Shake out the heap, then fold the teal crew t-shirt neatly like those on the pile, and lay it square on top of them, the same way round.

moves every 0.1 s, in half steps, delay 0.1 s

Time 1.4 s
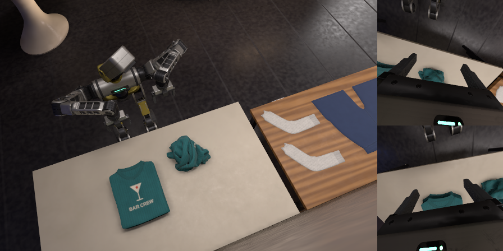C563 R398835418500600500591500542110e328794426 L461830464500600500591500542110e483792530

hold
R501496488497500499500 L510498485497500499500
R502488470491500496500 L526494464495500498500
R504484455488500495500 L538492448494500497500
R504482452487500493500 L541490445493500495500
R505482454487500493500 L539490445491500496500
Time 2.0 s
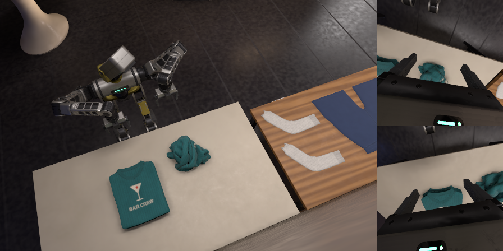C563 R399832409504600493591500542110e328794426 L468828454502600496591500542110e482791525

R505480454487500493500 L539490445491500496500
R505480454486500496500 L541490445490500494500
R505482454486500496500 L539490445491500496500
R505482454487500493500e502496504 L539490445491500496500
R504482452487500493500 L538490444491500496500e504514457
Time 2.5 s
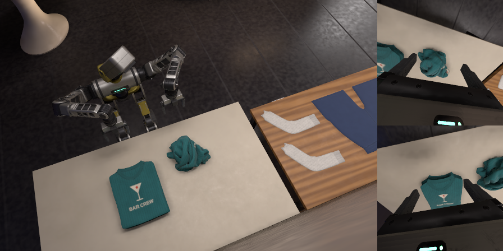C563 R400828398508598482591500542110e329794426 L478826441505599488591500542110e481791517

R504480452486500494500 L539490445490500494500e506518456
R505482454486500494500 L541490445491500496500e502518456
R503486467491500496500 L529492460494500497500e500514466
L513498482496500497500
R501498497
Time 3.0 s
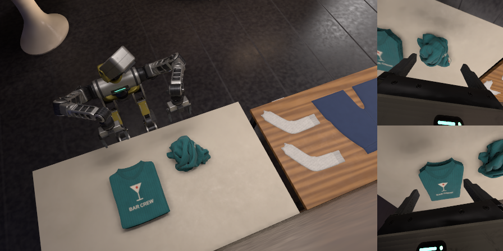C563 R401823387513595472591500542110e330794426 L487824428509598482591500542110e481795506

hold
hold
B500500502
B500500509
B500500517
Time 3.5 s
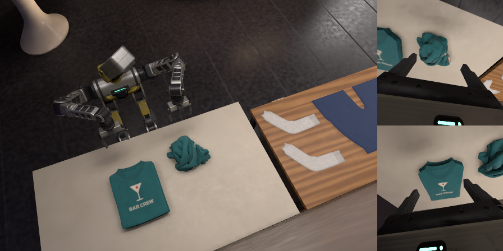C563 R402823388513595472590500543110e331794426 L488824429509598481590500543110e481795507

B500500526
R501500502 L501500502 B500500535
B500500543
R503500501 B500500550
B500500556
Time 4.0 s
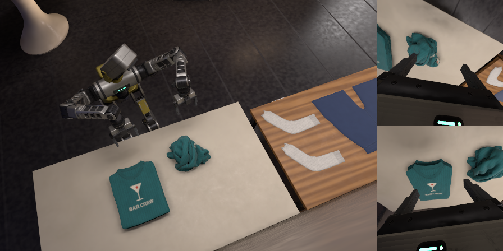C563 R417823392516595474585500553110e340794422 L497824443511598483585500553110e482795518

L501500502 B500500563
B500500568
R501500502 B500500573
B500500576
B500500580
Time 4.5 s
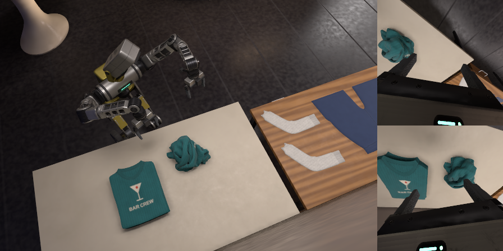C563 R447823407522595479569500573110e363794417 L511824476515598486569500573110e478795544

B500500582
L501498502 B500500583
B500500582
L500500500500498500500 B500500581
B500500580
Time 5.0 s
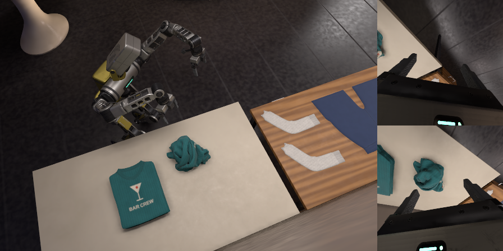C563 R477823434527595487543500590110e394794418 L517823520519598491543500590110e465795574

B500500578
B500500574
B500500569
B500500564
B500500558
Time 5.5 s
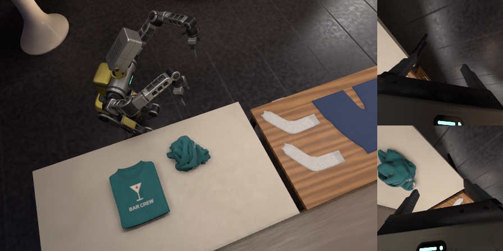C563 R497823468530595496514500599110e425794430 L509824562521598497514500599110e441795600

B500500551
L501500497 B500500544
R499500498 B500500536
B500500528
L499500498500502500500 B500500520
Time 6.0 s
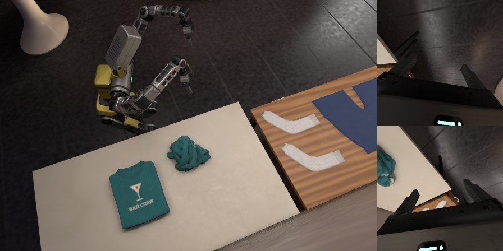C563 R502823486530595500500500600110e436794437 L501824581521598500499500600110e429795608

R501500497 B500500511
L501500497 B502500503
B508500500
B518500500
B528500500
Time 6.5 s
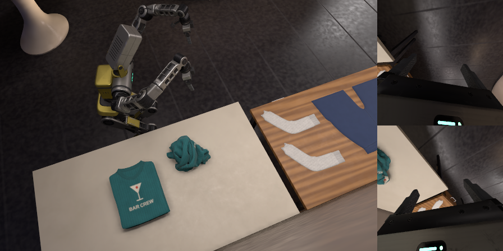C563 R505823490531595501497500600110e440794439 L501823585521598501497500600110e426795610

B537500500
L503500501 B546500500
B553500501
B559500501
R500500500 B563500500
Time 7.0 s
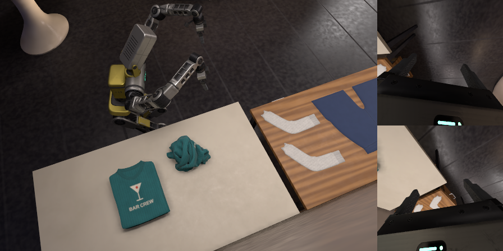C563 R529823491531595501497500600110e462794440 L525823586521598501497500600110e448795611

B567500500
B568500500
B569500501
B568500501
B565500501
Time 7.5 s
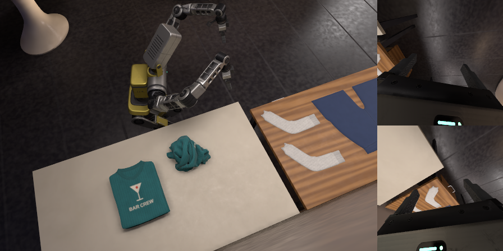C563 R565823492531595501496500600110e498794441 L561823587521598501497500600110e484795612

B561500500
B555500500
B549500500
B541500500
B532500500
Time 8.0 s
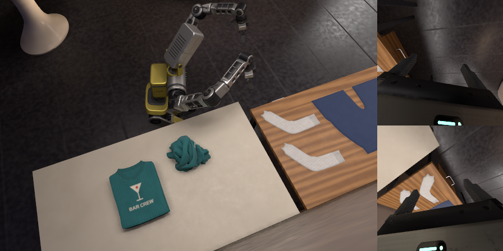C563 R598823493530595501496500600110e534794443 L594824588521598501497500600110e520795613

B523500500
B513500500
B504500499
B500500494
B499500486
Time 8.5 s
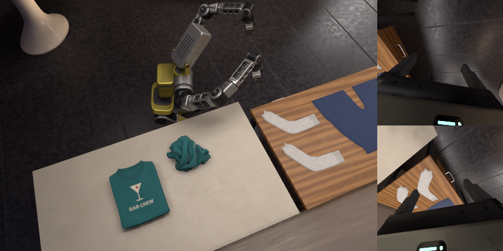C563 R604823493530595501497500600110e541794443 L600823588521598501497500600110e526795614

B500500477
R501500497 L501502497 B501500468
B501500460
B500500453
R499500498 B500500447
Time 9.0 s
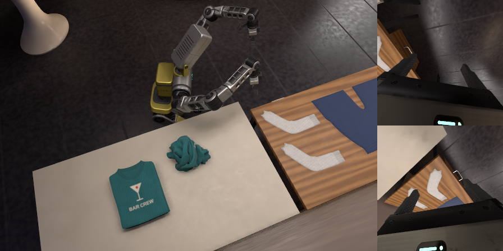C563 R600823479530595498508500600110e533794437 L607824574521598498508500600110e535795608

B500500440
L502500499 B500500434
L501498497 B500500429
B500500425
B500500422
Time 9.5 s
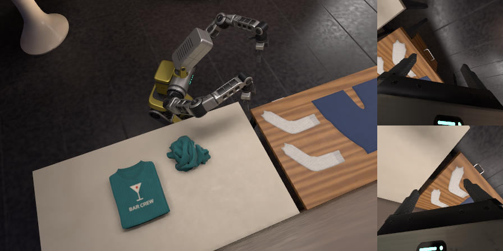C563 R585823447529595490534500594110e507794424 L617823536519598493535500594110e558795587

R499500498500502500500 B500500419
L500500500e505506502 B500500418
B500500417
B500500417
B500500419
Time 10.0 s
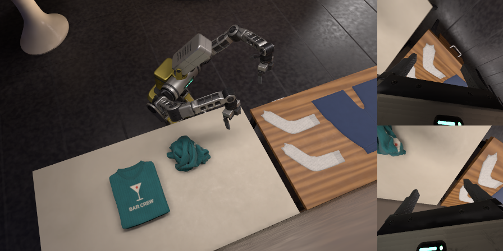C563 R557823417524595481562500578110e476794419 L615823492516598487562500579110e576796559

B500500421
B500500424
B500500427
R501500502 B500500432
B500500437
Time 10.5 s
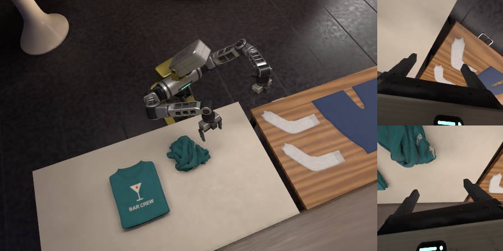C563 R528823399519595476580500560110e453794421 L604823457513598484580500560110e582796535

B500500443
L501500502 B500500450
B500500458
B500500466
R503500501 L501500502 B500500473
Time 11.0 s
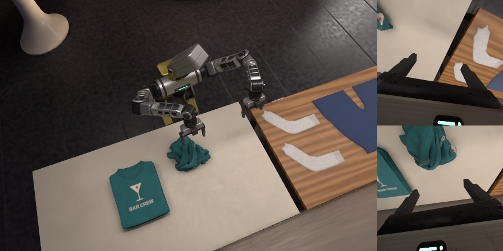C563 R505823391514595473590500544110e433794428 L590823434509598481590500544110e583796513

B500500481
B500500490
R502500499500498500500 L503500501
hold
hold
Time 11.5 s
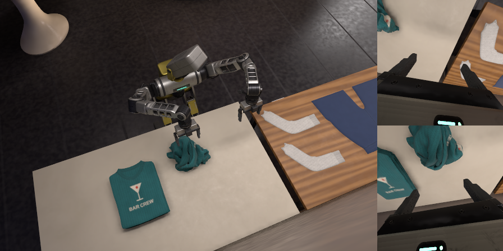C563 R499823390513595472592500540110e428794431 L586823429508598481592500540110e583796506

hold
R485506501501486502500
R472514503505470504500
R465518503505464504500
R468520503505464504497
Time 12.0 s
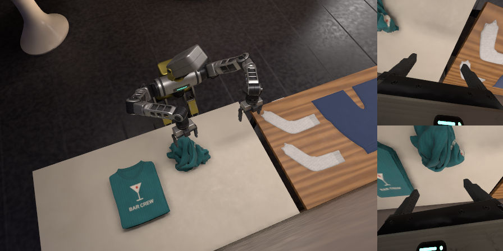C563 R495825391514596476585501553110e425796430 L586823429508598481592500540110e583796507

R471522504506464506500
R471524504506466506500
R471524504506466506500
R472524506506464506500
R475526504506464506500
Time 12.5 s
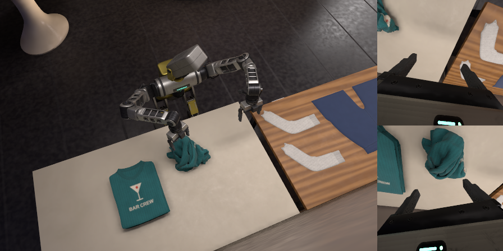C563 R486832392516598486560501580107e415802426 L586823429508598481592500540110e583796507

R478526505505466504497
R483524507505470504500e491552471
R487518505503476505500e508588451
R489514501502484504500e523600449
R489512501501490502500e522584464
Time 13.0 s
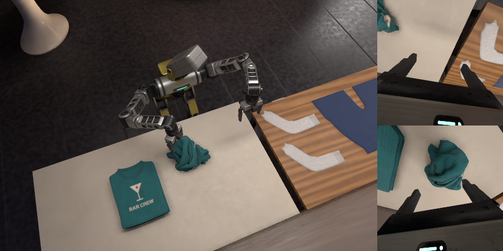C563 R482837393515599493539501592104e413814420 L586823429508598481592500540110e583796507

Re515550481
R498502501500498500497
R500500500500500500497
R500500500
hold
hold
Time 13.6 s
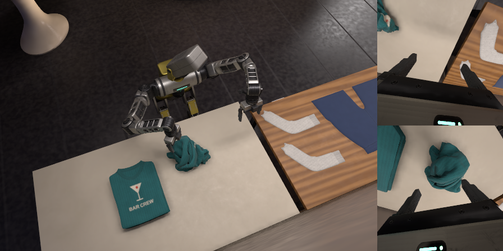C563 R481838393515599494536500593101e416826415 L586823429508598481592500540110e583795507

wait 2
R494502501503516501496e489488506
R488506499504530503500e480474513
R484508499505536504500e474472516
R486510499506538503500e479470516
R486510499505538502500e481470515
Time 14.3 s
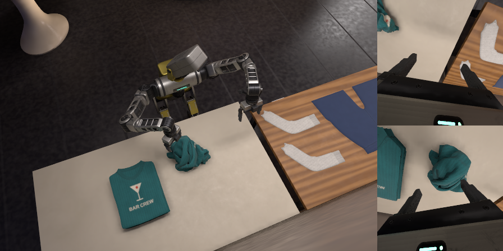C563 R478840393511599494555499583097e413821417 L586823429508598481592500540110e583796507

R486512499504536503500e484480513
R486514499505536504500
R486514499505538504500e492492506
R487514500504538503500e489486508
R487514500504536503500e490488507
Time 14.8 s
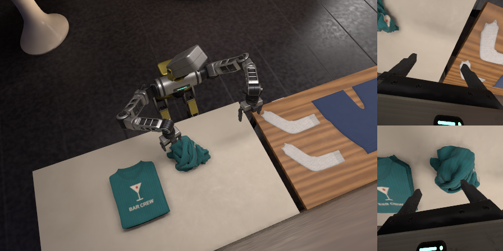C563 R475843393506600495581498559097e409817419 L586823429508598481592500540110e583796507

R489518501506536503500
R489518501506536503500
R489518501504536503500
R489518501504538503500
R491518500505538504500
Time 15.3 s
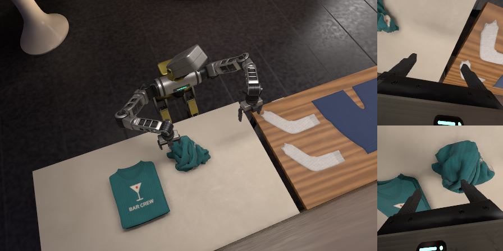C563 R472848393502600498596498528097e407816420 L586823429508598481592500540110e583796507

R492520502506536503500
R493520504506534499500
R495522503507534496497
R495524503507534496500
R495528503508534498500
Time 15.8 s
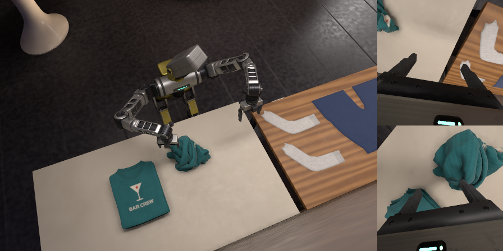C563 R470854394502600503600498494094e405818420 L586823429508598481592500540110e583796507

R495528503507534496500
R495530503507534496497e482508505
R493532504509534495500
R495532503509534495500
R495534503507534496500
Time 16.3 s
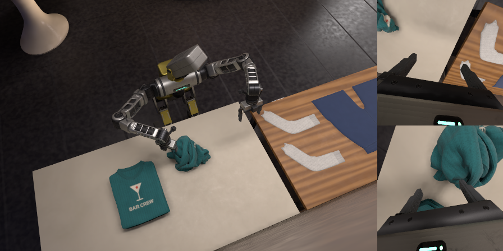C563 R468863395508599509591496460091e400822421 L586823429508598481592500540110e583796507

R497534504507534496497
R497534504507534496500
R496534502508534498500
R498534501507534496500
R501536502509534495497
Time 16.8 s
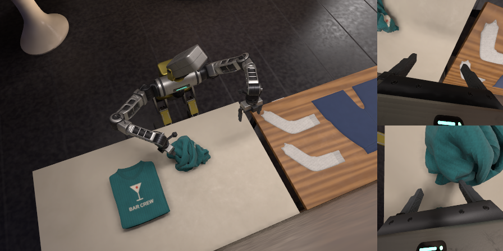C563 R467871395514598512576497435088e396826421 L586823429508598481592500540110e583796507

R498536501509536495500
R500532500507532496500
R501532502504520498500
R503532501e497506499
R503534501e499506498
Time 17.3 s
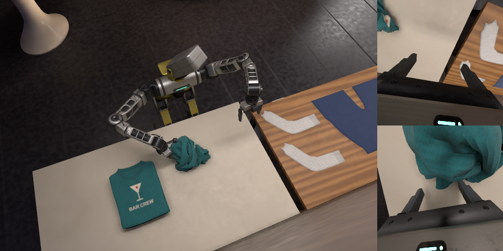C563 R468881396520597513556500417085e393831422 L586823429508598481592500540110e583796507

R503534501e501508497
R503534501e502506499
R504532503e504506498
R506532503e503512496
R505532502
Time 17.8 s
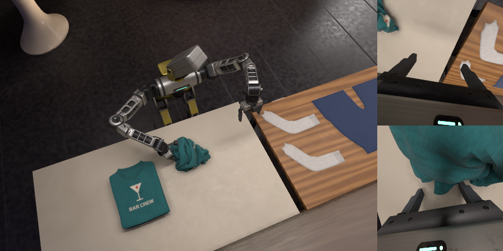C563 R468889396520597513557499418085e393832422 L586823429508598481592500540110e583796506

R503520501
hold
R501500502
hold
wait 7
R500504500500500500490
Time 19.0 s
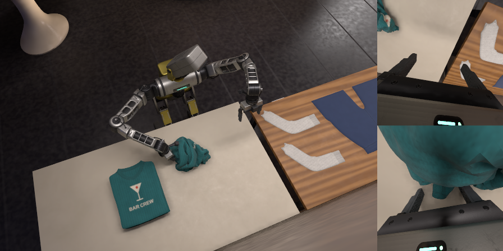C563 R469893396520597513557499418085e393834421 L586823429508598481592500540110e583796507

R500506500500500500472
hold
R502504499500500500497
R502504499500500500490
R502504499500500500490
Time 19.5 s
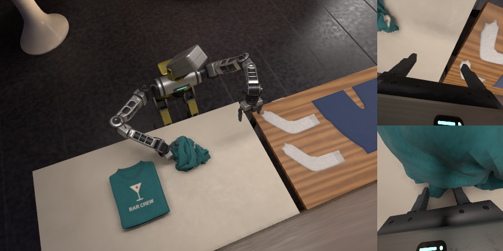C563 R469893397520597513557500418047e393834421 L586823429508598481592500540110e583796507

R502504499500500500490
hold
R502504499500500500490
R502504499500500500490
R500504500500500500490
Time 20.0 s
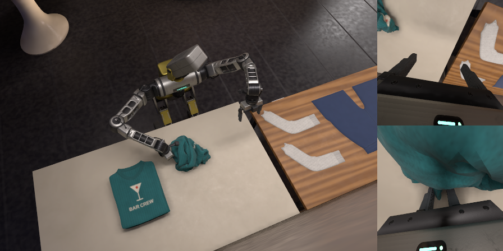C563 R469893397520597514557500418028e394834421 L586823429508598481592500540110e583796507

hold
hold
R500504500500500500491
R500504500500500500491
R500504500500500500495
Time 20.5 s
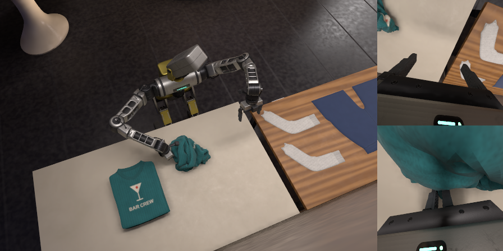C563 R469893397520597514557500418010e394834421 L586823429508598481592500540110e583796507

R500504500500500500495
hold
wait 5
R505486502497494504500
R509466504496488505500
R514450506494486506500
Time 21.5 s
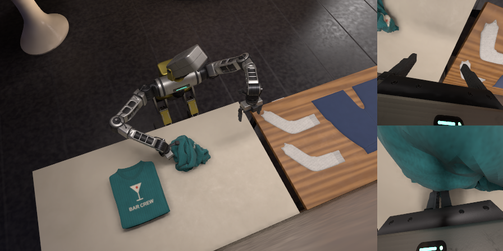C563 R470891397519597513559499419006e394833421 L586823429508598481592500540110e583796507

R514448506495486507500
R516446505495486507500
R516444505494486506500
R516442505494486506500
R518440504495486507500e530464498
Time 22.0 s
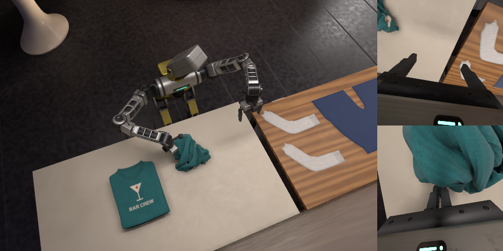C563 R474875398511599509570499429006e401826419 L586823429508598481592500540110e583796507

R519438506495486507500e531462499
R519438506495484507500e532464501
R521434505490482507500
R524430503483480507500
R527424504480478508500
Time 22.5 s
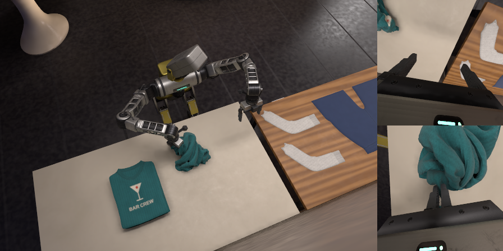C563 R479859399504600503579499439006e408817419 L586823429508598481592500540110e583796507

R529420503480476508500
R531416504480476508500
R533414503480478508500e549444524
R536410504480478508500e549434537
R534410505480478508500e548430547
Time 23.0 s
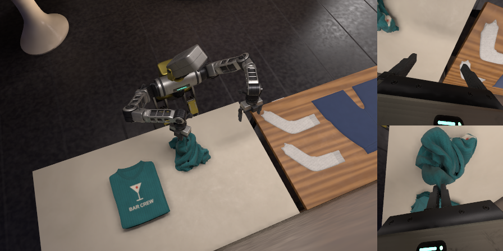C563 R489834400497598482591495459006e423801425 L586823429508598481592500540110e583796507

R534410505480476508500e546434553
R533410503478476509500e545440555
R532412501478478509500e547454550
R531416499479478507500e545468542
R527420499480476508500
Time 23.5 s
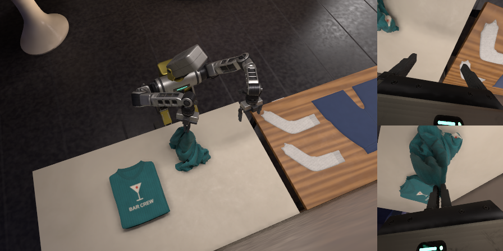C563 R497812401495593464598497478006e433788437 L586823429508598481592500540110e583796507

R525424500479476507500
R523426501479476502500
R522430500478476498500
R521432498479474495500
R522432500478474493500
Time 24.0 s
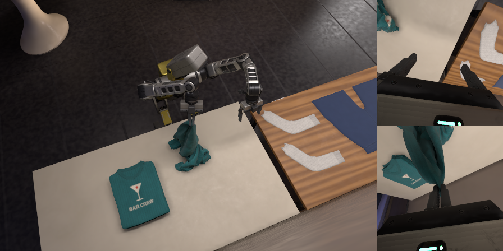C563 R503792401502584447600498501006e442783445 L586823429508598481592500540110e583796507

R522434500478474493500
R522434500478474493500
R521436500478474493500
R521438500478474493500
R518440500479474495500
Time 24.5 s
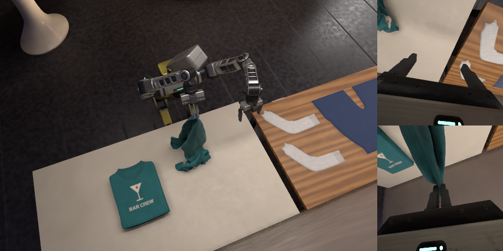C563 R509773401524571433596495528006e442780450 L586823429508598481592500540110e583796507

R518440500478474496500
R517442502477474494500
R516444501478474493500
R513446500480474492500
R512450501481476494500
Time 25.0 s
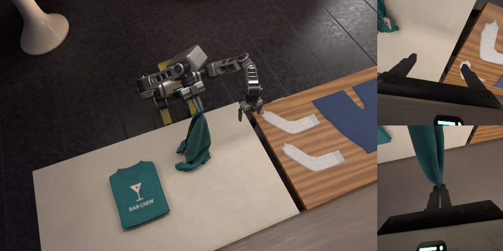C563 R514758401544555429586498551006e441779452 L586823429508598481592500540110e583796507

R505468502486484496500
R502488499
hold
hold
hold
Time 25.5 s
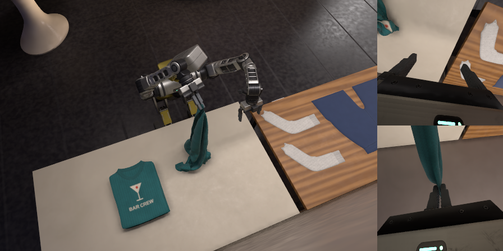C563 R515753401549550429582500557006e440779452 L586823429508598481592500540110e583796507

hold
hold
R500494500e500494500 L500494500
R500486500e500486500 L500486500e500486500
R499476503e500476500 L500476500e500476500
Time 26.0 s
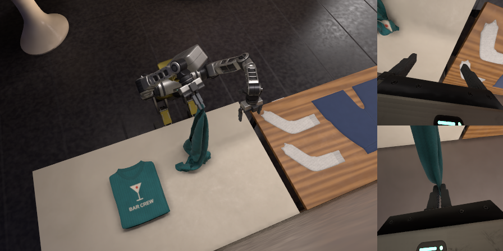C563 R515752401549550429582500557006e440778452 L586822429508598481592500540110e583794507

R499466503e500466500 L500468500e500466500
R500458500e503460501 L500458500e500460500
R500450500e509458504 L500450500e497456499
R500450500e511458508 L500450500e496456497
R500454500e506458503 L500456500e497458499
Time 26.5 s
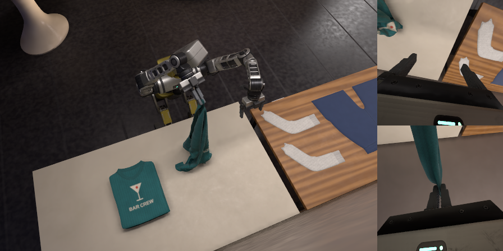C563 R515742401549550429582500557006e441770452 L586812429508598481592500540110e582786506

R500458500e500460500 L500460500e500460500
R500460500e499460498 L500460500e500460500
R500462500e497460499 L500462500e503460501
R500460500e500460500 L500460500e500460500
R500460500e500460500 L500462500e500460500
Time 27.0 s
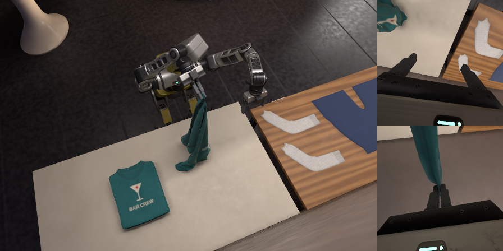C563 R515730401549550429582500557006e442757453 L586799429508598481592500540110e582773506

R501462502e497460499 L500462500e501460502
R501458502e500458500 L500460500e500460500
R498458501e500458500 L500460500e502460499
R500460500e497460499 L500462500e503460501
R500460500e499460498 L500460500e501460502
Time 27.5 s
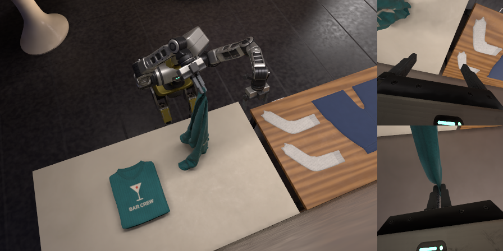C563 R515720401549550429582500557006e442748453 L586790429508598481592500540110e582764506

R500458500e503460501 L500458500e500458500
R500460500e500460500 L498460501e500460500
R500460500e497460499 L500460500e500460500
R498460501e497460499 L500460500e501460502
R500458500e500460500 L500460500e500460500
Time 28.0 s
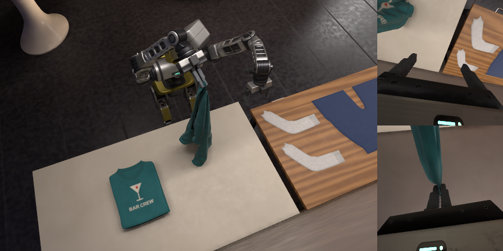C563 R515709401549550429582500557006e442737453 L586779429508598481592500540110e582753506

R501458502e500458500 L500460500e500460500
R501460502e500458500 L500460500e500460500
R500462500e497460499 L500462500e501460502
R500462500e496460497 L500462500e501460502
R500466500e490460494 L500466500e504462503
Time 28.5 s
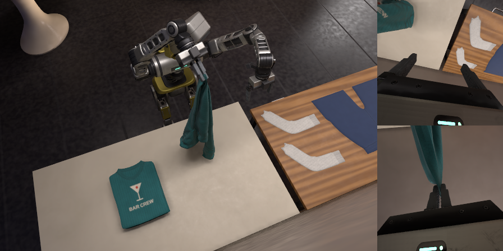C563 R515698401549550429582500557006e442726453 L586768429508598481592500540110e582742506

R500474500e486466491 L500476500e506468503
R500484500e491480496 L500486500e504480503
hold
hold
hold
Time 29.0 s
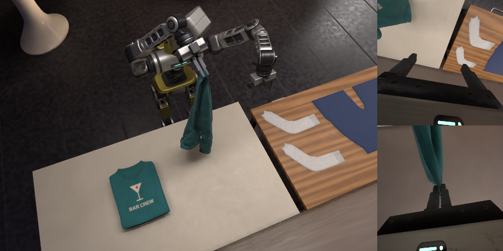C563 R515694401549550429582500557006e440719452 L586764429508598481592500540110e583736507

hold
hold
hold
L504500495496498497500
L508500489494496497500
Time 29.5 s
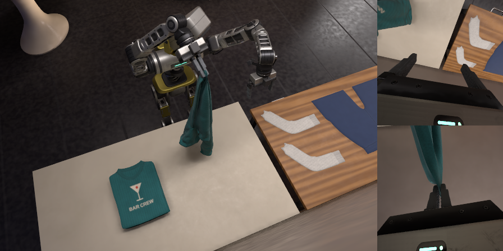C563 R515694401549550429582500557006e440719452 L586763429509598480592500540110e583736507

L513502482488494495500
L516504475485492492500
L521502471480490492500
L525500466477490490500
L527496461472488490500
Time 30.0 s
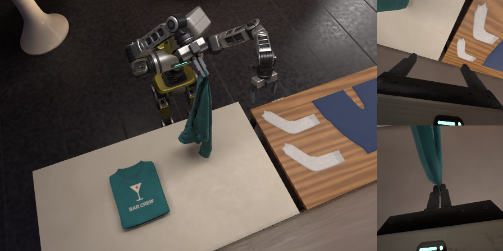C563 R515694401549550429582500557006e440719452 L590764422516593468589500547110e584736508

L527494456469490489500
L527492452465490489500e504498516
L524488451460492489500e505498518
L520482451458496488500e508500519
L512478451456502489500e508502519
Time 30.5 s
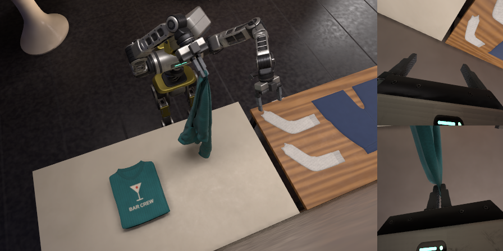C563 R515694401549550429582500557006e440719452 L597762410529577443584508553110e585736511

L503476451455506492500e508504519
L492472455454510495500e510506519
L481470460453516500500e511504521
L474464468452520503500e510504524
L470460477453522505500e511506526
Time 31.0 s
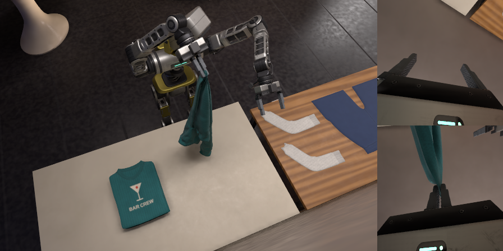C563 R515693401549550429582500557006e440719452 L595754397523541412590526536110e588737517

L475458491455524508500e513510529
L497468506457522516500e514512535
L521480523461520525500e516516539
L529498534469522532500e519520540
L525512543477526534500e517522541
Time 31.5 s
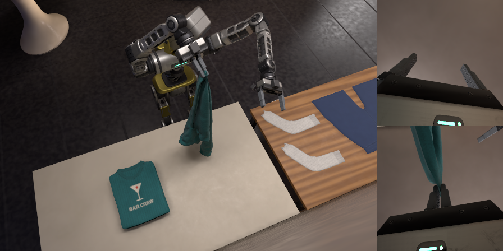C563 R515694401549550429582500557006e440719452 L595747399503510401588547507110e591740524

L514524552485530535500e516522539
L499540557494534535500e513522538
L490550562501538536500e514524535
L481558567506540537500e512526532
L475564572512540536500e510524531
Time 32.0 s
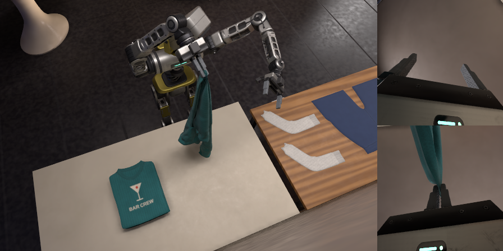C563 R515693401549550429582500557006e440719452 L596757414472498404565573479110e595746535

L471566574517540536500e508524528
L468564576520540534500e509524525
L466564577524538533500e508524523
L468560576525536530500e506520520
L468554571526534527500e506520515
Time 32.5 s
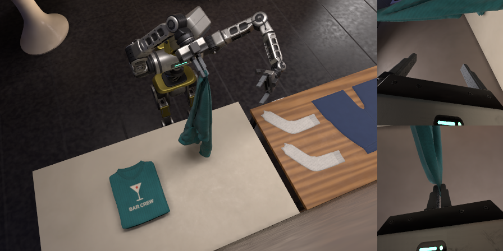C563 R515693401549550429582500557006e440719452 L588775435440499420529593478110e598753543

L470546568525532525500e505518513
L475540560523528522500e505516509
L478534552520524517500e504514507
L482526543518520513500e504512507
L486518534515516510500e503510505
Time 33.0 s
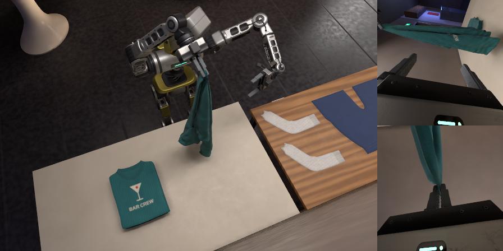C563 R515693401549550429582500557006e440719452 L581786451422500438505600494110e599758547

L492512523508510507500
L495508512505506504500
hold
hold
hold
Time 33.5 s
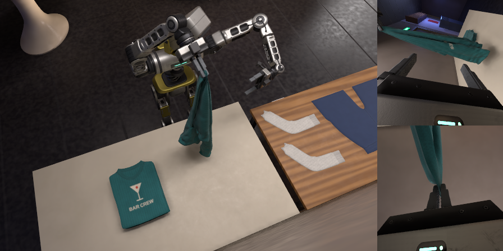C563 R515693401549550429582500557006e440719452 L579789455417500444500600500110e600760548

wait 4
R498500501505506493500
R498500501512512485500
R500498500514514479500
R500498500512512480500
R500500500512512480500
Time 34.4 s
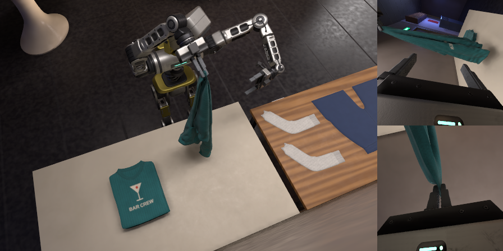C563 R515693401549550429586488550006e440719452 L579789455418500443500600500110e600760548

R500500500514514479500
R500500500517516477500
R500498500518518475500 L501500502
R500498500517518473500
R500500500517518473500
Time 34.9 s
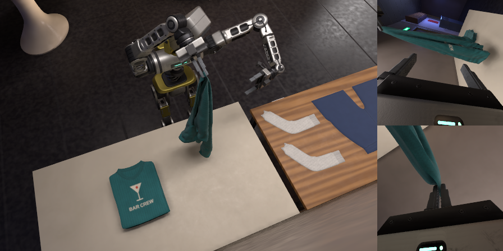C563 R515694401549550429587464535006e440719452 L579789455418500443500600500110e599760548

R498500501518518475500
R500500500518518475500
R501498502519520472500
R500500500519520472500
R498500501518518475500
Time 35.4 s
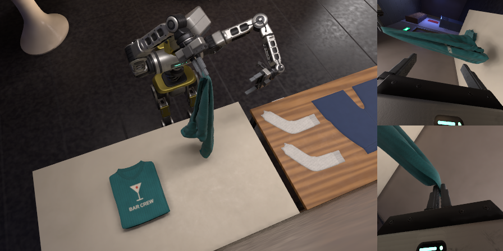C563 R515694401549550429577437509006e440719452 L579789456418500443500600500110e599760548

R500498500518518475500
R500498500517518473500
R501500502517518473500
R498500501519520472500
R500498500520520474500
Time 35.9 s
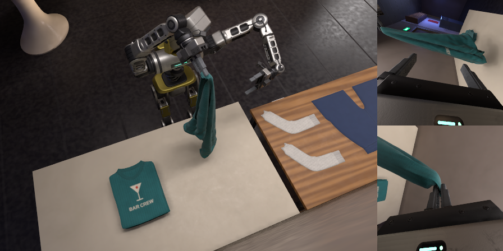C563 R515694401549550429561422488006e439719452 L579789456418500443500600500110e599760548

R500498500518518475490
R500500500516518475500
R497500499515516476500
R500498500513512482500
R500498500510510485500
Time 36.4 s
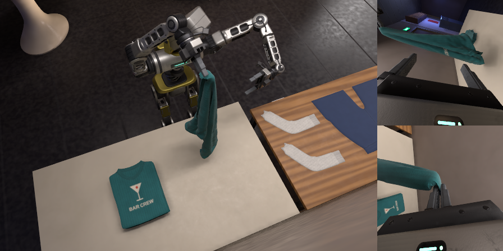C563 R515694401549550429538414466005e440719452 L579789456418500443500600500110e599760548

R501500502510510485500
R500500500509510484500
R500500500509510486500
R500500500506506490500
R501498502503502496500
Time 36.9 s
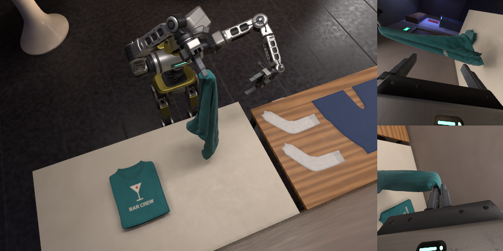C563 R515694401549550429523414455005e440719452 L579789456418500443500600500110e599760548

hold
R500500500
hold
hold
hold
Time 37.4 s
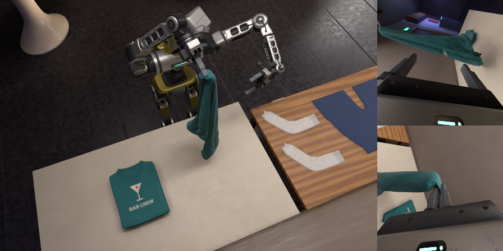C563 R515694401549550429522414454005e440719452 L579789456418500443500600500110e599760548

hold
hold
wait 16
R503500496500502496500
R504500491499504494500
R507500487498504492500
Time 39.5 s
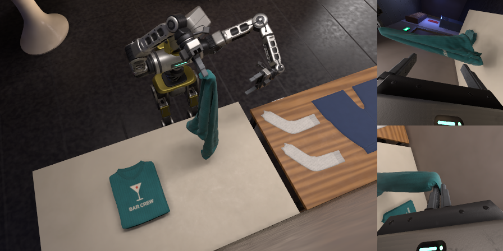C563 R515694401549549428520414454005e440719452 L579789456418500443500600500110e599760548

R508500485500504491500
R508502485500502491500
R509502484500502491500
R511502478498506488500
R514500475498508483500
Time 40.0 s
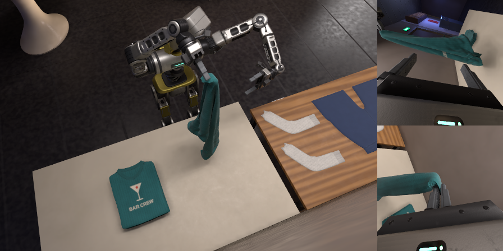C563 R517694397551546427513412454005e439720450 L579789456418500443500600500110e599760548

R515502472498508483500
R517502468498508483500
R519504463498508483500
R521504462497506481500
R521504462497506481500
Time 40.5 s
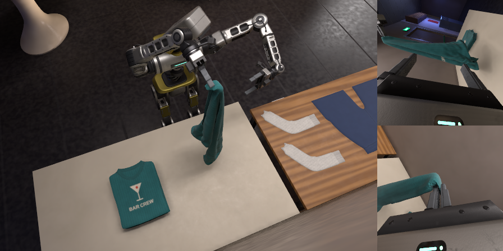C563 R521695389551537423497411455005e441722447 L579789456418500443500600500110e599760548

R521504462498508483500
R521502462498508483500
R521502466495508482500
R515502469495508482500
R512502476498506483500
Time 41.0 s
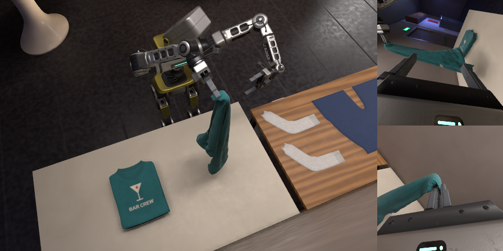C563 R527696378551526418479411459005e445725444 L579789456418500443500600500110e599760548

R511502478499506485500
R510500481499504489500
R508500485498504492500
R507500487498504492500
R507502487498504492500
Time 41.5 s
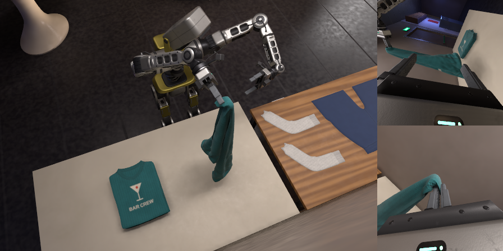C563 R530697373550520416469413461005e447726442 L579789456418500443500600500110e599760548

R505500488498502492500
hold
hold
hold
hold
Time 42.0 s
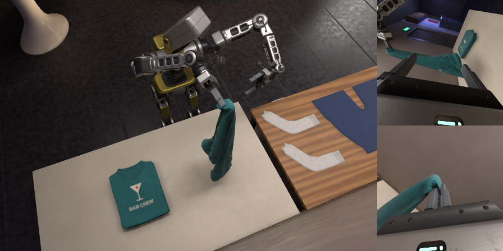C563 R531697370549517415465414462005e448727442 L579789456418500443500600500110e599760548

hold
hold
hold
L502506499499498498500
L503520496497494495500
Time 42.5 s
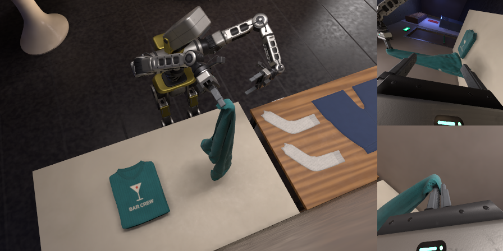C563 R531697371549517415465414462005e448727442 L579789456418500443500600500110e599760548

L505538493494488489500e505526513
L509554491490484485500e506538520
Re504496507 L510570488487482480500e507546521
L507584483486478473500e507556521
L500594478485478467500e506564520
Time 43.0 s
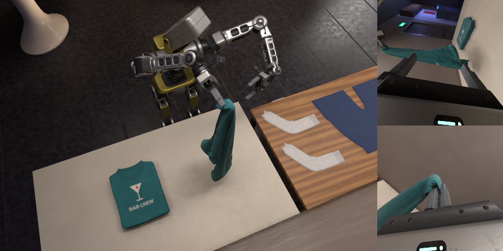C563 R531697370549517415465414462005e449727443 L581803453426505433514599492110e601771553

L490602473484478461500e505576513
L483606468482478457500e504582512
L471602461480480454500
L459594456478484450500
L450580452476486447500e491594487
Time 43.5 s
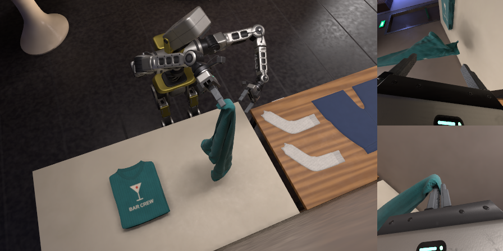C563 R531697371549517415465414462005e448727443 L576830444445517418552583482110e601795555

L441562448476488445500e488586477
L433544445474488446500e484584470
L431526446473488449500
L430508449474490450500
L433490454476490454500
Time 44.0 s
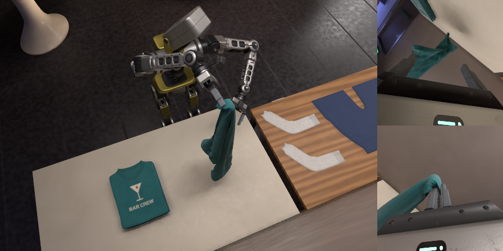C563 R531697370549517415465414462005e448726443 L561842431462518409584547474110e597814549

L438480460477490460500
L447474467480490466500
L456472476482492471500
L464472483486494478500
L474478489490494485500
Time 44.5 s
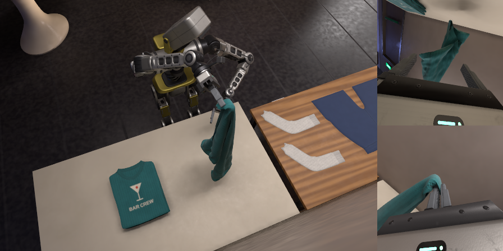C563 R531697370549517415465414462005e448726443 L545837421475509404597508476110e592828538

L486486494494496492500
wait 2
L500500500500500500500
hold
L499502498
L485504490496490500500
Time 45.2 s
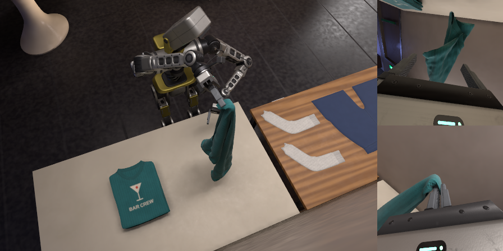C563 R531697371549517415465414462005e448726443 L541834419479506402598500479110e590831535

L472506481493476499497
L464506478490470498500
L466504477490470498500
L470504477490470498500e413562469
L473502478491470500496
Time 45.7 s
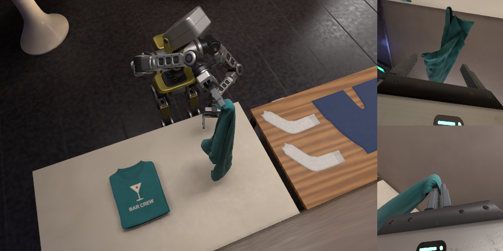C563 R531697370549517415465414462005e448726443 L535835415498500400600498498107e574846530

L477502478491470500500
L480502479490470498500
L483500482490472498500
L489498483490472498496
L496500484490470498500
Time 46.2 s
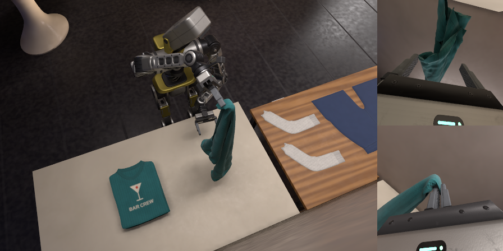C563 R531697371549517415465414462005e449727443 L529836409526490404597498526103e551856522

L500498487491472500500
L501496486494482501500
L504498482497494499497
L510498477
L512496471500500500500
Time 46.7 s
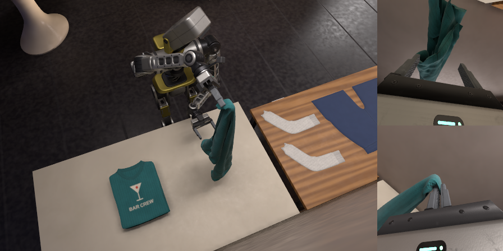C563 R531697370549517415465414462005e448727443 L529835404544484411590500544096e540858515

L514494466
L515494460500500500496
L518494457
L520492456
L520490453
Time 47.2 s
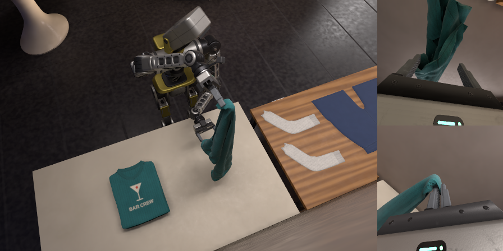C563 R531697371549517415465414462005e448727443 L533834395544484412590500544092e540855507

L521490455e511482460
L514492470
hold
hold
hold
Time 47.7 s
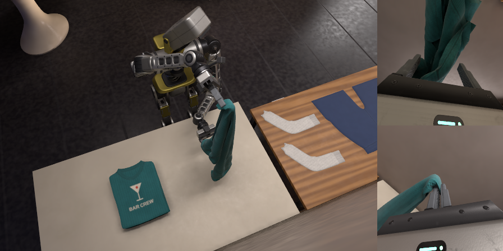C563 R531697370549517415465414462005e448727443 L537832386544484412590500544092e541852500

hold
hold
L500500500500500500475
L502500499
L504498498500500500470
hold
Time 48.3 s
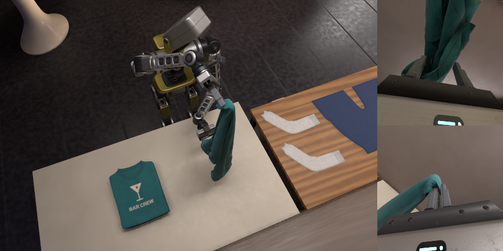C563 R531697371549517415465414462005e448727443 L537832386544484411590500544067e541852500

hold
L500500500
L500500500500500500490
L500500500500500500490
L500500500500500500490
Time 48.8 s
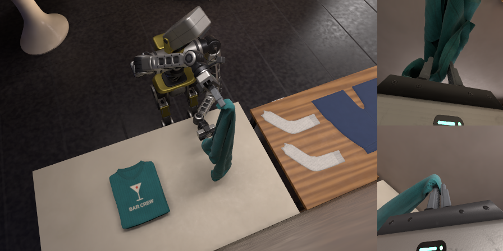C563 R531697370549517415465414462005e448727443 L537831385544484411590500544034e541852499

L500500500500500500490
L500500500500500500497
hold
L500500500500500500490
L500500500500500500490
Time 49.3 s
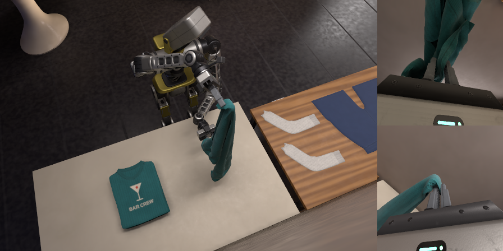C563 R531697371549517415465414462005e448727443 L537832385544484411590500544011e542852499

L500500500500500500495
L500500500500500500495
hold
hold
hold
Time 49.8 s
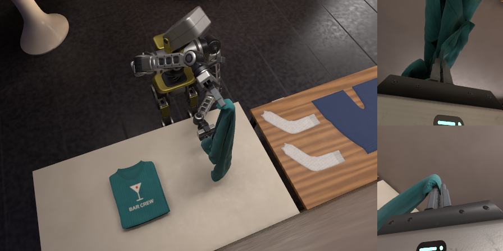C563 R531697371549517415465414462005e448727443 L537832385544484411590500544003e542852499

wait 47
R487502500504500503500 L522496516509504495500
R476506501506500506500 L546490532517508489500
R470506502505498509500 L555484541519508488500
R470508502506498511500 L552480538519508488500
R467508502507498510500 L549480537519508485500e579484533
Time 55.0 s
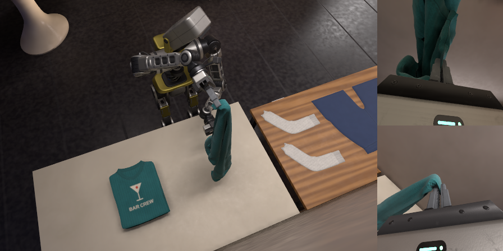C563 R526699371549523416470414459005e445726442 L546829392538491408591489539003e550853506

R468508503507498510500 L549478537519510485500e586474529
R467508506507498510500 L546474537519510488500e582468527
R467510506507498510500 L544470536519508488500e578462524
R464510505506496508500 L541470535519508485500
R465512507506496508500 L538470534519508485500
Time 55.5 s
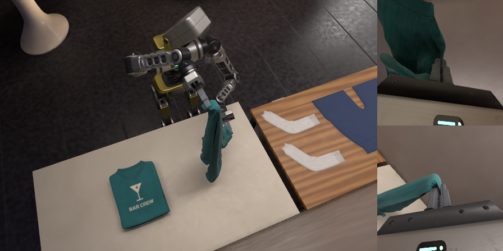C563 R517701372548533419479414453005e438725441 L559822402530504405592471528003e571846514

R465512507507498510500 L536466533520508487500
R463512508508498511500 L536460533520510487500
R463512511507496512500 L537456535522510486500
R461512512508496511500 L535450536522510486500
R458514511508498511500 L533444537522510486500
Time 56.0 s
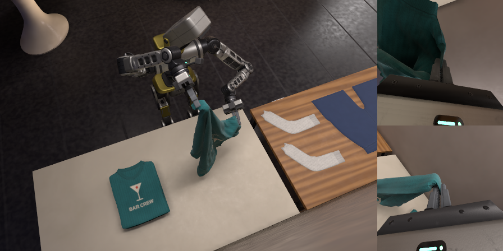C563 R507705374547542423489416447005e430725440 L568812411523519405588455512003e590830520

R456516512508498511500 L533440537522510486500
R457516513508496511500 L532438535522510486500
R456514514507496510500 L530434536522510486500
R458516515508498511500 L529432537522510486500
R458516515508498511500 L528428535522510486500
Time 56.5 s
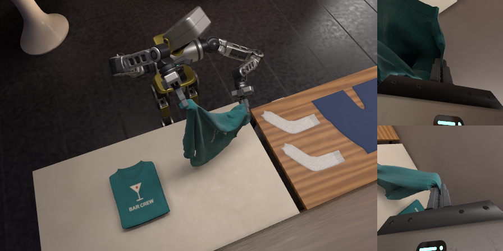C563 R494709378544553427500419441005e420726440 L578793422518537409581441492003e603805527

R460516514507496512500 L526428532522510486500
R459516513507496512500 L523430531522510486500
R459518513508496511500 L518430529521510484500
R462518513508498511500 L515430528521510484500
R465516511508498511500 L511434526522510486500
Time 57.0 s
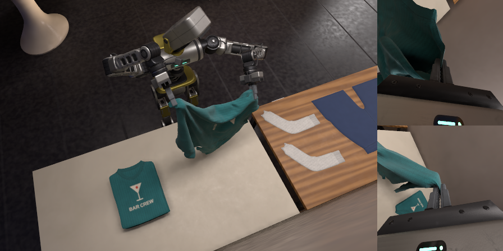C563 R485713382540561432509423436005e414727441 L583776430516551415571435474003e605794524

R467516511508496511500 L508436523522510486500
R469516510507496510500 L506438520520510487500
R471516509507498510500 L503440519520508487500
R472516510507498512500 L502442517519508485500e490436473
R473516510507496512500 L502442517518508486500e490428489
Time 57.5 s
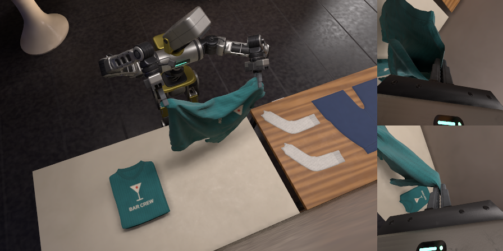C563 R476718384536569437518429432005e409729441 L585759436516565425559433455003e604782513

R473516510508496511500 L503440519518508486500e487424498
R475518509507498510500 L502440517519508488500e483424498
R475518509506498511500 L502440517519508488500e478426498
R477518508507498512500 L501442515518508486500e474428498
R480516508507496510500 L501442515518508486500e470428500
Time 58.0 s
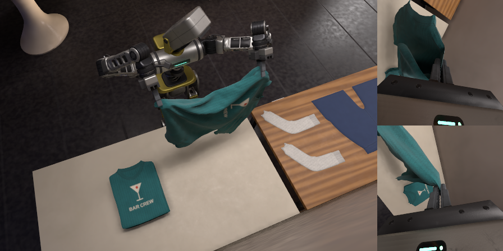C563 R469723387529577443528436428005e405730441 L586741441519575437546436438003e599758511

R480516508507496510500 L501442515518508486500e466428500
R479518507507498510500 L499442514519508485500e460426505
R481516508506498511500 L498446513518508486500e455426510
R489510506504498507500 L499464507510506493500e471454509
Le490484503
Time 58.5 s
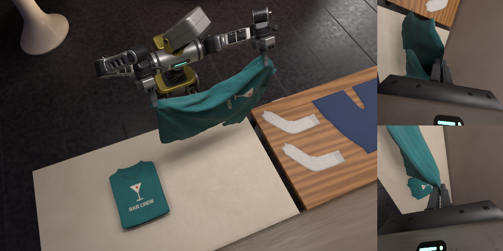C563 R464727389524582448534442426005e404731441 L585727444524582448534443425003e589740512

hold
hold
hold
hold
R500500500
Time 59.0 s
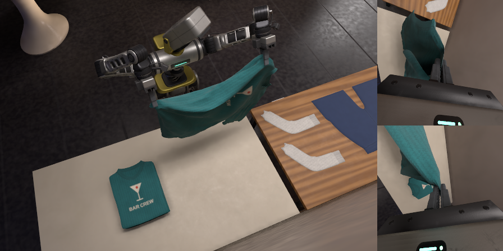C563 R464727389524582448534443426005e404731441 L586727444524582448534443425003e589740513

hold
hold
hold
hold
hold
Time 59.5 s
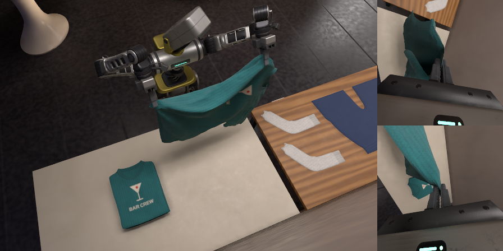C563 R464727389524582448534443426005e404731441 L586727444524582448534443426003e589740513

hold
hold
hold
hold
hold
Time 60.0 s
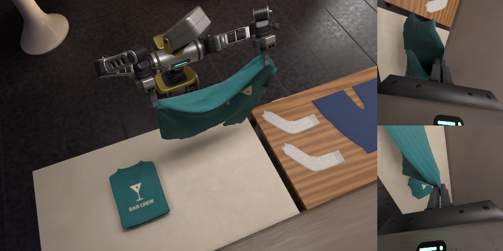C563 R464727389524582448534443426005e404731441 L586727444524582448534443426003e589741513

hold
hold
hold
hold
hold
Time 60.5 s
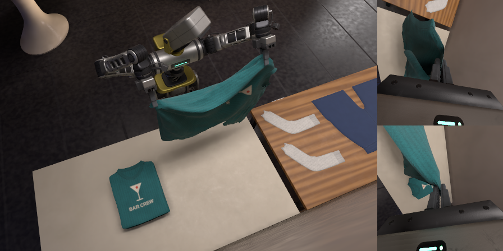C563 R464727389524582448534443426005e404731441 L586727444524582448534443426003e589741513

hold
hold
hold
hold
hold
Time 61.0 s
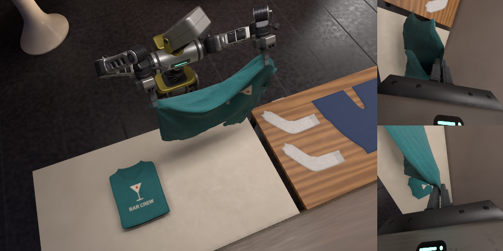C563 R464727389524582448534443426005e404731441 L586727444524582448534443426003e589741513

hold
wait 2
R489506508497500499500 L498504513499500498500e506500520
R478512518 L495512525e512504536
R472514524496500497500 L494514535496500497500e514506544
R474514523 L494514532495500498500e513508545
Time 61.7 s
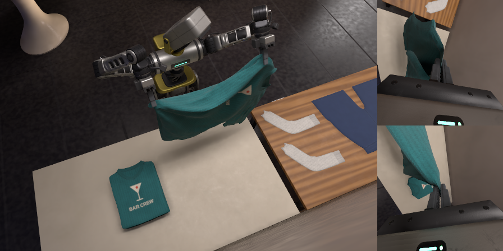C563 R462728390524581447534441427005e400732442 L585729446525581447534442426003e590741516

R474514520497498499500 L495514530495500498500e510508545
R481526512497498499500 L499526519e512512539
R508590464497500499500e467540484 L518590470e529542521
R534646419e479554464 L538646421500500500500e539568502
R532616429e491540471 L533616430
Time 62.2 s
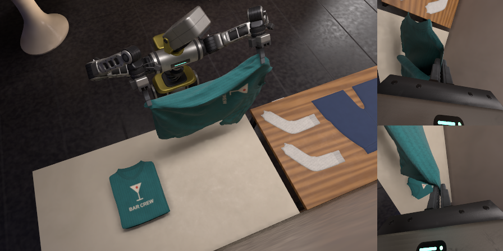C563 R458738392526579444533438429005e390739442 L585739450526579444532438428003e595746526

R510530481 L510528481
R476416553 L476414553
R456348593 L456348593
R467386570 L467386570
R493474517 L492474515e489484506
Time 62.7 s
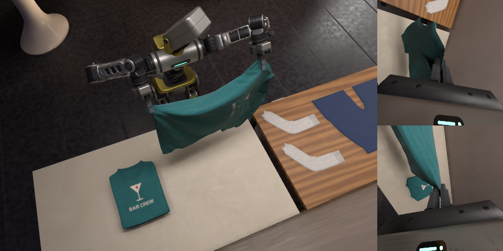C563 R457737392526579444533438429005e390739442 L585737451526579444533438428003e595746526

R526582446e490526481 L526580446e522534502
R542646408e487550462 L543646410e538566496
R530614432 L533614433
R508530485 L508528485
R477418551 L475416552
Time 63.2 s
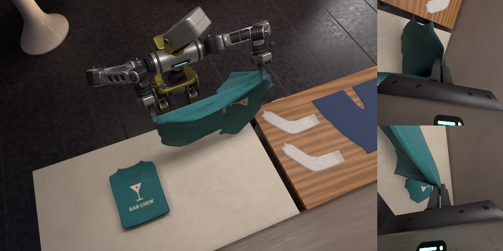C563 R462753383525579445533439428005e389744438 L590753441526580445533439428003e598752526

R459350589 L457352590e463434508
R467388570 L467388570e468446508
R491474518 L491474518
R526582446 L526580446
R544648407e486552460 L544646407
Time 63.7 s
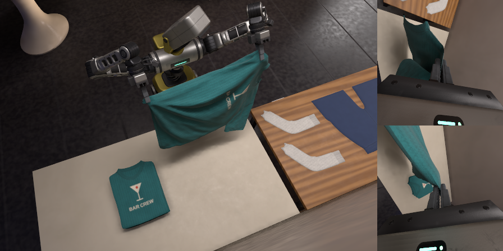C563 R456732396526578444533438429005e391737443 L584733455526579444532438428003e593743527

R532614431 L532614431
R506528486 L506528486
R475418552 L476418553e482466509
R458352588 L459352589e461432512
R469388570 L468388569
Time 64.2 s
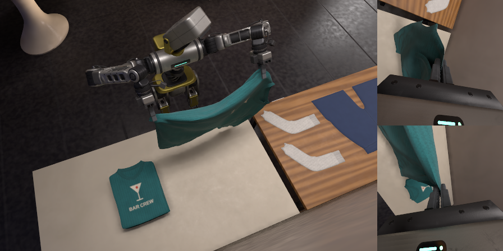C563 R460746387526579444533439428005e389742440 L588747445526579445533439428003e597750526

R489462526 L488460524
R502500495
hold
hold
hold
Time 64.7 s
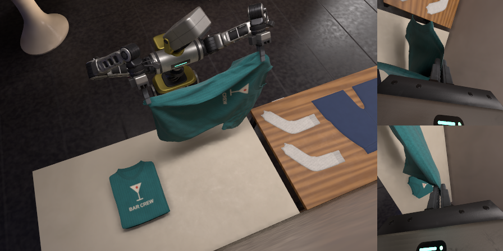C563 R456732395526579444533439428005e391736444 L584732453526579445533439428003e593743527

L500500500
hold
hold
R499502498 L500500500
R501502497 L502500499
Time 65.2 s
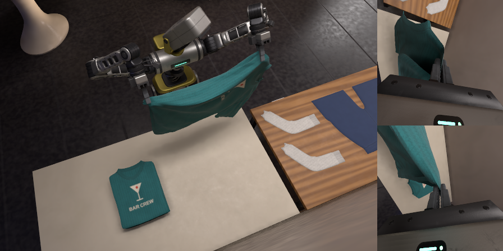C563 R456732395526579444533439428005e391736444 L584732454526579444533439428003e593743527

hold
hold
hold
hold
hold
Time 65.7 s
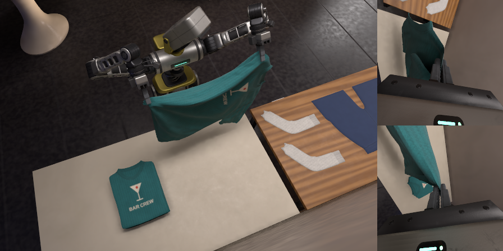C563 R456732395526579444533439428005e391737444 L584732454526579444533439428003e593743527

hold
hold
hold
hold
hold
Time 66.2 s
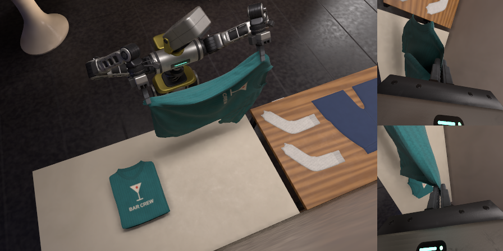C563 R456732395526579444533439428005e391737444 L584732454526579444533439428003e593743527

hold
hold
hold
hold
hold
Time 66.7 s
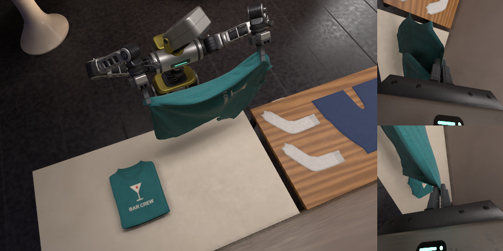C563 R456732395526579444533439428005e391737444 L584732454526579444533439428003e593743527

hold
hold
hold
hold
hold
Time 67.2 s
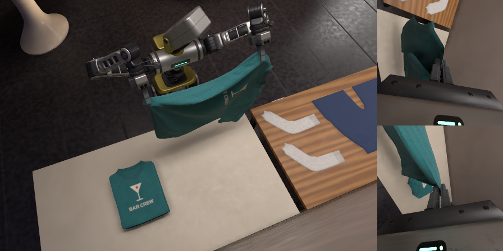C563 R456732395526579444533439428005e391737444 L584732454526579444533439428003e593743527

hold
hold
hold
hold
hold
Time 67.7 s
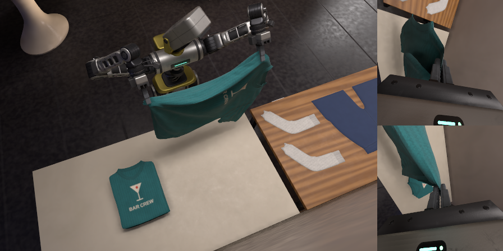C563 R456732395526579444533439428005e391737444 L584732454526579444533439428003e593743527

hold
hold
hold
hold
hold
hold
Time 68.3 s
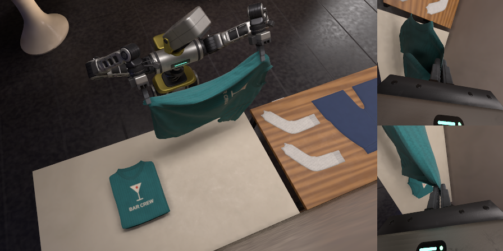C563 R456732395526579444533439428005e391737444 L584732454526579444533439428003e593743527

hold
hold
hold
R497502504 L497502504
R487510523 L488510524
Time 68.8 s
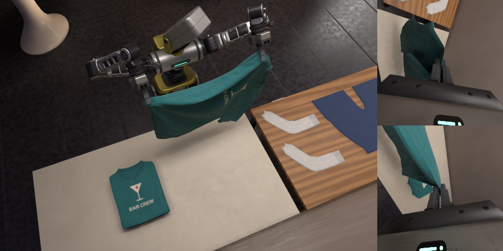C563 R456732395526579444533439428005e391737444 L584732454526579444533439428003e593743527

R476518544497500499500 L477518546497500499500
R469522557 L471522556
R469524557 L469522557497500499500
R470524554500500500500 L470524554
R472524553e469532505 L472526553499500498500
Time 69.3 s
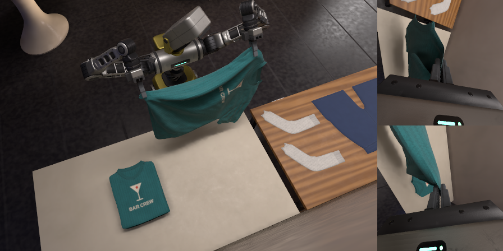C563 R449738407526578443533437430005e383742446 L578738466526577443532437430003e596747533

R470524554497498499500e474536498 L473524555
R470526554e473536501 L471524556498500501500
R470524554500500500500e476530506 L470524554498500501500
R470524554500500500500e480528504 L472524553e499514537
R470524554500500500500e479528507 L472524553499500498500e496510540
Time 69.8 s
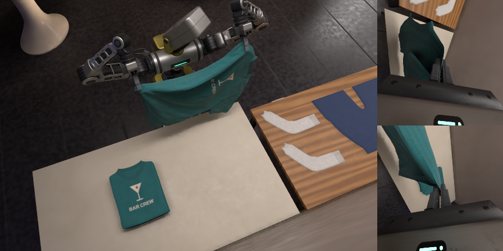C563 R441745424527576441532435431005e374753448 L569745482527576441532435431003e597753544

R472526551500500500500e482526505 L472526551e497514538
R483534532e487528498 L483534532e502520521
R494542510504500503500 L495540512504500503500e509524504
R503544494506500503500 L503542494506500503500
R507540487506500503500 L505540488508502503500
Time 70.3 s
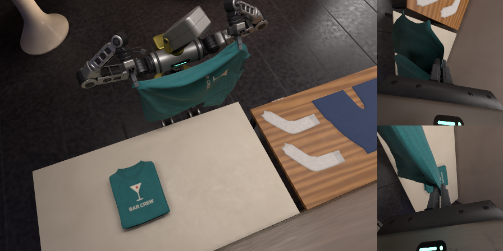C563 R437754430526577442533436430005e370760448 L566755489527577442532436430003e599758549

R507538487506500503500 L505540488506500503500
R506540486506500503500 L508540485506500503500
R513546473506498503500 L515544472506500503500
R519550458505500502500 L519550458505500502500
R522552452505500502500 L520554453505500502500
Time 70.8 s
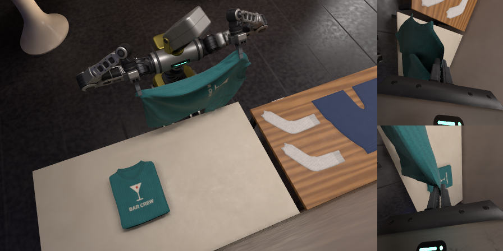C563 R440765425525581446534441427005e369764447 L568765484525581446534441427003e600763549

R522552452505500502500 L522552452505500502500
R520552453505500502500 L523552454504500503500
R520554453504500503500 L523552454504500503500
R521554455504498503500 L522554452505500502500
R522552452505498502500 L520554453505500502500
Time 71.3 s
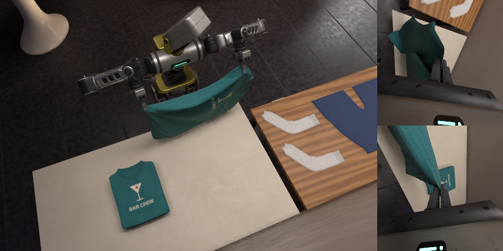C563 R445780412523584450535445424005e370768444 L574780471523584451535445424003e602768546

R522552452503500501500 L520552453
R522552452e506502490 L522550452e503506494
R522550452 L524550451497500499500
R522548452497500499500 L524548451
R522552452497500499500 L522550452497500499500
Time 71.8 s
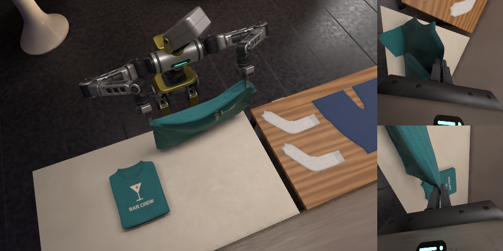C563 R452795398522584451536446423005e373770440 L580796456523585452535447423003e604771542

R521552450 L522550452
R521550450497500499500 L522550452497500499500
R524550451 L524550451
R524552451 L523552449497500499500
R524550451499500498500 L523552449
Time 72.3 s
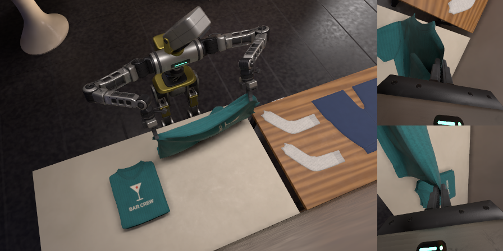C563 R458810384522584450536445424005e378772434 L587810443523584450535445424003e605772535

R521550450496500497500 L522550452496500497500e501500468
R521550450 L522550452e501498468
R522550452 L522550452
R524550451e533500473 L524550451497500499500
R523550449497500499500 L524550451
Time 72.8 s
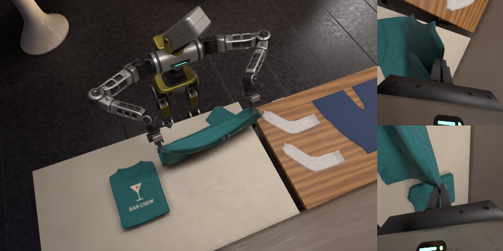C563 R463822373523583449535444425005e383774428 L592823431524583449534444425003e605773528

R520546453 L521546455
R512528471 L512528471
R504508491499500498500
L500498500
hold
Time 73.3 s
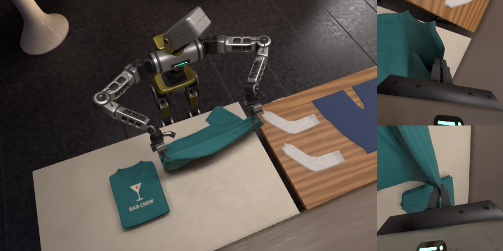C563 R467830365524582448535443426005e389775424 L595831424524582449534443425003e605774520

hold
L500500500
R500498500
L499498503
R500498500
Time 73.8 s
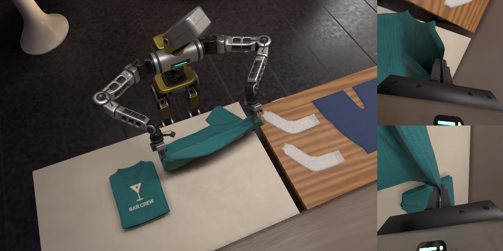C563 R467830365524582448534442426005e389775424 L595831424524582448534443425003e605774520

hold
hold
hold
hold
hold
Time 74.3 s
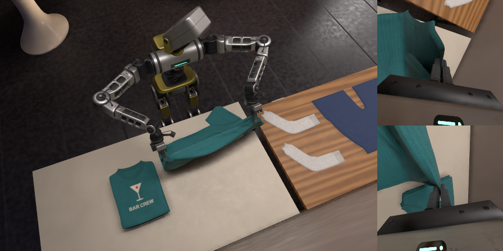C563 R467830365524582448534442426005e389775424 L595830424524582448534443425003e605774520

hold
hold
hold
hold
hold
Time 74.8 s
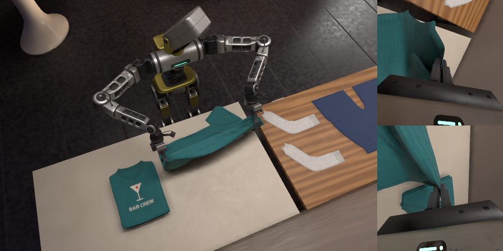C563 R467830365524582448534442426005e389775424 L595830424524582448534443425003e605774520

hold
hold
hold
hold
hold
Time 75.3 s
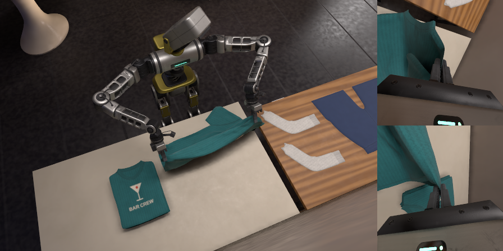C563 R467830365524582448534443426005e389775424 L595830424524582448534443425003e605774520

hold
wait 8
R500498500e500506500 L500498500e499504503
Re501510502 Le499510503
hold
Re499514503 Le499514503
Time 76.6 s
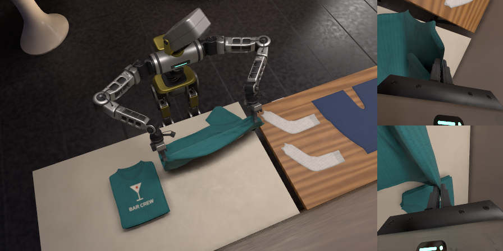C563 R467830365524582448534442426005e389776424 L595830424524582448534443425003e605776520

Re499520503 Le499518503
Re499522503 Le499522503
R500496500e501520502 Le499520503
Re501522502 Le499524503
Re501524502 Le499526503
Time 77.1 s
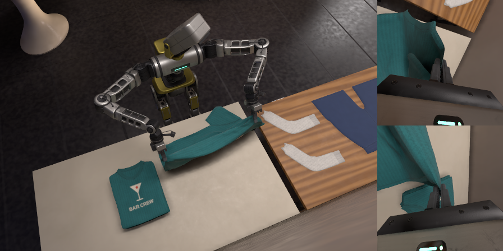C563 R467830365524582448534442426005e388781425 L595830424524582448534443425003e604780521

Re501524502 L500498500e497526504
Re503528501 Le496526502
Re503528501 Le496528502
Re503526501 Le497528499
Re503524501 Le497526499
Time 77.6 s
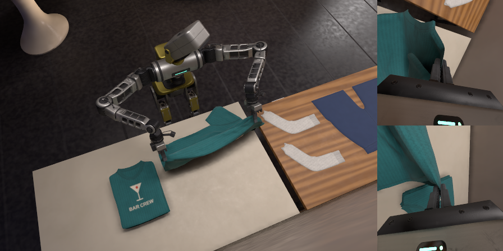C563 R467830365524582448534443426005e389788425 L595830424524582448534443425003e604787521

Re504524500 Le497524499
Re505524502 Le496524500
Re505526502 Le496526500
Re505528502 Le496528497
Re507526501 Le496528497
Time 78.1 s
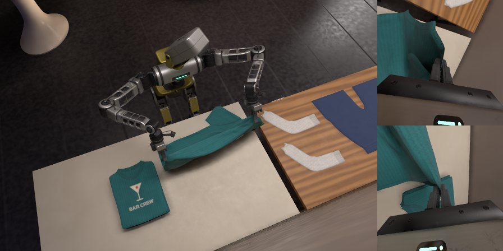C563 R467830365524582448534442426005e390797426 L595830424524582448534443425003e603796521

Re507526501 Le495526496
Re507526501 Le494526497
Re507526501 Le494528497
Re509526500 Le494528497
Re509526500 Le493526495
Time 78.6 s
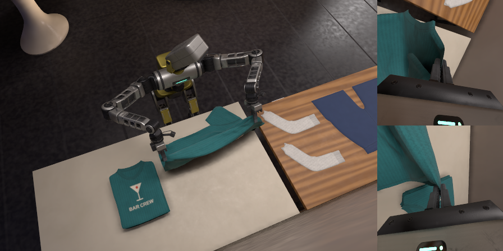C563 R467830365524582448534442426005e392804426 L595830424524582448534443425003e601803520

Re510526502 Le493526495
R500500500e510522502 Le494524497
Re509518500 L500502500e495520496
Re507516501 Le496516497
Re505514502 Le496514497
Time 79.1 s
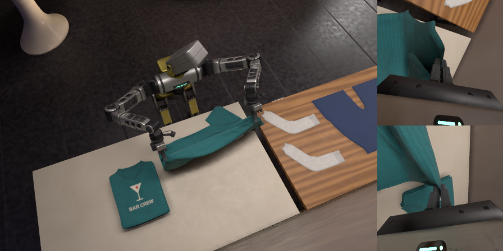C563 R467830365524582448534443426005e394809426 L595830424524582448534443425003e600809518

hold
R500502500e504508500 Le497508499
Re504508500
hold
hold
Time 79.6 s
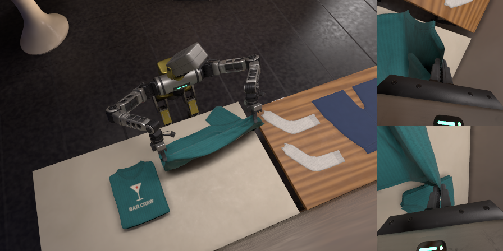C563 R467830365524582448534443426005e395812426 L595830424524582448534443425003e599811518

hold
hold
hold
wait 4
R508516485 L511518490497500499500
R514532470 L522536477
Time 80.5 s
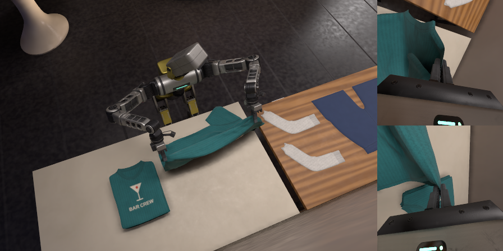C563 R467830365524582448534443426005e395812426 L595830424524582448534443425003e599811518

R519540463498500501500 L528546472
R516538462497500499500 L524542472497500499500
R515540465497500499500 L523542474
R515540465 L524542474
R517538464497500499500 L525542471497500499500
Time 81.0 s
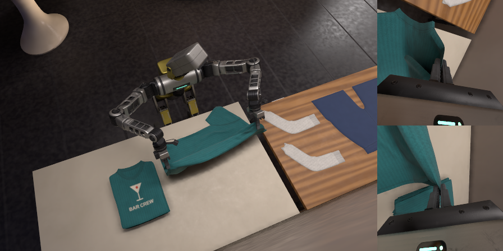C563 R471840356524581447534442426005e399815423 L601841417524581447534441426003e600816515

R517538464 L524544472
R515540465 L523544474497500499500
R515540465497500499500 L522542473e499510485
R515540465496500497500 L522542473497500499500
R514540463496500497500 L522542473496500497500
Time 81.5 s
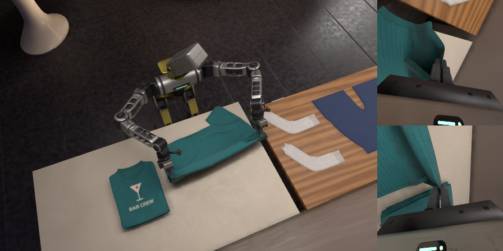C563 R476850346525580446534440427005e405819419 L608853410525580445533440427003e601820511

R517540464495500498500 L524544472
R517540464495500498500 L523542470497500499500
R516540462495500498500 L521542471497500499500
R514538463 L520542474496500497500
R515540465495500498500 L519544472
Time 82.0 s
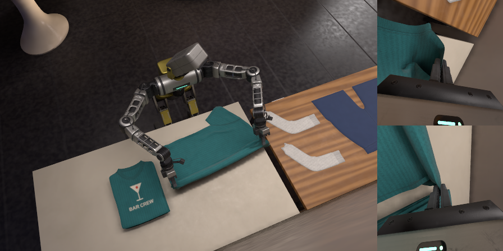C563 R480861336526578443532437430005e411824415 L614864402525578443533438429003e600825505

R515540465495500498500 L521544471
R514542463495500498500 L521542471497500499500
R515538465496500497500 L520538474496500497500e491512475
R509522479 L512524485e494506485
R503506492 L504508495
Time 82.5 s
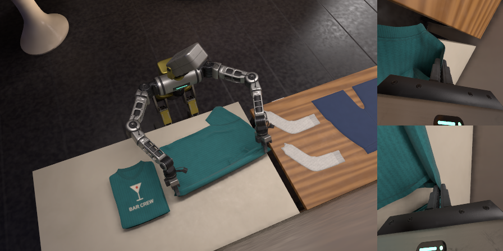C563 R485873326528575440531434432005e421831412 L619877393526577441532436430003e598830497

hold
R498500501498500501500
hold
hold
hold
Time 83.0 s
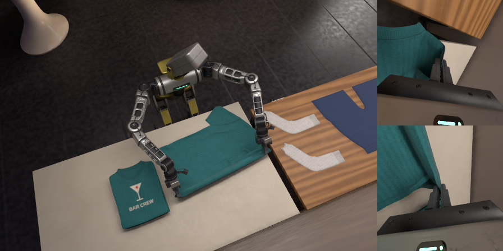C563 R485873326528575439531433432005e420831412 L619877393527576441532436430003e598830497

hold
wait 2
R505512488 L504512491501498502500
R509524479497500499500 L509524482504498503500
R512532476 L510532477505500502500
R509528475497500499500 L511532478505500502500
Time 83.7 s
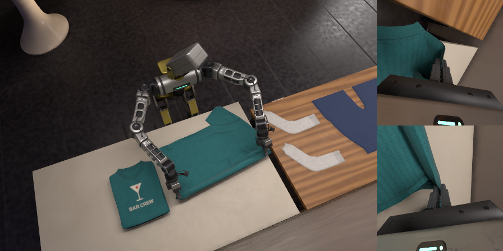C563 R486877323528574439531433433005e423833412 L620881391526578443533437429003e597832494

R509528475497500499500 L512530480505500502500
R509530475 L512530480505500502500
R510530477497500499500 L511530478505500502500
R508526477 L510528481505500502500
R505516484497502499500 L507516487
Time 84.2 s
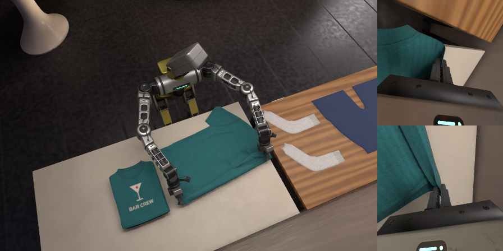C563 R489885316529573438531432434005e435840411 L623889384524582447534442426003e589839482

hold
hold
hold
hold
L501496502500500500510
L501492502500500500523
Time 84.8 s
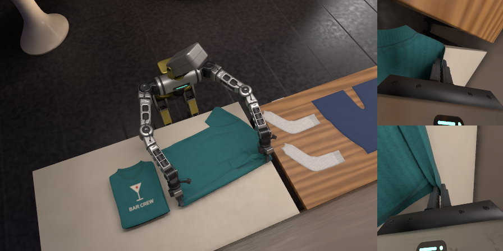C563 R489886315529572437530431434005e436841411 L624890384524582447534442426003e588839481

R500500500 L500492500
hold
L499498498
L500496500500500500503
L498490501
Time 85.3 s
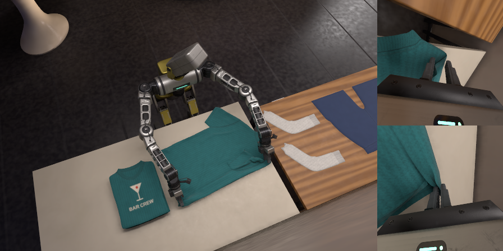C563 R489886315528572437530431434005e436841411 L624888384524582447534442426029e588839481

L499480503500500500504
R500500500 L500462504
L498444505500500500503
L497428508
L497424508e500458509
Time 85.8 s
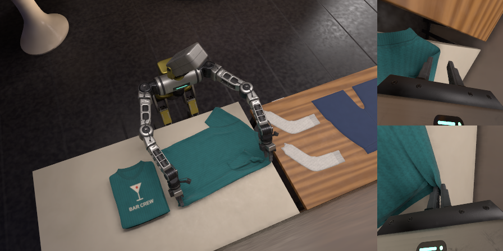C563 R489886315528572437530431434005e436841411 L624879385524582447534442426036e589835483

L498450505
L501482502
L502500499
hold
hold
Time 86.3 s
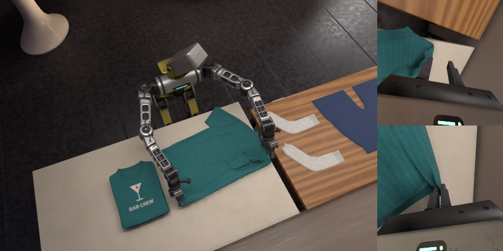C563 R489886315528572437530431434005e436841411 L624870386524582447534442426036e589829484

hold
L488494507499488507503
L478488514500474513506
L475482518501470515500
L474482516499470516503
L474484516499470516500
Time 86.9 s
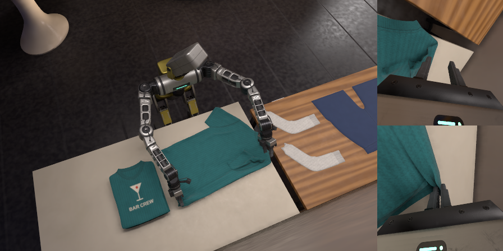C563 R489886315528572437530431434005e436841411 L620868388525584451549445432042e590827485

L473484517501470515503
L473484517501470515500
L472484515499470516503
L473484517500470518500
L473484517500470518503e495480503
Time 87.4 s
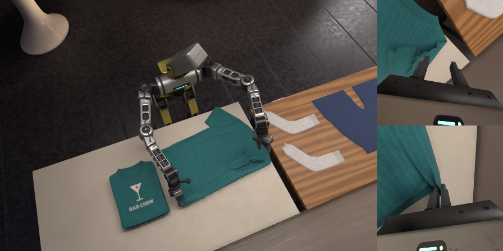C563 R489886315528572437530431434005e436841411 L613863393526587458573454450051e590823487

L472484515499472516500
L472484515501472515503
L474484516501470515500
L472484515499470516500
L472484515499470516500
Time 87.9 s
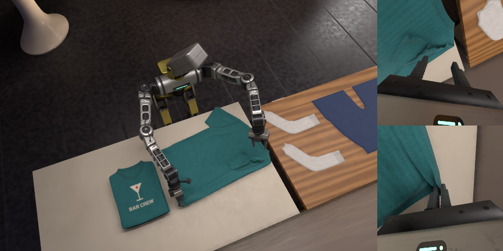C563 R489886315528572437530431434005e436841411 L605858397523591466591468475057e589818488

L473484517501470515505
L472482515501472515500
L472482515499472516503
L472484515499470516500
L473484517500470518503e496484502
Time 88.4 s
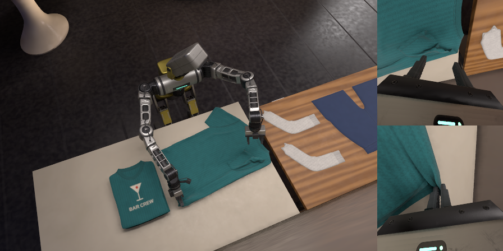C563 R489886315528572437530431434005e436841411 L597854401518594470598481499065e588816488

L472484515500470518500
L472484515501470515503
L472484515501472515500
L473484514499474514500
L484490508500482509500
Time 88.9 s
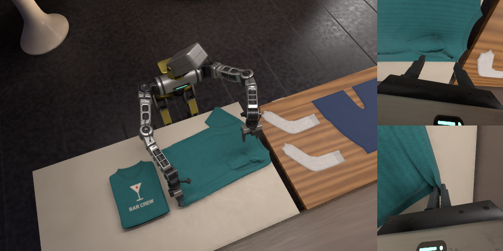C563 R489886315528572437530431434005e436841411 L590850405511596475596496527071e587812489

hold
hold
hold
L503524496503500501497
L503550489506496503496
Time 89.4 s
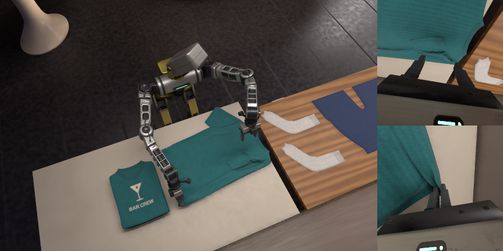C563 R489886315528572437530431434005e436841411 L588849406509597476594499534071e587812490

L504562486506496503500
L504558486506496503500e493520479
L503556489508496503500e491518478
L502556487508494503495
L504558486508494503500
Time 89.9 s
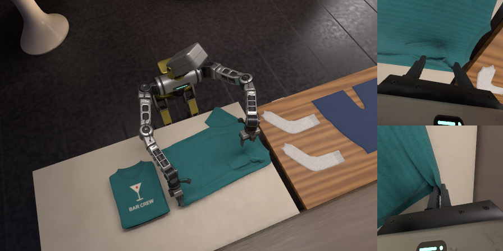C563 R489886315528572437530431434005e436841411 L589863403507598482593500537067e586818485

L504558486508496503500
L502558487506496503500
L503554489506496503500
L503534492
L501510497500500500497
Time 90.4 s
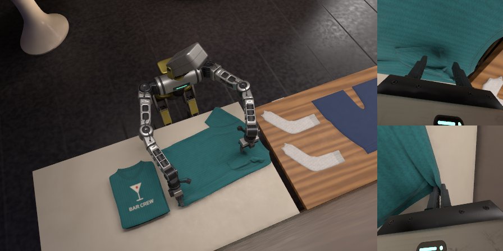C563 R489886315528572437530431434005e436841411 L590879400505599490591500542062e583826477

L500500500500500500497
hold
hold
hold
L503516501
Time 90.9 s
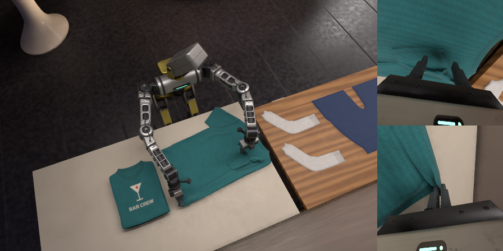C563 R489886315528572437530431434005e436841411 L590880400505599491591500542059e582827477

L504534503
L505540502
L505534502
L503528501e502508499
L501522502e501500502
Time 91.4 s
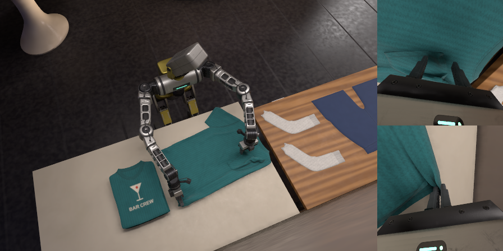C563 R489886315528572437530431434005e436841411 L591888400505599491591500542059e583831477

L500516500e501504502
L501512502
hold
hold
hold
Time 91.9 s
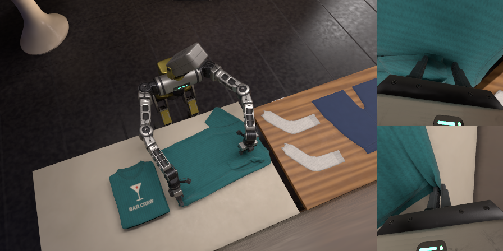C563 R489886315528572437530431434005e436841411 L591892400505599491591500542059e584832477

L500500500500500500493
hold
hold
hold
L500500500500500500491
hold
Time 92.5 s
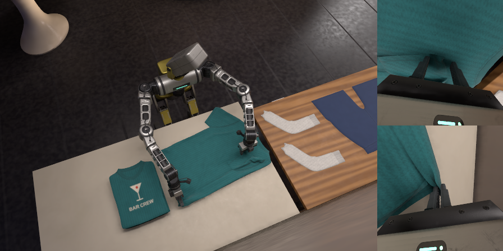C563 R489886315528572437530431434005e436841411 L591892400505599491591500542052e584832477

L502500499500500500491
hold
hold
hold
L498500501500500500490
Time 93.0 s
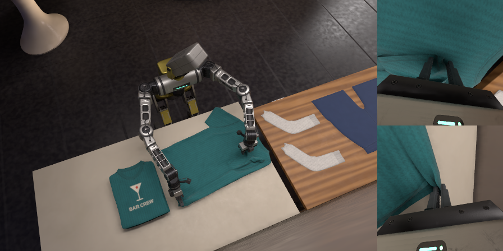C563 R489886315528572437530431434005e436841411 L591892400505599491591500542034e583832477

L498500501500500500490
L500500500
hold
L500500500500500500490
L500500500500500500490
L500500500500500500503
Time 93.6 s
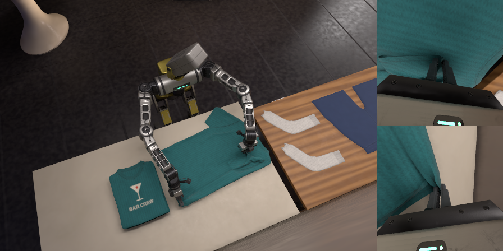C563 R489886315528572437530431434005e436841411 L591892400505599491591500542014e584832477

hold
L500500500500500500491
hold
hold
hold
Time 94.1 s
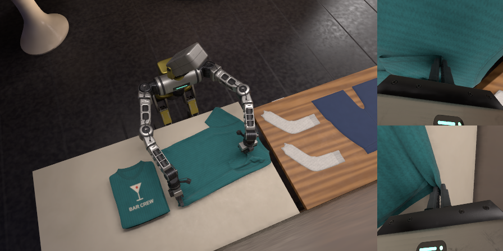C563 R489886315528572437530431434005e436841411 L591892400505599491591500542007e584832477

L500500500500500500495
hold
hold
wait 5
L499492503
L498482505
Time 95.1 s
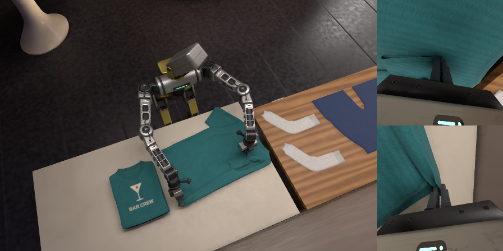C563 R489886315528572437530431434005e436841411 L591891400504599491591500542003e584832477

L498476505
L498476505
L498476505
L496480505
L497488504
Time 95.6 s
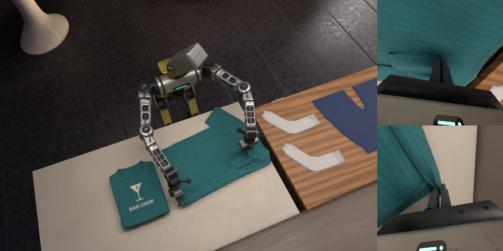C563 R489886315529572437530431434005e436841411 L590885402505599490591500542003e585829479

hold
hold
hold
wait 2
R497494504 L495498507497500499500
R494490510 L491496516496500497500
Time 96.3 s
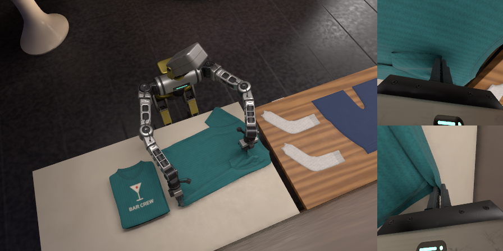C563 R489886315528572437530431434005e436841411 L590884402505599491591500542003e585828479

R493488513 L491494521495500496500
R493490513 L491496521495500498500
R495492512 L490498519495500498500
R493494513 L490498519495500498500e516488526
R493494513 L490500519496500497500e513488525
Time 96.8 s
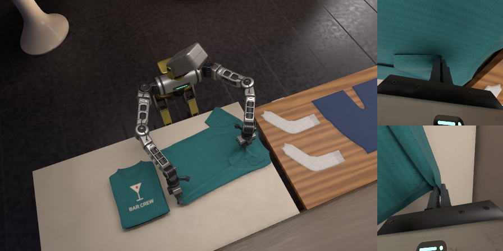C563 R488883319528572437530431434005e428838411 L587883407507599485591499542003e591825488

R493496513 L491500521496500497500e513490525
R495498512 L490500519495500498500
R493500513 L491498518
R493500513e481486503 L491500518495500498500
R493500513e483488502 L490502519495500498500
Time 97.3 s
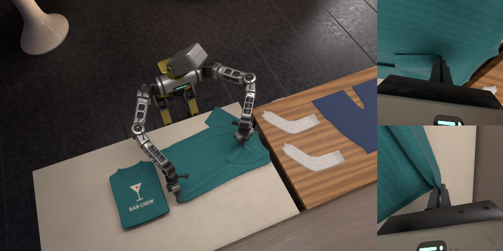C563 R486882322528572437530431434005e423836411 L585883412509598481591500542003e595823494

R496502514 L490506519496500497500
R493506513 L491506516496500497500
R493508513 L491508516495500498500
R494508514 L491510518495500498500
R494510514 L493512517496500497500
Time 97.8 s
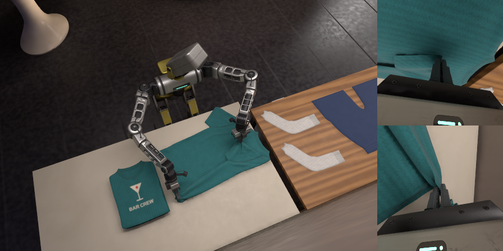C563 R484883325528572437530431434005e419835412 L582885417511597477591500542003e597824498

R493512513 L491512516496500497500
R493516513 L491514516495500498500
R493516513 L492514515495500498500
R496510509 L496510509
L497504504
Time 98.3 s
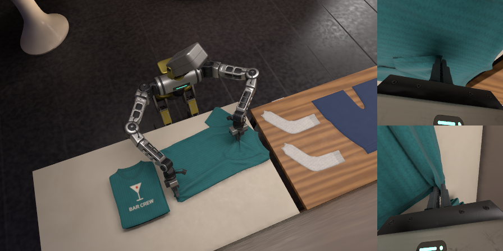C563 R483887329529572437530431434005e415836412 L580888421513595472591500542003e599825503

hold
hold
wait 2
R499502503 L501504502
R499504503500500500510 L504510503500500500513
R498502501500500500507 L505510504
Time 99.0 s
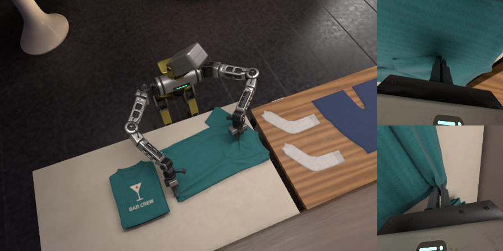C563 R482888330528572437530431434005e414836413 L580889422513595472591500542003e599825503

R499498503500500500511 L506504503500500500518
R499496503 L505500502
R500496500 L505500502
L503500501
R501498502 L500498500
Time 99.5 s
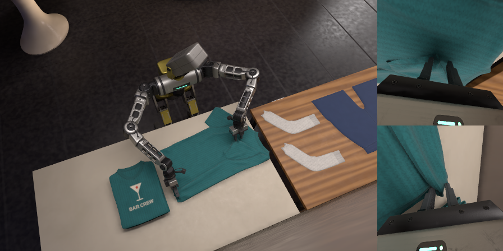C563 R482887330528572437530431434025e414836413 L581890423513595472591500542033e600826504

R498494505 L500492500
R494488510 L499482503500500500503
R490476519 L500468504
R485466531500500500503 L501454506500500500504
R479454538 L502440508e499474514
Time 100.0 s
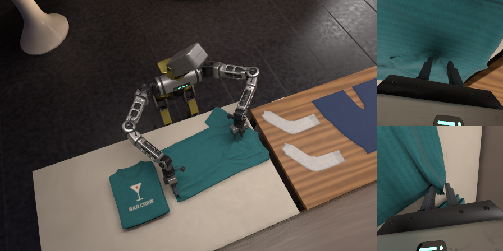C563 R480882334528572437530431434028e409833414 L581884423513595472591500542037e600824506

R479452541 L500436509e497470515
R486468525 L501458506
R496490509
R500502500500500500500 L502502499500500500500
hold
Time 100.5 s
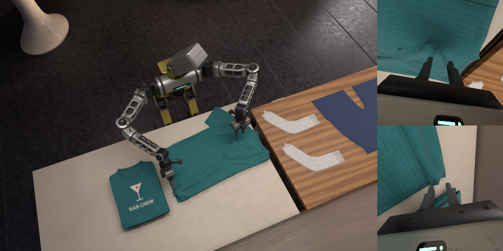C563 R477875340529572437530431434028e403830417 L582875425513595472591500542037e600820508

hold
R500486513502490508503 L496486505500504500503
R500470530504480516506 L489470508502508499505
R499462537505478518500 L485462510502510499500
R498466535505478518503 L487464509503510501503
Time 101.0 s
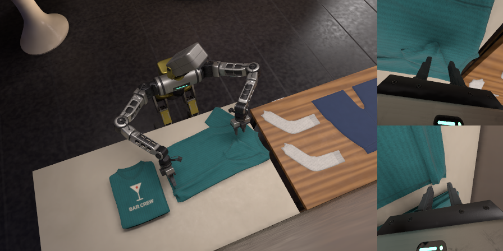C563 R477871344529575441541434437034e402828417 L580871426512595472592499539042e600819508

R500466534505478518500 L487466509501510502500
R498464535507478517504 L487464509501510502500
R498464535507478517500 L487464509502510499500
R497466533505480518503 L487466509502510499504
R498464535505480518500 L487466509503510501500
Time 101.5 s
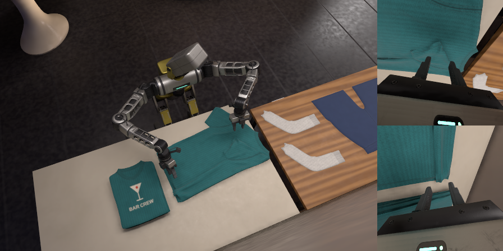C563 R476861354527583451565447445044e401822419 L576860429509596472596499529049e599816510

R498464535505478518503e506472506 L488464511503508501503
R498464535506478520500 L488464511502508499500
R498464535506478520503 L487464509500510500503
R497466533505478518500 L487466509501510502500e493482504
R497464533507478517504 L487466509503510501500
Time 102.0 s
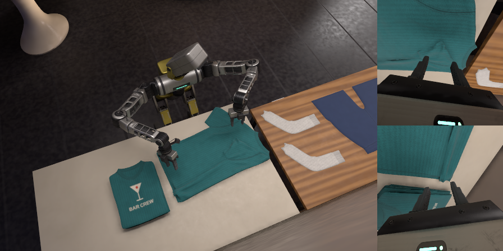C563 R476852363522589459581460457050e402816421 L573851431507596473598499521055e598813511

R495464534507480517500 L487464509503510501500
R497464533505480518503 L487464509503510501504
R497466533505478518500 L487466509502510499500
R496464536505478518503 L487466509500508500503
R495464534505480518500 L488464511501508502500
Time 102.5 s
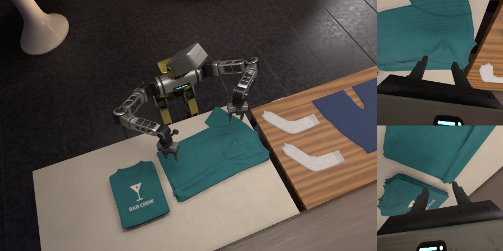C563 R475843372514593467593476473060e405811422 L569842434504597474599499512062e596809511

R497462533505480518503 L487464509503510501500
R497464533506478520500 L487466509502510499500
R495464534505478518504 L487466509502510499505
R495464534505478518500 L488464511501510502500
R495466530505480518500 L489468508501508502500
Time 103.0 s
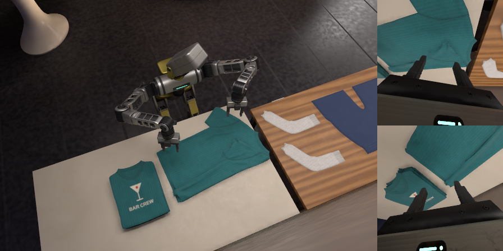C563 R474832381504596473599493492067e409805423 L566832437501597475600499503067e595806511

R499480519504488512500 L494480506
L496494502502502499500
hold
hold
R500500500
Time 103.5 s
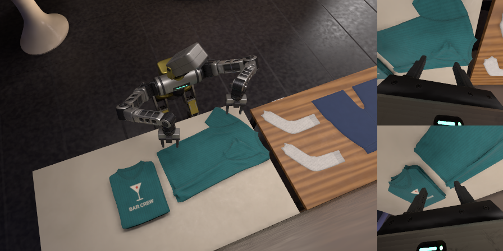C563 R473829385500597476600500500067e412802424 L565829437500597476600500500067e593804510

Re497494504 Le498494505
hold
Re495492498 L500500500e505492504
R500502500e494490497 Le506490503
Re492486497 Le506488503
Re492486497 Le506488503
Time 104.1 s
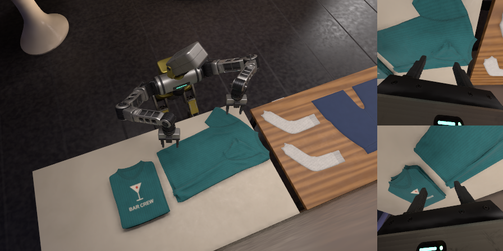C563 R473829385500597475600500499067e411799424 L565829437500597476600500500067e594802511

Re491484496 Le509484504
Re490482494 L500502500e510480506
Re490480494 L500502500e510478506
R500502500e491478496 Le509478504
Re491476496 Le509478504
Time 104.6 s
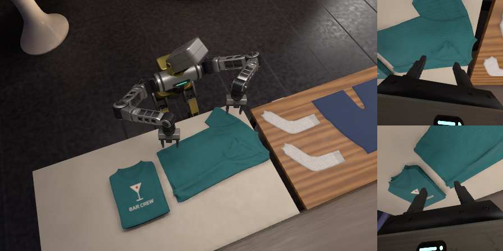C563 R473829385500597475600500499067e409795423 L565829437500597476600500500067e596797512

Re490476494 Le509476504
Re490474494 Le509474504
Re493474495 Le509474504
Re493474495 Le508476503
Re493474495 Le508474503
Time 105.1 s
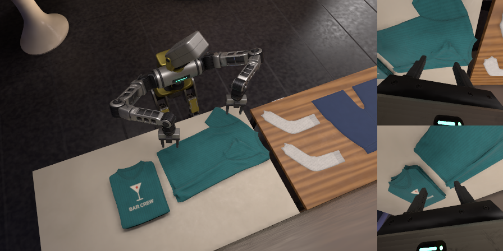C563 R473829385500597475600500499067e407788422 L565829437500597476600500500067e598791513

Re493474495 Le506472503
Re495474496 Le506474503
Re495476496 Le505476502
Re495476496 Le505476502
Re495476496 Le505476502
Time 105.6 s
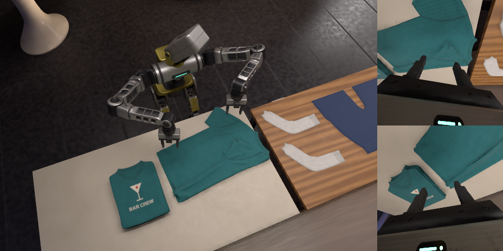C563 R473829385500597476600500499067e405781420 L565829437500597476600500500067e600784513

Re497476495 Le504476500
Re497476495 Le504474500
Re497474495 Le504474500
Re498478496 L500498500e504478500
R500498500e499484498 Le503484501
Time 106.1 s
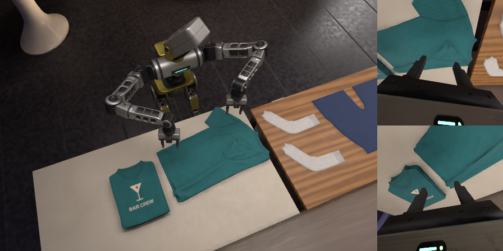C563 R473829385499597476600500499067e404775419 L565829437500597476600500500067e601777513

Re499490498 Le503490501
hold
hold
hold
hold
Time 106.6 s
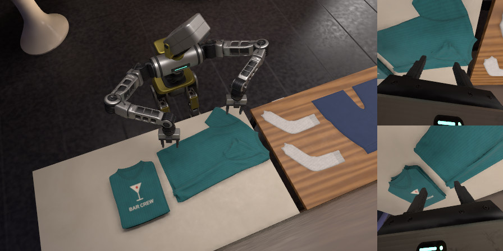C563 R473829385500597476600500499067e404772419 L565829437500597476600500500067e601775513

R492516506504512498500 L493512517502512499500
R483534511505526497497 L487528532505526497500
R479544516504530495500 L484536538507530496500
R479544516504530495500 L486536537504530495500e506508515
R479544516507530496500 L486534537504530495500
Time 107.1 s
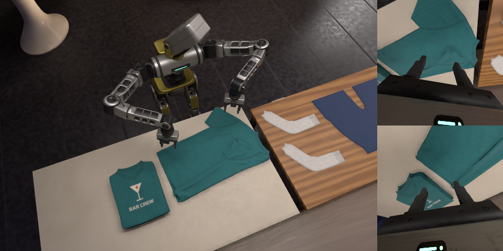C563 R469837388498598479598498479064e401776419 L562836445498598480598497479067e603777516

R481542515507530496500 L485534540505530497497
R481544515507530496500 L485536540507530496500
R481542515505530497500 L487534539507530496500
R481542515504530495497 L486534537507530496500
R482542517504530495496e488510504 L486536537505530497500
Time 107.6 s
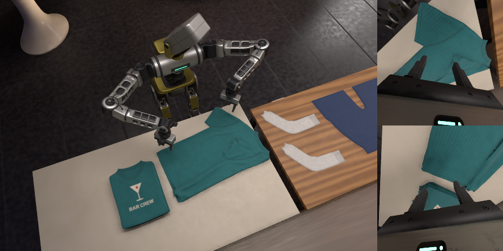C563 R465848391496599485589497455063e399780419 L558844454497599485589496455064e604780519

R479544516507530496500 L485536540505530497500
R481542515507528496500 L485534540507530496500
R481542515507528496500 L486534537507530496500
R481542515505530497500 L486534537505530497497
R482544517504530495500 L487534539505530497497e501506502
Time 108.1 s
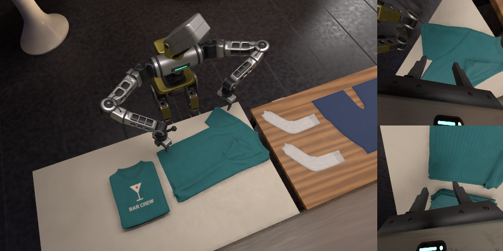C563 R459861396497600493571497430060e395785420 L554855466497600492571497430061e605785520

R482542517504530495497 L487534539507530496500
R481542515507530496500 L486534537507530496500
R481544515507530496500 L487536539505530497500
R482544514504530495500 L487536539504530495500
R482540514505528497500 L487532536504526495500
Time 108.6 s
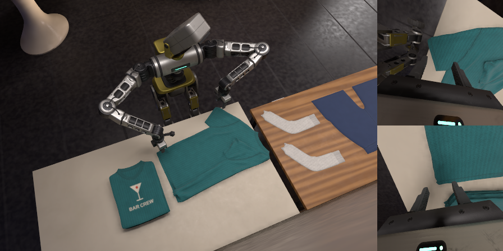C563 R454873400499600498548499412057e391790422 L550864476499600498548499412061e605788519

R489524508504516498500 L492518523504516498500
hold
L500500500
R500500500500500500500
hold
hold
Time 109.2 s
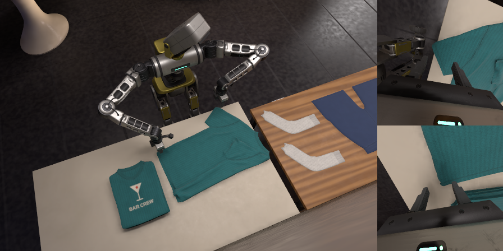C563 R452876401500600500542500409057e390792422 L549867479500600500542500409061e605789519

R497516499 L498530510
R495532498 L500560521
R495538498 L499568523
R495536498 L500562521e500540504
R494534497 L500554518e497538504
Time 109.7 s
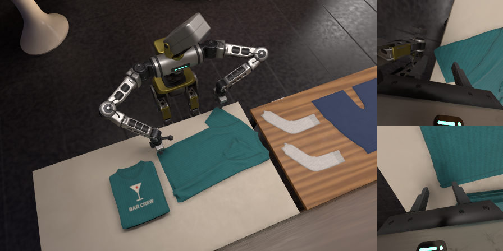C563 R451882401500600500542500409057e390794422 L549878483500600500542500409061e605794518

R496530497 L500546513e499534507
R499524498 L500538509e499530507
R498522501 L499532507e498526505
R498520501 L499524503
R500518500 L500520500
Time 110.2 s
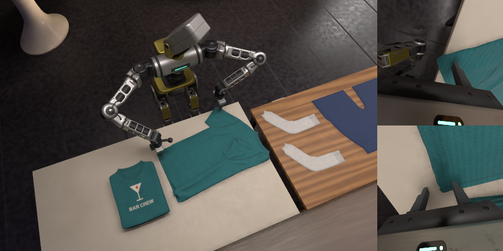C563 R450890400500600500542500409057e392797421 L549890486500600500542500409061e605803520

R500516500 L500514500
R500512500 L500510500
hold
hold
hold
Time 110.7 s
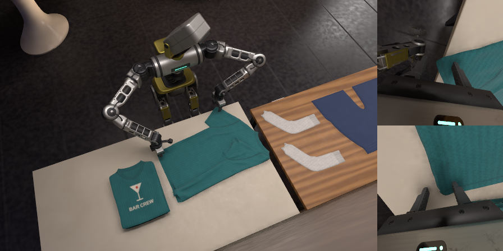C563 R450893400500600500542500409057e393799421 L549892486500600500542500409061e604805519

R503500496500500500491 L501500497500500500491
R503500494500500500483 L503500494500500500482
R503500492 L504500491
R503500492500500500492 L504500491500502500492
R505500493 L504500491
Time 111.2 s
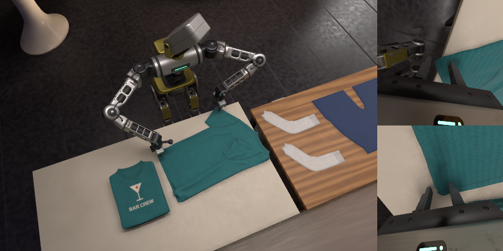C563 R451893399500600500542500409032e394799420 L549892484500600500542500409035e604805518

R505500493500500500492 L504500491500500500491
R503500492e511496494 L504500491
R503502492500500500490 L504500491500500500492
R504500491500500500490 L504500491
R505500493500500500494 L503500492500500500491
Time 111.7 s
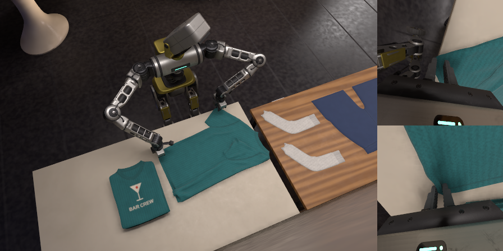C563 R452893397500600500542500409014e396798419 L551892482500600500541500409018e604804517

R503500492 L503500492
R503502492500500500495 L504500491500500500495
R503500492 L504500491
R503500494 L503502494
R502502495 L503502496
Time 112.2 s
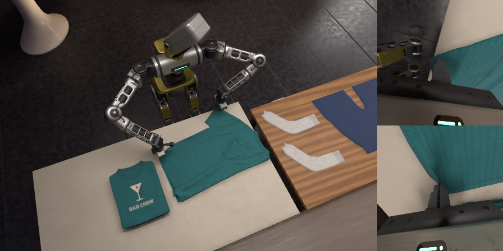C563 R453893395500600500542500409003e397799418 L552893479500600500541500409000e604804516

L502500499
hold
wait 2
L501486497
L502472495500500500525
L504476491
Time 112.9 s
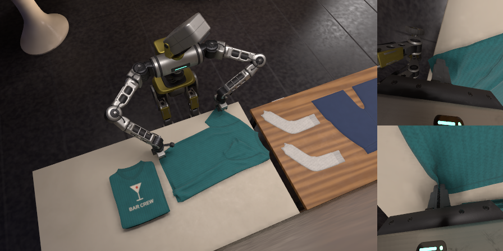C563 R453893394500600500542500409003e397799418 L552891479500600500541500409000e605802517

L503490489500500500537
L505498488
L504498491
hold
L502502499
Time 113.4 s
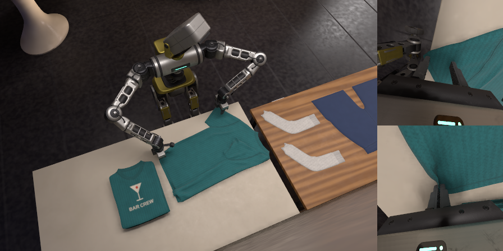C563 R453893394500600500542500409003e397799418 L553888477500600500541500409050e605801516

L500508500
L500514500
L500522500
L500528500
L498520501
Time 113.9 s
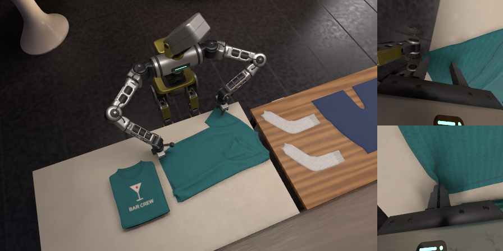C563 R453893394500600500542500409003e397799418 L553892477500600500541500409050e604804515

hold
L500506500
hold
L500506500500500500490
L502506499500500500490
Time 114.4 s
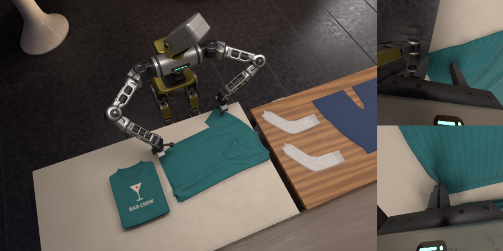C563 R453893394500600500542500409003e397799418 L553893476500600500541500409047e604804515

L503506496500500500494
hold
L503504496500500500493
L503504494
L503506494500500500493
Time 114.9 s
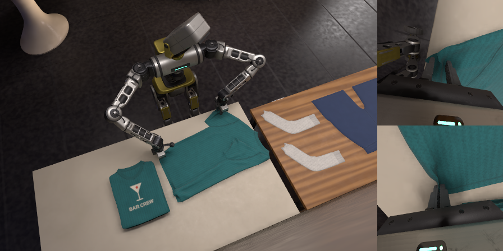C563 R453893394500600500542500409003e397799418 L553893476499600500541500409027e604804515

L503506494
L504504495500500500493
L504506495
L504506495500498500494
hold
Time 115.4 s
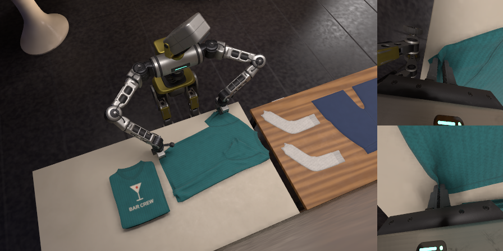C563 R453893394500600500542500409003e397799418 L554893474499600500541500409006e604804514

L503504496500500500495
L503506494
hold
L503504496
hold
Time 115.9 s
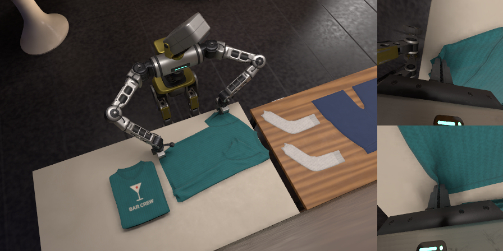C563 R453893394500600500542500409003e397799418 L554893473499600500542500409003e604804514

hold
hold
R502492499 L503480496
R501484497 L505454493e504474507
R503480496 L507440487499500498500e503468505
R503480494503500501500 L507440483e503472505
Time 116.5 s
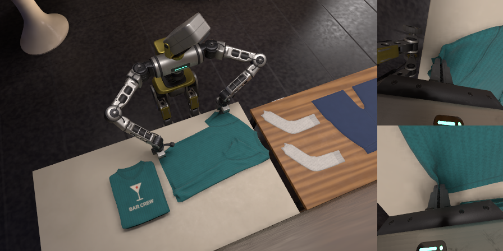C563 R453891394500600500542500409003e397798419 L555888472499600499542500409003e604801515

R504480491 L510442477499500498500e502474504
R504482491503500501500 L515446472497500499500e503474505
R506482490503500501500 L517448464496500497500e502476499
R505484488504500503500 L519450458496500497500e500476496
R508486485504500503500 L520456453495500498500
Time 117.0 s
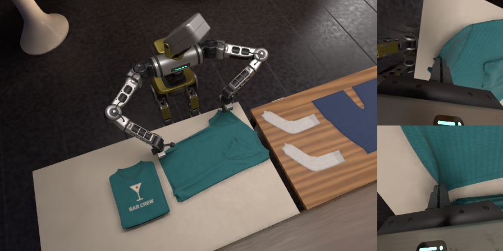C563 R454886392499600502542502409003e398796418 L558873466501600497542497409003e605794516

R508488485504500503500 L523460449495500498500
R507488483504500503500 L526464446495500498500
R507488483505500502500 L527468440494500497500
R509492482505500502500 L528474438494500497500
R509494482505500502500 L530478437494500497500
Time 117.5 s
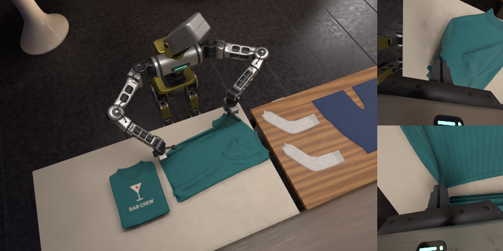C563 R456882388497600506541507409003e402795416 L564862451503600492542492409003e604789512

R509494482505500502500 L531484434494500497500
R508496480506500503500 L531490434492500497500e488490468
R509498479505500504500e529504491 L531496434491500496500
R509498479505500504500 L533500433493500495500e487502466
R510500481505500502500e528500492 L531506434494500497500e488516464
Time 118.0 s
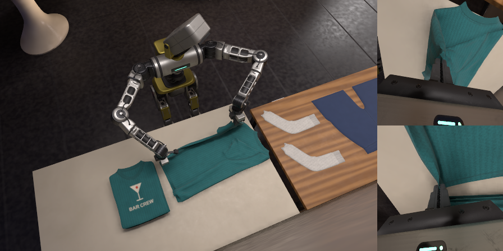C563 R459881382494599512541513410003e409796414 L573858432506599486541485410003e600787502

R507506483505500502500 L530514437494500497500e486520465
R509500479504500503500 L530514437491500496500e485506467
R508508485506500503500 L526524443492500497500
R509508484505500502500 L525528444494500497500
R507510483504500503500 L524532447494500497500
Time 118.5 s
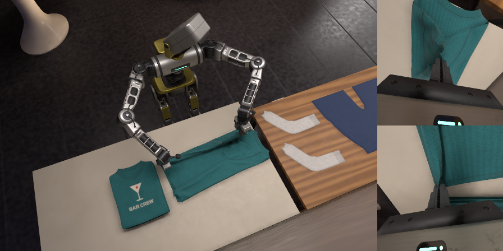C563 R461882377492598517541519411003e417799412 L581863415508598481541479411003e596792492

R506510486504500503500 L522536452494500497500
R505512488504500503500 L521540458495500498500
R506512490503500501500 L519544463495500498500
R504514491503500501500 L516546467
R503514494503500501500 L513548473496500497500
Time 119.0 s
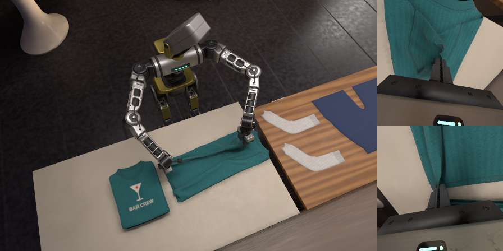C563 R463885374491598520540522411003e424803412 L587874403510597477540474412003e590800484

R502514495 L509550479
R503516496 L506552486
R501516497501500502500 L504550491497500499500e483526484
L503532496
R500502500
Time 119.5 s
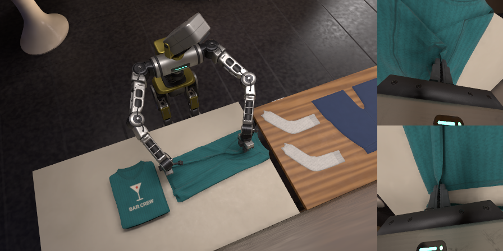C563 R463889373490597521540524411003e427805412 L588886399511596475540473413003e585806480

R500500500
hold
hold
R503500494499500498512 L504500491500500500512
R506500486496500497527 L509500482500500500527
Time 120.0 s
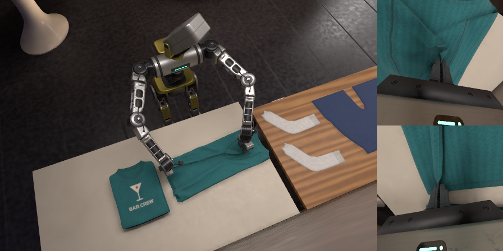C563 R463889372490597521540523411015e428806412 L589887398511596475540473413003e585807479

R508502485 L507500483
R505502488497500499500 L503500489
hold
R501498497497500499500 L501500497
R503496494494500497500 L504498491495500498500
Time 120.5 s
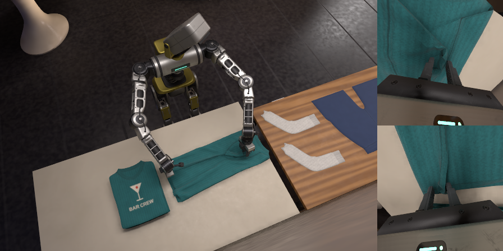C563 R465889369491598519540521411030e430807412 L590887396511596475540473413030e582808477

R506496486491500496500 L509496482491500496500
R510492477490500494500 L512492476490500494500
R513488473488500495500 L513488468487500493500
R512486476488500495500 L514484470487500493500
R509482482488500495500 L511480478488500495500
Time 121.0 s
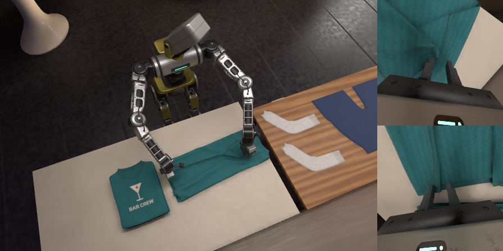C563 R467887364495599510541511410030e429805412 L593885390515593467539463416030e581809476

R505472488488500495500 L507472487491500496500
R503464494488500495500 L503464496495500498500
R503452496487500493500 L502454499496500497500
R504448498488500495500 L501448497496500497500e515464512
R503466501492500497500 L500466500497500499500
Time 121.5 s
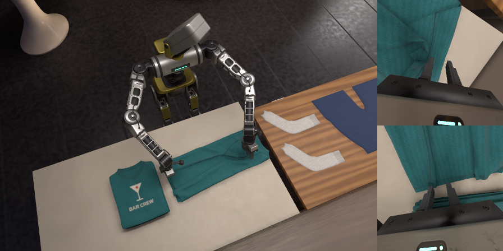C563 R468876362501600498541497409030e420797411 L594874387518590460537456418030e584802478

R503488501
hold
hold
R504484512498486501503 L493484517501488506503
R509468522496474502504 L488468533501476511504
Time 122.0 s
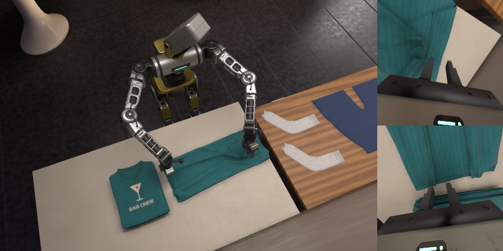C563 R469873363501600496545496411033e419795412 L593872388518590461541457420033e586800479

R511460526495468503500 L487460541499470512500
R511462526496468505500 L486462541500470513500
R511462526496470505500 L487464541500470513500
R513462525496470505504 L487464541500470513505
R513460525495468503500 L487462539500472513500e518470529
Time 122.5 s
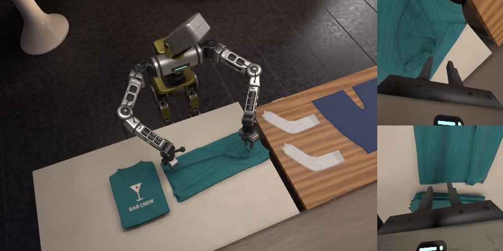C563 R472864369500600492567494426038e415789412 L590862398518592465564462433039e592794486

R513460525495468503500e491472505 L487462539500472513500
R511462526496470505500e494468506 L485464540500470513500
R513462525496470505505 L485464540500470513504
R511464526496468505500 L487464541501470515500
R513460525495468503500 L487462539500472513500
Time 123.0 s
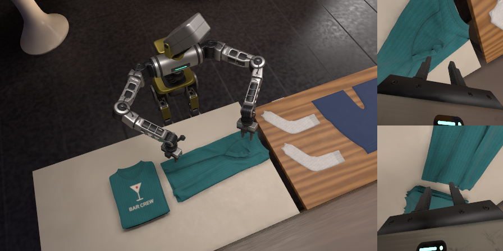C563 R475853376499599486586494449043e413782414 L586852409515594469584471454043e597788494

R513460525496468505500 L485464540500472513500
R513462525496470505504 L485464540500470513504
R514462527496470505500 L487464539500470513500
R511462526495470503500 L487462539500472513500
R513462525495468503500 L485462540500472513500
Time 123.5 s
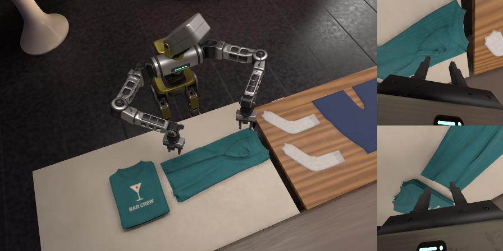C563 R479843383500598481597495476047e411777415 L583842420511595473596483479047e600784502

R513462525496468505504 L485462540500470513505
R514460527496468505500 L485464540500470513500
R514460527496470505500 L486464537501470515500
R513462525496470505500 L484464538501472515500
R514464522496472502500 L487464536502474512500
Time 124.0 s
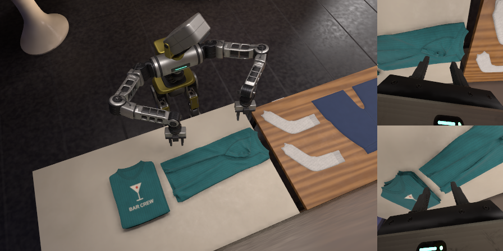C563 R483831390503597477600499509051e411771417 L578831432505597475600497509052e603781512

R508478516498482501500 L492478524501484506500
R503492505498494501503
hold
hold
hold
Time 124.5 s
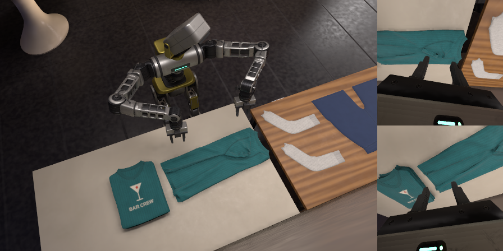C563 R484828392504597476599500517054e410770417 L577828435504597476599500516052e603780514

hold
R500504500 L500504500
R500512500e501504502 L500510500e498504501
R500522500e501516502 L500522500e498514501
R500530500e500532500 L500532500e500530500
R500542500e499540498 L499540498e500540500
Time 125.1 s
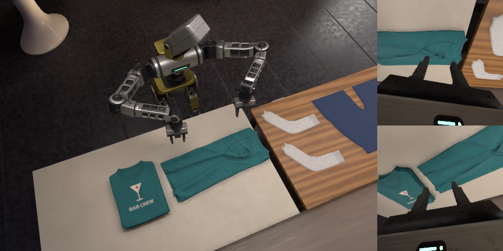C563 R484831392504597476599500516054e411772418 L577831435504597476599500516052e603782514

R500552500e499544498 L500550500e500544500
R500550500e500544500 L500550500e500544500
R500546500e500544500 L500546500e500544500
R500542500e500542500 L500542500e500544500
R500540500e500542500 L500542500e500542500
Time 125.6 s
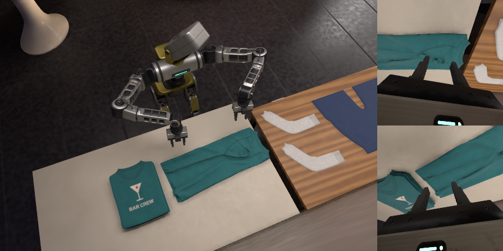C563 R484843392504597476599500516054e411783417 L577843435504597476599500516052e603793514

R500542500e500542500 L500542500e500542500
R500540500e500542500 L500540500e500542500
R500540500e500542500 L500540500e500542500
R500542500e500542500 L500542500e500542500
R500542500e500542500 L500542500e500542500
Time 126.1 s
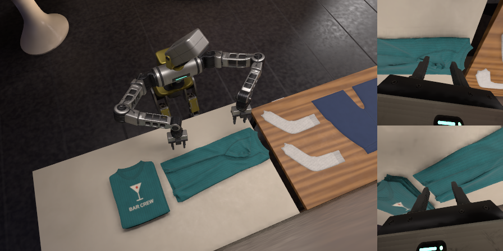C563 R484854392504597476599500516054e411795417 L577854435504597476599500516052e603805514

R500542500e500542500 L500542500e500542500
R500540500e500542500 L500540500e500540500
R500540500e500540500 L500540500e500540500
R499540498e500540500 L500540500e500540500
R500538500e500540500 L500540500e500540500
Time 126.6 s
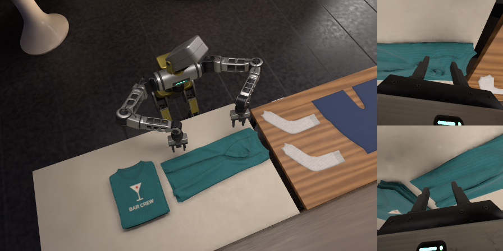C563 R484866392504597476599500516054e411806417 L577866435504597476599500516052e603816514

R500538500e500540500 L500538500e500540500
R500538500e500538500 L500536500e500540500
R500532500e499534503 L500532500e500536500
R500520500e499526503 L500522500e498528501
hold
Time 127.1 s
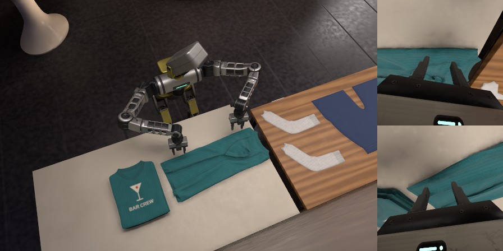C563 R484876392504597476599500516054e411818418 L577876435504597476599500516052e603828514

R500502500
hold
hold
hold
L499502476500506500500
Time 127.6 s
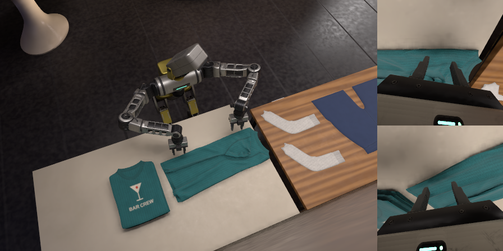C563 R484877392504597476599500516054e411818418 L577877435504597476599500516052e603828514

L494504451500514500500
L493506440501520502500
L494506442501520502500
L495504444500520500500
L492504443499520498497
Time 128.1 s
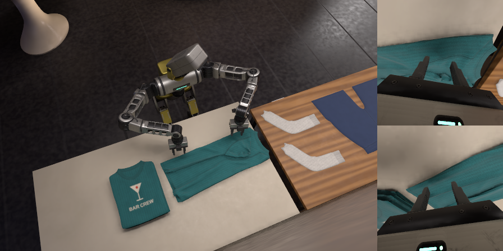C563 R484877392504597476599500516054e411818418 L576877423500597476600500504052e600828504

L494504442498518501500
L494506446498516501500
L496504466499512498500
L498500488
hold
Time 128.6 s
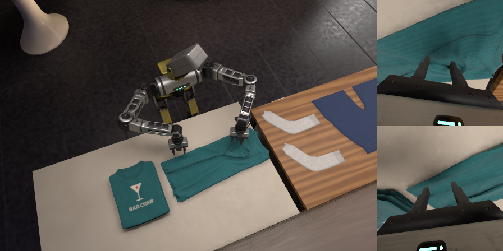C563 R484877392504597476599500516054e411818418 L574879410497597476599500488049e595830492

hold
hold
hold
L502518499e500500500
L503534496
L502538495
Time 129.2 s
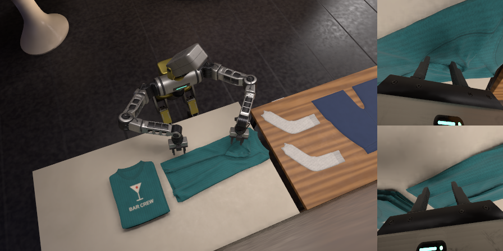C563 R484877392504597476599500516054e411818418 L575881409497597476599500487049e595830492

L503532492
L503524489
L502518487
L501508481
L500502478
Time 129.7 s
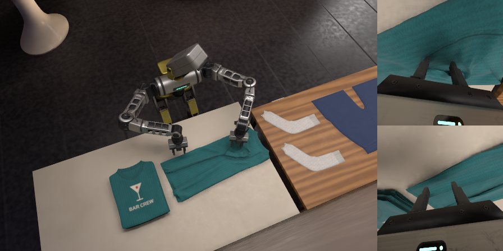C563 R484877392504597476599500516054e411818418 L575887407497597476599500487049e594833490

L497500472
L494502467
L495500464
L495500464
L495498464498500501500
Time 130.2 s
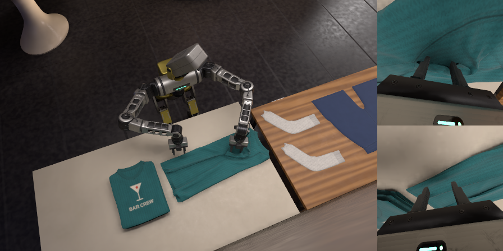C563 R484877392504597476599500516054e411818418 L574888398497597476599500487049e588834481

L494498463496500502500
L494498463494500501500
L495496464
L497492468496500500500
L498490474494500501500
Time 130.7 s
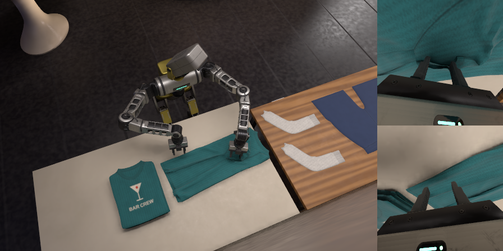C563 R484877392504597476599500516054e411818418 L573887389496596474599501487049e582835476

L500482482
L501470488497498499500e490480498
L501458493497500499500
L501452497497500499500
L501452502500496500500
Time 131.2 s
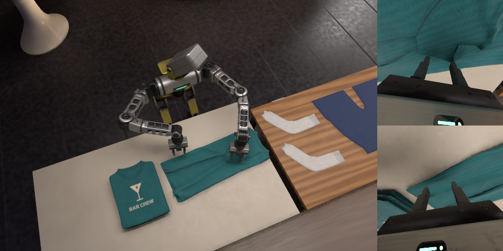C563 R484877392504597476599500516054e411818418 L573881385496595470599500488049e579832473

L501454511500490500503
L505454522500488500500
L509454534503488501500
L512454544503490501500
L510454553502490499500
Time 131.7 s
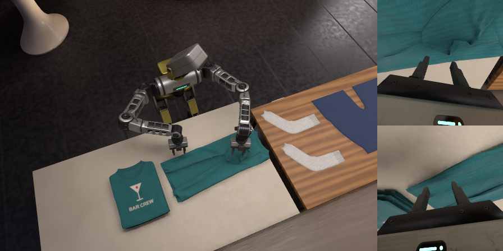C563 R484877392504597476599500516054e411818418 L574868389498595470600500496052e581826477

L513452563502488499500e535466554
L515450571503488501500
L515448580503490501500
L515452580503490501500
L509470552
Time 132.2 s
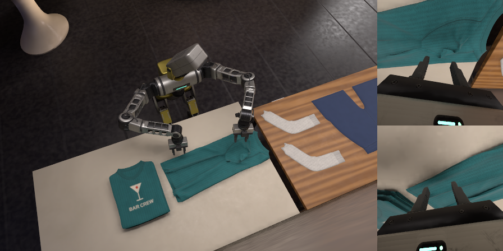C563 R484877392504597476599500516054e411818418 L578853409502596471600500507052e593818495

L503490519503498501500
hold
hold
R491490475503508501500 L512506514503494501500
R485482449504518500500 L523512531505490502500
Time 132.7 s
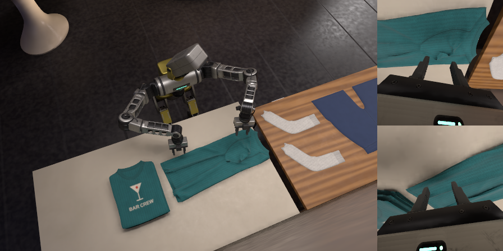C563 R484877392504597476599500516054e411818418 L578851414502596473600500509052e593817496

R483480439504524500500 L529516537507488501500
R484480440504524500500 L527514538507486501500
R483480439504522500500 L527514538506486503500
R483478439504522498500 L527514538506486503500
R483478439502524499500 L527514538507488501500
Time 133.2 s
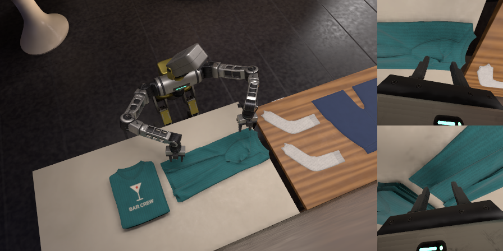C563 R479872377500598480600499497054e413818417 L585854423503597478598501520052e597819503

R484480440503524501500 L527514538507488501500e510502528
R484480440504522500500 L527514538507486501500e510502527
R484480440504522498500 L527512538506486503500e510506528
R483480439502524499500 L527514538506488503500
R484478440503524501500 L527514538507488501500
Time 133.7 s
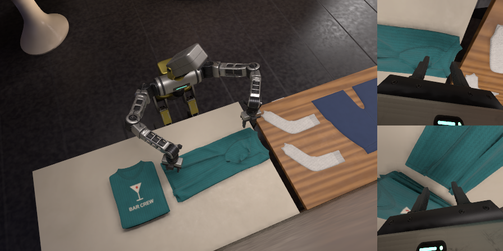C563 R475866361497599484597499475054e421818415 L593858433504599485595501532052e601821511

R485480442503520501500 L526512536507488501500
R485482447503518501500 L524510533505488502500
R489486463500514500500 L517508523505492502500
R496494484 L507506510503496501500
hold
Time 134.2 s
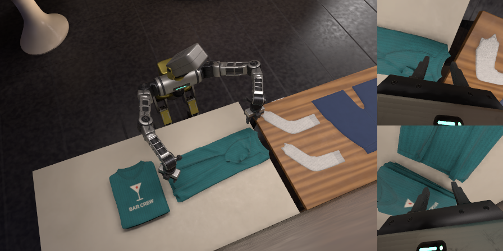C563 R471861347495599488591500458054e438820415 L599861442504599490591500542052e603824517

hold
hold
L498498501
L498498505 B502500500
L496500509 B505500500
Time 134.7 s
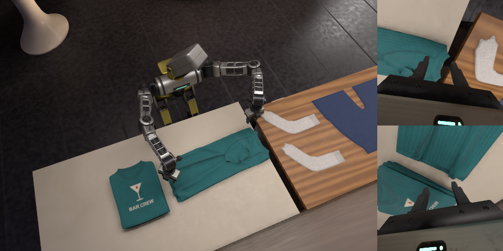C563 R471861346494599487591500458054e439820415 L599861442504599491591500542052e603824517

L495502512 B507500500
L492500515 B509500500
L492498520 B511500500
L492500523 B512500500
L490500523 B513500500
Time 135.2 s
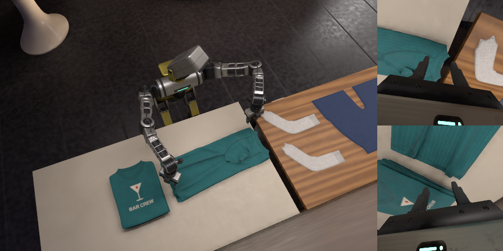C563 R473861341494599487591500458054e441820410 L599861442504599491591500542052e606825517

L487500527 B514500500
L485500528 B515500500
L488500529 B516500499
L488500529 B516500499
L488500529 B516500500
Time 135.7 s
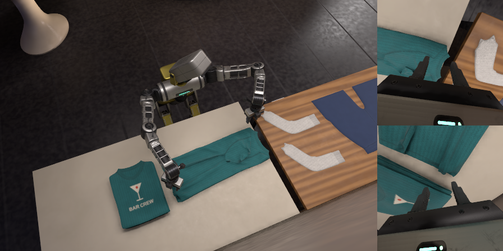C563 R476861334494599487591500458054e444820402 L599861442504599490591500542052e610827515

L488500529 B515500500
L489500526 B514500500
L490500523 B513500500
L491500521 B511500500
L491500518 B509500500
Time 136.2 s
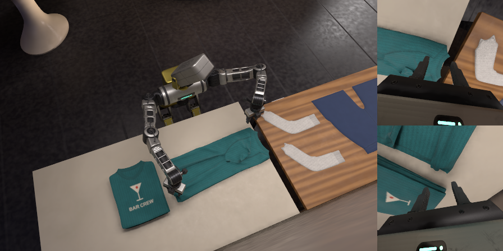C563 R479861327494599487591500458054e447820395 L599861442504599490591500542052e613829514

L492500515 B508500500
L495500512 B506500500
B504500500
hold
hold
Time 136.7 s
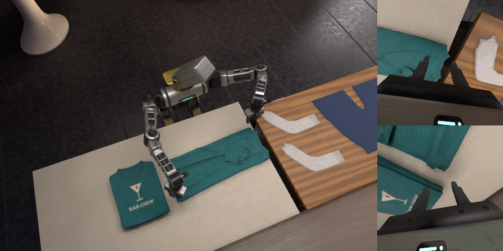C563 R480861325494599487591500458054e448820393 L599861442504599490591500542052e614829514

L501500497e498492501 B500500502
R504500500 L500500496 B500500504
R509500500 B500500506
R509500500 L497500495500502500500 B500500507
R509500500500498500500 L495500491 B500500508
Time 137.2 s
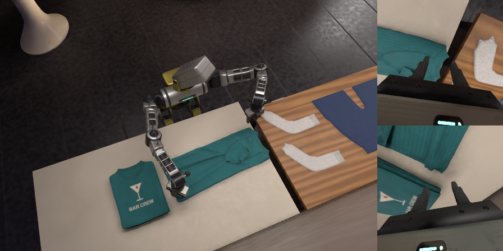C563 R484861325495599487591500459054e450821393 L600861443504599491590500543052e614828515

R509502500 L494500489500504500500 B500500510
R509500500 L493500488 B500500511
R507500501 L494500485500504500500 B500500512
R507500501500498500500 L493500483500504500500 B500500513
R507500501 L491500482500504500500 B500500515
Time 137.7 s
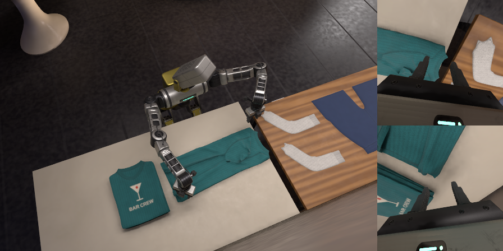C563 R493861325495599487593500464054e457821392 L600861444504599491590500544052e613827516

R507500501 L490500481500506500500 B500500516
R506502499 L491500478500506500500 B500500516
R504500500 L490500476500506500500 B500500516
R503500501500498500500 L489500474500506500500 B500500517
R503498501 L486500473500506500500 B500500518
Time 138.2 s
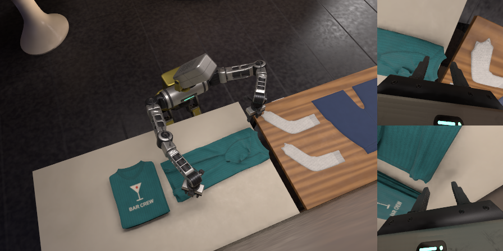C563 R505861326496599487595500470054e466822391 L601861445504600491590500544052e612825518

L488500473500506500500 B500500518
R503500501 L488500473500508500500 B500500518
L488500473499508498500 B500500518
L488500473497506499500 B500500517
R499500498 L486500473498506501500 B500500517
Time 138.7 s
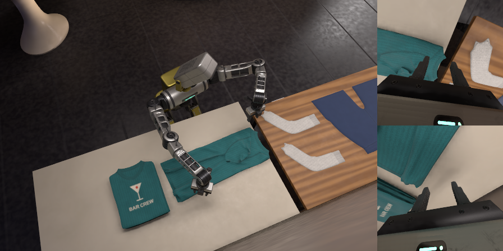C563 R518861328497599486598500478054e475822390 L601861445505599490589500545052e610823520

R497500499 L486500473500508500500 B500500516
R497500499 L488500473500508500500 B500500516
R495500498 L489500474500506500500 B500500515
R497500499 L490500476500506500500e497488477 B500500514
R495500498500502500500 L490500476500506500500 B500500512
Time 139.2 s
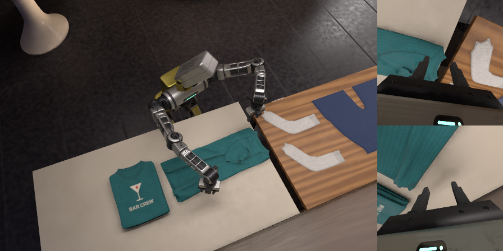C563 R526861330498599486599500483054e479821389 L601861445505599491590500545052e609822520

R495500498 L490500476500504500500 B500500511
R495500498 L490500481500504500500 B500500510
R495500498 L491498482500504500500 B500500509
R493500499500502500500 L493500486500504500500 B500500508
R492500497 L494502485500504500500 B500500506
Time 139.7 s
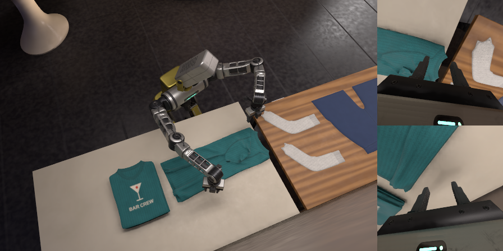C563 R531861331498599486599500486054e482821388 L600861444504599491590500544052e607820520

R492500497 L495500487500504500500 B500500504
R492500497 L494500489 B500500503
R492500497500502500500 L496500493500502500500
R493500499 L497500495
R493500499 L498500496
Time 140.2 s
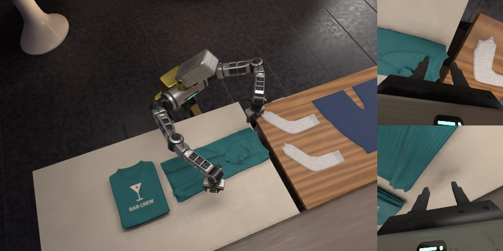C563 R531861331498599486599500486054e481820387 L600861443504599491590500543052e606819518

R495500498 L498500496
hold
hold
hold
hold
L500500500
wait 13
L500518500495500498500
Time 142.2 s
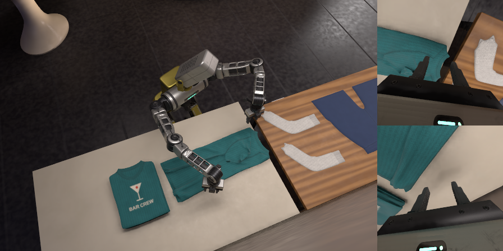C563 R530861331498599486599500486054e479820387 L599861442504599491590500543052e606819518

L500534500491500496500
L501542502488500495500
L498542501488500495500
L498540501488500495500
L500538500490500494500
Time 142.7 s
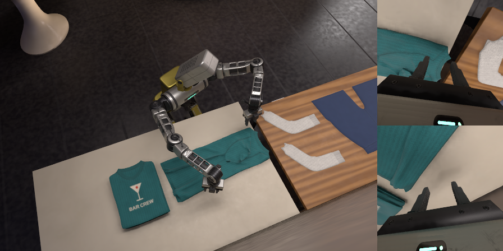C563 R530861331498599486599500486054e479820387 L599870442508598482590500543052e608824522

L501524502494500497500
hold
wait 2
L501500497
L504500495 B497500500
L509500491 B494500500
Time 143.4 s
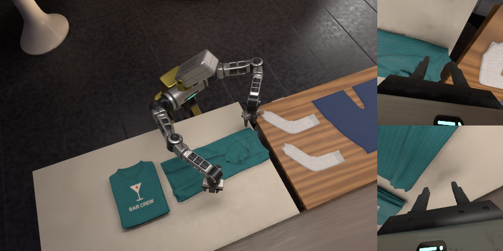C563 R530861331498599486599500486054e479820387 L599875442510597478590500543052e608826525

L511498487 B491500500
L513498482 B488500500
L515500481 B486500500
L517500482 B486500500
L517500480 B486500500
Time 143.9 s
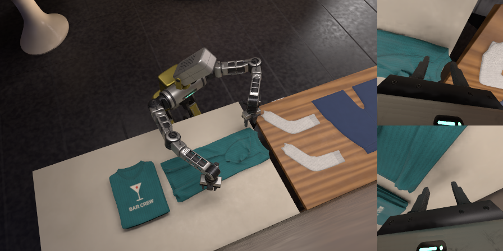C563 R527861335498599486599500486054e476820391 L599874442510597478590500543052e605826525

L517500480e498494483 B487500500
L514500484e497492486 B488500500
L513500486 B490500500
L510502488 B492500500
L505500493 B495500500
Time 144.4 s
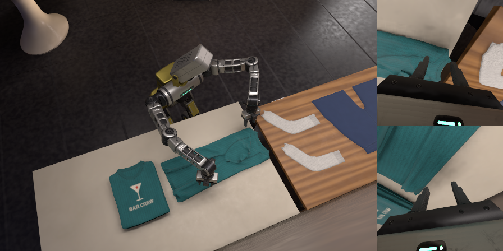C563 R522861340498599486599500486054e472820396 L599875443510597478590500543052e600826527

L503500494
R503500501 L503500494 B500500501
L502500495500502500500 B501500503
R505500502 L498500496 B501500504
R507500501500498500500 L498500496 B500500505
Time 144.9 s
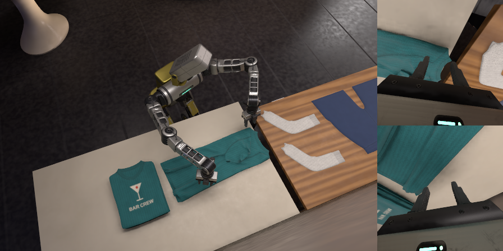C563 R523861341498599486599500486054e472820397 L599874442510597478591500543052e599826526

R507502501 L496500493500502500500 B499500507
R506500503 L495500491 B500500509
R509500504 L494500489500502500500 B500500510
R508500503500498500500 L493502486500502500500 B500500511
R505500502 L492500484500504500500 B500500512
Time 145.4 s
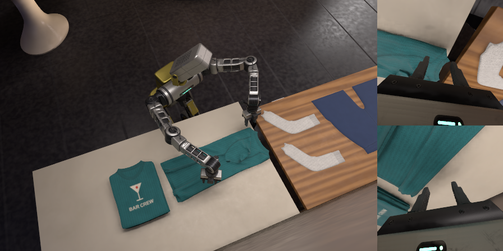C563 R529861343499599486599500490054e477821398 L600875444510597478590500544052e599826528

R505500502 L490498481500506500500 B500500513
R508502503 L489500479500506500500 B500500515
R508500503500498500500 L488500477500504500500 B500500516
R508500503 L487500475500506500500 B500500517
R505500502 L486500473500506500500 B500500518
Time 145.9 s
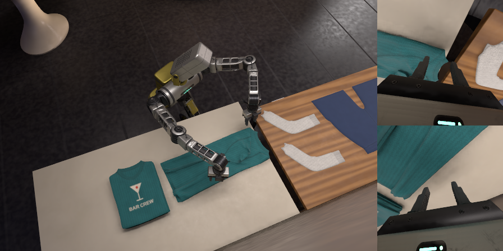C563 R541861347500599486600500497054e487821400 L601875445511597479589500545052e596825529

R505500502 L485500472500506500500 B500500519
R505500502500498500500 L484500470500508500500 B500500520
R505500502 L485500467500508500500 B500500521
R504500503 L484500465498508501500 B500500522
R504500503 L481500465498508501500e493494470 B500500522
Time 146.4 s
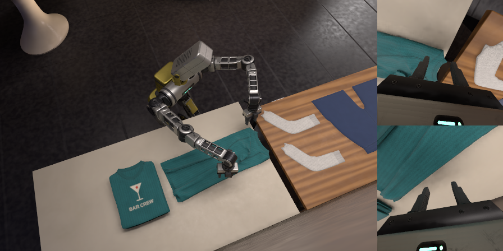C563 R553861352501599486600500505054e496822402 L601875446511597479589500545052e594825530

R504500503 L480500463499508498500 B500500523
R504500503 L480498463499508498500 B500500524
L481500460500510500500 B500500524
R503500501500498500500 L481500460500510500500 B500500524
L479500459500510500500 B500500524
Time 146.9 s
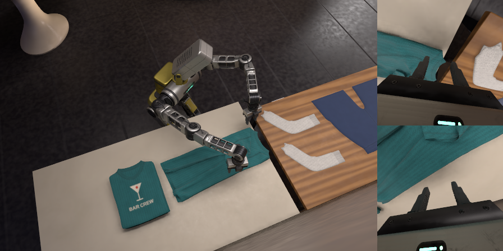C563 R567861360502599486599500514054e506822405 L602874447511597478589500546052e590825531

R503500501 L479500459500510500500 B500500525
L478500458500510500500 B500500525
R501500502 L479500457500508500500 B500500525
L479500457500510500500e488496464 B500500525
L478500458500510500500 B500500525
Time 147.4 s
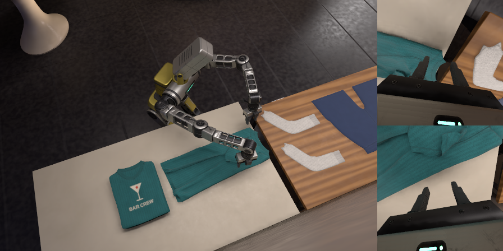C563 R581861370503599487597500524054e516822409 L602874447511597479589500546052e586826530

L478500458499510498500 B500500524
R499500498 L479500457499510498500 B500500523
R498500496 L480500458500510500500 B500500523
L479500459500510500500 B500500523
L479500461498508501500 B500500523
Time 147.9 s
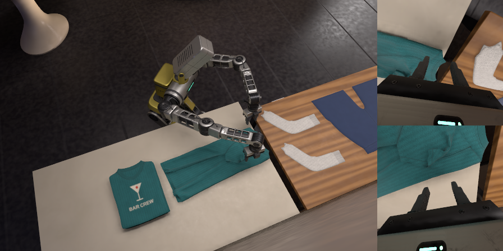C563 R593861380505599487594500533054e526822413 L602875447511597479589500545052e580826529

R497500499 L481500460498508501500 B500500522
R496500497500502500500 L482500462500508500500 B500500521
R497500495 L480500463500510500500 B500500520
R498500496 L481500465500510500500e485496467 B500500519
R496500497 L481500465500508500500 B500500518
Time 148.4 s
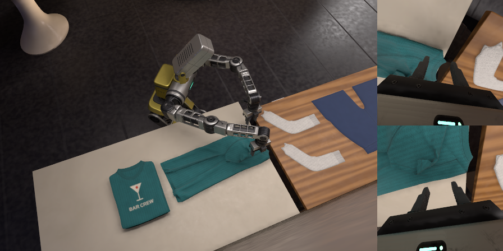C563 R602861388506599488592500539054e531822416 L601875446511597478589500545052e575827528

R495500496 L482500466499506498500 B500500517
R495500496500502500500 L483500468500508500500 B500500516
R497500495 L487500471500508500500 B500500515
R495500496 L487500471500506500500 B500500513
R495500496 L486500473500504500500 B500500512
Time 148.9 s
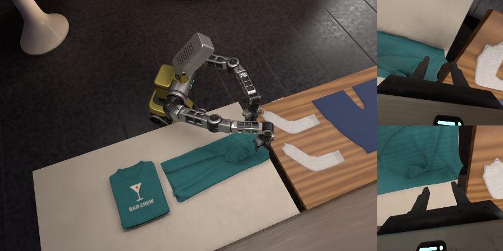C563 R608861396506599488590500544054e536821417 L601875445510597478590500544052e570827525

R494498494 L487500475500506500500 B500500511
R497500495500502500500 L490500481 B500500510
R497500495 L491500482500504500500 B500500508
R495502496500502500500 L491500482500504500500 B500500506
R494500492 L493500486500504500500 B500500505
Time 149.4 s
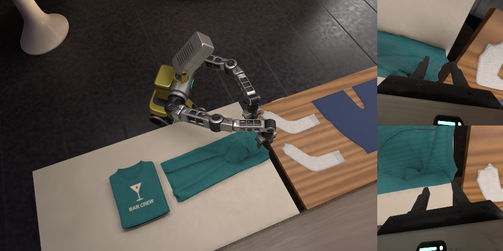C563 R612861400506599488588500547054e538821417 L600875444510597478590500544052e566828522

R494500492 L493500488 B500500504
R494500494500502500500 L497500490500502500500
R495500496 L496500493
R495500496 L497500495
R497500495 L498500496
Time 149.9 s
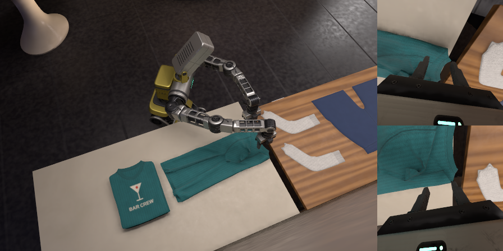C563 R611861399507599488588500547054e537820415 L599875442510597478590500543052e565828520

hold
hold
R500500500
B501500500
B503500500
B506500500
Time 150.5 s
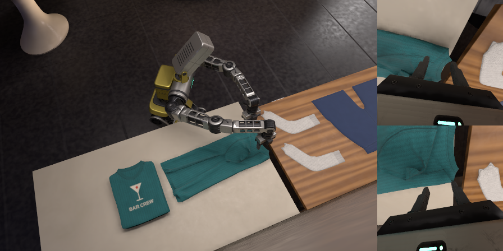C563 R611861398507599488588500547054e538820415 L599874442510597478590500543052e565828520

B508500500
B507500500
B505500500
hold
hold
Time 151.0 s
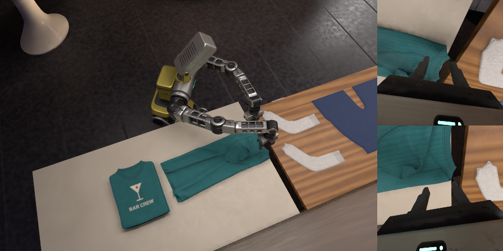C563 R614861398507599488588500547054e540820414 L602875441510597478590500543052e568828519

hold
hold
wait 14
R513524495492502497497 L501510502501500502500
R528546492483502493500 L503522501503500505497
R532556492478502493500 L503528501504500507500
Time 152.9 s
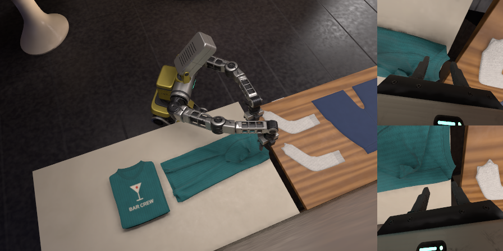C563 R616865397508598484589501546051e541821414 L602876441509597479590501543051e568829519

R528550490478502493495 L503526501504500507500
R525546491478502493500 L501526502503500505500
R522544491477502492500 L501526502503500505495
R518542491477504492500 L503524501504500507500
R515538490480504492500 L500524500504500507500
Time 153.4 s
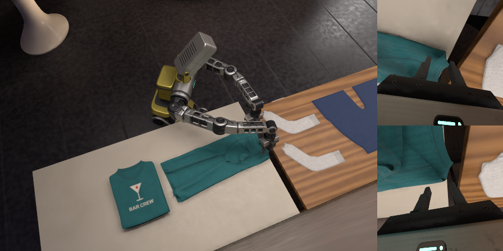C563 R623878394513592464590504543046e543827416 L603883442503598482590505543044e566834515

R512536493488502495500 L498524501
R509534495496500497497 L501524502
R507532496 L502522499
R507532496 L500522500
R505528497 L500522500
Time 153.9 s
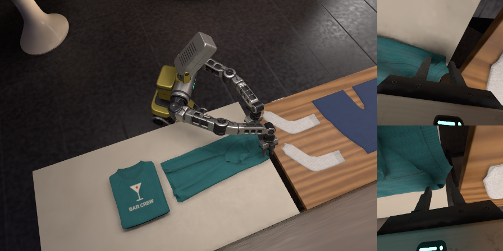C563 R626887393516589457591504542043e545832417 L603889442500599483590507543044e565837512

R501524497 L500520500
R501514497 L500512500
hold
L500502500
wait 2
R500502500
R500504500500500500493 L500502500500500500492
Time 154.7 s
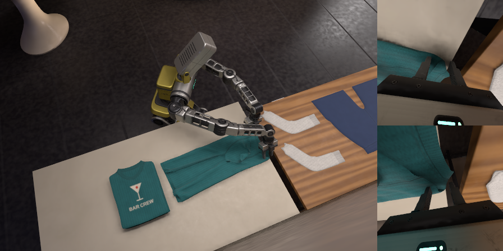C563 R626891392516589457591504542043e546835418 L603893442500599483590507543044e565839513

R497504499 L497502499
R495502498500500500488 L495502498500500500485
R494502497 L494502497
R493502495500500500490 L495502496500500500490
R493502495500500500490 L493502495500500500490
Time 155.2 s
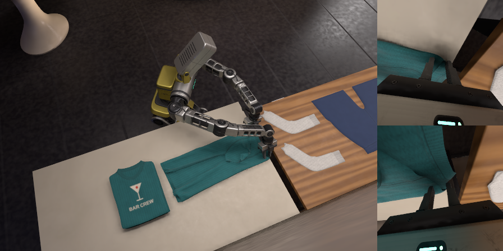C563 R625892392516589457591504542019e545835416 L602892441500598483590507543019e566839513

R494502497501500502494 L494504497500500500495
R494502497 L493502495
R494502497500500500495 L494504497500500500494
R493502495 L491502496
R494502497500500500495 L494504497
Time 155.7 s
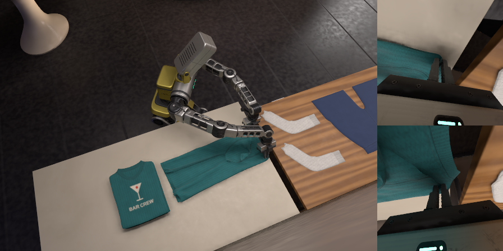C563 R623891391515589457591505542007e543833414 L600892440501598483590507543008e566839513

R494502497 L493504495
R493502495 L493504495
hold
L496502497
hold
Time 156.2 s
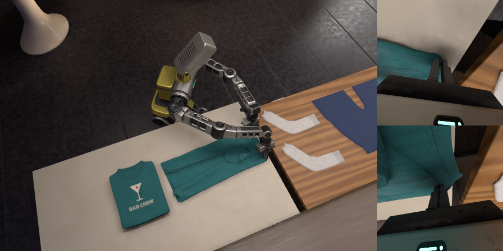C563 R622891390516589457591505542002e542832411 L599892440501598483590507543008e566839514

hold
L499504498
hold
R500500500 L499500498
R497486499 L496486497
R496468497 L495470498500500500495
R495458498 L493460499
R496458500 L495460498
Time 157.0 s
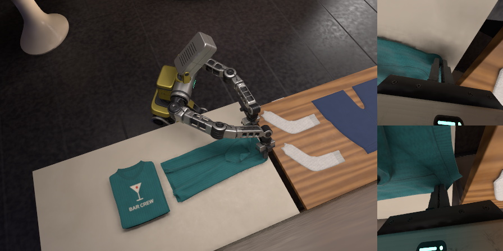C563 R621888390515589457591505542002e541831410 L598889439500599483590507543006e566838513

R496460500 L495460498e495474496
R496464500 L495462498e494472497
R496476500 L497476499
hold
hold
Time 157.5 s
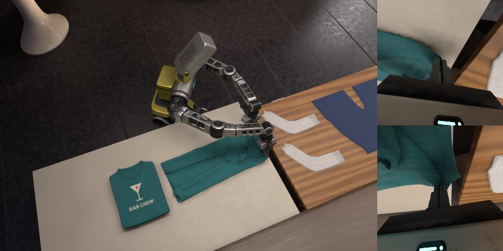C563 R620879390515589457591505542002e539826410 L597880439501598483590507543004e565832513

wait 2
R499502498
R487508493501500502500 L495504498
R473514487505502504500 L491506496
R472518485507502505500 L488508495
R479520491507500505500 L488508495
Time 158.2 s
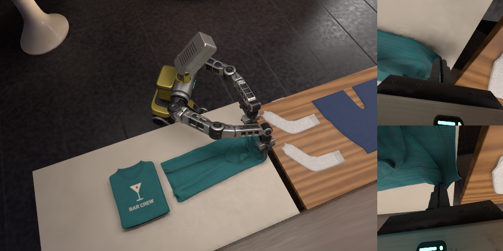C563 R617880389514590458591505542002e537826407 L596880439500598483590507543004e565832513

R487522493505500504500 L488508495
R491522496505502504500 L488508495
R495524498505502504500 L488508495
R497524499505500504500 L488508495
R499524498505500504500 L488508495
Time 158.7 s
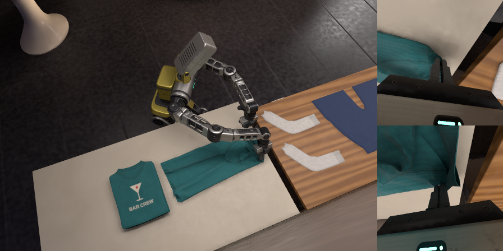C563 R613886387510592463591507541002e536828404 L593882437501598483590507543004e565833514

R499524498505500504500 L490508494
R499516498 L493506495
hold
hold
hold
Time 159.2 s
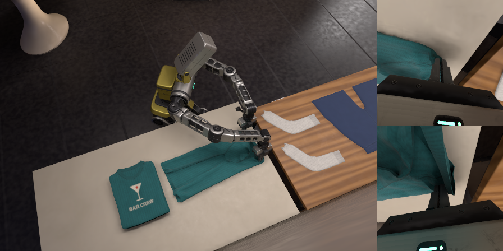C563 R613890387507594465591508541002e537831405 L590884436501598483590507543004e565833513

R504502500500500500510
R508500503500500500513
R508500503
R505498502500500500505
hold
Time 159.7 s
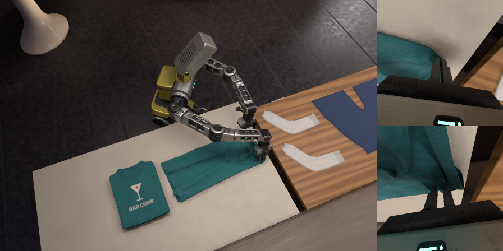C563 R614890387507594465591508541015e538831406 L591884436500598483590507543004e565834513

R501498502500500500510
R501496502
R504492503500500500510
R508486503
R512478505500500500510
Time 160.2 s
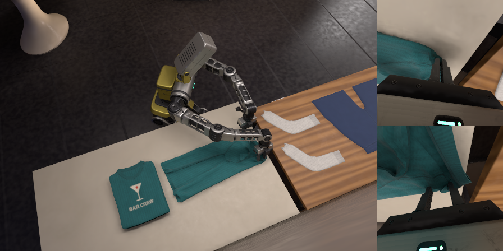C563 R615889388507594466591508542040e539831408 L591884436501598483590507543004e565833513

R515472508
R515470508
R509480504
hold
hold
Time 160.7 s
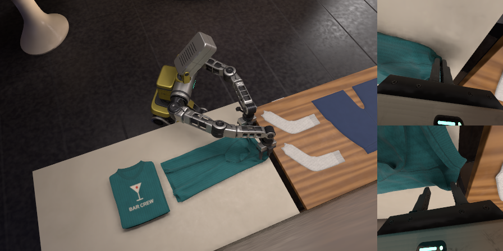C563 R618882389507594466591508541050e542830412 L591884436501598483590507543004e565833513

hold
hold
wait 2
R512500505496500500500
R522502511492500497500
R525504516489502497500
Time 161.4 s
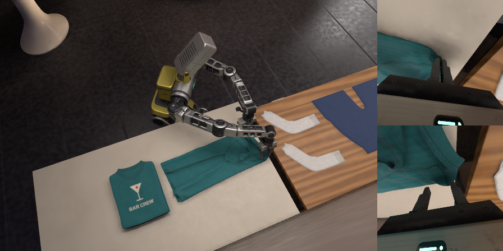C563 R621883390508593463591509541050e544831416 L591884436500598483590507543004e565833513

R523502513489502497497
R524500512489500497500
R522502511491500496500
R514502509494500497500
hold
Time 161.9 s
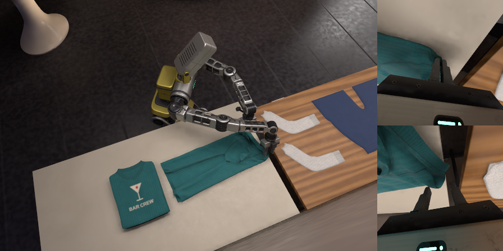C563 R626883393510589456591509540047e548834424 L591884436500598483590507543004e565833513

hold
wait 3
R500510500
R499522498
R499528498
R499526498
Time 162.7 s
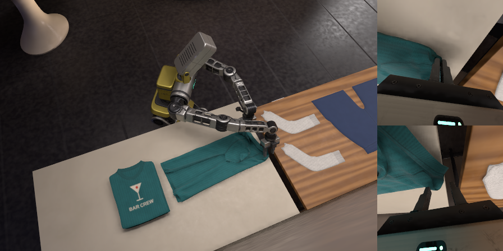C563 R626885393511589455591509540047e548835424 L591884436500598483590507543004e565833513

R500526500
R502524499
R500516500
R500506500
hold
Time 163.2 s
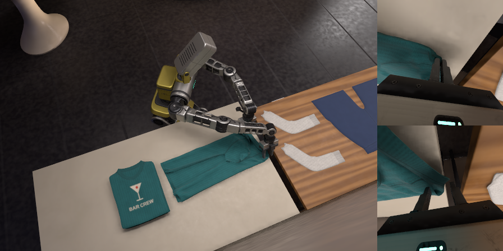C563 R626892393511589455591509540047e548838424 L591884436500598483590507543004e565833513

hold
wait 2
R497498499
R496498497500500500491
R494498497
R494500497500500500486
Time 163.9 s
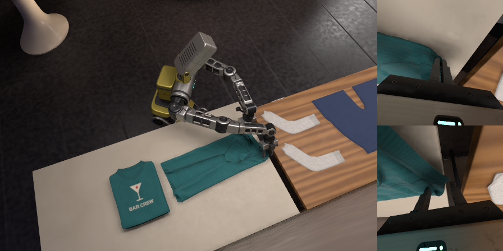C563 R626891393511589455591509540045e548837423 L591884436500598483590507543004e565833513

R493500495
R491500496500500500490
R492500497500500500490
R494500497500500500493
R494500497
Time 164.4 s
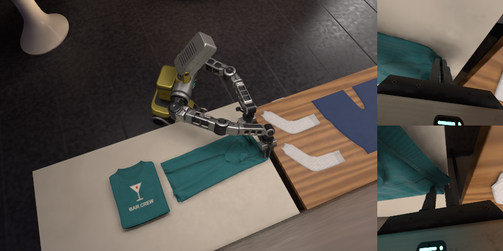C563 R624891392511588455591509540021e546835418 L590884436500598483590507543004e565833513

R491500496500500500494
R491500496
R494502497500500500495
R494502497
R493502495
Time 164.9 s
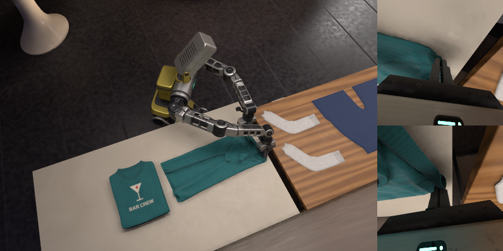C563 R622891391511588454591509540002e544833414 L591884436501598483590507543004e565833513

R494502497
hold
hold
hold
R496484497 L503488501
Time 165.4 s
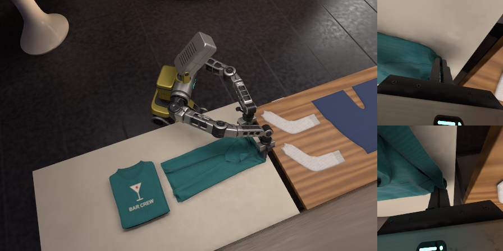C563 R621891390511588455591509540002e543833413 L591884436500598483590507543004e565834513

R493464495 L505478502
R490452494 L504472503
R489452497 L504472503
R491452496 L506472503
R491454496 L505472502
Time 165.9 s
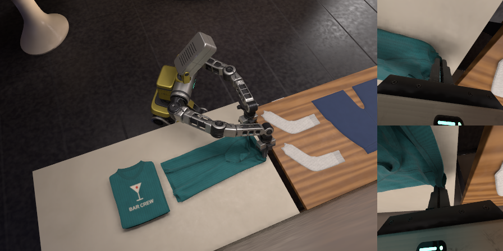C563 R618881389511588455591509540002e541828411 L592878437501598483590507543004e564831513

R491454496 L504474503
R491458496 L504474503
R495474498 L504484503
hold
hold
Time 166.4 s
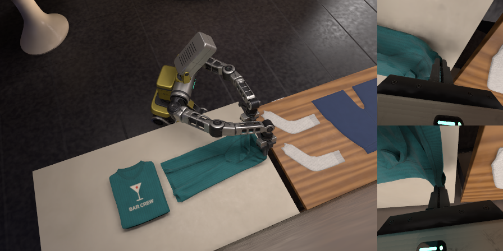C563 R616871388511588455591509540002e538823410 L593872437500598483590507543004e563828512

hold
hold
R500500500
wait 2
R501486502499496494500e488482490 L502484499495498503500
R501472502497490486500 L501468497488498507500
R495464498497492481500 L495460496484498508500
R487464493499498480500 L487460493485498510500
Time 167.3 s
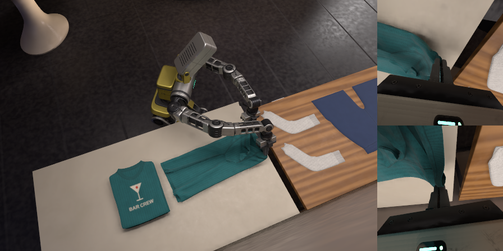C563 R616868389519587454590504544002e533818405 L593868437498597477589512543004e565827515

R483462493499500480500 L485460492487498509500
R480460492499500480500 L482460491486498507500
R479458491499500480500 L478460489484498508500
R476456488499502480500 L476456488485498510500e505484518
R472456485499502480500 L472456485487498509500
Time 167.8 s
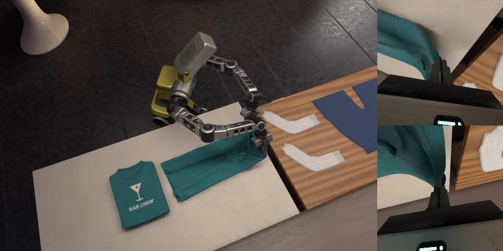C563 R612858387533582453589489544002e523813397 L589858435491593465587524543004e567824519

R471458484499502480500 L470456486487498509500
R472462485499502480500 L472462485485498510500
R476468488497502481500 L476468488487496509500
R485482492498502488500 L483482493491498505500
R495494496
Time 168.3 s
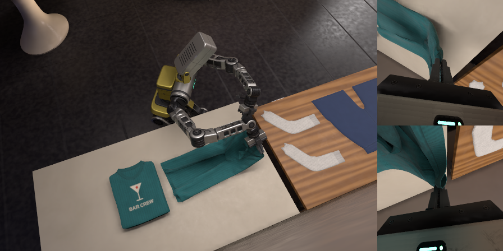C563 R604847383547573450586473543002e509812389 L581847431485587453583537541004e568821522

L500500500
hold
hold
hold
L502500499
R506500499 L506500499 B498500500
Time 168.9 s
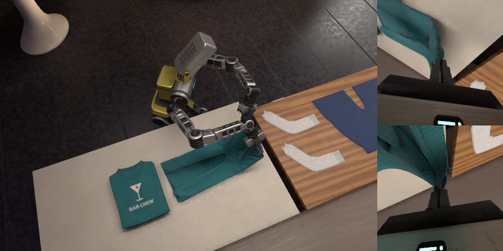C563 R604847383548572450586472542002e509812389 L580847431484587452583537541004e568822522

R512500496 L512500496 B494500500
R516500496 L516500496 B491500500
R516498496 L516498496 B491500500
R512500498 L512500498 B493500500
R506500499 L506500499
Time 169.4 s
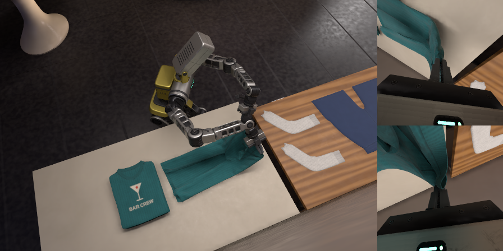C563 R604847383548572450586472542002e508812391 L580847431484587452583537541004e563822520

R504500503 L503500501 B499500499
R505500504500498500500 L504500503 B500500497
R505500504 L505500504500498500500 B500500495
R506500506 L503500505 B500500493
R509500509500498500500 L506500506499498503500 B500500491
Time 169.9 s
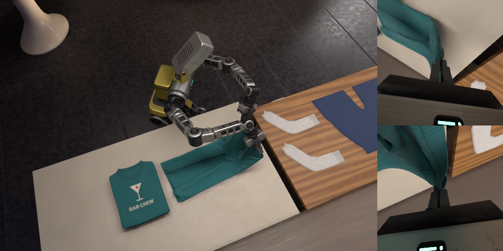C563 R603847382547573450586473542002e508812391 L580847430485587453584537540004e563822520

R513500511 L507500510499496503500 B500500489
R515500515500496500500 L509500513500496500500 B500500488
R517500520 L510500515500496500500 B500500486
R521498523500496500500e516492514 L514500518500496500500 B500500484
R524500524500494500500e516492514 L515500519500494500500 B500500482
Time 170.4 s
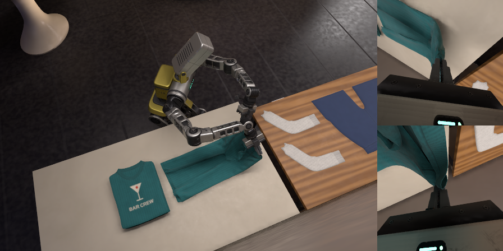C563 R602847381546573449587473541002e506811392 L579847429484587453584538540004e566822520

R526498524501492497500e521496514 L517500523500494500500 B500500481
R529500530502492499500 L518500525500494500500 B500500480
R533500532500492500500 L518500526500494500500 B500500479
R535500536500492500500 L522498529500492500500e515496533 B500500478
R535500536499492498500 L523500531499492503500e517496536 B500500477
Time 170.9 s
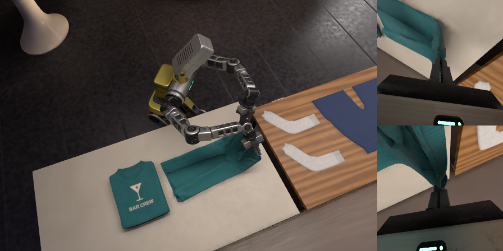C563 R600847379546573449587473540002e504810394 L578847428483587453585537538004e571822520

R538500539499492498500 L523500531499492503500 B500500476
R541500539500492500500 L523500531500492500500 B500500476
R542500541500490500500 L524500533500490500500 B500500476
R540498542500490500500 L525500534500490500500 B500500476
R540500542500490500500 L525500534500492500500 B500500476
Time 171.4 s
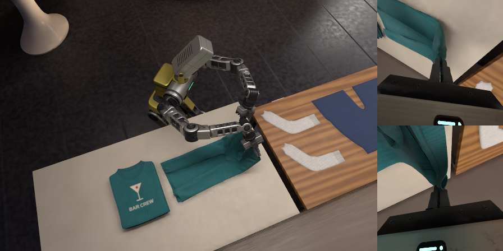C563 R599847378545573449588473539002e503810398 L577847427483586453585538538004e576822520

R542500541500490500500 L525500534500492500500 B500500476
R542500541499492498500 L527500533501490502500 B500500477
R542500541499492498500 L527498533501490502500 B500500478
R541500539500490500500 L525498534500492500500 B500500478
R538500539502490499500 L524500533500492500500 B500500479
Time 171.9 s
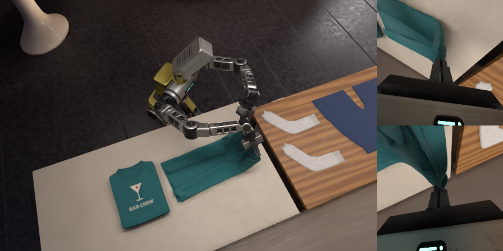C563 R599847378545573448588473539002e503812403 L578847427482587453585538538004e583823521

R536498538501492497500 L523500531500492500500e511496535 B500500481
R536500538500492500500 L522500529500492500500 B500500483
R535500536500492500500 L519498528500492500500 B500500484
R532500531500492500500 L518500526500492500500 B500500485
R527500526499494498500 L517500523500494500500 B500500487
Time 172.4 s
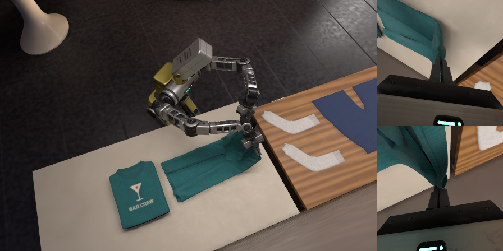C563 R600847379546573449588473540002e503813408 L578847428483587453584537539004e587823522

R526500524499494498500 L516500521500494500500 B500500489
R524500524500494500500 L515502519 B500500491
R520500521 L513500516499496503500 B500500493
R516498517500498500500 L511500512499496503500 B500500495
R514498513500496500500 L508500511500496500500 B500500497
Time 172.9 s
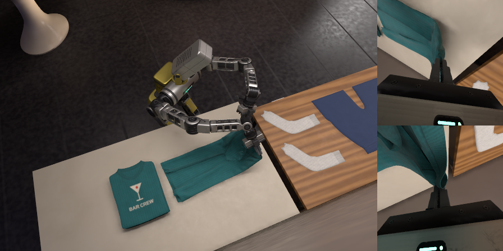C563 R602847381546573450587473541002e505815411 L579847429483587453584538539004e589824523

R510500511 L506500508
R509500509 L504498507
R506500506 L503498505500498500500
R504500503
R503500501499498498500 L501500502
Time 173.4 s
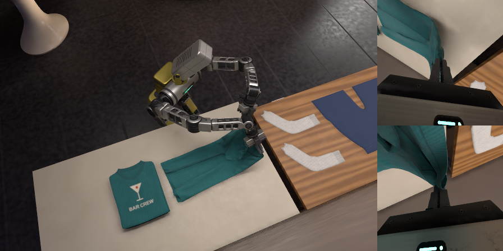C563 R604847383547573450587473542002e507815413 L580847431484587453583537541004e590824525

hold
hold
R500500500
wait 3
R479484486500502500500 L482484487499502503500
R457468475498502501500 L462468475499504507500
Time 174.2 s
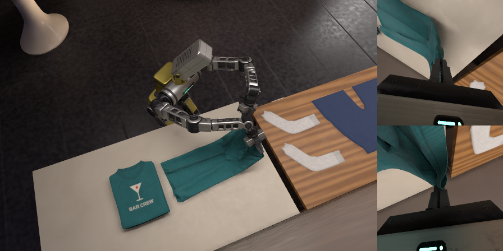C563 R604847383548572450586473543002e505814412 L580847431484587453583538541004e589823524

R444454466498502501500 L446456470501504506500
R442454472499502503500 L442454472501502506500
R439456471499500503500 L439454471499502507500
R437458470496500502500 L437458470500502509500
R435462467 L433462467500502509500
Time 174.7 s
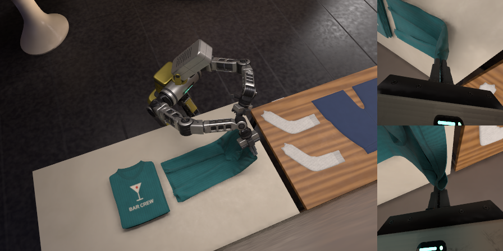C563 R590836376546572448587475542002e494808405 L567836424478586453582542539004e585818515

R433466467499502503500 L433466467499502507500e468474460
R430472467499500503500 L430470467499502507500e466474461
R429476465496500502500 L429476465499502507500e465480460
R427482464 L427480464499502507500
R427486464497500504500 L427486464499502507500
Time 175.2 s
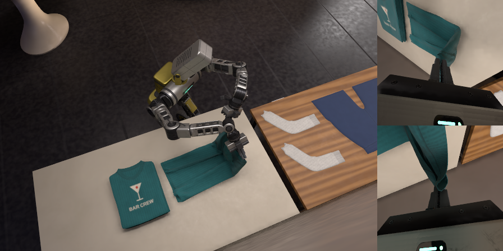C563 R572827367545571446587477543002e477804397 L549828415472584455580547538004e576812504

R427490464 L427490464500502509500
R426494462499502503500 L426494462500502509500
R424500463499502503500 L424498463499502507500
R424504463496500502500 L424504463499502507500
R427510464496500502500 L427510464499502507500e456498464
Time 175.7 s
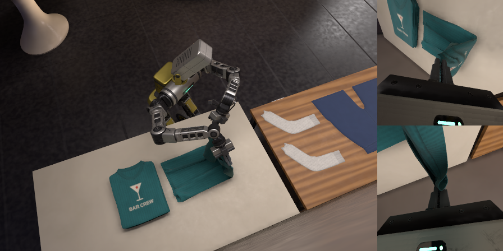C563 R552825357543572445588480542002e459806391 L528825405465583456577552537004e565811493

R427514464 L427514464499502507500
R428518466499502503500e435522493 L428516466499502507500
R433520467497502504500 L433520467499502507500
R459514479 L458514479
R486506491500500500500
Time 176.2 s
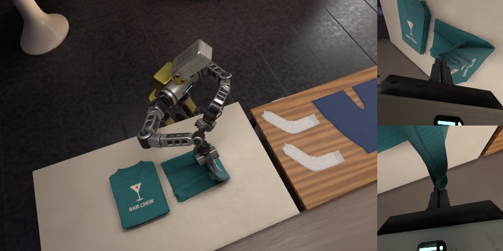C563 R532829348541571443589482543002e441813388 L509829396459581457574557536004e552812483

R501500502
hold
hold
hold
L500500500501500502500
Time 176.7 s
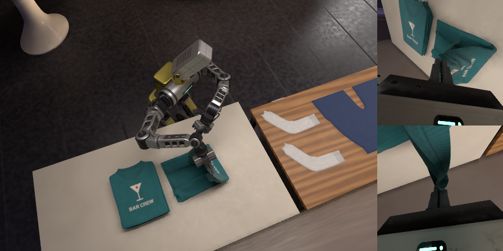C563 R530830347541571443589482543002e440814388 L507830395459580457574557535004e551812483

R503500501 L502500499
R504500500 B500500498
R504500500 L503500501 B500500496
R503500501500498500500 L503500501 B500500495
R506500503 L505500502500498500500 B500500494
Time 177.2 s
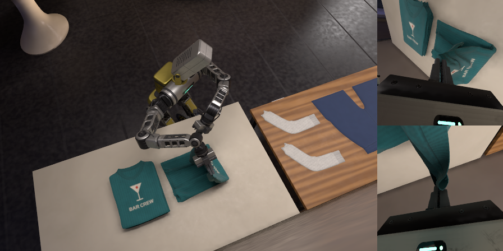C563 R530830346541571443589482542002e440813388 L507830395458580457574557535004e551812482

R512500505500498500500 L508500503 B500500492
R516498505500498500500 L511498503498498501500 B500500491
R516498505500496500500 L514498504498496501500 B500500489
R520498508 L514500504500496500500 B500500488
R523500508499496498500 L515500503500496500500 B500500487
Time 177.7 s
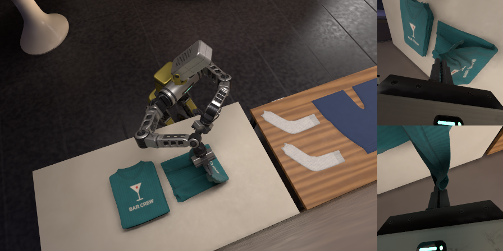C563 R528830346541571443589483542002e438813389 L506830395458580457574558534004e553812481

R527500508500496500500 L518500504500496500500 B500500486
R530500509500494500500 L522500507500494500500 B500500484
R532500510500494500500 L522500507500494500500 B500500483
R533500512500494500500 L523500506500494500500 B500500482
R536500513500494500500 L526500507501494502500 B500500481
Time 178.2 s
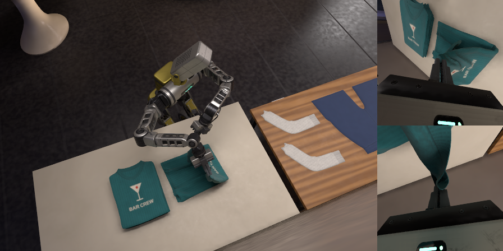C563 R527830345540571442590483540002e437811392 L504830394458580458575557534004e556812478

R539500513500492500500 L529498507501494502500 B500500480
R543500513500492500500 L530498509498492501500 B500500479
R546500514499492498500 L531500508498492501500e526492520 B500500478
R547500516499492498500e531488504 L533500507500492500500e524492519 B500500478
R547500516500492500500 L532498510500492500500 B500500477
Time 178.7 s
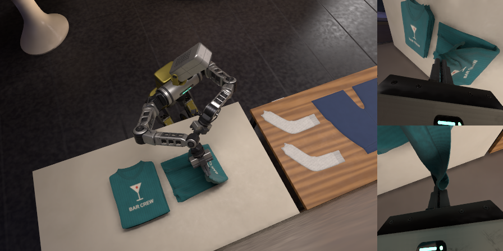C563 R525830345540571442590482540002e436809395 L504830394457580458575558533004e560812476

R550496517500492500500 L535500511500492500500 B500500477
R552500518500490500500 L537500510500490500500 B500500476
R554500517500490500500 L537500510500490500500 B500500476
R552500518500490500500 L535500511500492500500 B500500475
R555500518500490500500 L537500510501492502500 B500500475
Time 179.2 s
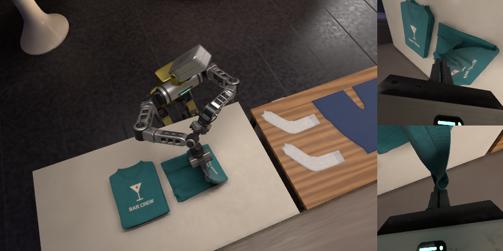C563 R525830345539571442590483539002e436807398 L503830394457580458575557533004e564812473

R555500518499490498500 L539500509500490500500 B500500475
R555500518499490498500 L540498511500490500500 B500500475
R555500518500490500500 L540498511500490500500 B500500475
R557500518500490500500 L540500511500490500500 B500500476
R557500518500490500500 L539500509500490500500 B500500476
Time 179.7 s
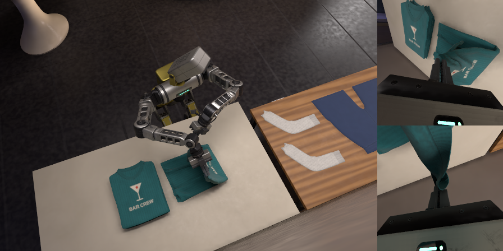C563 R524830345539571442590483540002e437807402 L503830394457580459575557533004e568812470

R555498518500490500500 L539500509500490500500e528496524 B500500476
R554498517500492500500 L537500510500490500500e526492524 B500500476
R554500517500492500500 L537500510500490500500 B500500477
R552502518499490498500 L537500510501492502500 B500500478
R552500518499490498500 L537500510501492502500 B500500479
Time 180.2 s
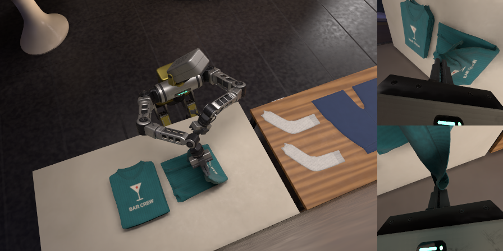C563 R525830345539571442590483539002e440808406 L503830394457580458575557533004e573811466

R551498516500490500500 L535500511500492500500 B500500479
R550500517500492500500 L534500509498490501500 B500500480
R545500517500492500500 L533500507498490501500 B500500481
R544500515500492500500 L531500508500492500500 B500500482
R543500513500492500500 L530500509500494500500 B500500482
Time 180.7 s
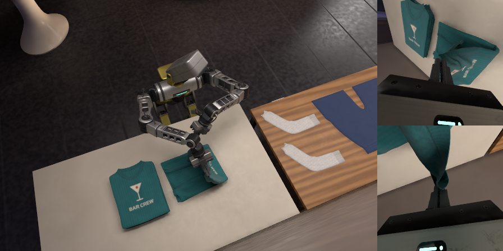C563 R526830345540571442590482540002e442808409 L504830394457580458575558533004e576812464

R541500513500494500500 L527500508500494500500 B500500484
R539500513498494501500 L527500508500494500500 B500500485
R539500513497494499500 L526498507500492500500 B500500487
R535500511499494498500 L523498506500494500500 B500500488
R530498509500494500500 L522500507500494500500 B500500489
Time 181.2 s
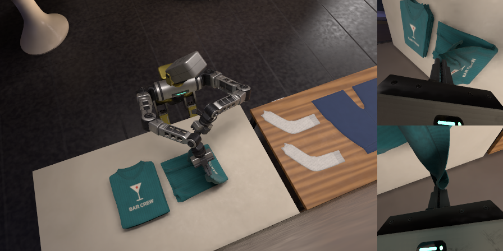C563 R527830346540571442590483541002e445809413 L505830394458580458575557534004e578813462

R527498508500494500500 L519500506 B500500490
R525500509 L516500505500496500500 B500500492
R523500508500496500500 L515500503500496500500 B500500493
R520500508500496500500 L514500504500496500500e508494511 B500500495
R516500505 L511500503 B500500496
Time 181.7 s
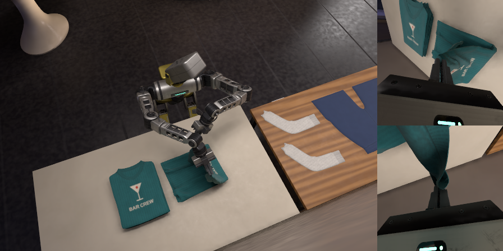C563 R529830346541571442589483542002e448810415 L506830395458580457574557535004e580813462

R514500504500498500500 L508498503499498503500
R510500502 L507500501
R507500501 L505500502500498500500
R505500502
R501500502500498500500 L503498501
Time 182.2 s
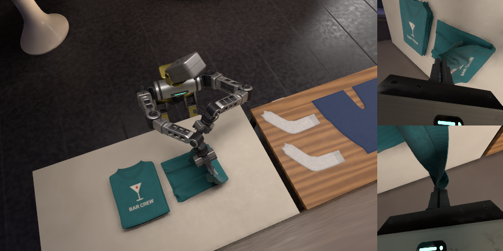C563 R531830347541571443589483543002e451811417 L508830395458580457574557536004e581813463

R501500502
hold
hold
hold
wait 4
R495500498 L496500500
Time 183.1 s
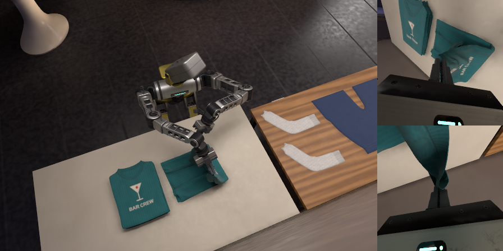C563 R532830347542571443588483543002e451811417 L508830395459580457574557536004e581812463

R472504490503502501500 L476504492502504499500
R449508480504506500500 L454508486504506495500
R437516475506504499500 L441518479505504493500
R440524475507502501500 L442524476503502494500
R442530476507500501500 L441530474504502495500
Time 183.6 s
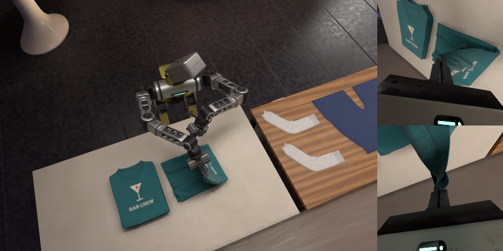C563 R521832343540573445589481541002e443811414 L498832392461583461577553536004e574811457

R441536474505500502500 L441536474503502494500
R441542474505500502500 L440540475503502494500e443500469
R445544477507500501500 L442544476504500495500
R449548477507500501500 L446546479504500495500
R450552479505500502500 L450552479505502493500
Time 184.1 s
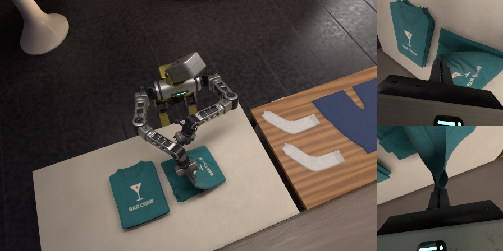C563 R506843337540576449590480540002e431816410 L482843385465587465580547537004e559812448

R454554481505500502500 L454552481503502494500
R457554482507498501500 L455556483503500494500
R462558484507498501500 L460558485503500494500
R465560485505500502500 L463560486506502494500
R471560488505500502500 L471558488506502494500e457522487
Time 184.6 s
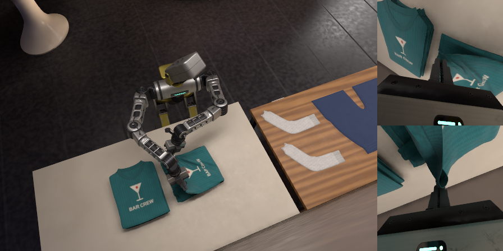C563 R494858332539580454589479539002e422824407 L470858381471591470583540538004e544818442

R477558492507500501500 L475556491503500494500e461518491
R480556492507500501500 L478556493503500494500e463522490
R483554493507500501500 L482556496506500494500
R486552496505500502500 L486552496506502494500
R490550498505500502500 L489550497505502493500
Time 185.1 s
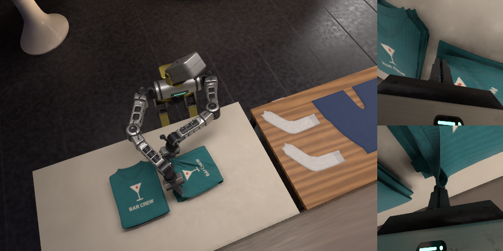C563 R488874329538583459590477538002e420831406 L464874378475594475586533540004e534824439

R493544499505500502500 L493544499505500493500
R496540500507500501500 L494538501505500493500
R499532503506500499500 L496534502505500493500
R501528502506498499500 L496528502503500494500
R500516500 L498516501503500496500
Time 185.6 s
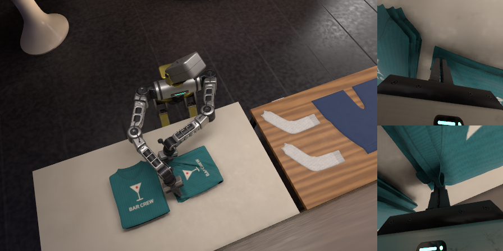C563 R487884329538585464590476537002e420837406 L462885378482596480588525541004e527831438

hold
hold
hold
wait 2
R497500499500500500510 L499500498500500500510
R494500497501500502515 L496500497500500500513
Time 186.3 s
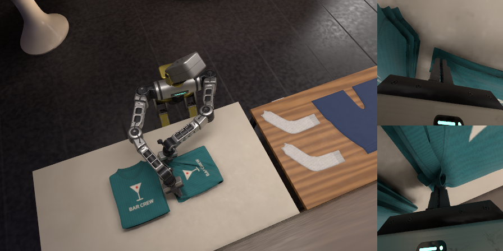C563 R487886329538585465589475538002e421838405 L462886378482596480588524541008e525832438

R491500496 L494500497
R494498497 L494498497
hold
R497500499 L497500499
R494498497 L494498497497500504500
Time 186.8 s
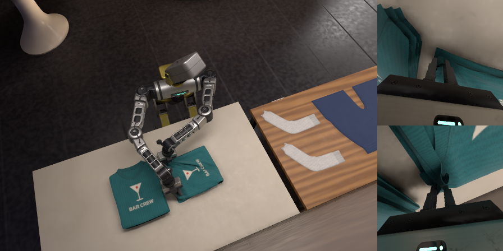C563 R485886329538586465590476538017e421838405 L461886378482596480588524541017e523832438

R488494495 L488494495497502508500
R485492492 L486494494496502509500
R483492493 L485494492494500510500
R483494493 L485494492494500510500
R485490492 L487490493496500509500
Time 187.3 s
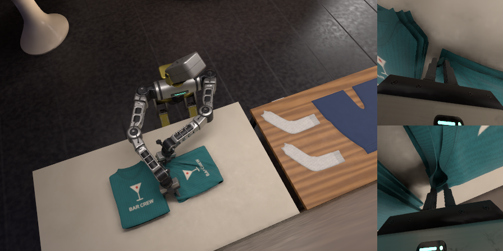C563 R481884327538586465590476537017e420838406 L458884376475594477586532539017e524833438

R491476496 L491478496496500509500e506486499
R497462499 L495464498497500506500
R500454500 L499456498497500506500
R502456499 L498460501497502506500
R502474499 L500476500
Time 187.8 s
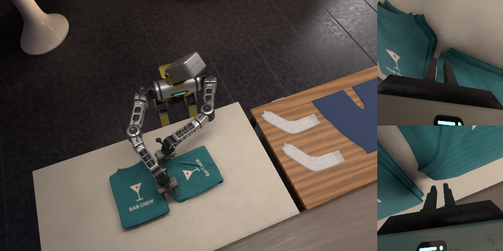C563 R480876326538586465590476537017e420834406 L456876375469591474584540538017e526829438

R501490502 L500492500
hold
hold
L500500500
hold
R500502500
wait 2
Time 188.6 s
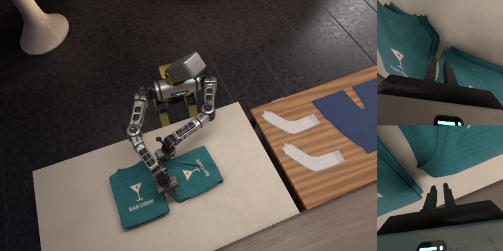C563 R480873326538586465590476538017e420833406 L456874375468591473584540537017e527828438

hold
R487484509501502502505 L517484516501500497505
R473468517505502504509 L537468532501502493509
R466460520505502504500 L546458539500502491500
R468464521506502506505 L546462539500502491505
R467464519506502506500 L545462537500504491500e546462514
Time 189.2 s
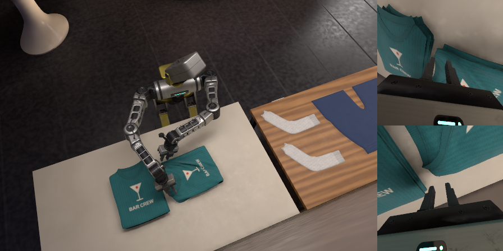C563 R475868329535587467590477536026e416830407 L462869381472592473586537536026e535823439

R468462521506502506504 L545462537502504490504e541462517
R466462520506502506500 L543462538502502490500e539468518
R468462521506502506505 L543462538503502492505e540470520
R468462521506502506500 L546462539501504493500
R468462521506502506505 L545462537500504491505
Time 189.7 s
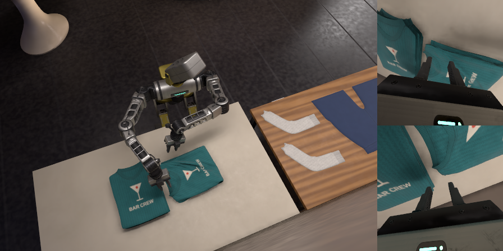C563 R467858335530591470592481533040e410824409 L474858391478594474589530534040e547814444

R467464519506502506500 L545462537502502490500
R467464519506502506504 L543460538502502490504
R467462519506502506500e490474512 L543460538500504491500
R468462521506502506505 L545462537500504491505
R468462521506502506500 L545462537502502490500
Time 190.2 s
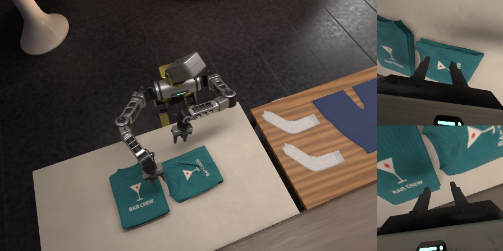C563 R458848340524594474594484531049e406818412 L486848401485596474592523531049e557807450

R471466518506502506500 L541464535502502490500e524474528
R481478510 L526478523
hold
hold
hold
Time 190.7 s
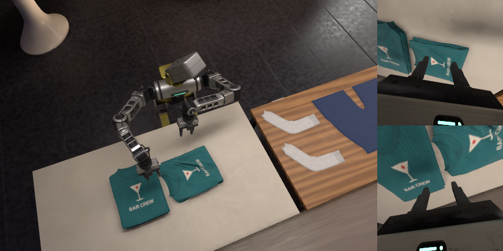C563 R452841344520595477595487529054e405814414 L495841408491596475594517529054e562803455

hold
B500500503
R500500500 B500500509
B500500516
B500500522
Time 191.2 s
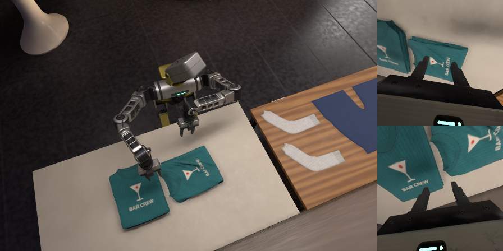C563 R455841344521595477594487530054e406814413 L496841409491596475594517531054e563803456

R503500501 B500500529
L502500499 B500500535
B500500541
B500500546
L501500502 B500500551
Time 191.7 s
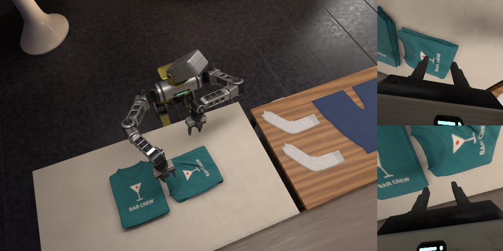C563 R476841343523595480590487542054e417814406 L509841412494596474589517543054e568803466

R502500499 B500500556
B500500562
B500500566
B500500570
B500500573
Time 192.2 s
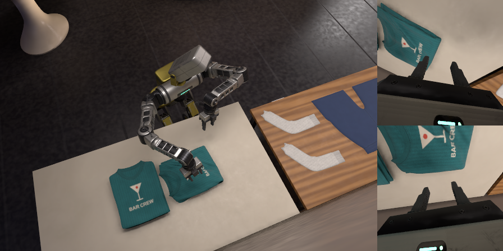C563 R514841347527595486578487561054e441814395 L530841422500596473577517562054e575803488

B500500577
B500500580
R501498502 B500500582
B500500583
B500500584
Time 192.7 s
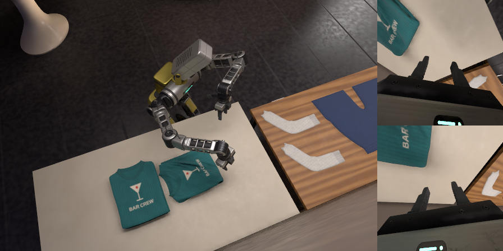C563 R559841365530595494556487582054e475814390 L552841441508596474555517582054e577803517

R500500500 B500500585
B500500585
L501500502 B500500585
B500500584
B500500583
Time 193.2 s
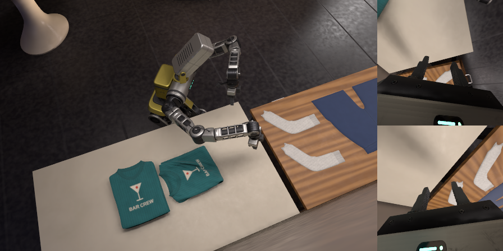C563 R600841399530595504528487595054e512814396 L569841469516596478527517595054e568803548

B500500581
B500500579
B500500576
B500500573
B500500570
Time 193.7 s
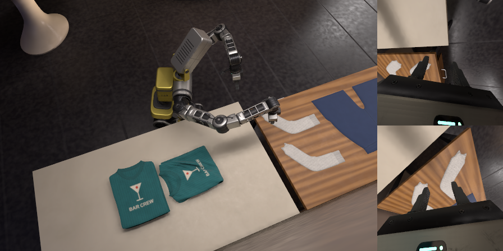C563 R627841440528595513498487599054e544814412 L577841498521596484498517599054e552803574

B500500565
B500500561
R499500498 L501500497 B500500556
B500500551
R501500497 B500500545
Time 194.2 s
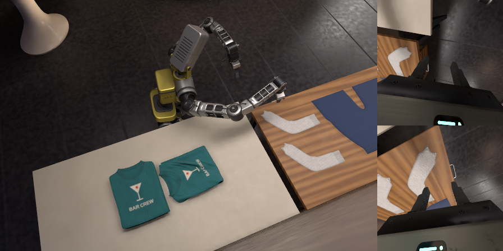C563 R638841477524595519476487596054e565814431 L576841522525596489475517595054e534803590

B500500539
B500500533
B500500527
R499500498 B500500521
B500500515
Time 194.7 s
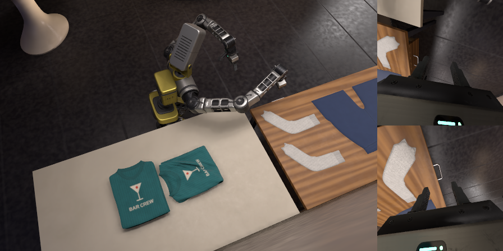C563 R641841498521595522463487592054e575814444 L573841534526596493463517591054e522803598

R501500497 L501500497 B500500508
B498500503
B492500500
B482500499
L497498499 B471500500
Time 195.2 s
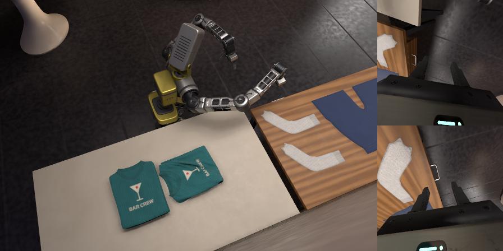C563 R638841499521595522462487591054e573814445 L570841535526596493461517590054e516803597

B461500500
L497498499 B453500500
B446500500
B440500500
B436500500
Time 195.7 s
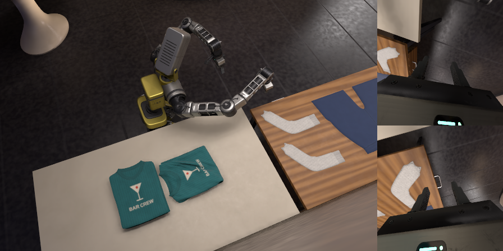C563 R617841491521595522461487591054e555814438 L549841526526596493461517590054e498803590

B433500499
B432500499
B432500500
B435500500
R500500500 B439500500
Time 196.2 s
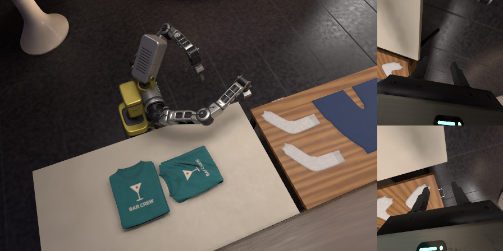C563 R583841476521595522462487591054e522814424 L515841512526596493461517591054e465803576

B444500499
B450500500
B457500500
B466500500
B476500500
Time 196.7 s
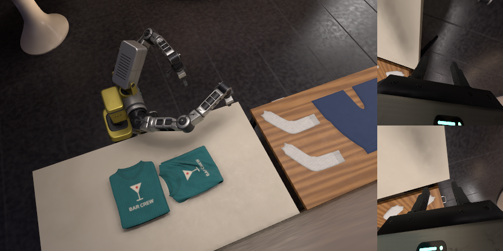C563 R557841466521595522462487591054e495814412 L489841501526596493461517591054e438803565

B487500500
B496500498
B500500493
B501500484
B500500474
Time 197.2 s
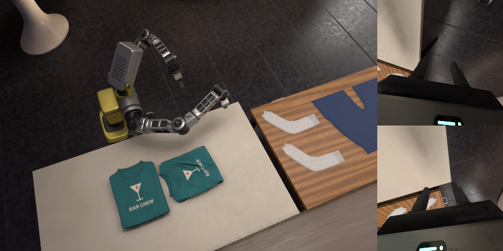C563 R553841460521595522464487592054e487814408 L486841498526596493463517591054e434803561

R499500498 B499500465
R501500497 B499500456
L499500498 B500500448
R499500498 L501500497 B500500441
R499500498 B500500435
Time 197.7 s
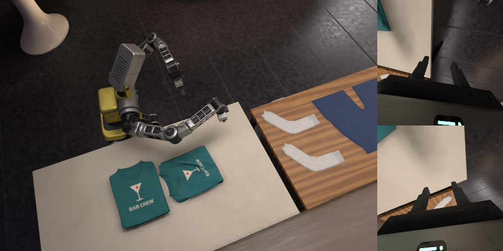C563 R549841435525595518478487597054e478814396 L488841483524596489477517596054e445803555

B500500430
B500500425
B500500422
R499500498 B500500419
B500500418
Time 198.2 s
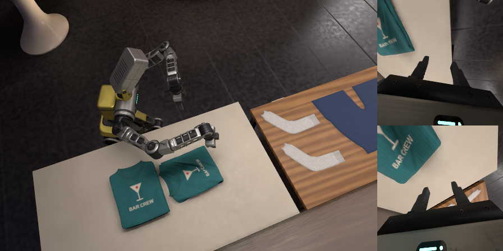C563 R533841392529595511505487599054e455814374 L488841454520596483504517598054e465803536

B500500419
B500500421
B500500423
B500500426
B500500430
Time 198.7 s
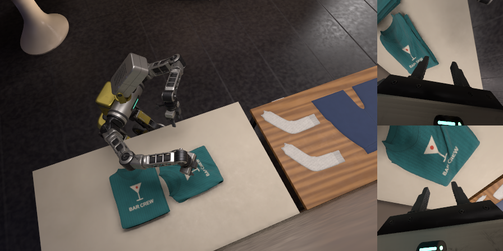C563 R503841353531595502534487593054e422814359 L478841426514596477533517593054e481803510

B500500436
R501500502 B500500443
B500500451
B500500459
R501500502 B500500468
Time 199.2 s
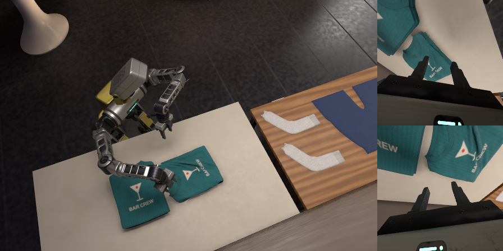C563 R475841331530595495554487583054e396814354 L466841407509596475553517583054e487803488

L501500502 B500500477
R503500501 B500500486
R503500501
B502500500
B504500501
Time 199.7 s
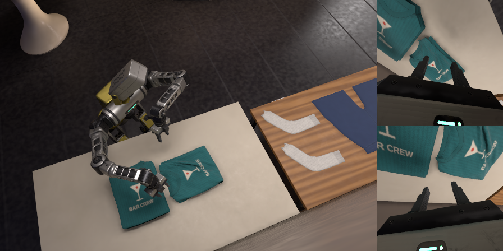C563 R467841326530595494559487580054e387814354 L462841403508596474558517580054e488803481

B507500500
B509500499
B509500499
B508500500
B506500500
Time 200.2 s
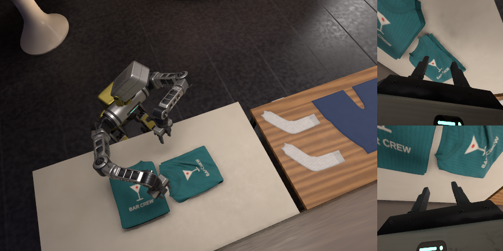C563 R470841323530595494559487580054e390814351 L466841400507596474558517580054e491803479

hold
hold
hold
hold
hold
hold
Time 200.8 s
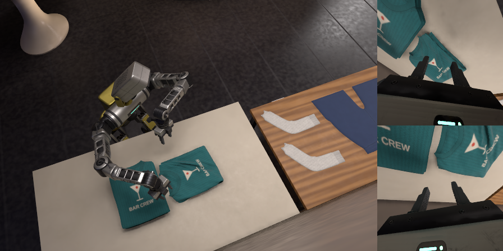C563 R471841323530595494559487580054e391814351 L466841400507596474558517580054e493803478

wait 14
R503508501504514500500 L498508496501494502500
R504516500510530502500 L498516492501488502500
R506520499512536501500 L496520488499486503500
R507518501512536501503 L496518488499486503500
R505518502512536501500 L495518491500484504500
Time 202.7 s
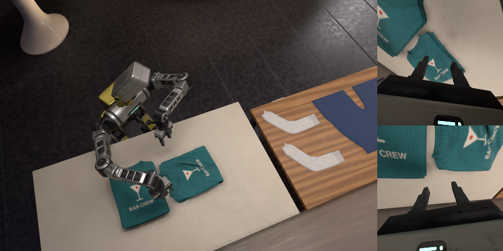C563 R472844323528596494576482562057e393815351 L466844398508596475550518585054e492803475

R505518502512536501500 L495518491502484504503
R504518500512536501500 L494518489501486502500
R504518500513536500500 L496518488499486503500
R507518501513534500500 L497518490500486504500
R507518501512534501500 L497518490500486504500
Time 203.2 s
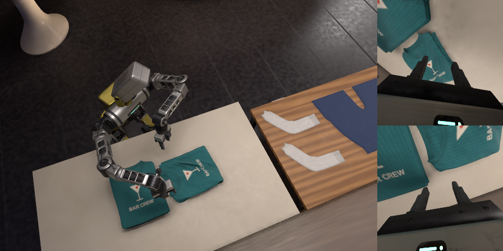C563 R473849323526596496591477534057e394817351 L465849395508597477538519591057e491804473

R507518501513536502500 L495518491501486502500
R505516502512536501503 L497518490501486502500
R505518502512534501500 L496518488499486503500
R505518502512534501500 L494518489499486503500
R507518501512536501500 L495520491500486504500
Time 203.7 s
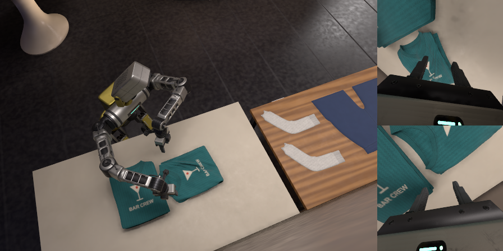C563 R475854323524597499597476500060e397818351 L464854392509597478525519595057e490806470

R507516501512536501500 L497520490500486504500
R507518501512536501500 L497518490501486502500
R507518501512534501500 L494516489501486502503
R504518500512534501500 L494518489499484503500e492500489
R505518502512536501503 L497518490500484504500e493500490
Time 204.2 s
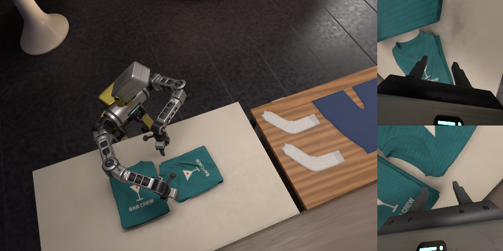C563 R477859324523597502590479462060e400821351 L462859389509598480509519598060e488807466

R507518501512536501500 L495518491502486504500
R507518501512534501500 L494518489499486503500
R507518501512534501500 L497518490499486503500
R507516501512536501500 L497518490502486504500
R507516501512536501500 L495518491502486504500
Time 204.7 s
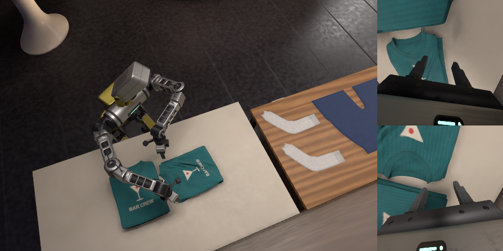C563 R479863324524597504575485435063e401823352 L461864387509598481497519598060e487808463

R505518502512536501500 L495518491499486503503
R507518501512536501500 L496518488499486503500
R507518501512534501503e505502502 L496518488499486503500
R507518501512534501500 L494520489499486503500
R507516501512536501500 L495518491501486502500
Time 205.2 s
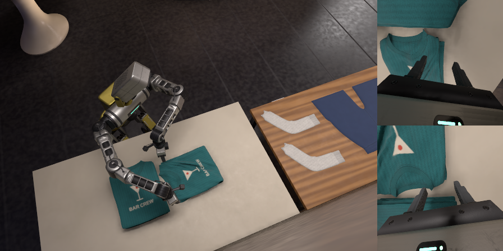C563 R480868324525597507549494413066e403825352 L460869384508598483483518597063e486811460

R507518501512536501500 L497518490502486504500
R507518501512534501500 L497518490500486504500
R507518501512534501500 L495518491499484503500
R507518501512536501500 L494518489501484502503
R507516501512536501500 L496518488501486502500
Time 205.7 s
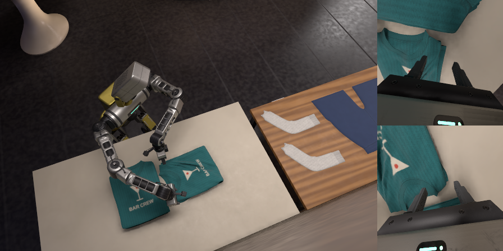C563 R483873324527596509514506401066e404827352 L459874381508599485468517593066e483814456

R507516501512536501503 L497518490500486504500
R507518501512536501500 L495518491500486504500
R507518501512532501500 L495518491499488503500
R504510500507520501500 L496510493500492500500
hold
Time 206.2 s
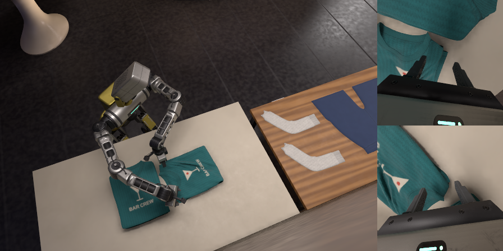C563 R484877324529595511486515402069e404829351 L458878379507599486458516589066e482816453

L500500500
hold
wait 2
R499510498 L500508500
R499518498 L500516500e500500500
R501522497 L503522501
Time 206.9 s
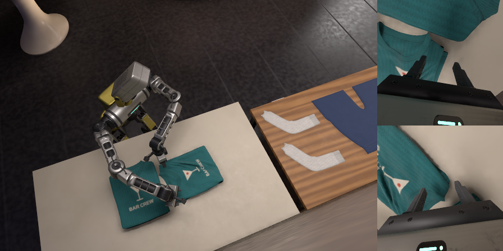C563 R484879324529595510485515402069e404830351 L458880379507599486457516589066e482817453

R502522499 L502520499
R502522499 L503520501
R500522500 L502520499
R499522498 L502520499
R501522497 L502520499
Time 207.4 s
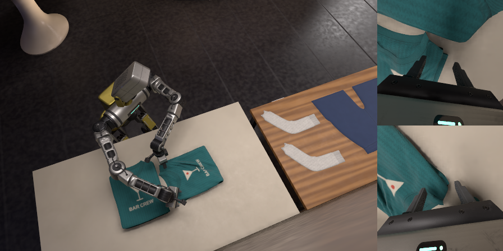C563 R484884324529595510485515402069e404832351 L458885379507599486457516589066e482818452

R502520499 L503520501
R502520499 L503520501
R499522498 L502520499
R502522499 L502520499
R502512499 L502512499
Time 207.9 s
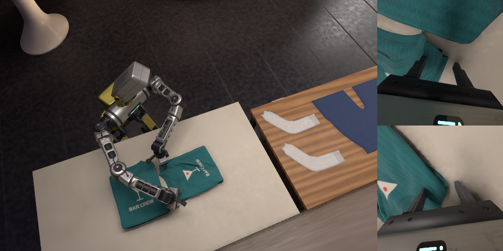C563 R485890324529595511485515402069e404835351 L459890379507599486457516589066e483821451

hold
hold
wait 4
R501502502501494502495 L501502497498500501496
R504502503503486505488 L503502496498500501488
R506502506504482507500 L503502496497500499500
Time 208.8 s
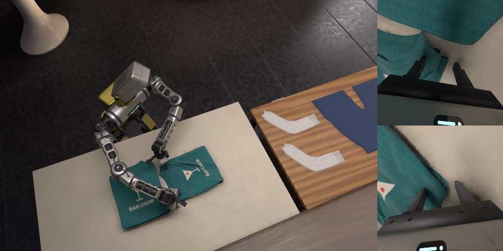C563 R485891324529595511486516402067e405836351 L459892378507599485457516589062e483822451

R506502508503484505493 L503500494497500499493
R503500510502490504500 L503500492497500499500
R500502509501496502490 L503502492496500497492
R500500509503500501500 L503500492495500496500
R501500506504502500492 L503500494494500497493
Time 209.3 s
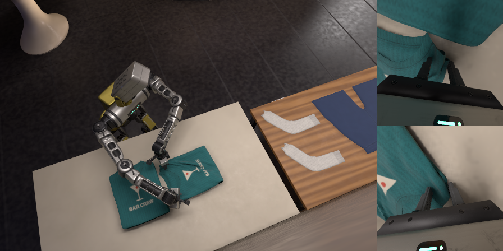C563 R486892326523596517497518402040e412838355 L460892377509598482457520588039e483822451

R502502508506500499500 L505500493495500498500
R500502509506500499500 L505500493495500498500
hold
hold
hold
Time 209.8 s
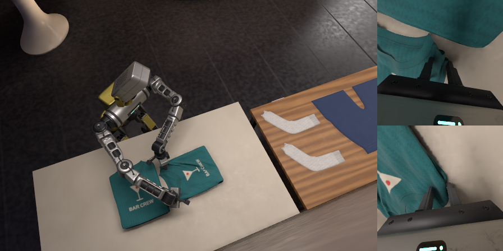C563 R486891328524595521496522403032e412838355 L461892375510597478458524587032e483822452

hold
R500502504503500501495 L501502497496500497495
R501502506504500500490 L503502494494500497490
R501502506504500500500 L503500494494500497500
R501502506507500501492 L503500494494500497492e496488502
R500502509507500501500 L503500494492500497500e499490503
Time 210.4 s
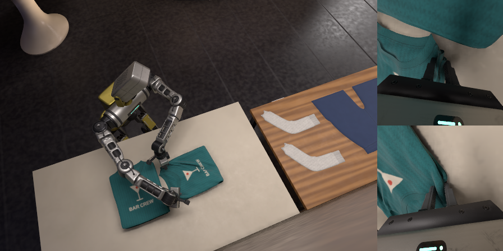C563 R486892329524594523496525403022e413839356 L461892374512596475458528586023e484822452

R499502507507500501495 L503502492494500497494
R500500504 L503500492494500497500
R501500506502500499495 L502500495496500497495
R501500506500500500495 L502500495497500499495
R500500504 L502500495
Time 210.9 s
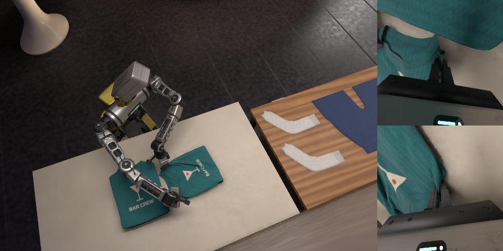C563 R486891331524593528496529405007e414839356 L462891373515594469459534585007e483820452

hold
hold
hold
hold
R501492502499500498500 L502492499
R501484502 L503484501
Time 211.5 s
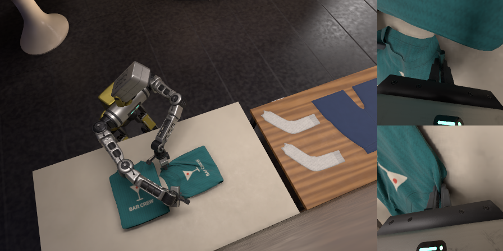C563 R486891331524593528496529404007e413839356 L462891372515594469459535584007e483820452

R504478503497500499500 L504476503
R505478504496500497500 L505474504
R505474504 L506474503500500500500
R505472502498500496500 L506474503
R510470506 L507470505503500501500
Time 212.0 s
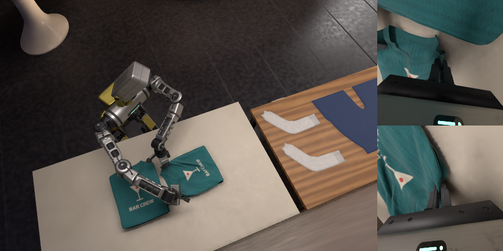C563 R487885332526593526497527404006e411835355 L463885373515594469459534585007e484817454

R508468507496500497500 L507468505505500502500
R508466507496500497500 L510466506506500503500
R510466506496500497500 L511464508506500503500
R514462509496500497500 L514464509506500503500
R515460510495500496500 L515462510505500502500e498482510
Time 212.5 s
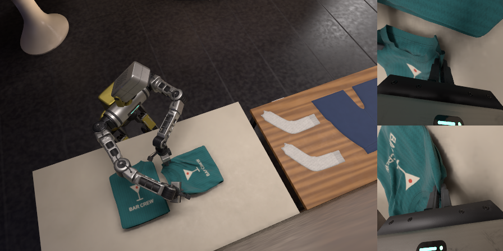C563 R489877334528593523498525403006e411831355 L466877374513596473458530586007e485815456

R516460509497500495500 L516460509505500502500e498482510
R517460511498500496500 L516460509505500502500e497484508
R511474508 L510474506504500503500
hold
hold
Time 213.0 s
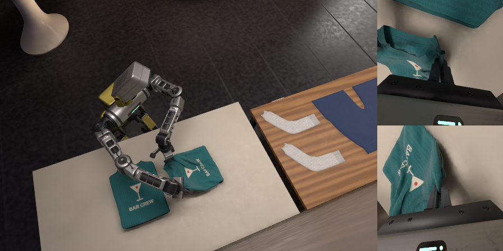C563 R493867336530593521498523403006e413827358 L469867377511597478458525587007e484811458

hold
hold
hold
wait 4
R510480506496502497500 L509480509501500497500
R522460511494502497500 L517460516
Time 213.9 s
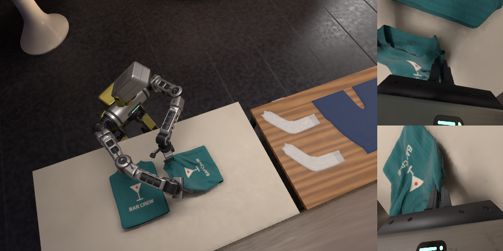C563 R493867336530593521498523403006e413827358 L469867377511597478458524587007e484811458

R524450515493502495500 L519450519500502496500
R521452514494502497500 L519452519
R517452511494504497500 L517452518501502497500
R517448516494504497500 L517450520500502496500
R512448514493502495500 L517448520500502496500
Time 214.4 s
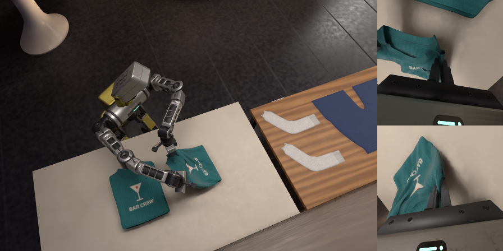C563 R499854340534593514496517401006e417821363 L475854382513597478460526588007e486806463

R509448513491502496500 L516448521500502496500
R507446510491506496500 L516446521502504495500e495472521
R507444512493510495500 L517442523503506494500e491470521
R503440514492510493500 L516442526503508494500
R501440515492510493500 L514440527502508495500
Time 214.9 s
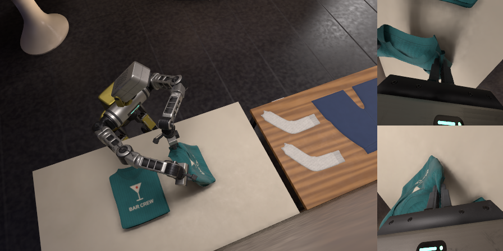C563 R501840343539592506491510401006e417814367 L479839388517596478465527590007e485800469

R499440516492510493500 L513440525501508493500
R498440517490510494500 L511440526503508492500
R496442518490510494500 L510442524503508494500
R494446519493512495500e485464515 L509446525503510494500
R489448517496516493500 L509448525501514488500
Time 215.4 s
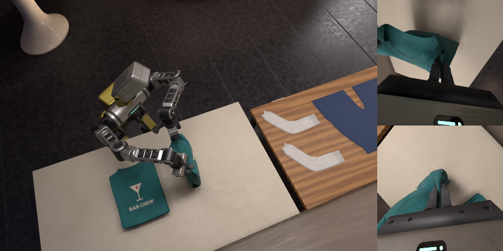C563 R500822348544589493481502402006e413803370 L483822395522595478475527593007e483793474

R482448517498520492500 L509448525499518485500
R473448514500522491500 L505450527501522484500e493476529
R466450513500524491500 L503452528501522484500e493478529
R461454512500524491500 L504454525501522484500e493482526
R459458513500522491500 L504458520499522485500
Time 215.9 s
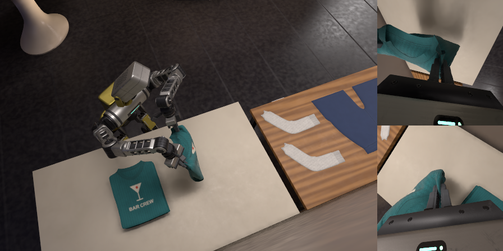C563 R494810352548586484464503407006e405796369 L484810402530592474495529596007e482789480

R458462511502522490500 L504462516499520485500
R460466510502522490500 L504466512501520486500
R463472511503522489500 L506472506504522486500
R465476511506522490500 L506476503507522487500
R465478511508522489500 L506478503509520486500
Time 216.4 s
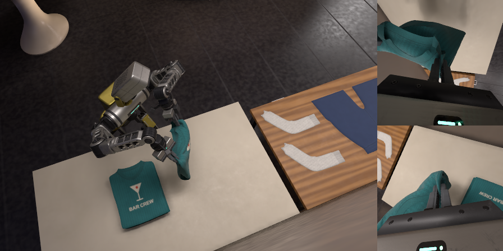C563 R483801355552581475446509416006e392790367 L485801405536588468518527595007e481786485

R464480510510520488500 L505478502509520486500
R464480510510520488500 L504480500510520488500
R465480511510520488500 L506480499510520488500
R464482510508520489500 L506482499509522486500
R465484507508520489500 L504484500507522487500
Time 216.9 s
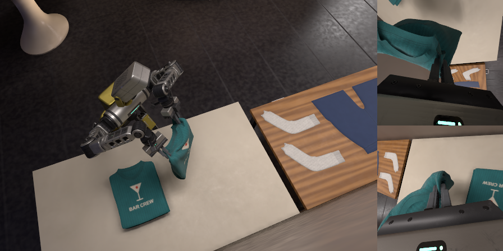C563 R474795358556578471433523430006e381788366 L487795405540586469538516591007e478785483

R466488509510520488500 L505486497508520489500
R465490507510520488500 L506488494510520488500
R464492505510522488500 L505492493509522486500
R467494506508520489500e466496504 L505496493507520487500
R480496504506512494500e478496505 L503498496505512493500
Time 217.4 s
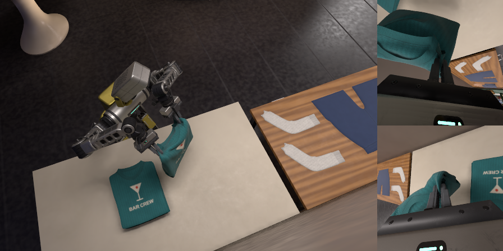C563 R463793360559573466423537447006e370787366 L489792404543584467557503582007e477785482

hold
hold
hold
hold
hold
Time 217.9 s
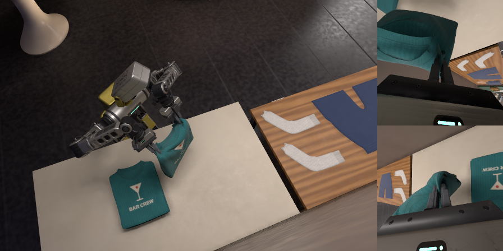C563 R463792361559574466423538449006e369787366 L489792404543584467559501581007e477785482

hold
hold
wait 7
B500500497
B500500484
L500500500 B500500467
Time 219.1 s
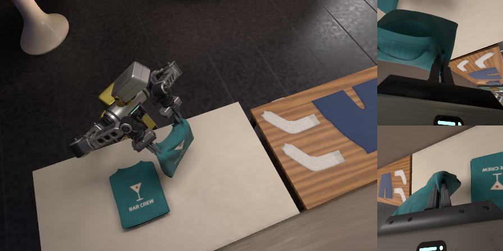C563 R462792360558574466423538449006e369787366 L488792403543584467559502581007e477785481

R496500497 L499500498 B500500456
B500500457
B500500469
B500500485
R504500503 B503500488
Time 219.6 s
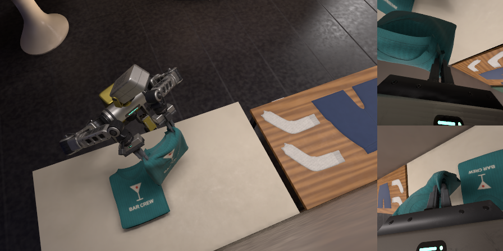C563 R447792352553574458417538460006e355787370 L479792391539584461569501572007e478785470

B506500476
R499500498 B510500458
L496500497 B513499444
B515499435
R497500499500502500500 L499500498 B516499431
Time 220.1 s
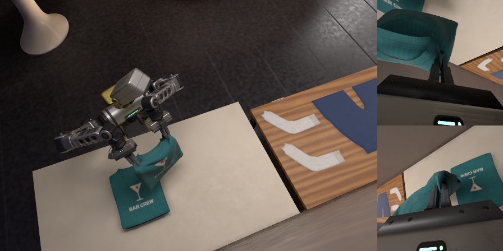C563 R433792342547574451412538472006e343787374 L470792376533584456579501562007e480785451

R497500499 B516499432
B515499437
B512499446
B509500458
R501498502 B506500474
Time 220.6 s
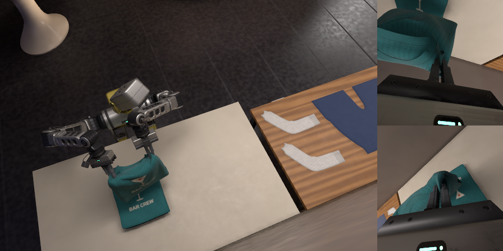C563 R409793330535574442408538493006e329787380 L453792355523584450590501543007e480785430

R504498503 B503500490
R505500502 L504498503
hold
hold
hold
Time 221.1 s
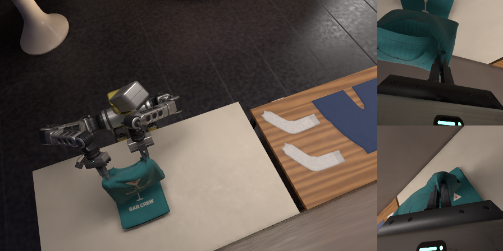C563 R405792329532574440407538497006e327787382 L449792352520584449592501539007e479785425

hold
L500500500
hold
hold
hold
hold
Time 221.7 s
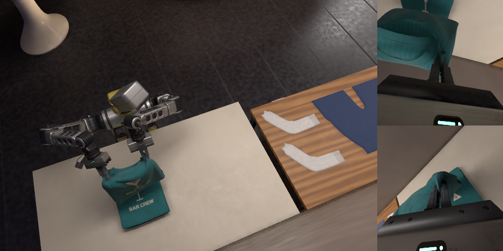C563 R405792329532574440407538497006e327787382 L449792352520584449592501539007e479785425

hold
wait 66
R502506490 L503504489
R503512480 L506510477
R505516475497500499500 L507512471499500498500
R505514475 L506512472497502499500
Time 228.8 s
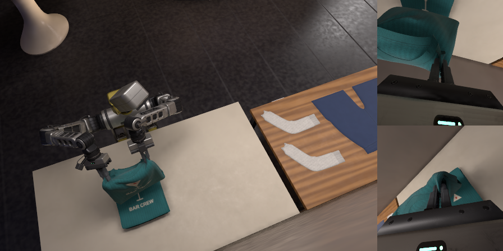C563 R405794326532574440407538497006e327788380 L450793349520584449592501539007e478786423

R504514478 L506510472497502499500
R506514477499502498500 L507512471
R506512477 L506512472497500499500
R504512478497500499500 L507512474
R504514478 L507510474
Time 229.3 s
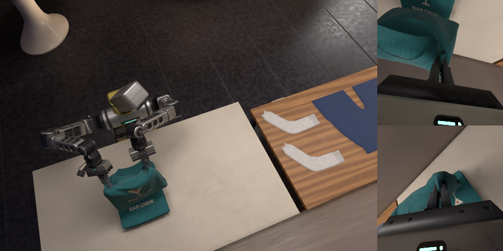C563 R406798320532572439408539497006e328789378 L451796342521583448592502539007e478788420

R503514476 L506510472499502498500
R505514475499502498500 L506510472
R506514477497502499500 L508510473497500499500
R504514478497500499500 L507510474496500497500
R504514478 L507512474
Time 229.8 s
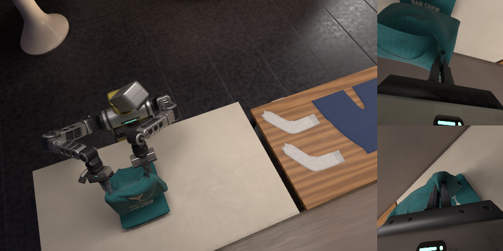C563 R408802314533571438408539497006e329791375 L453799335521582447592501539007e475791416

R504514478 L507512471
R506512477497500499500 L507510471497502499500
R506512477 L506510472
R504514478 L507510474
R504514478499502498500 L507512474
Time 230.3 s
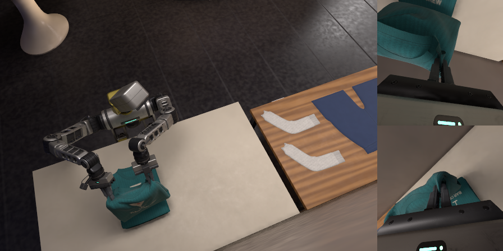C563 R409805307534570437408540495006e331793373 L455802327522581446592501538007e473793412

R505514475497502499500 L507512471497500499500
R506514477 L506510472
R504514478 L507510474
R504514478499500498500 L507510474499502498500
R504512478 L507510474496502497500
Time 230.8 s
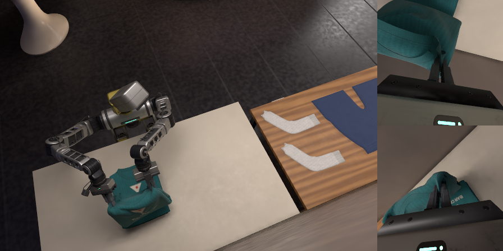C563 R410809301533569436408540496006e333795370 L457806320522581445592501538007e468797408

R501508486497500499500 L502506483
hold
L501498502500500500500
hold
hold
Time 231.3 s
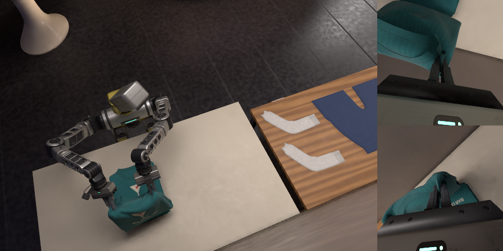C563 R411811298534568435409541495006e333797369 L457807316522580444593501538007e466798407

hold
hold
R500498500
hold
R501498502
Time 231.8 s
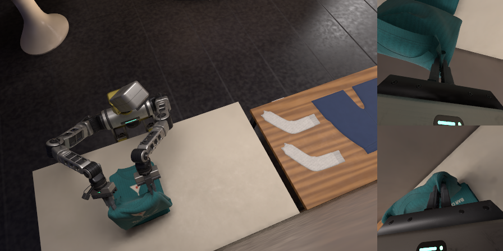C563 R411811298534568435409541495006e333797369 L457807316522580444593501538007e466798407

hold
hold
hold
hold
hold
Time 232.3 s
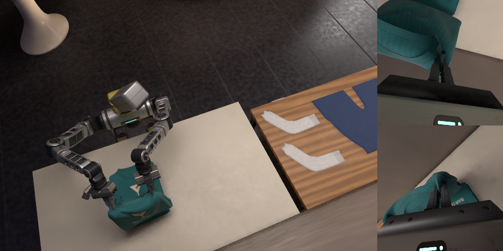C563 R411811298534568435409541495006e334796369 L457807316522580444593501538007e466798407

hold
hold
hold
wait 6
R497500499 L497502499
R495500498 L496504497
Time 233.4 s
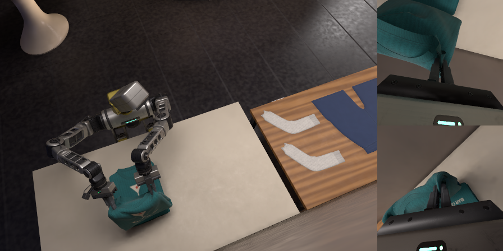C563 R411811298534568435409541495006e334796369 L457807316522580444593501538007e466798407

R493500499500502500500 L494506497
R493500499 L494504497
R494498501e498494505 L495504498500502500500
R493498499 L495504498
R496498500 L495504498
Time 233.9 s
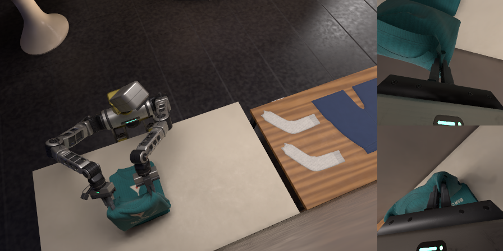C563 R409811298533568435409541496006e332796369 L456808315522580444593501537007e465799406

R495502498 L494504497
R495502498 L495504498
R493500499500502500500 L496504497
R494500501 L496504497500502500500
R494500501 L495504498e496496502
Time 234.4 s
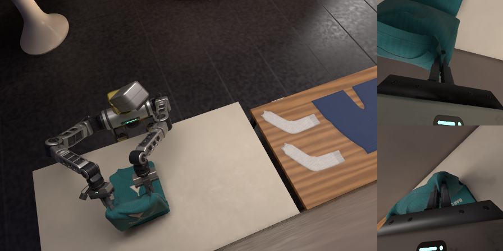C563 R408811298533568435409540496006e331796370 L455810315522580444593501537007e465800406

R495500498 L495504498e499496503
R495498498 L495504498
hold
R498500501
hold
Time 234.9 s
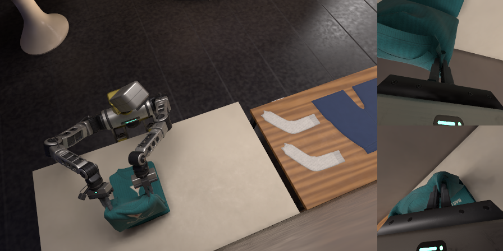C563 R407811297533568435409540496006e331797370 L453811314521580444593501537007e464800406

hold
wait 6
R501508497 L501508497
R503518496501500502500 L503518496
R501524497503502501500 L503524496
R501524497 L501522497503502501500
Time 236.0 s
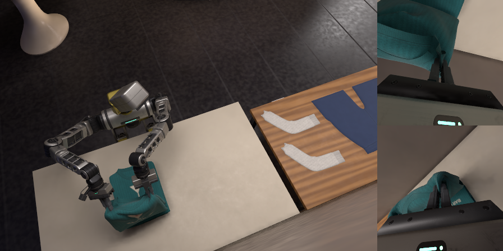C563 R407813297533569435408540496006e330797369 L454814314521580444593501537007e466800405

R499522498 L499522498
R498524501503500501500 L498524501
R498524505505500502500 L500524504503500501500
R496524509506500503500 L498524510506500503500
R494526514506500503500 L493526517508500503500
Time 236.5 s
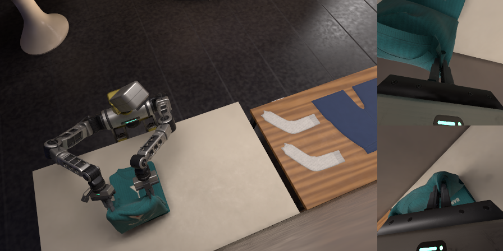C563 R407820298532571437408539498006e329799368 L454820314520582446593501536007e470802405

R493528522508500503500 L492528523508500503500
R492528527508500503500 L492528527508500503500
R491528530508500503500 L493526529508500503500e525496509
R489528531508500503500 L491528530508502503500e523496510
R490528532508500503500 L489528531508502503500
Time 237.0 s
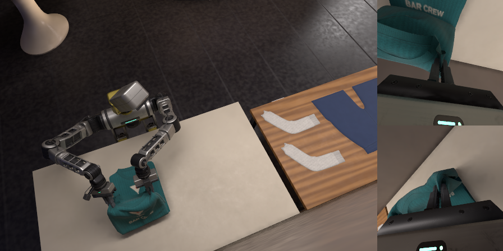C563 R405827304530576442407537500006e326800369 L452827321518586452593501537007e476803406

R489530531509500504500 L490530532510502506500
R489530531509500504500 L490530532511502508500
R490530532511500503500e488500507 L490530532509502509500
R488530533511500503500 L488532533509502509500
R489530535511500503500 L489532535511502508500
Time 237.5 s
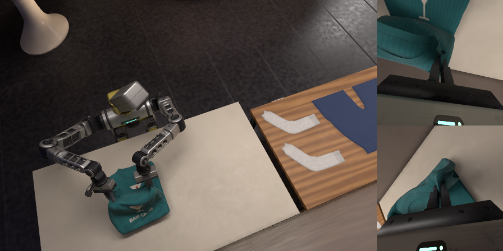C563 R402836313528581449406534503006e322802370 L449836329512590459593503536007e483804408

R487534536511500503500 L487532536512502510500
R486534537511500503500 L486532537512502510500
R487530536510500502500 L487532536511502508500
R492520523 L492520524
R497508508503500501490
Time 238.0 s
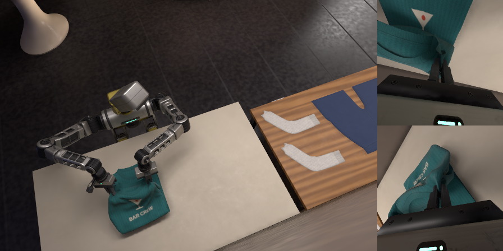C563 R399844322526586457405532506006e317804371 L446844339505595468593507535007e489808409

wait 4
L500500500500502500500
hold
hold
hold
R499500503 L499502503501500502500
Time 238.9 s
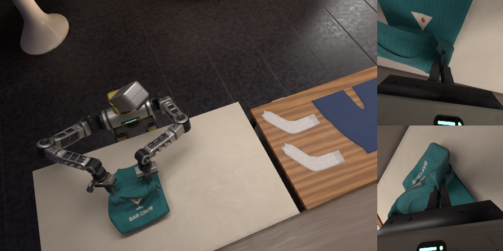C563 R399844322526586457405532506005e317805371 L445844339505595468594507534007e490808409

R494510514504500503500 L494510514505500504500
R490518528506500503500 L490518528506502506500
R487522536508500503500 L488522533506502508500e519504510
R487524536510500502500 L489522535509502509500
R488524533510502502500 L489522535508502507500
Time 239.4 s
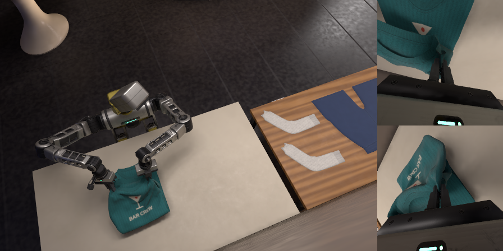C563 R396848329525589461405530507005e315806372 L443848345500596473593510534007e493809410

R490524532508502503500e489502506 L490524532508502507500
R489524531508500503500e489502506 L489524531509502509500
R489524531508500503500e488506504 L489524531509502509500
R491524530507500501500e488508504 L490524528506500508500
R492522527505500502500 L492522527505500509500
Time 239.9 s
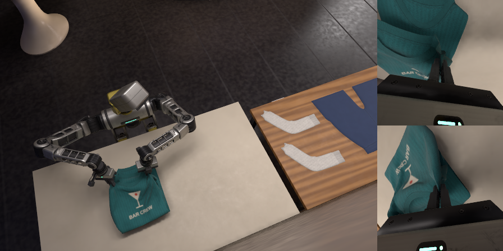C563 R394855337524592468404528509005e311807373 L441855354493598480593514534007e497812412

R491522525504500500500 L492522527506502511500
R491524525504500500500 L492522527506502511500
R492524527504500500500 L491522525505502509500
R492522524504500500500 L492524524505500509500
R492522524504500500500 L494524523506500511500
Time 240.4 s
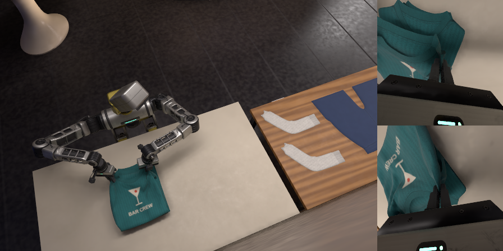C563 R391861344524593471404528510005e308810374 L438861361484598485592520534007e502817414

R493522522504500500500 L493522522506502511500
R496514514504500500500 L496512514
hold
L500500500
hold
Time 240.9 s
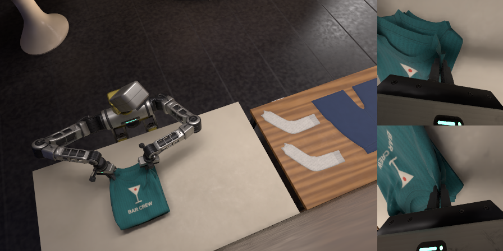C563 R390865348525593474405528511005e306813375 L437865364479597488591524535007e506820415

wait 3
R498506505 L498506505501500502500
R497514511 L498514513502500504500
R495518512 L499518514503498505500
R497516511501500497500 L498516513
R497516508 L498516510500500504500
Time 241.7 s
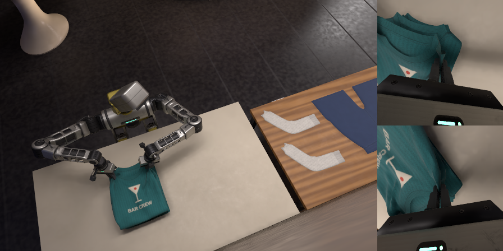C563 R390867350525593474405528510005e305814375 L437867367477597489590526536007e507822416

R497518508 L498518510500500504500
R498518505 L499518507502500504500
R498518505 L498518505
R498518505 L498518505
R499518503 L500518504
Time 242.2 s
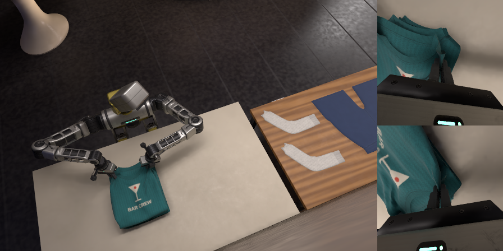C563 R389872351526593474405529510005e304816375 L437872369475596490589527536007e509825417

R501518502e500500500 L499518503e502500499
R501518502500498500500 L498516501
R499512503 L500510500
hold
R500502500
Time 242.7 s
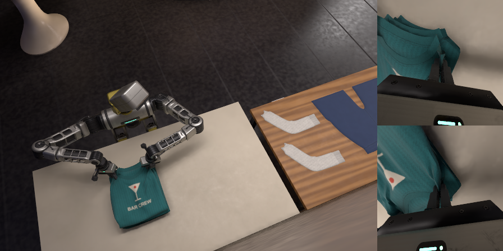C563 R389876352526593474405529509005e304817374 L436876369475596490589527536007e509826417

hold
R500502500501500502511 L501500502500500500509
R496502500504500507500 L504502503502500495500
R491502500506500515516 L508502503503500489512
R487500500508500519500 L511502503506500486500
R487500500508500519514 L514500504507500483514
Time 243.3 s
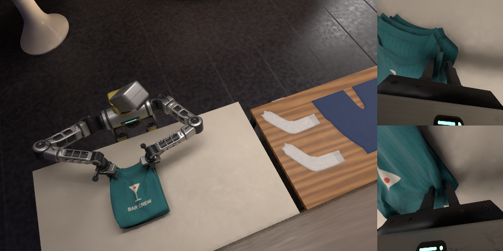C563 R388876352519595477403522510028e305816373 L438876370480598491590522537028e508825416

R485500501505498518500 L514500506507500483500
R485500501505498518514 L514498506507500483514
R483498502507500517500 L514500506508500485500
R483498502507500514512 L514500506506500486513
R485498501506500511500 L514498506505500488500
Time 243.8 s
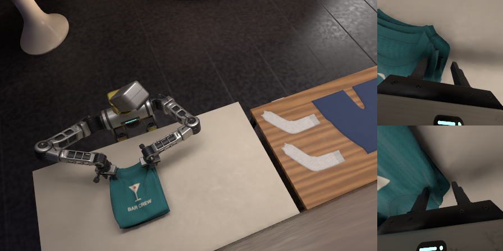C563 R384876352504599483401506510067e310812371 L442876371495600498592506538068e504821414

R487498500505500509500 L512498505504500491500
L506500503502500495500
L504500503
hold
hold
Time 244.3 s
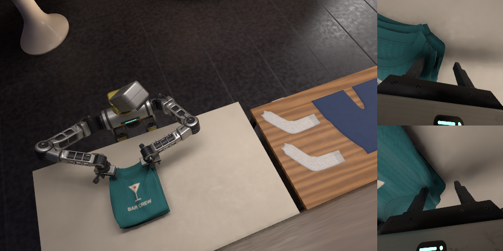C563 R381876353499599486401501510068e311811371 L444876372500600500593500538069e503820413

hold
hold
R500502500
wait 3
R495502498 L503500501
R492500497 L505500502
R492500497 L508500503
R492500497 L509500504
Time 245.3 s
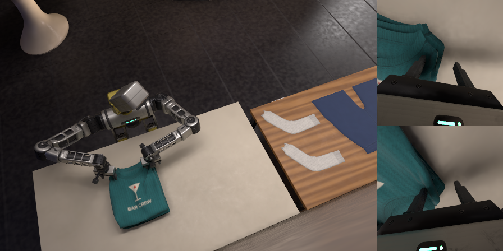C563 R380876352499599486401501510068e311812371 L444876372500600500593500538069e504820413

R492500497 L509500504
R492498497 L508498503
R493498499 L507498501
R493498499e493514499 L506498503
R493494499 L506492503
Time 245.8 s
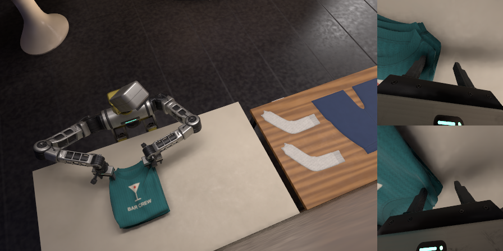C563 R378876352499599486401501510068e308814372 L447875373500600500593500538069e506820415

R492486497 L505486502
R492478497 L507478501
R492472497 L506472503
R491460496 L507462505
R490452494 L506452508e500474513
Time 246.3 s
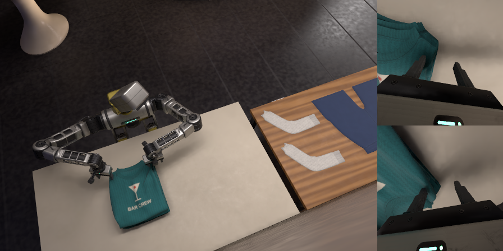C563 R376869351499599486401501510068e306814374 L449869374500600500593500538069e506817417

R486446491 L506444508e499470516
R485444490500500500509 L505442509500500500508
R486444487495496498500 L506446511497500499500
R489446483488492495508 L506448508494500497516
R492450480487492493500 L506450508493500495500
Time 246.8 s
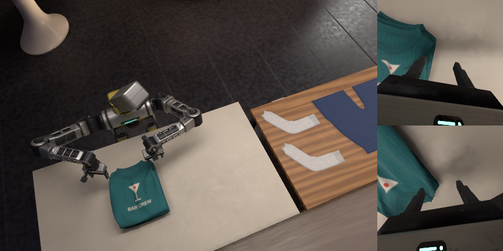C563 R373855348501599483400502508085e304812377 L450855376501600498593500538069e506812421

R492452477486492491508 L505452509491500496525
R493452474486492491500 L506454511491500496500
R495452473487492493509e492494511 L504454512491500496508
R498454470487492493500e496492509 L503454510494500497500
R498456467485492492508e497496506 L504456512494500497508
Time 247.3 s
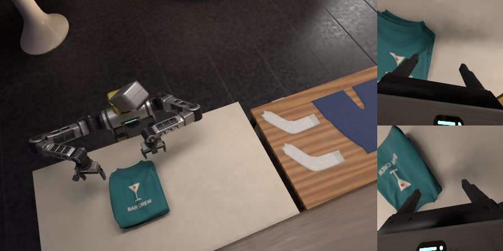C563 R371842342510596472400510500102e301812380 L451842379505599490593499538102e506805425

R497456465485492492500 L504458512491500496500
R498460467487492493500 L504462512491500496500
R500476479493494495500 L501476506
R501492493 L501492502
hold
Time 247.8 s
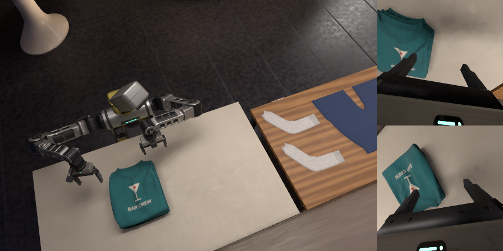C563 R371833335517591463402515492110e301812381 L452833382507598484593499538110e505801429

hold
R532512467501496502491
R565524434503492505481
R576532421502490508500
R572530426501490506491e577474457
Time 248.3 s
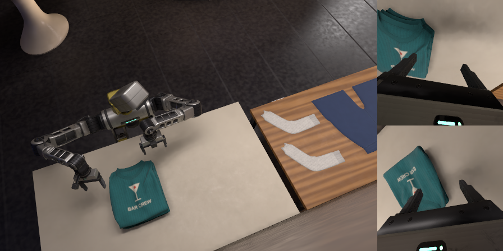C563 R379836326516592466402513488091e307809376 L452833382507598484593499538110e505801429

R567530431500490504500e576480460
R566530431500490504490
R561532436503490505500
R557532441503492505491
R552532445501492506500
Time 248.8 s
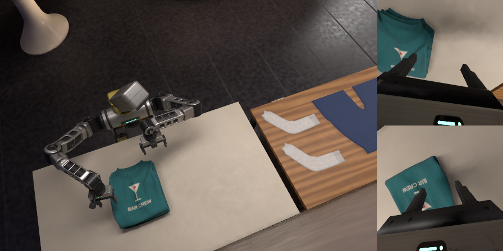C563 R398845306514594470403508479063e332806363 L452833382507598484593499538110e505801429

R548532450500490504490
R542532455500490504500
R536532461501490506491
R531532468501490506500
R524532474503490505490
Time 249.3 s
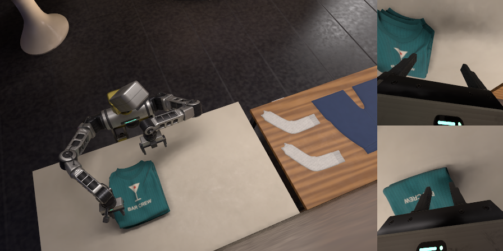C563 R409854295511595472405503470044e349811357 L452833382507598484593499538110e505801429

R515532481503490505500
R510534488500492504500
R505534493499496503500
R503536496
R503538496
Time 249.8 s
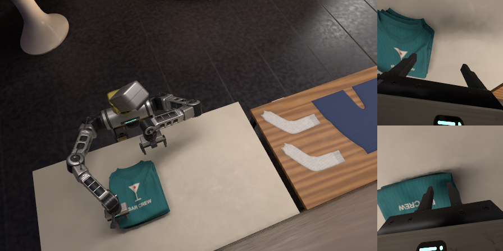C563 R411862291510596474407500464034e354815355 L452833382507598484593499538110e505801429

R501540497
R501538497
R501536497
R502532499
R500528500
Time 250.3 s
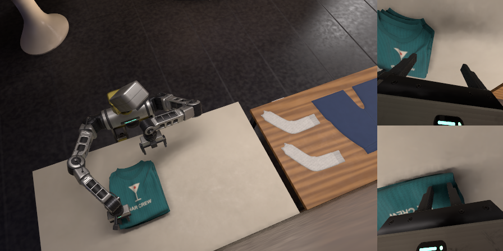C563 R412872291510596474407500464034e353819353 L452833382507598484593499538110e505801429

R500524500
R500522500
R500520500
R500520500
R500520500
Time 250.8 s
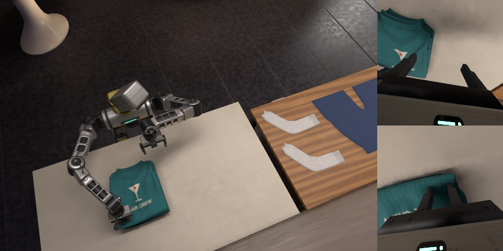C563 R412876291510596473406500465034e352821353 L452833382507598484593499538110e505801429

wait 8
R500510500
R498498501
R500486500
R500472500e507482505
R500462500
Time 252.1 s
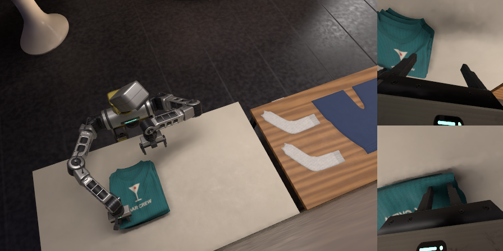C563 R412874291510596474407500464034e353819353 L452833382507598484593499538110e505801429

R500456500
R498450501
R492444502
R488442504
R485444506500500500511
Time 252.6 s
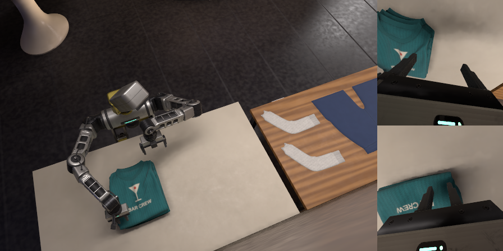C563 R411862291510596474407500464034e354815355 L452833382507598484593499538110e505801429

R481452508
R476460510499504498516
R470464516498506496500
R466464520498504496511
R459466526500504496500
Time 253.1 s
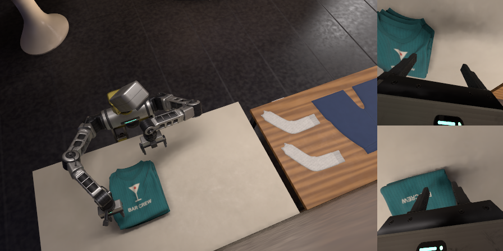C563 R405850294511596473406501467055e348809358 L452833382507598484593499538110e505801429

R454468529500506496511
R445470533
R441472538499504498511
R436474541498506496500
R431476545498506496511e426496535
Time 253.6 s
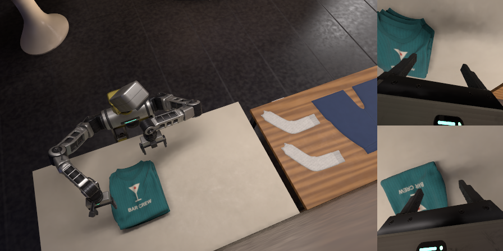C563 R392841302513595471405504470088e331806363 L452833382507598484593499538110e505801429

R426482548501504497500e424502540
R422486553501504497511
R416490555501506497500
R418494555499504498500
R448498534499502498500
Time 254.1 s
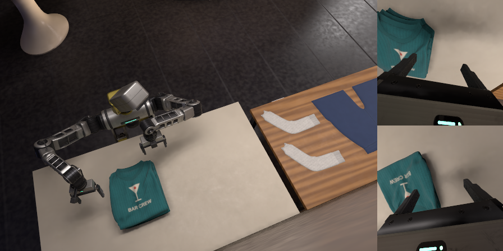C563 R369836317515594469403507476110e306811376 L452833382507598484593499538110e505801429

R481500512
hold
hold
hold
hold
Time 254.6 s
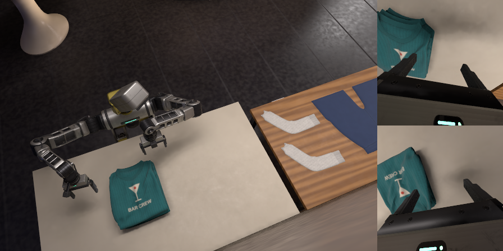C563 R365836320515594469403507476110e304812377 L452833382507598484593499538110e505801429

hold
hold
hold
hold
hold
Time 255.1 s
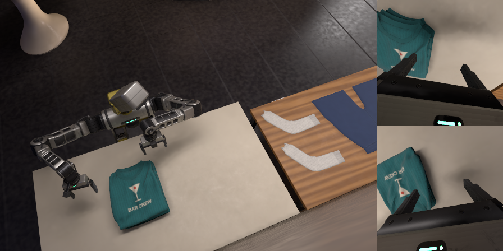C563 R365836320515594469403507476110e304812377 L452833382507598484593499538110e505801429

hold
hold
hold
hold
hold
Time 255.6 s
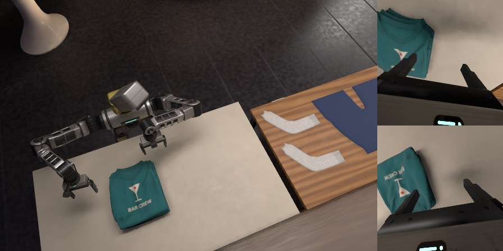C563 R365836320515594469403507476110e304812377 L452833382507598484593499538110e505801429

done
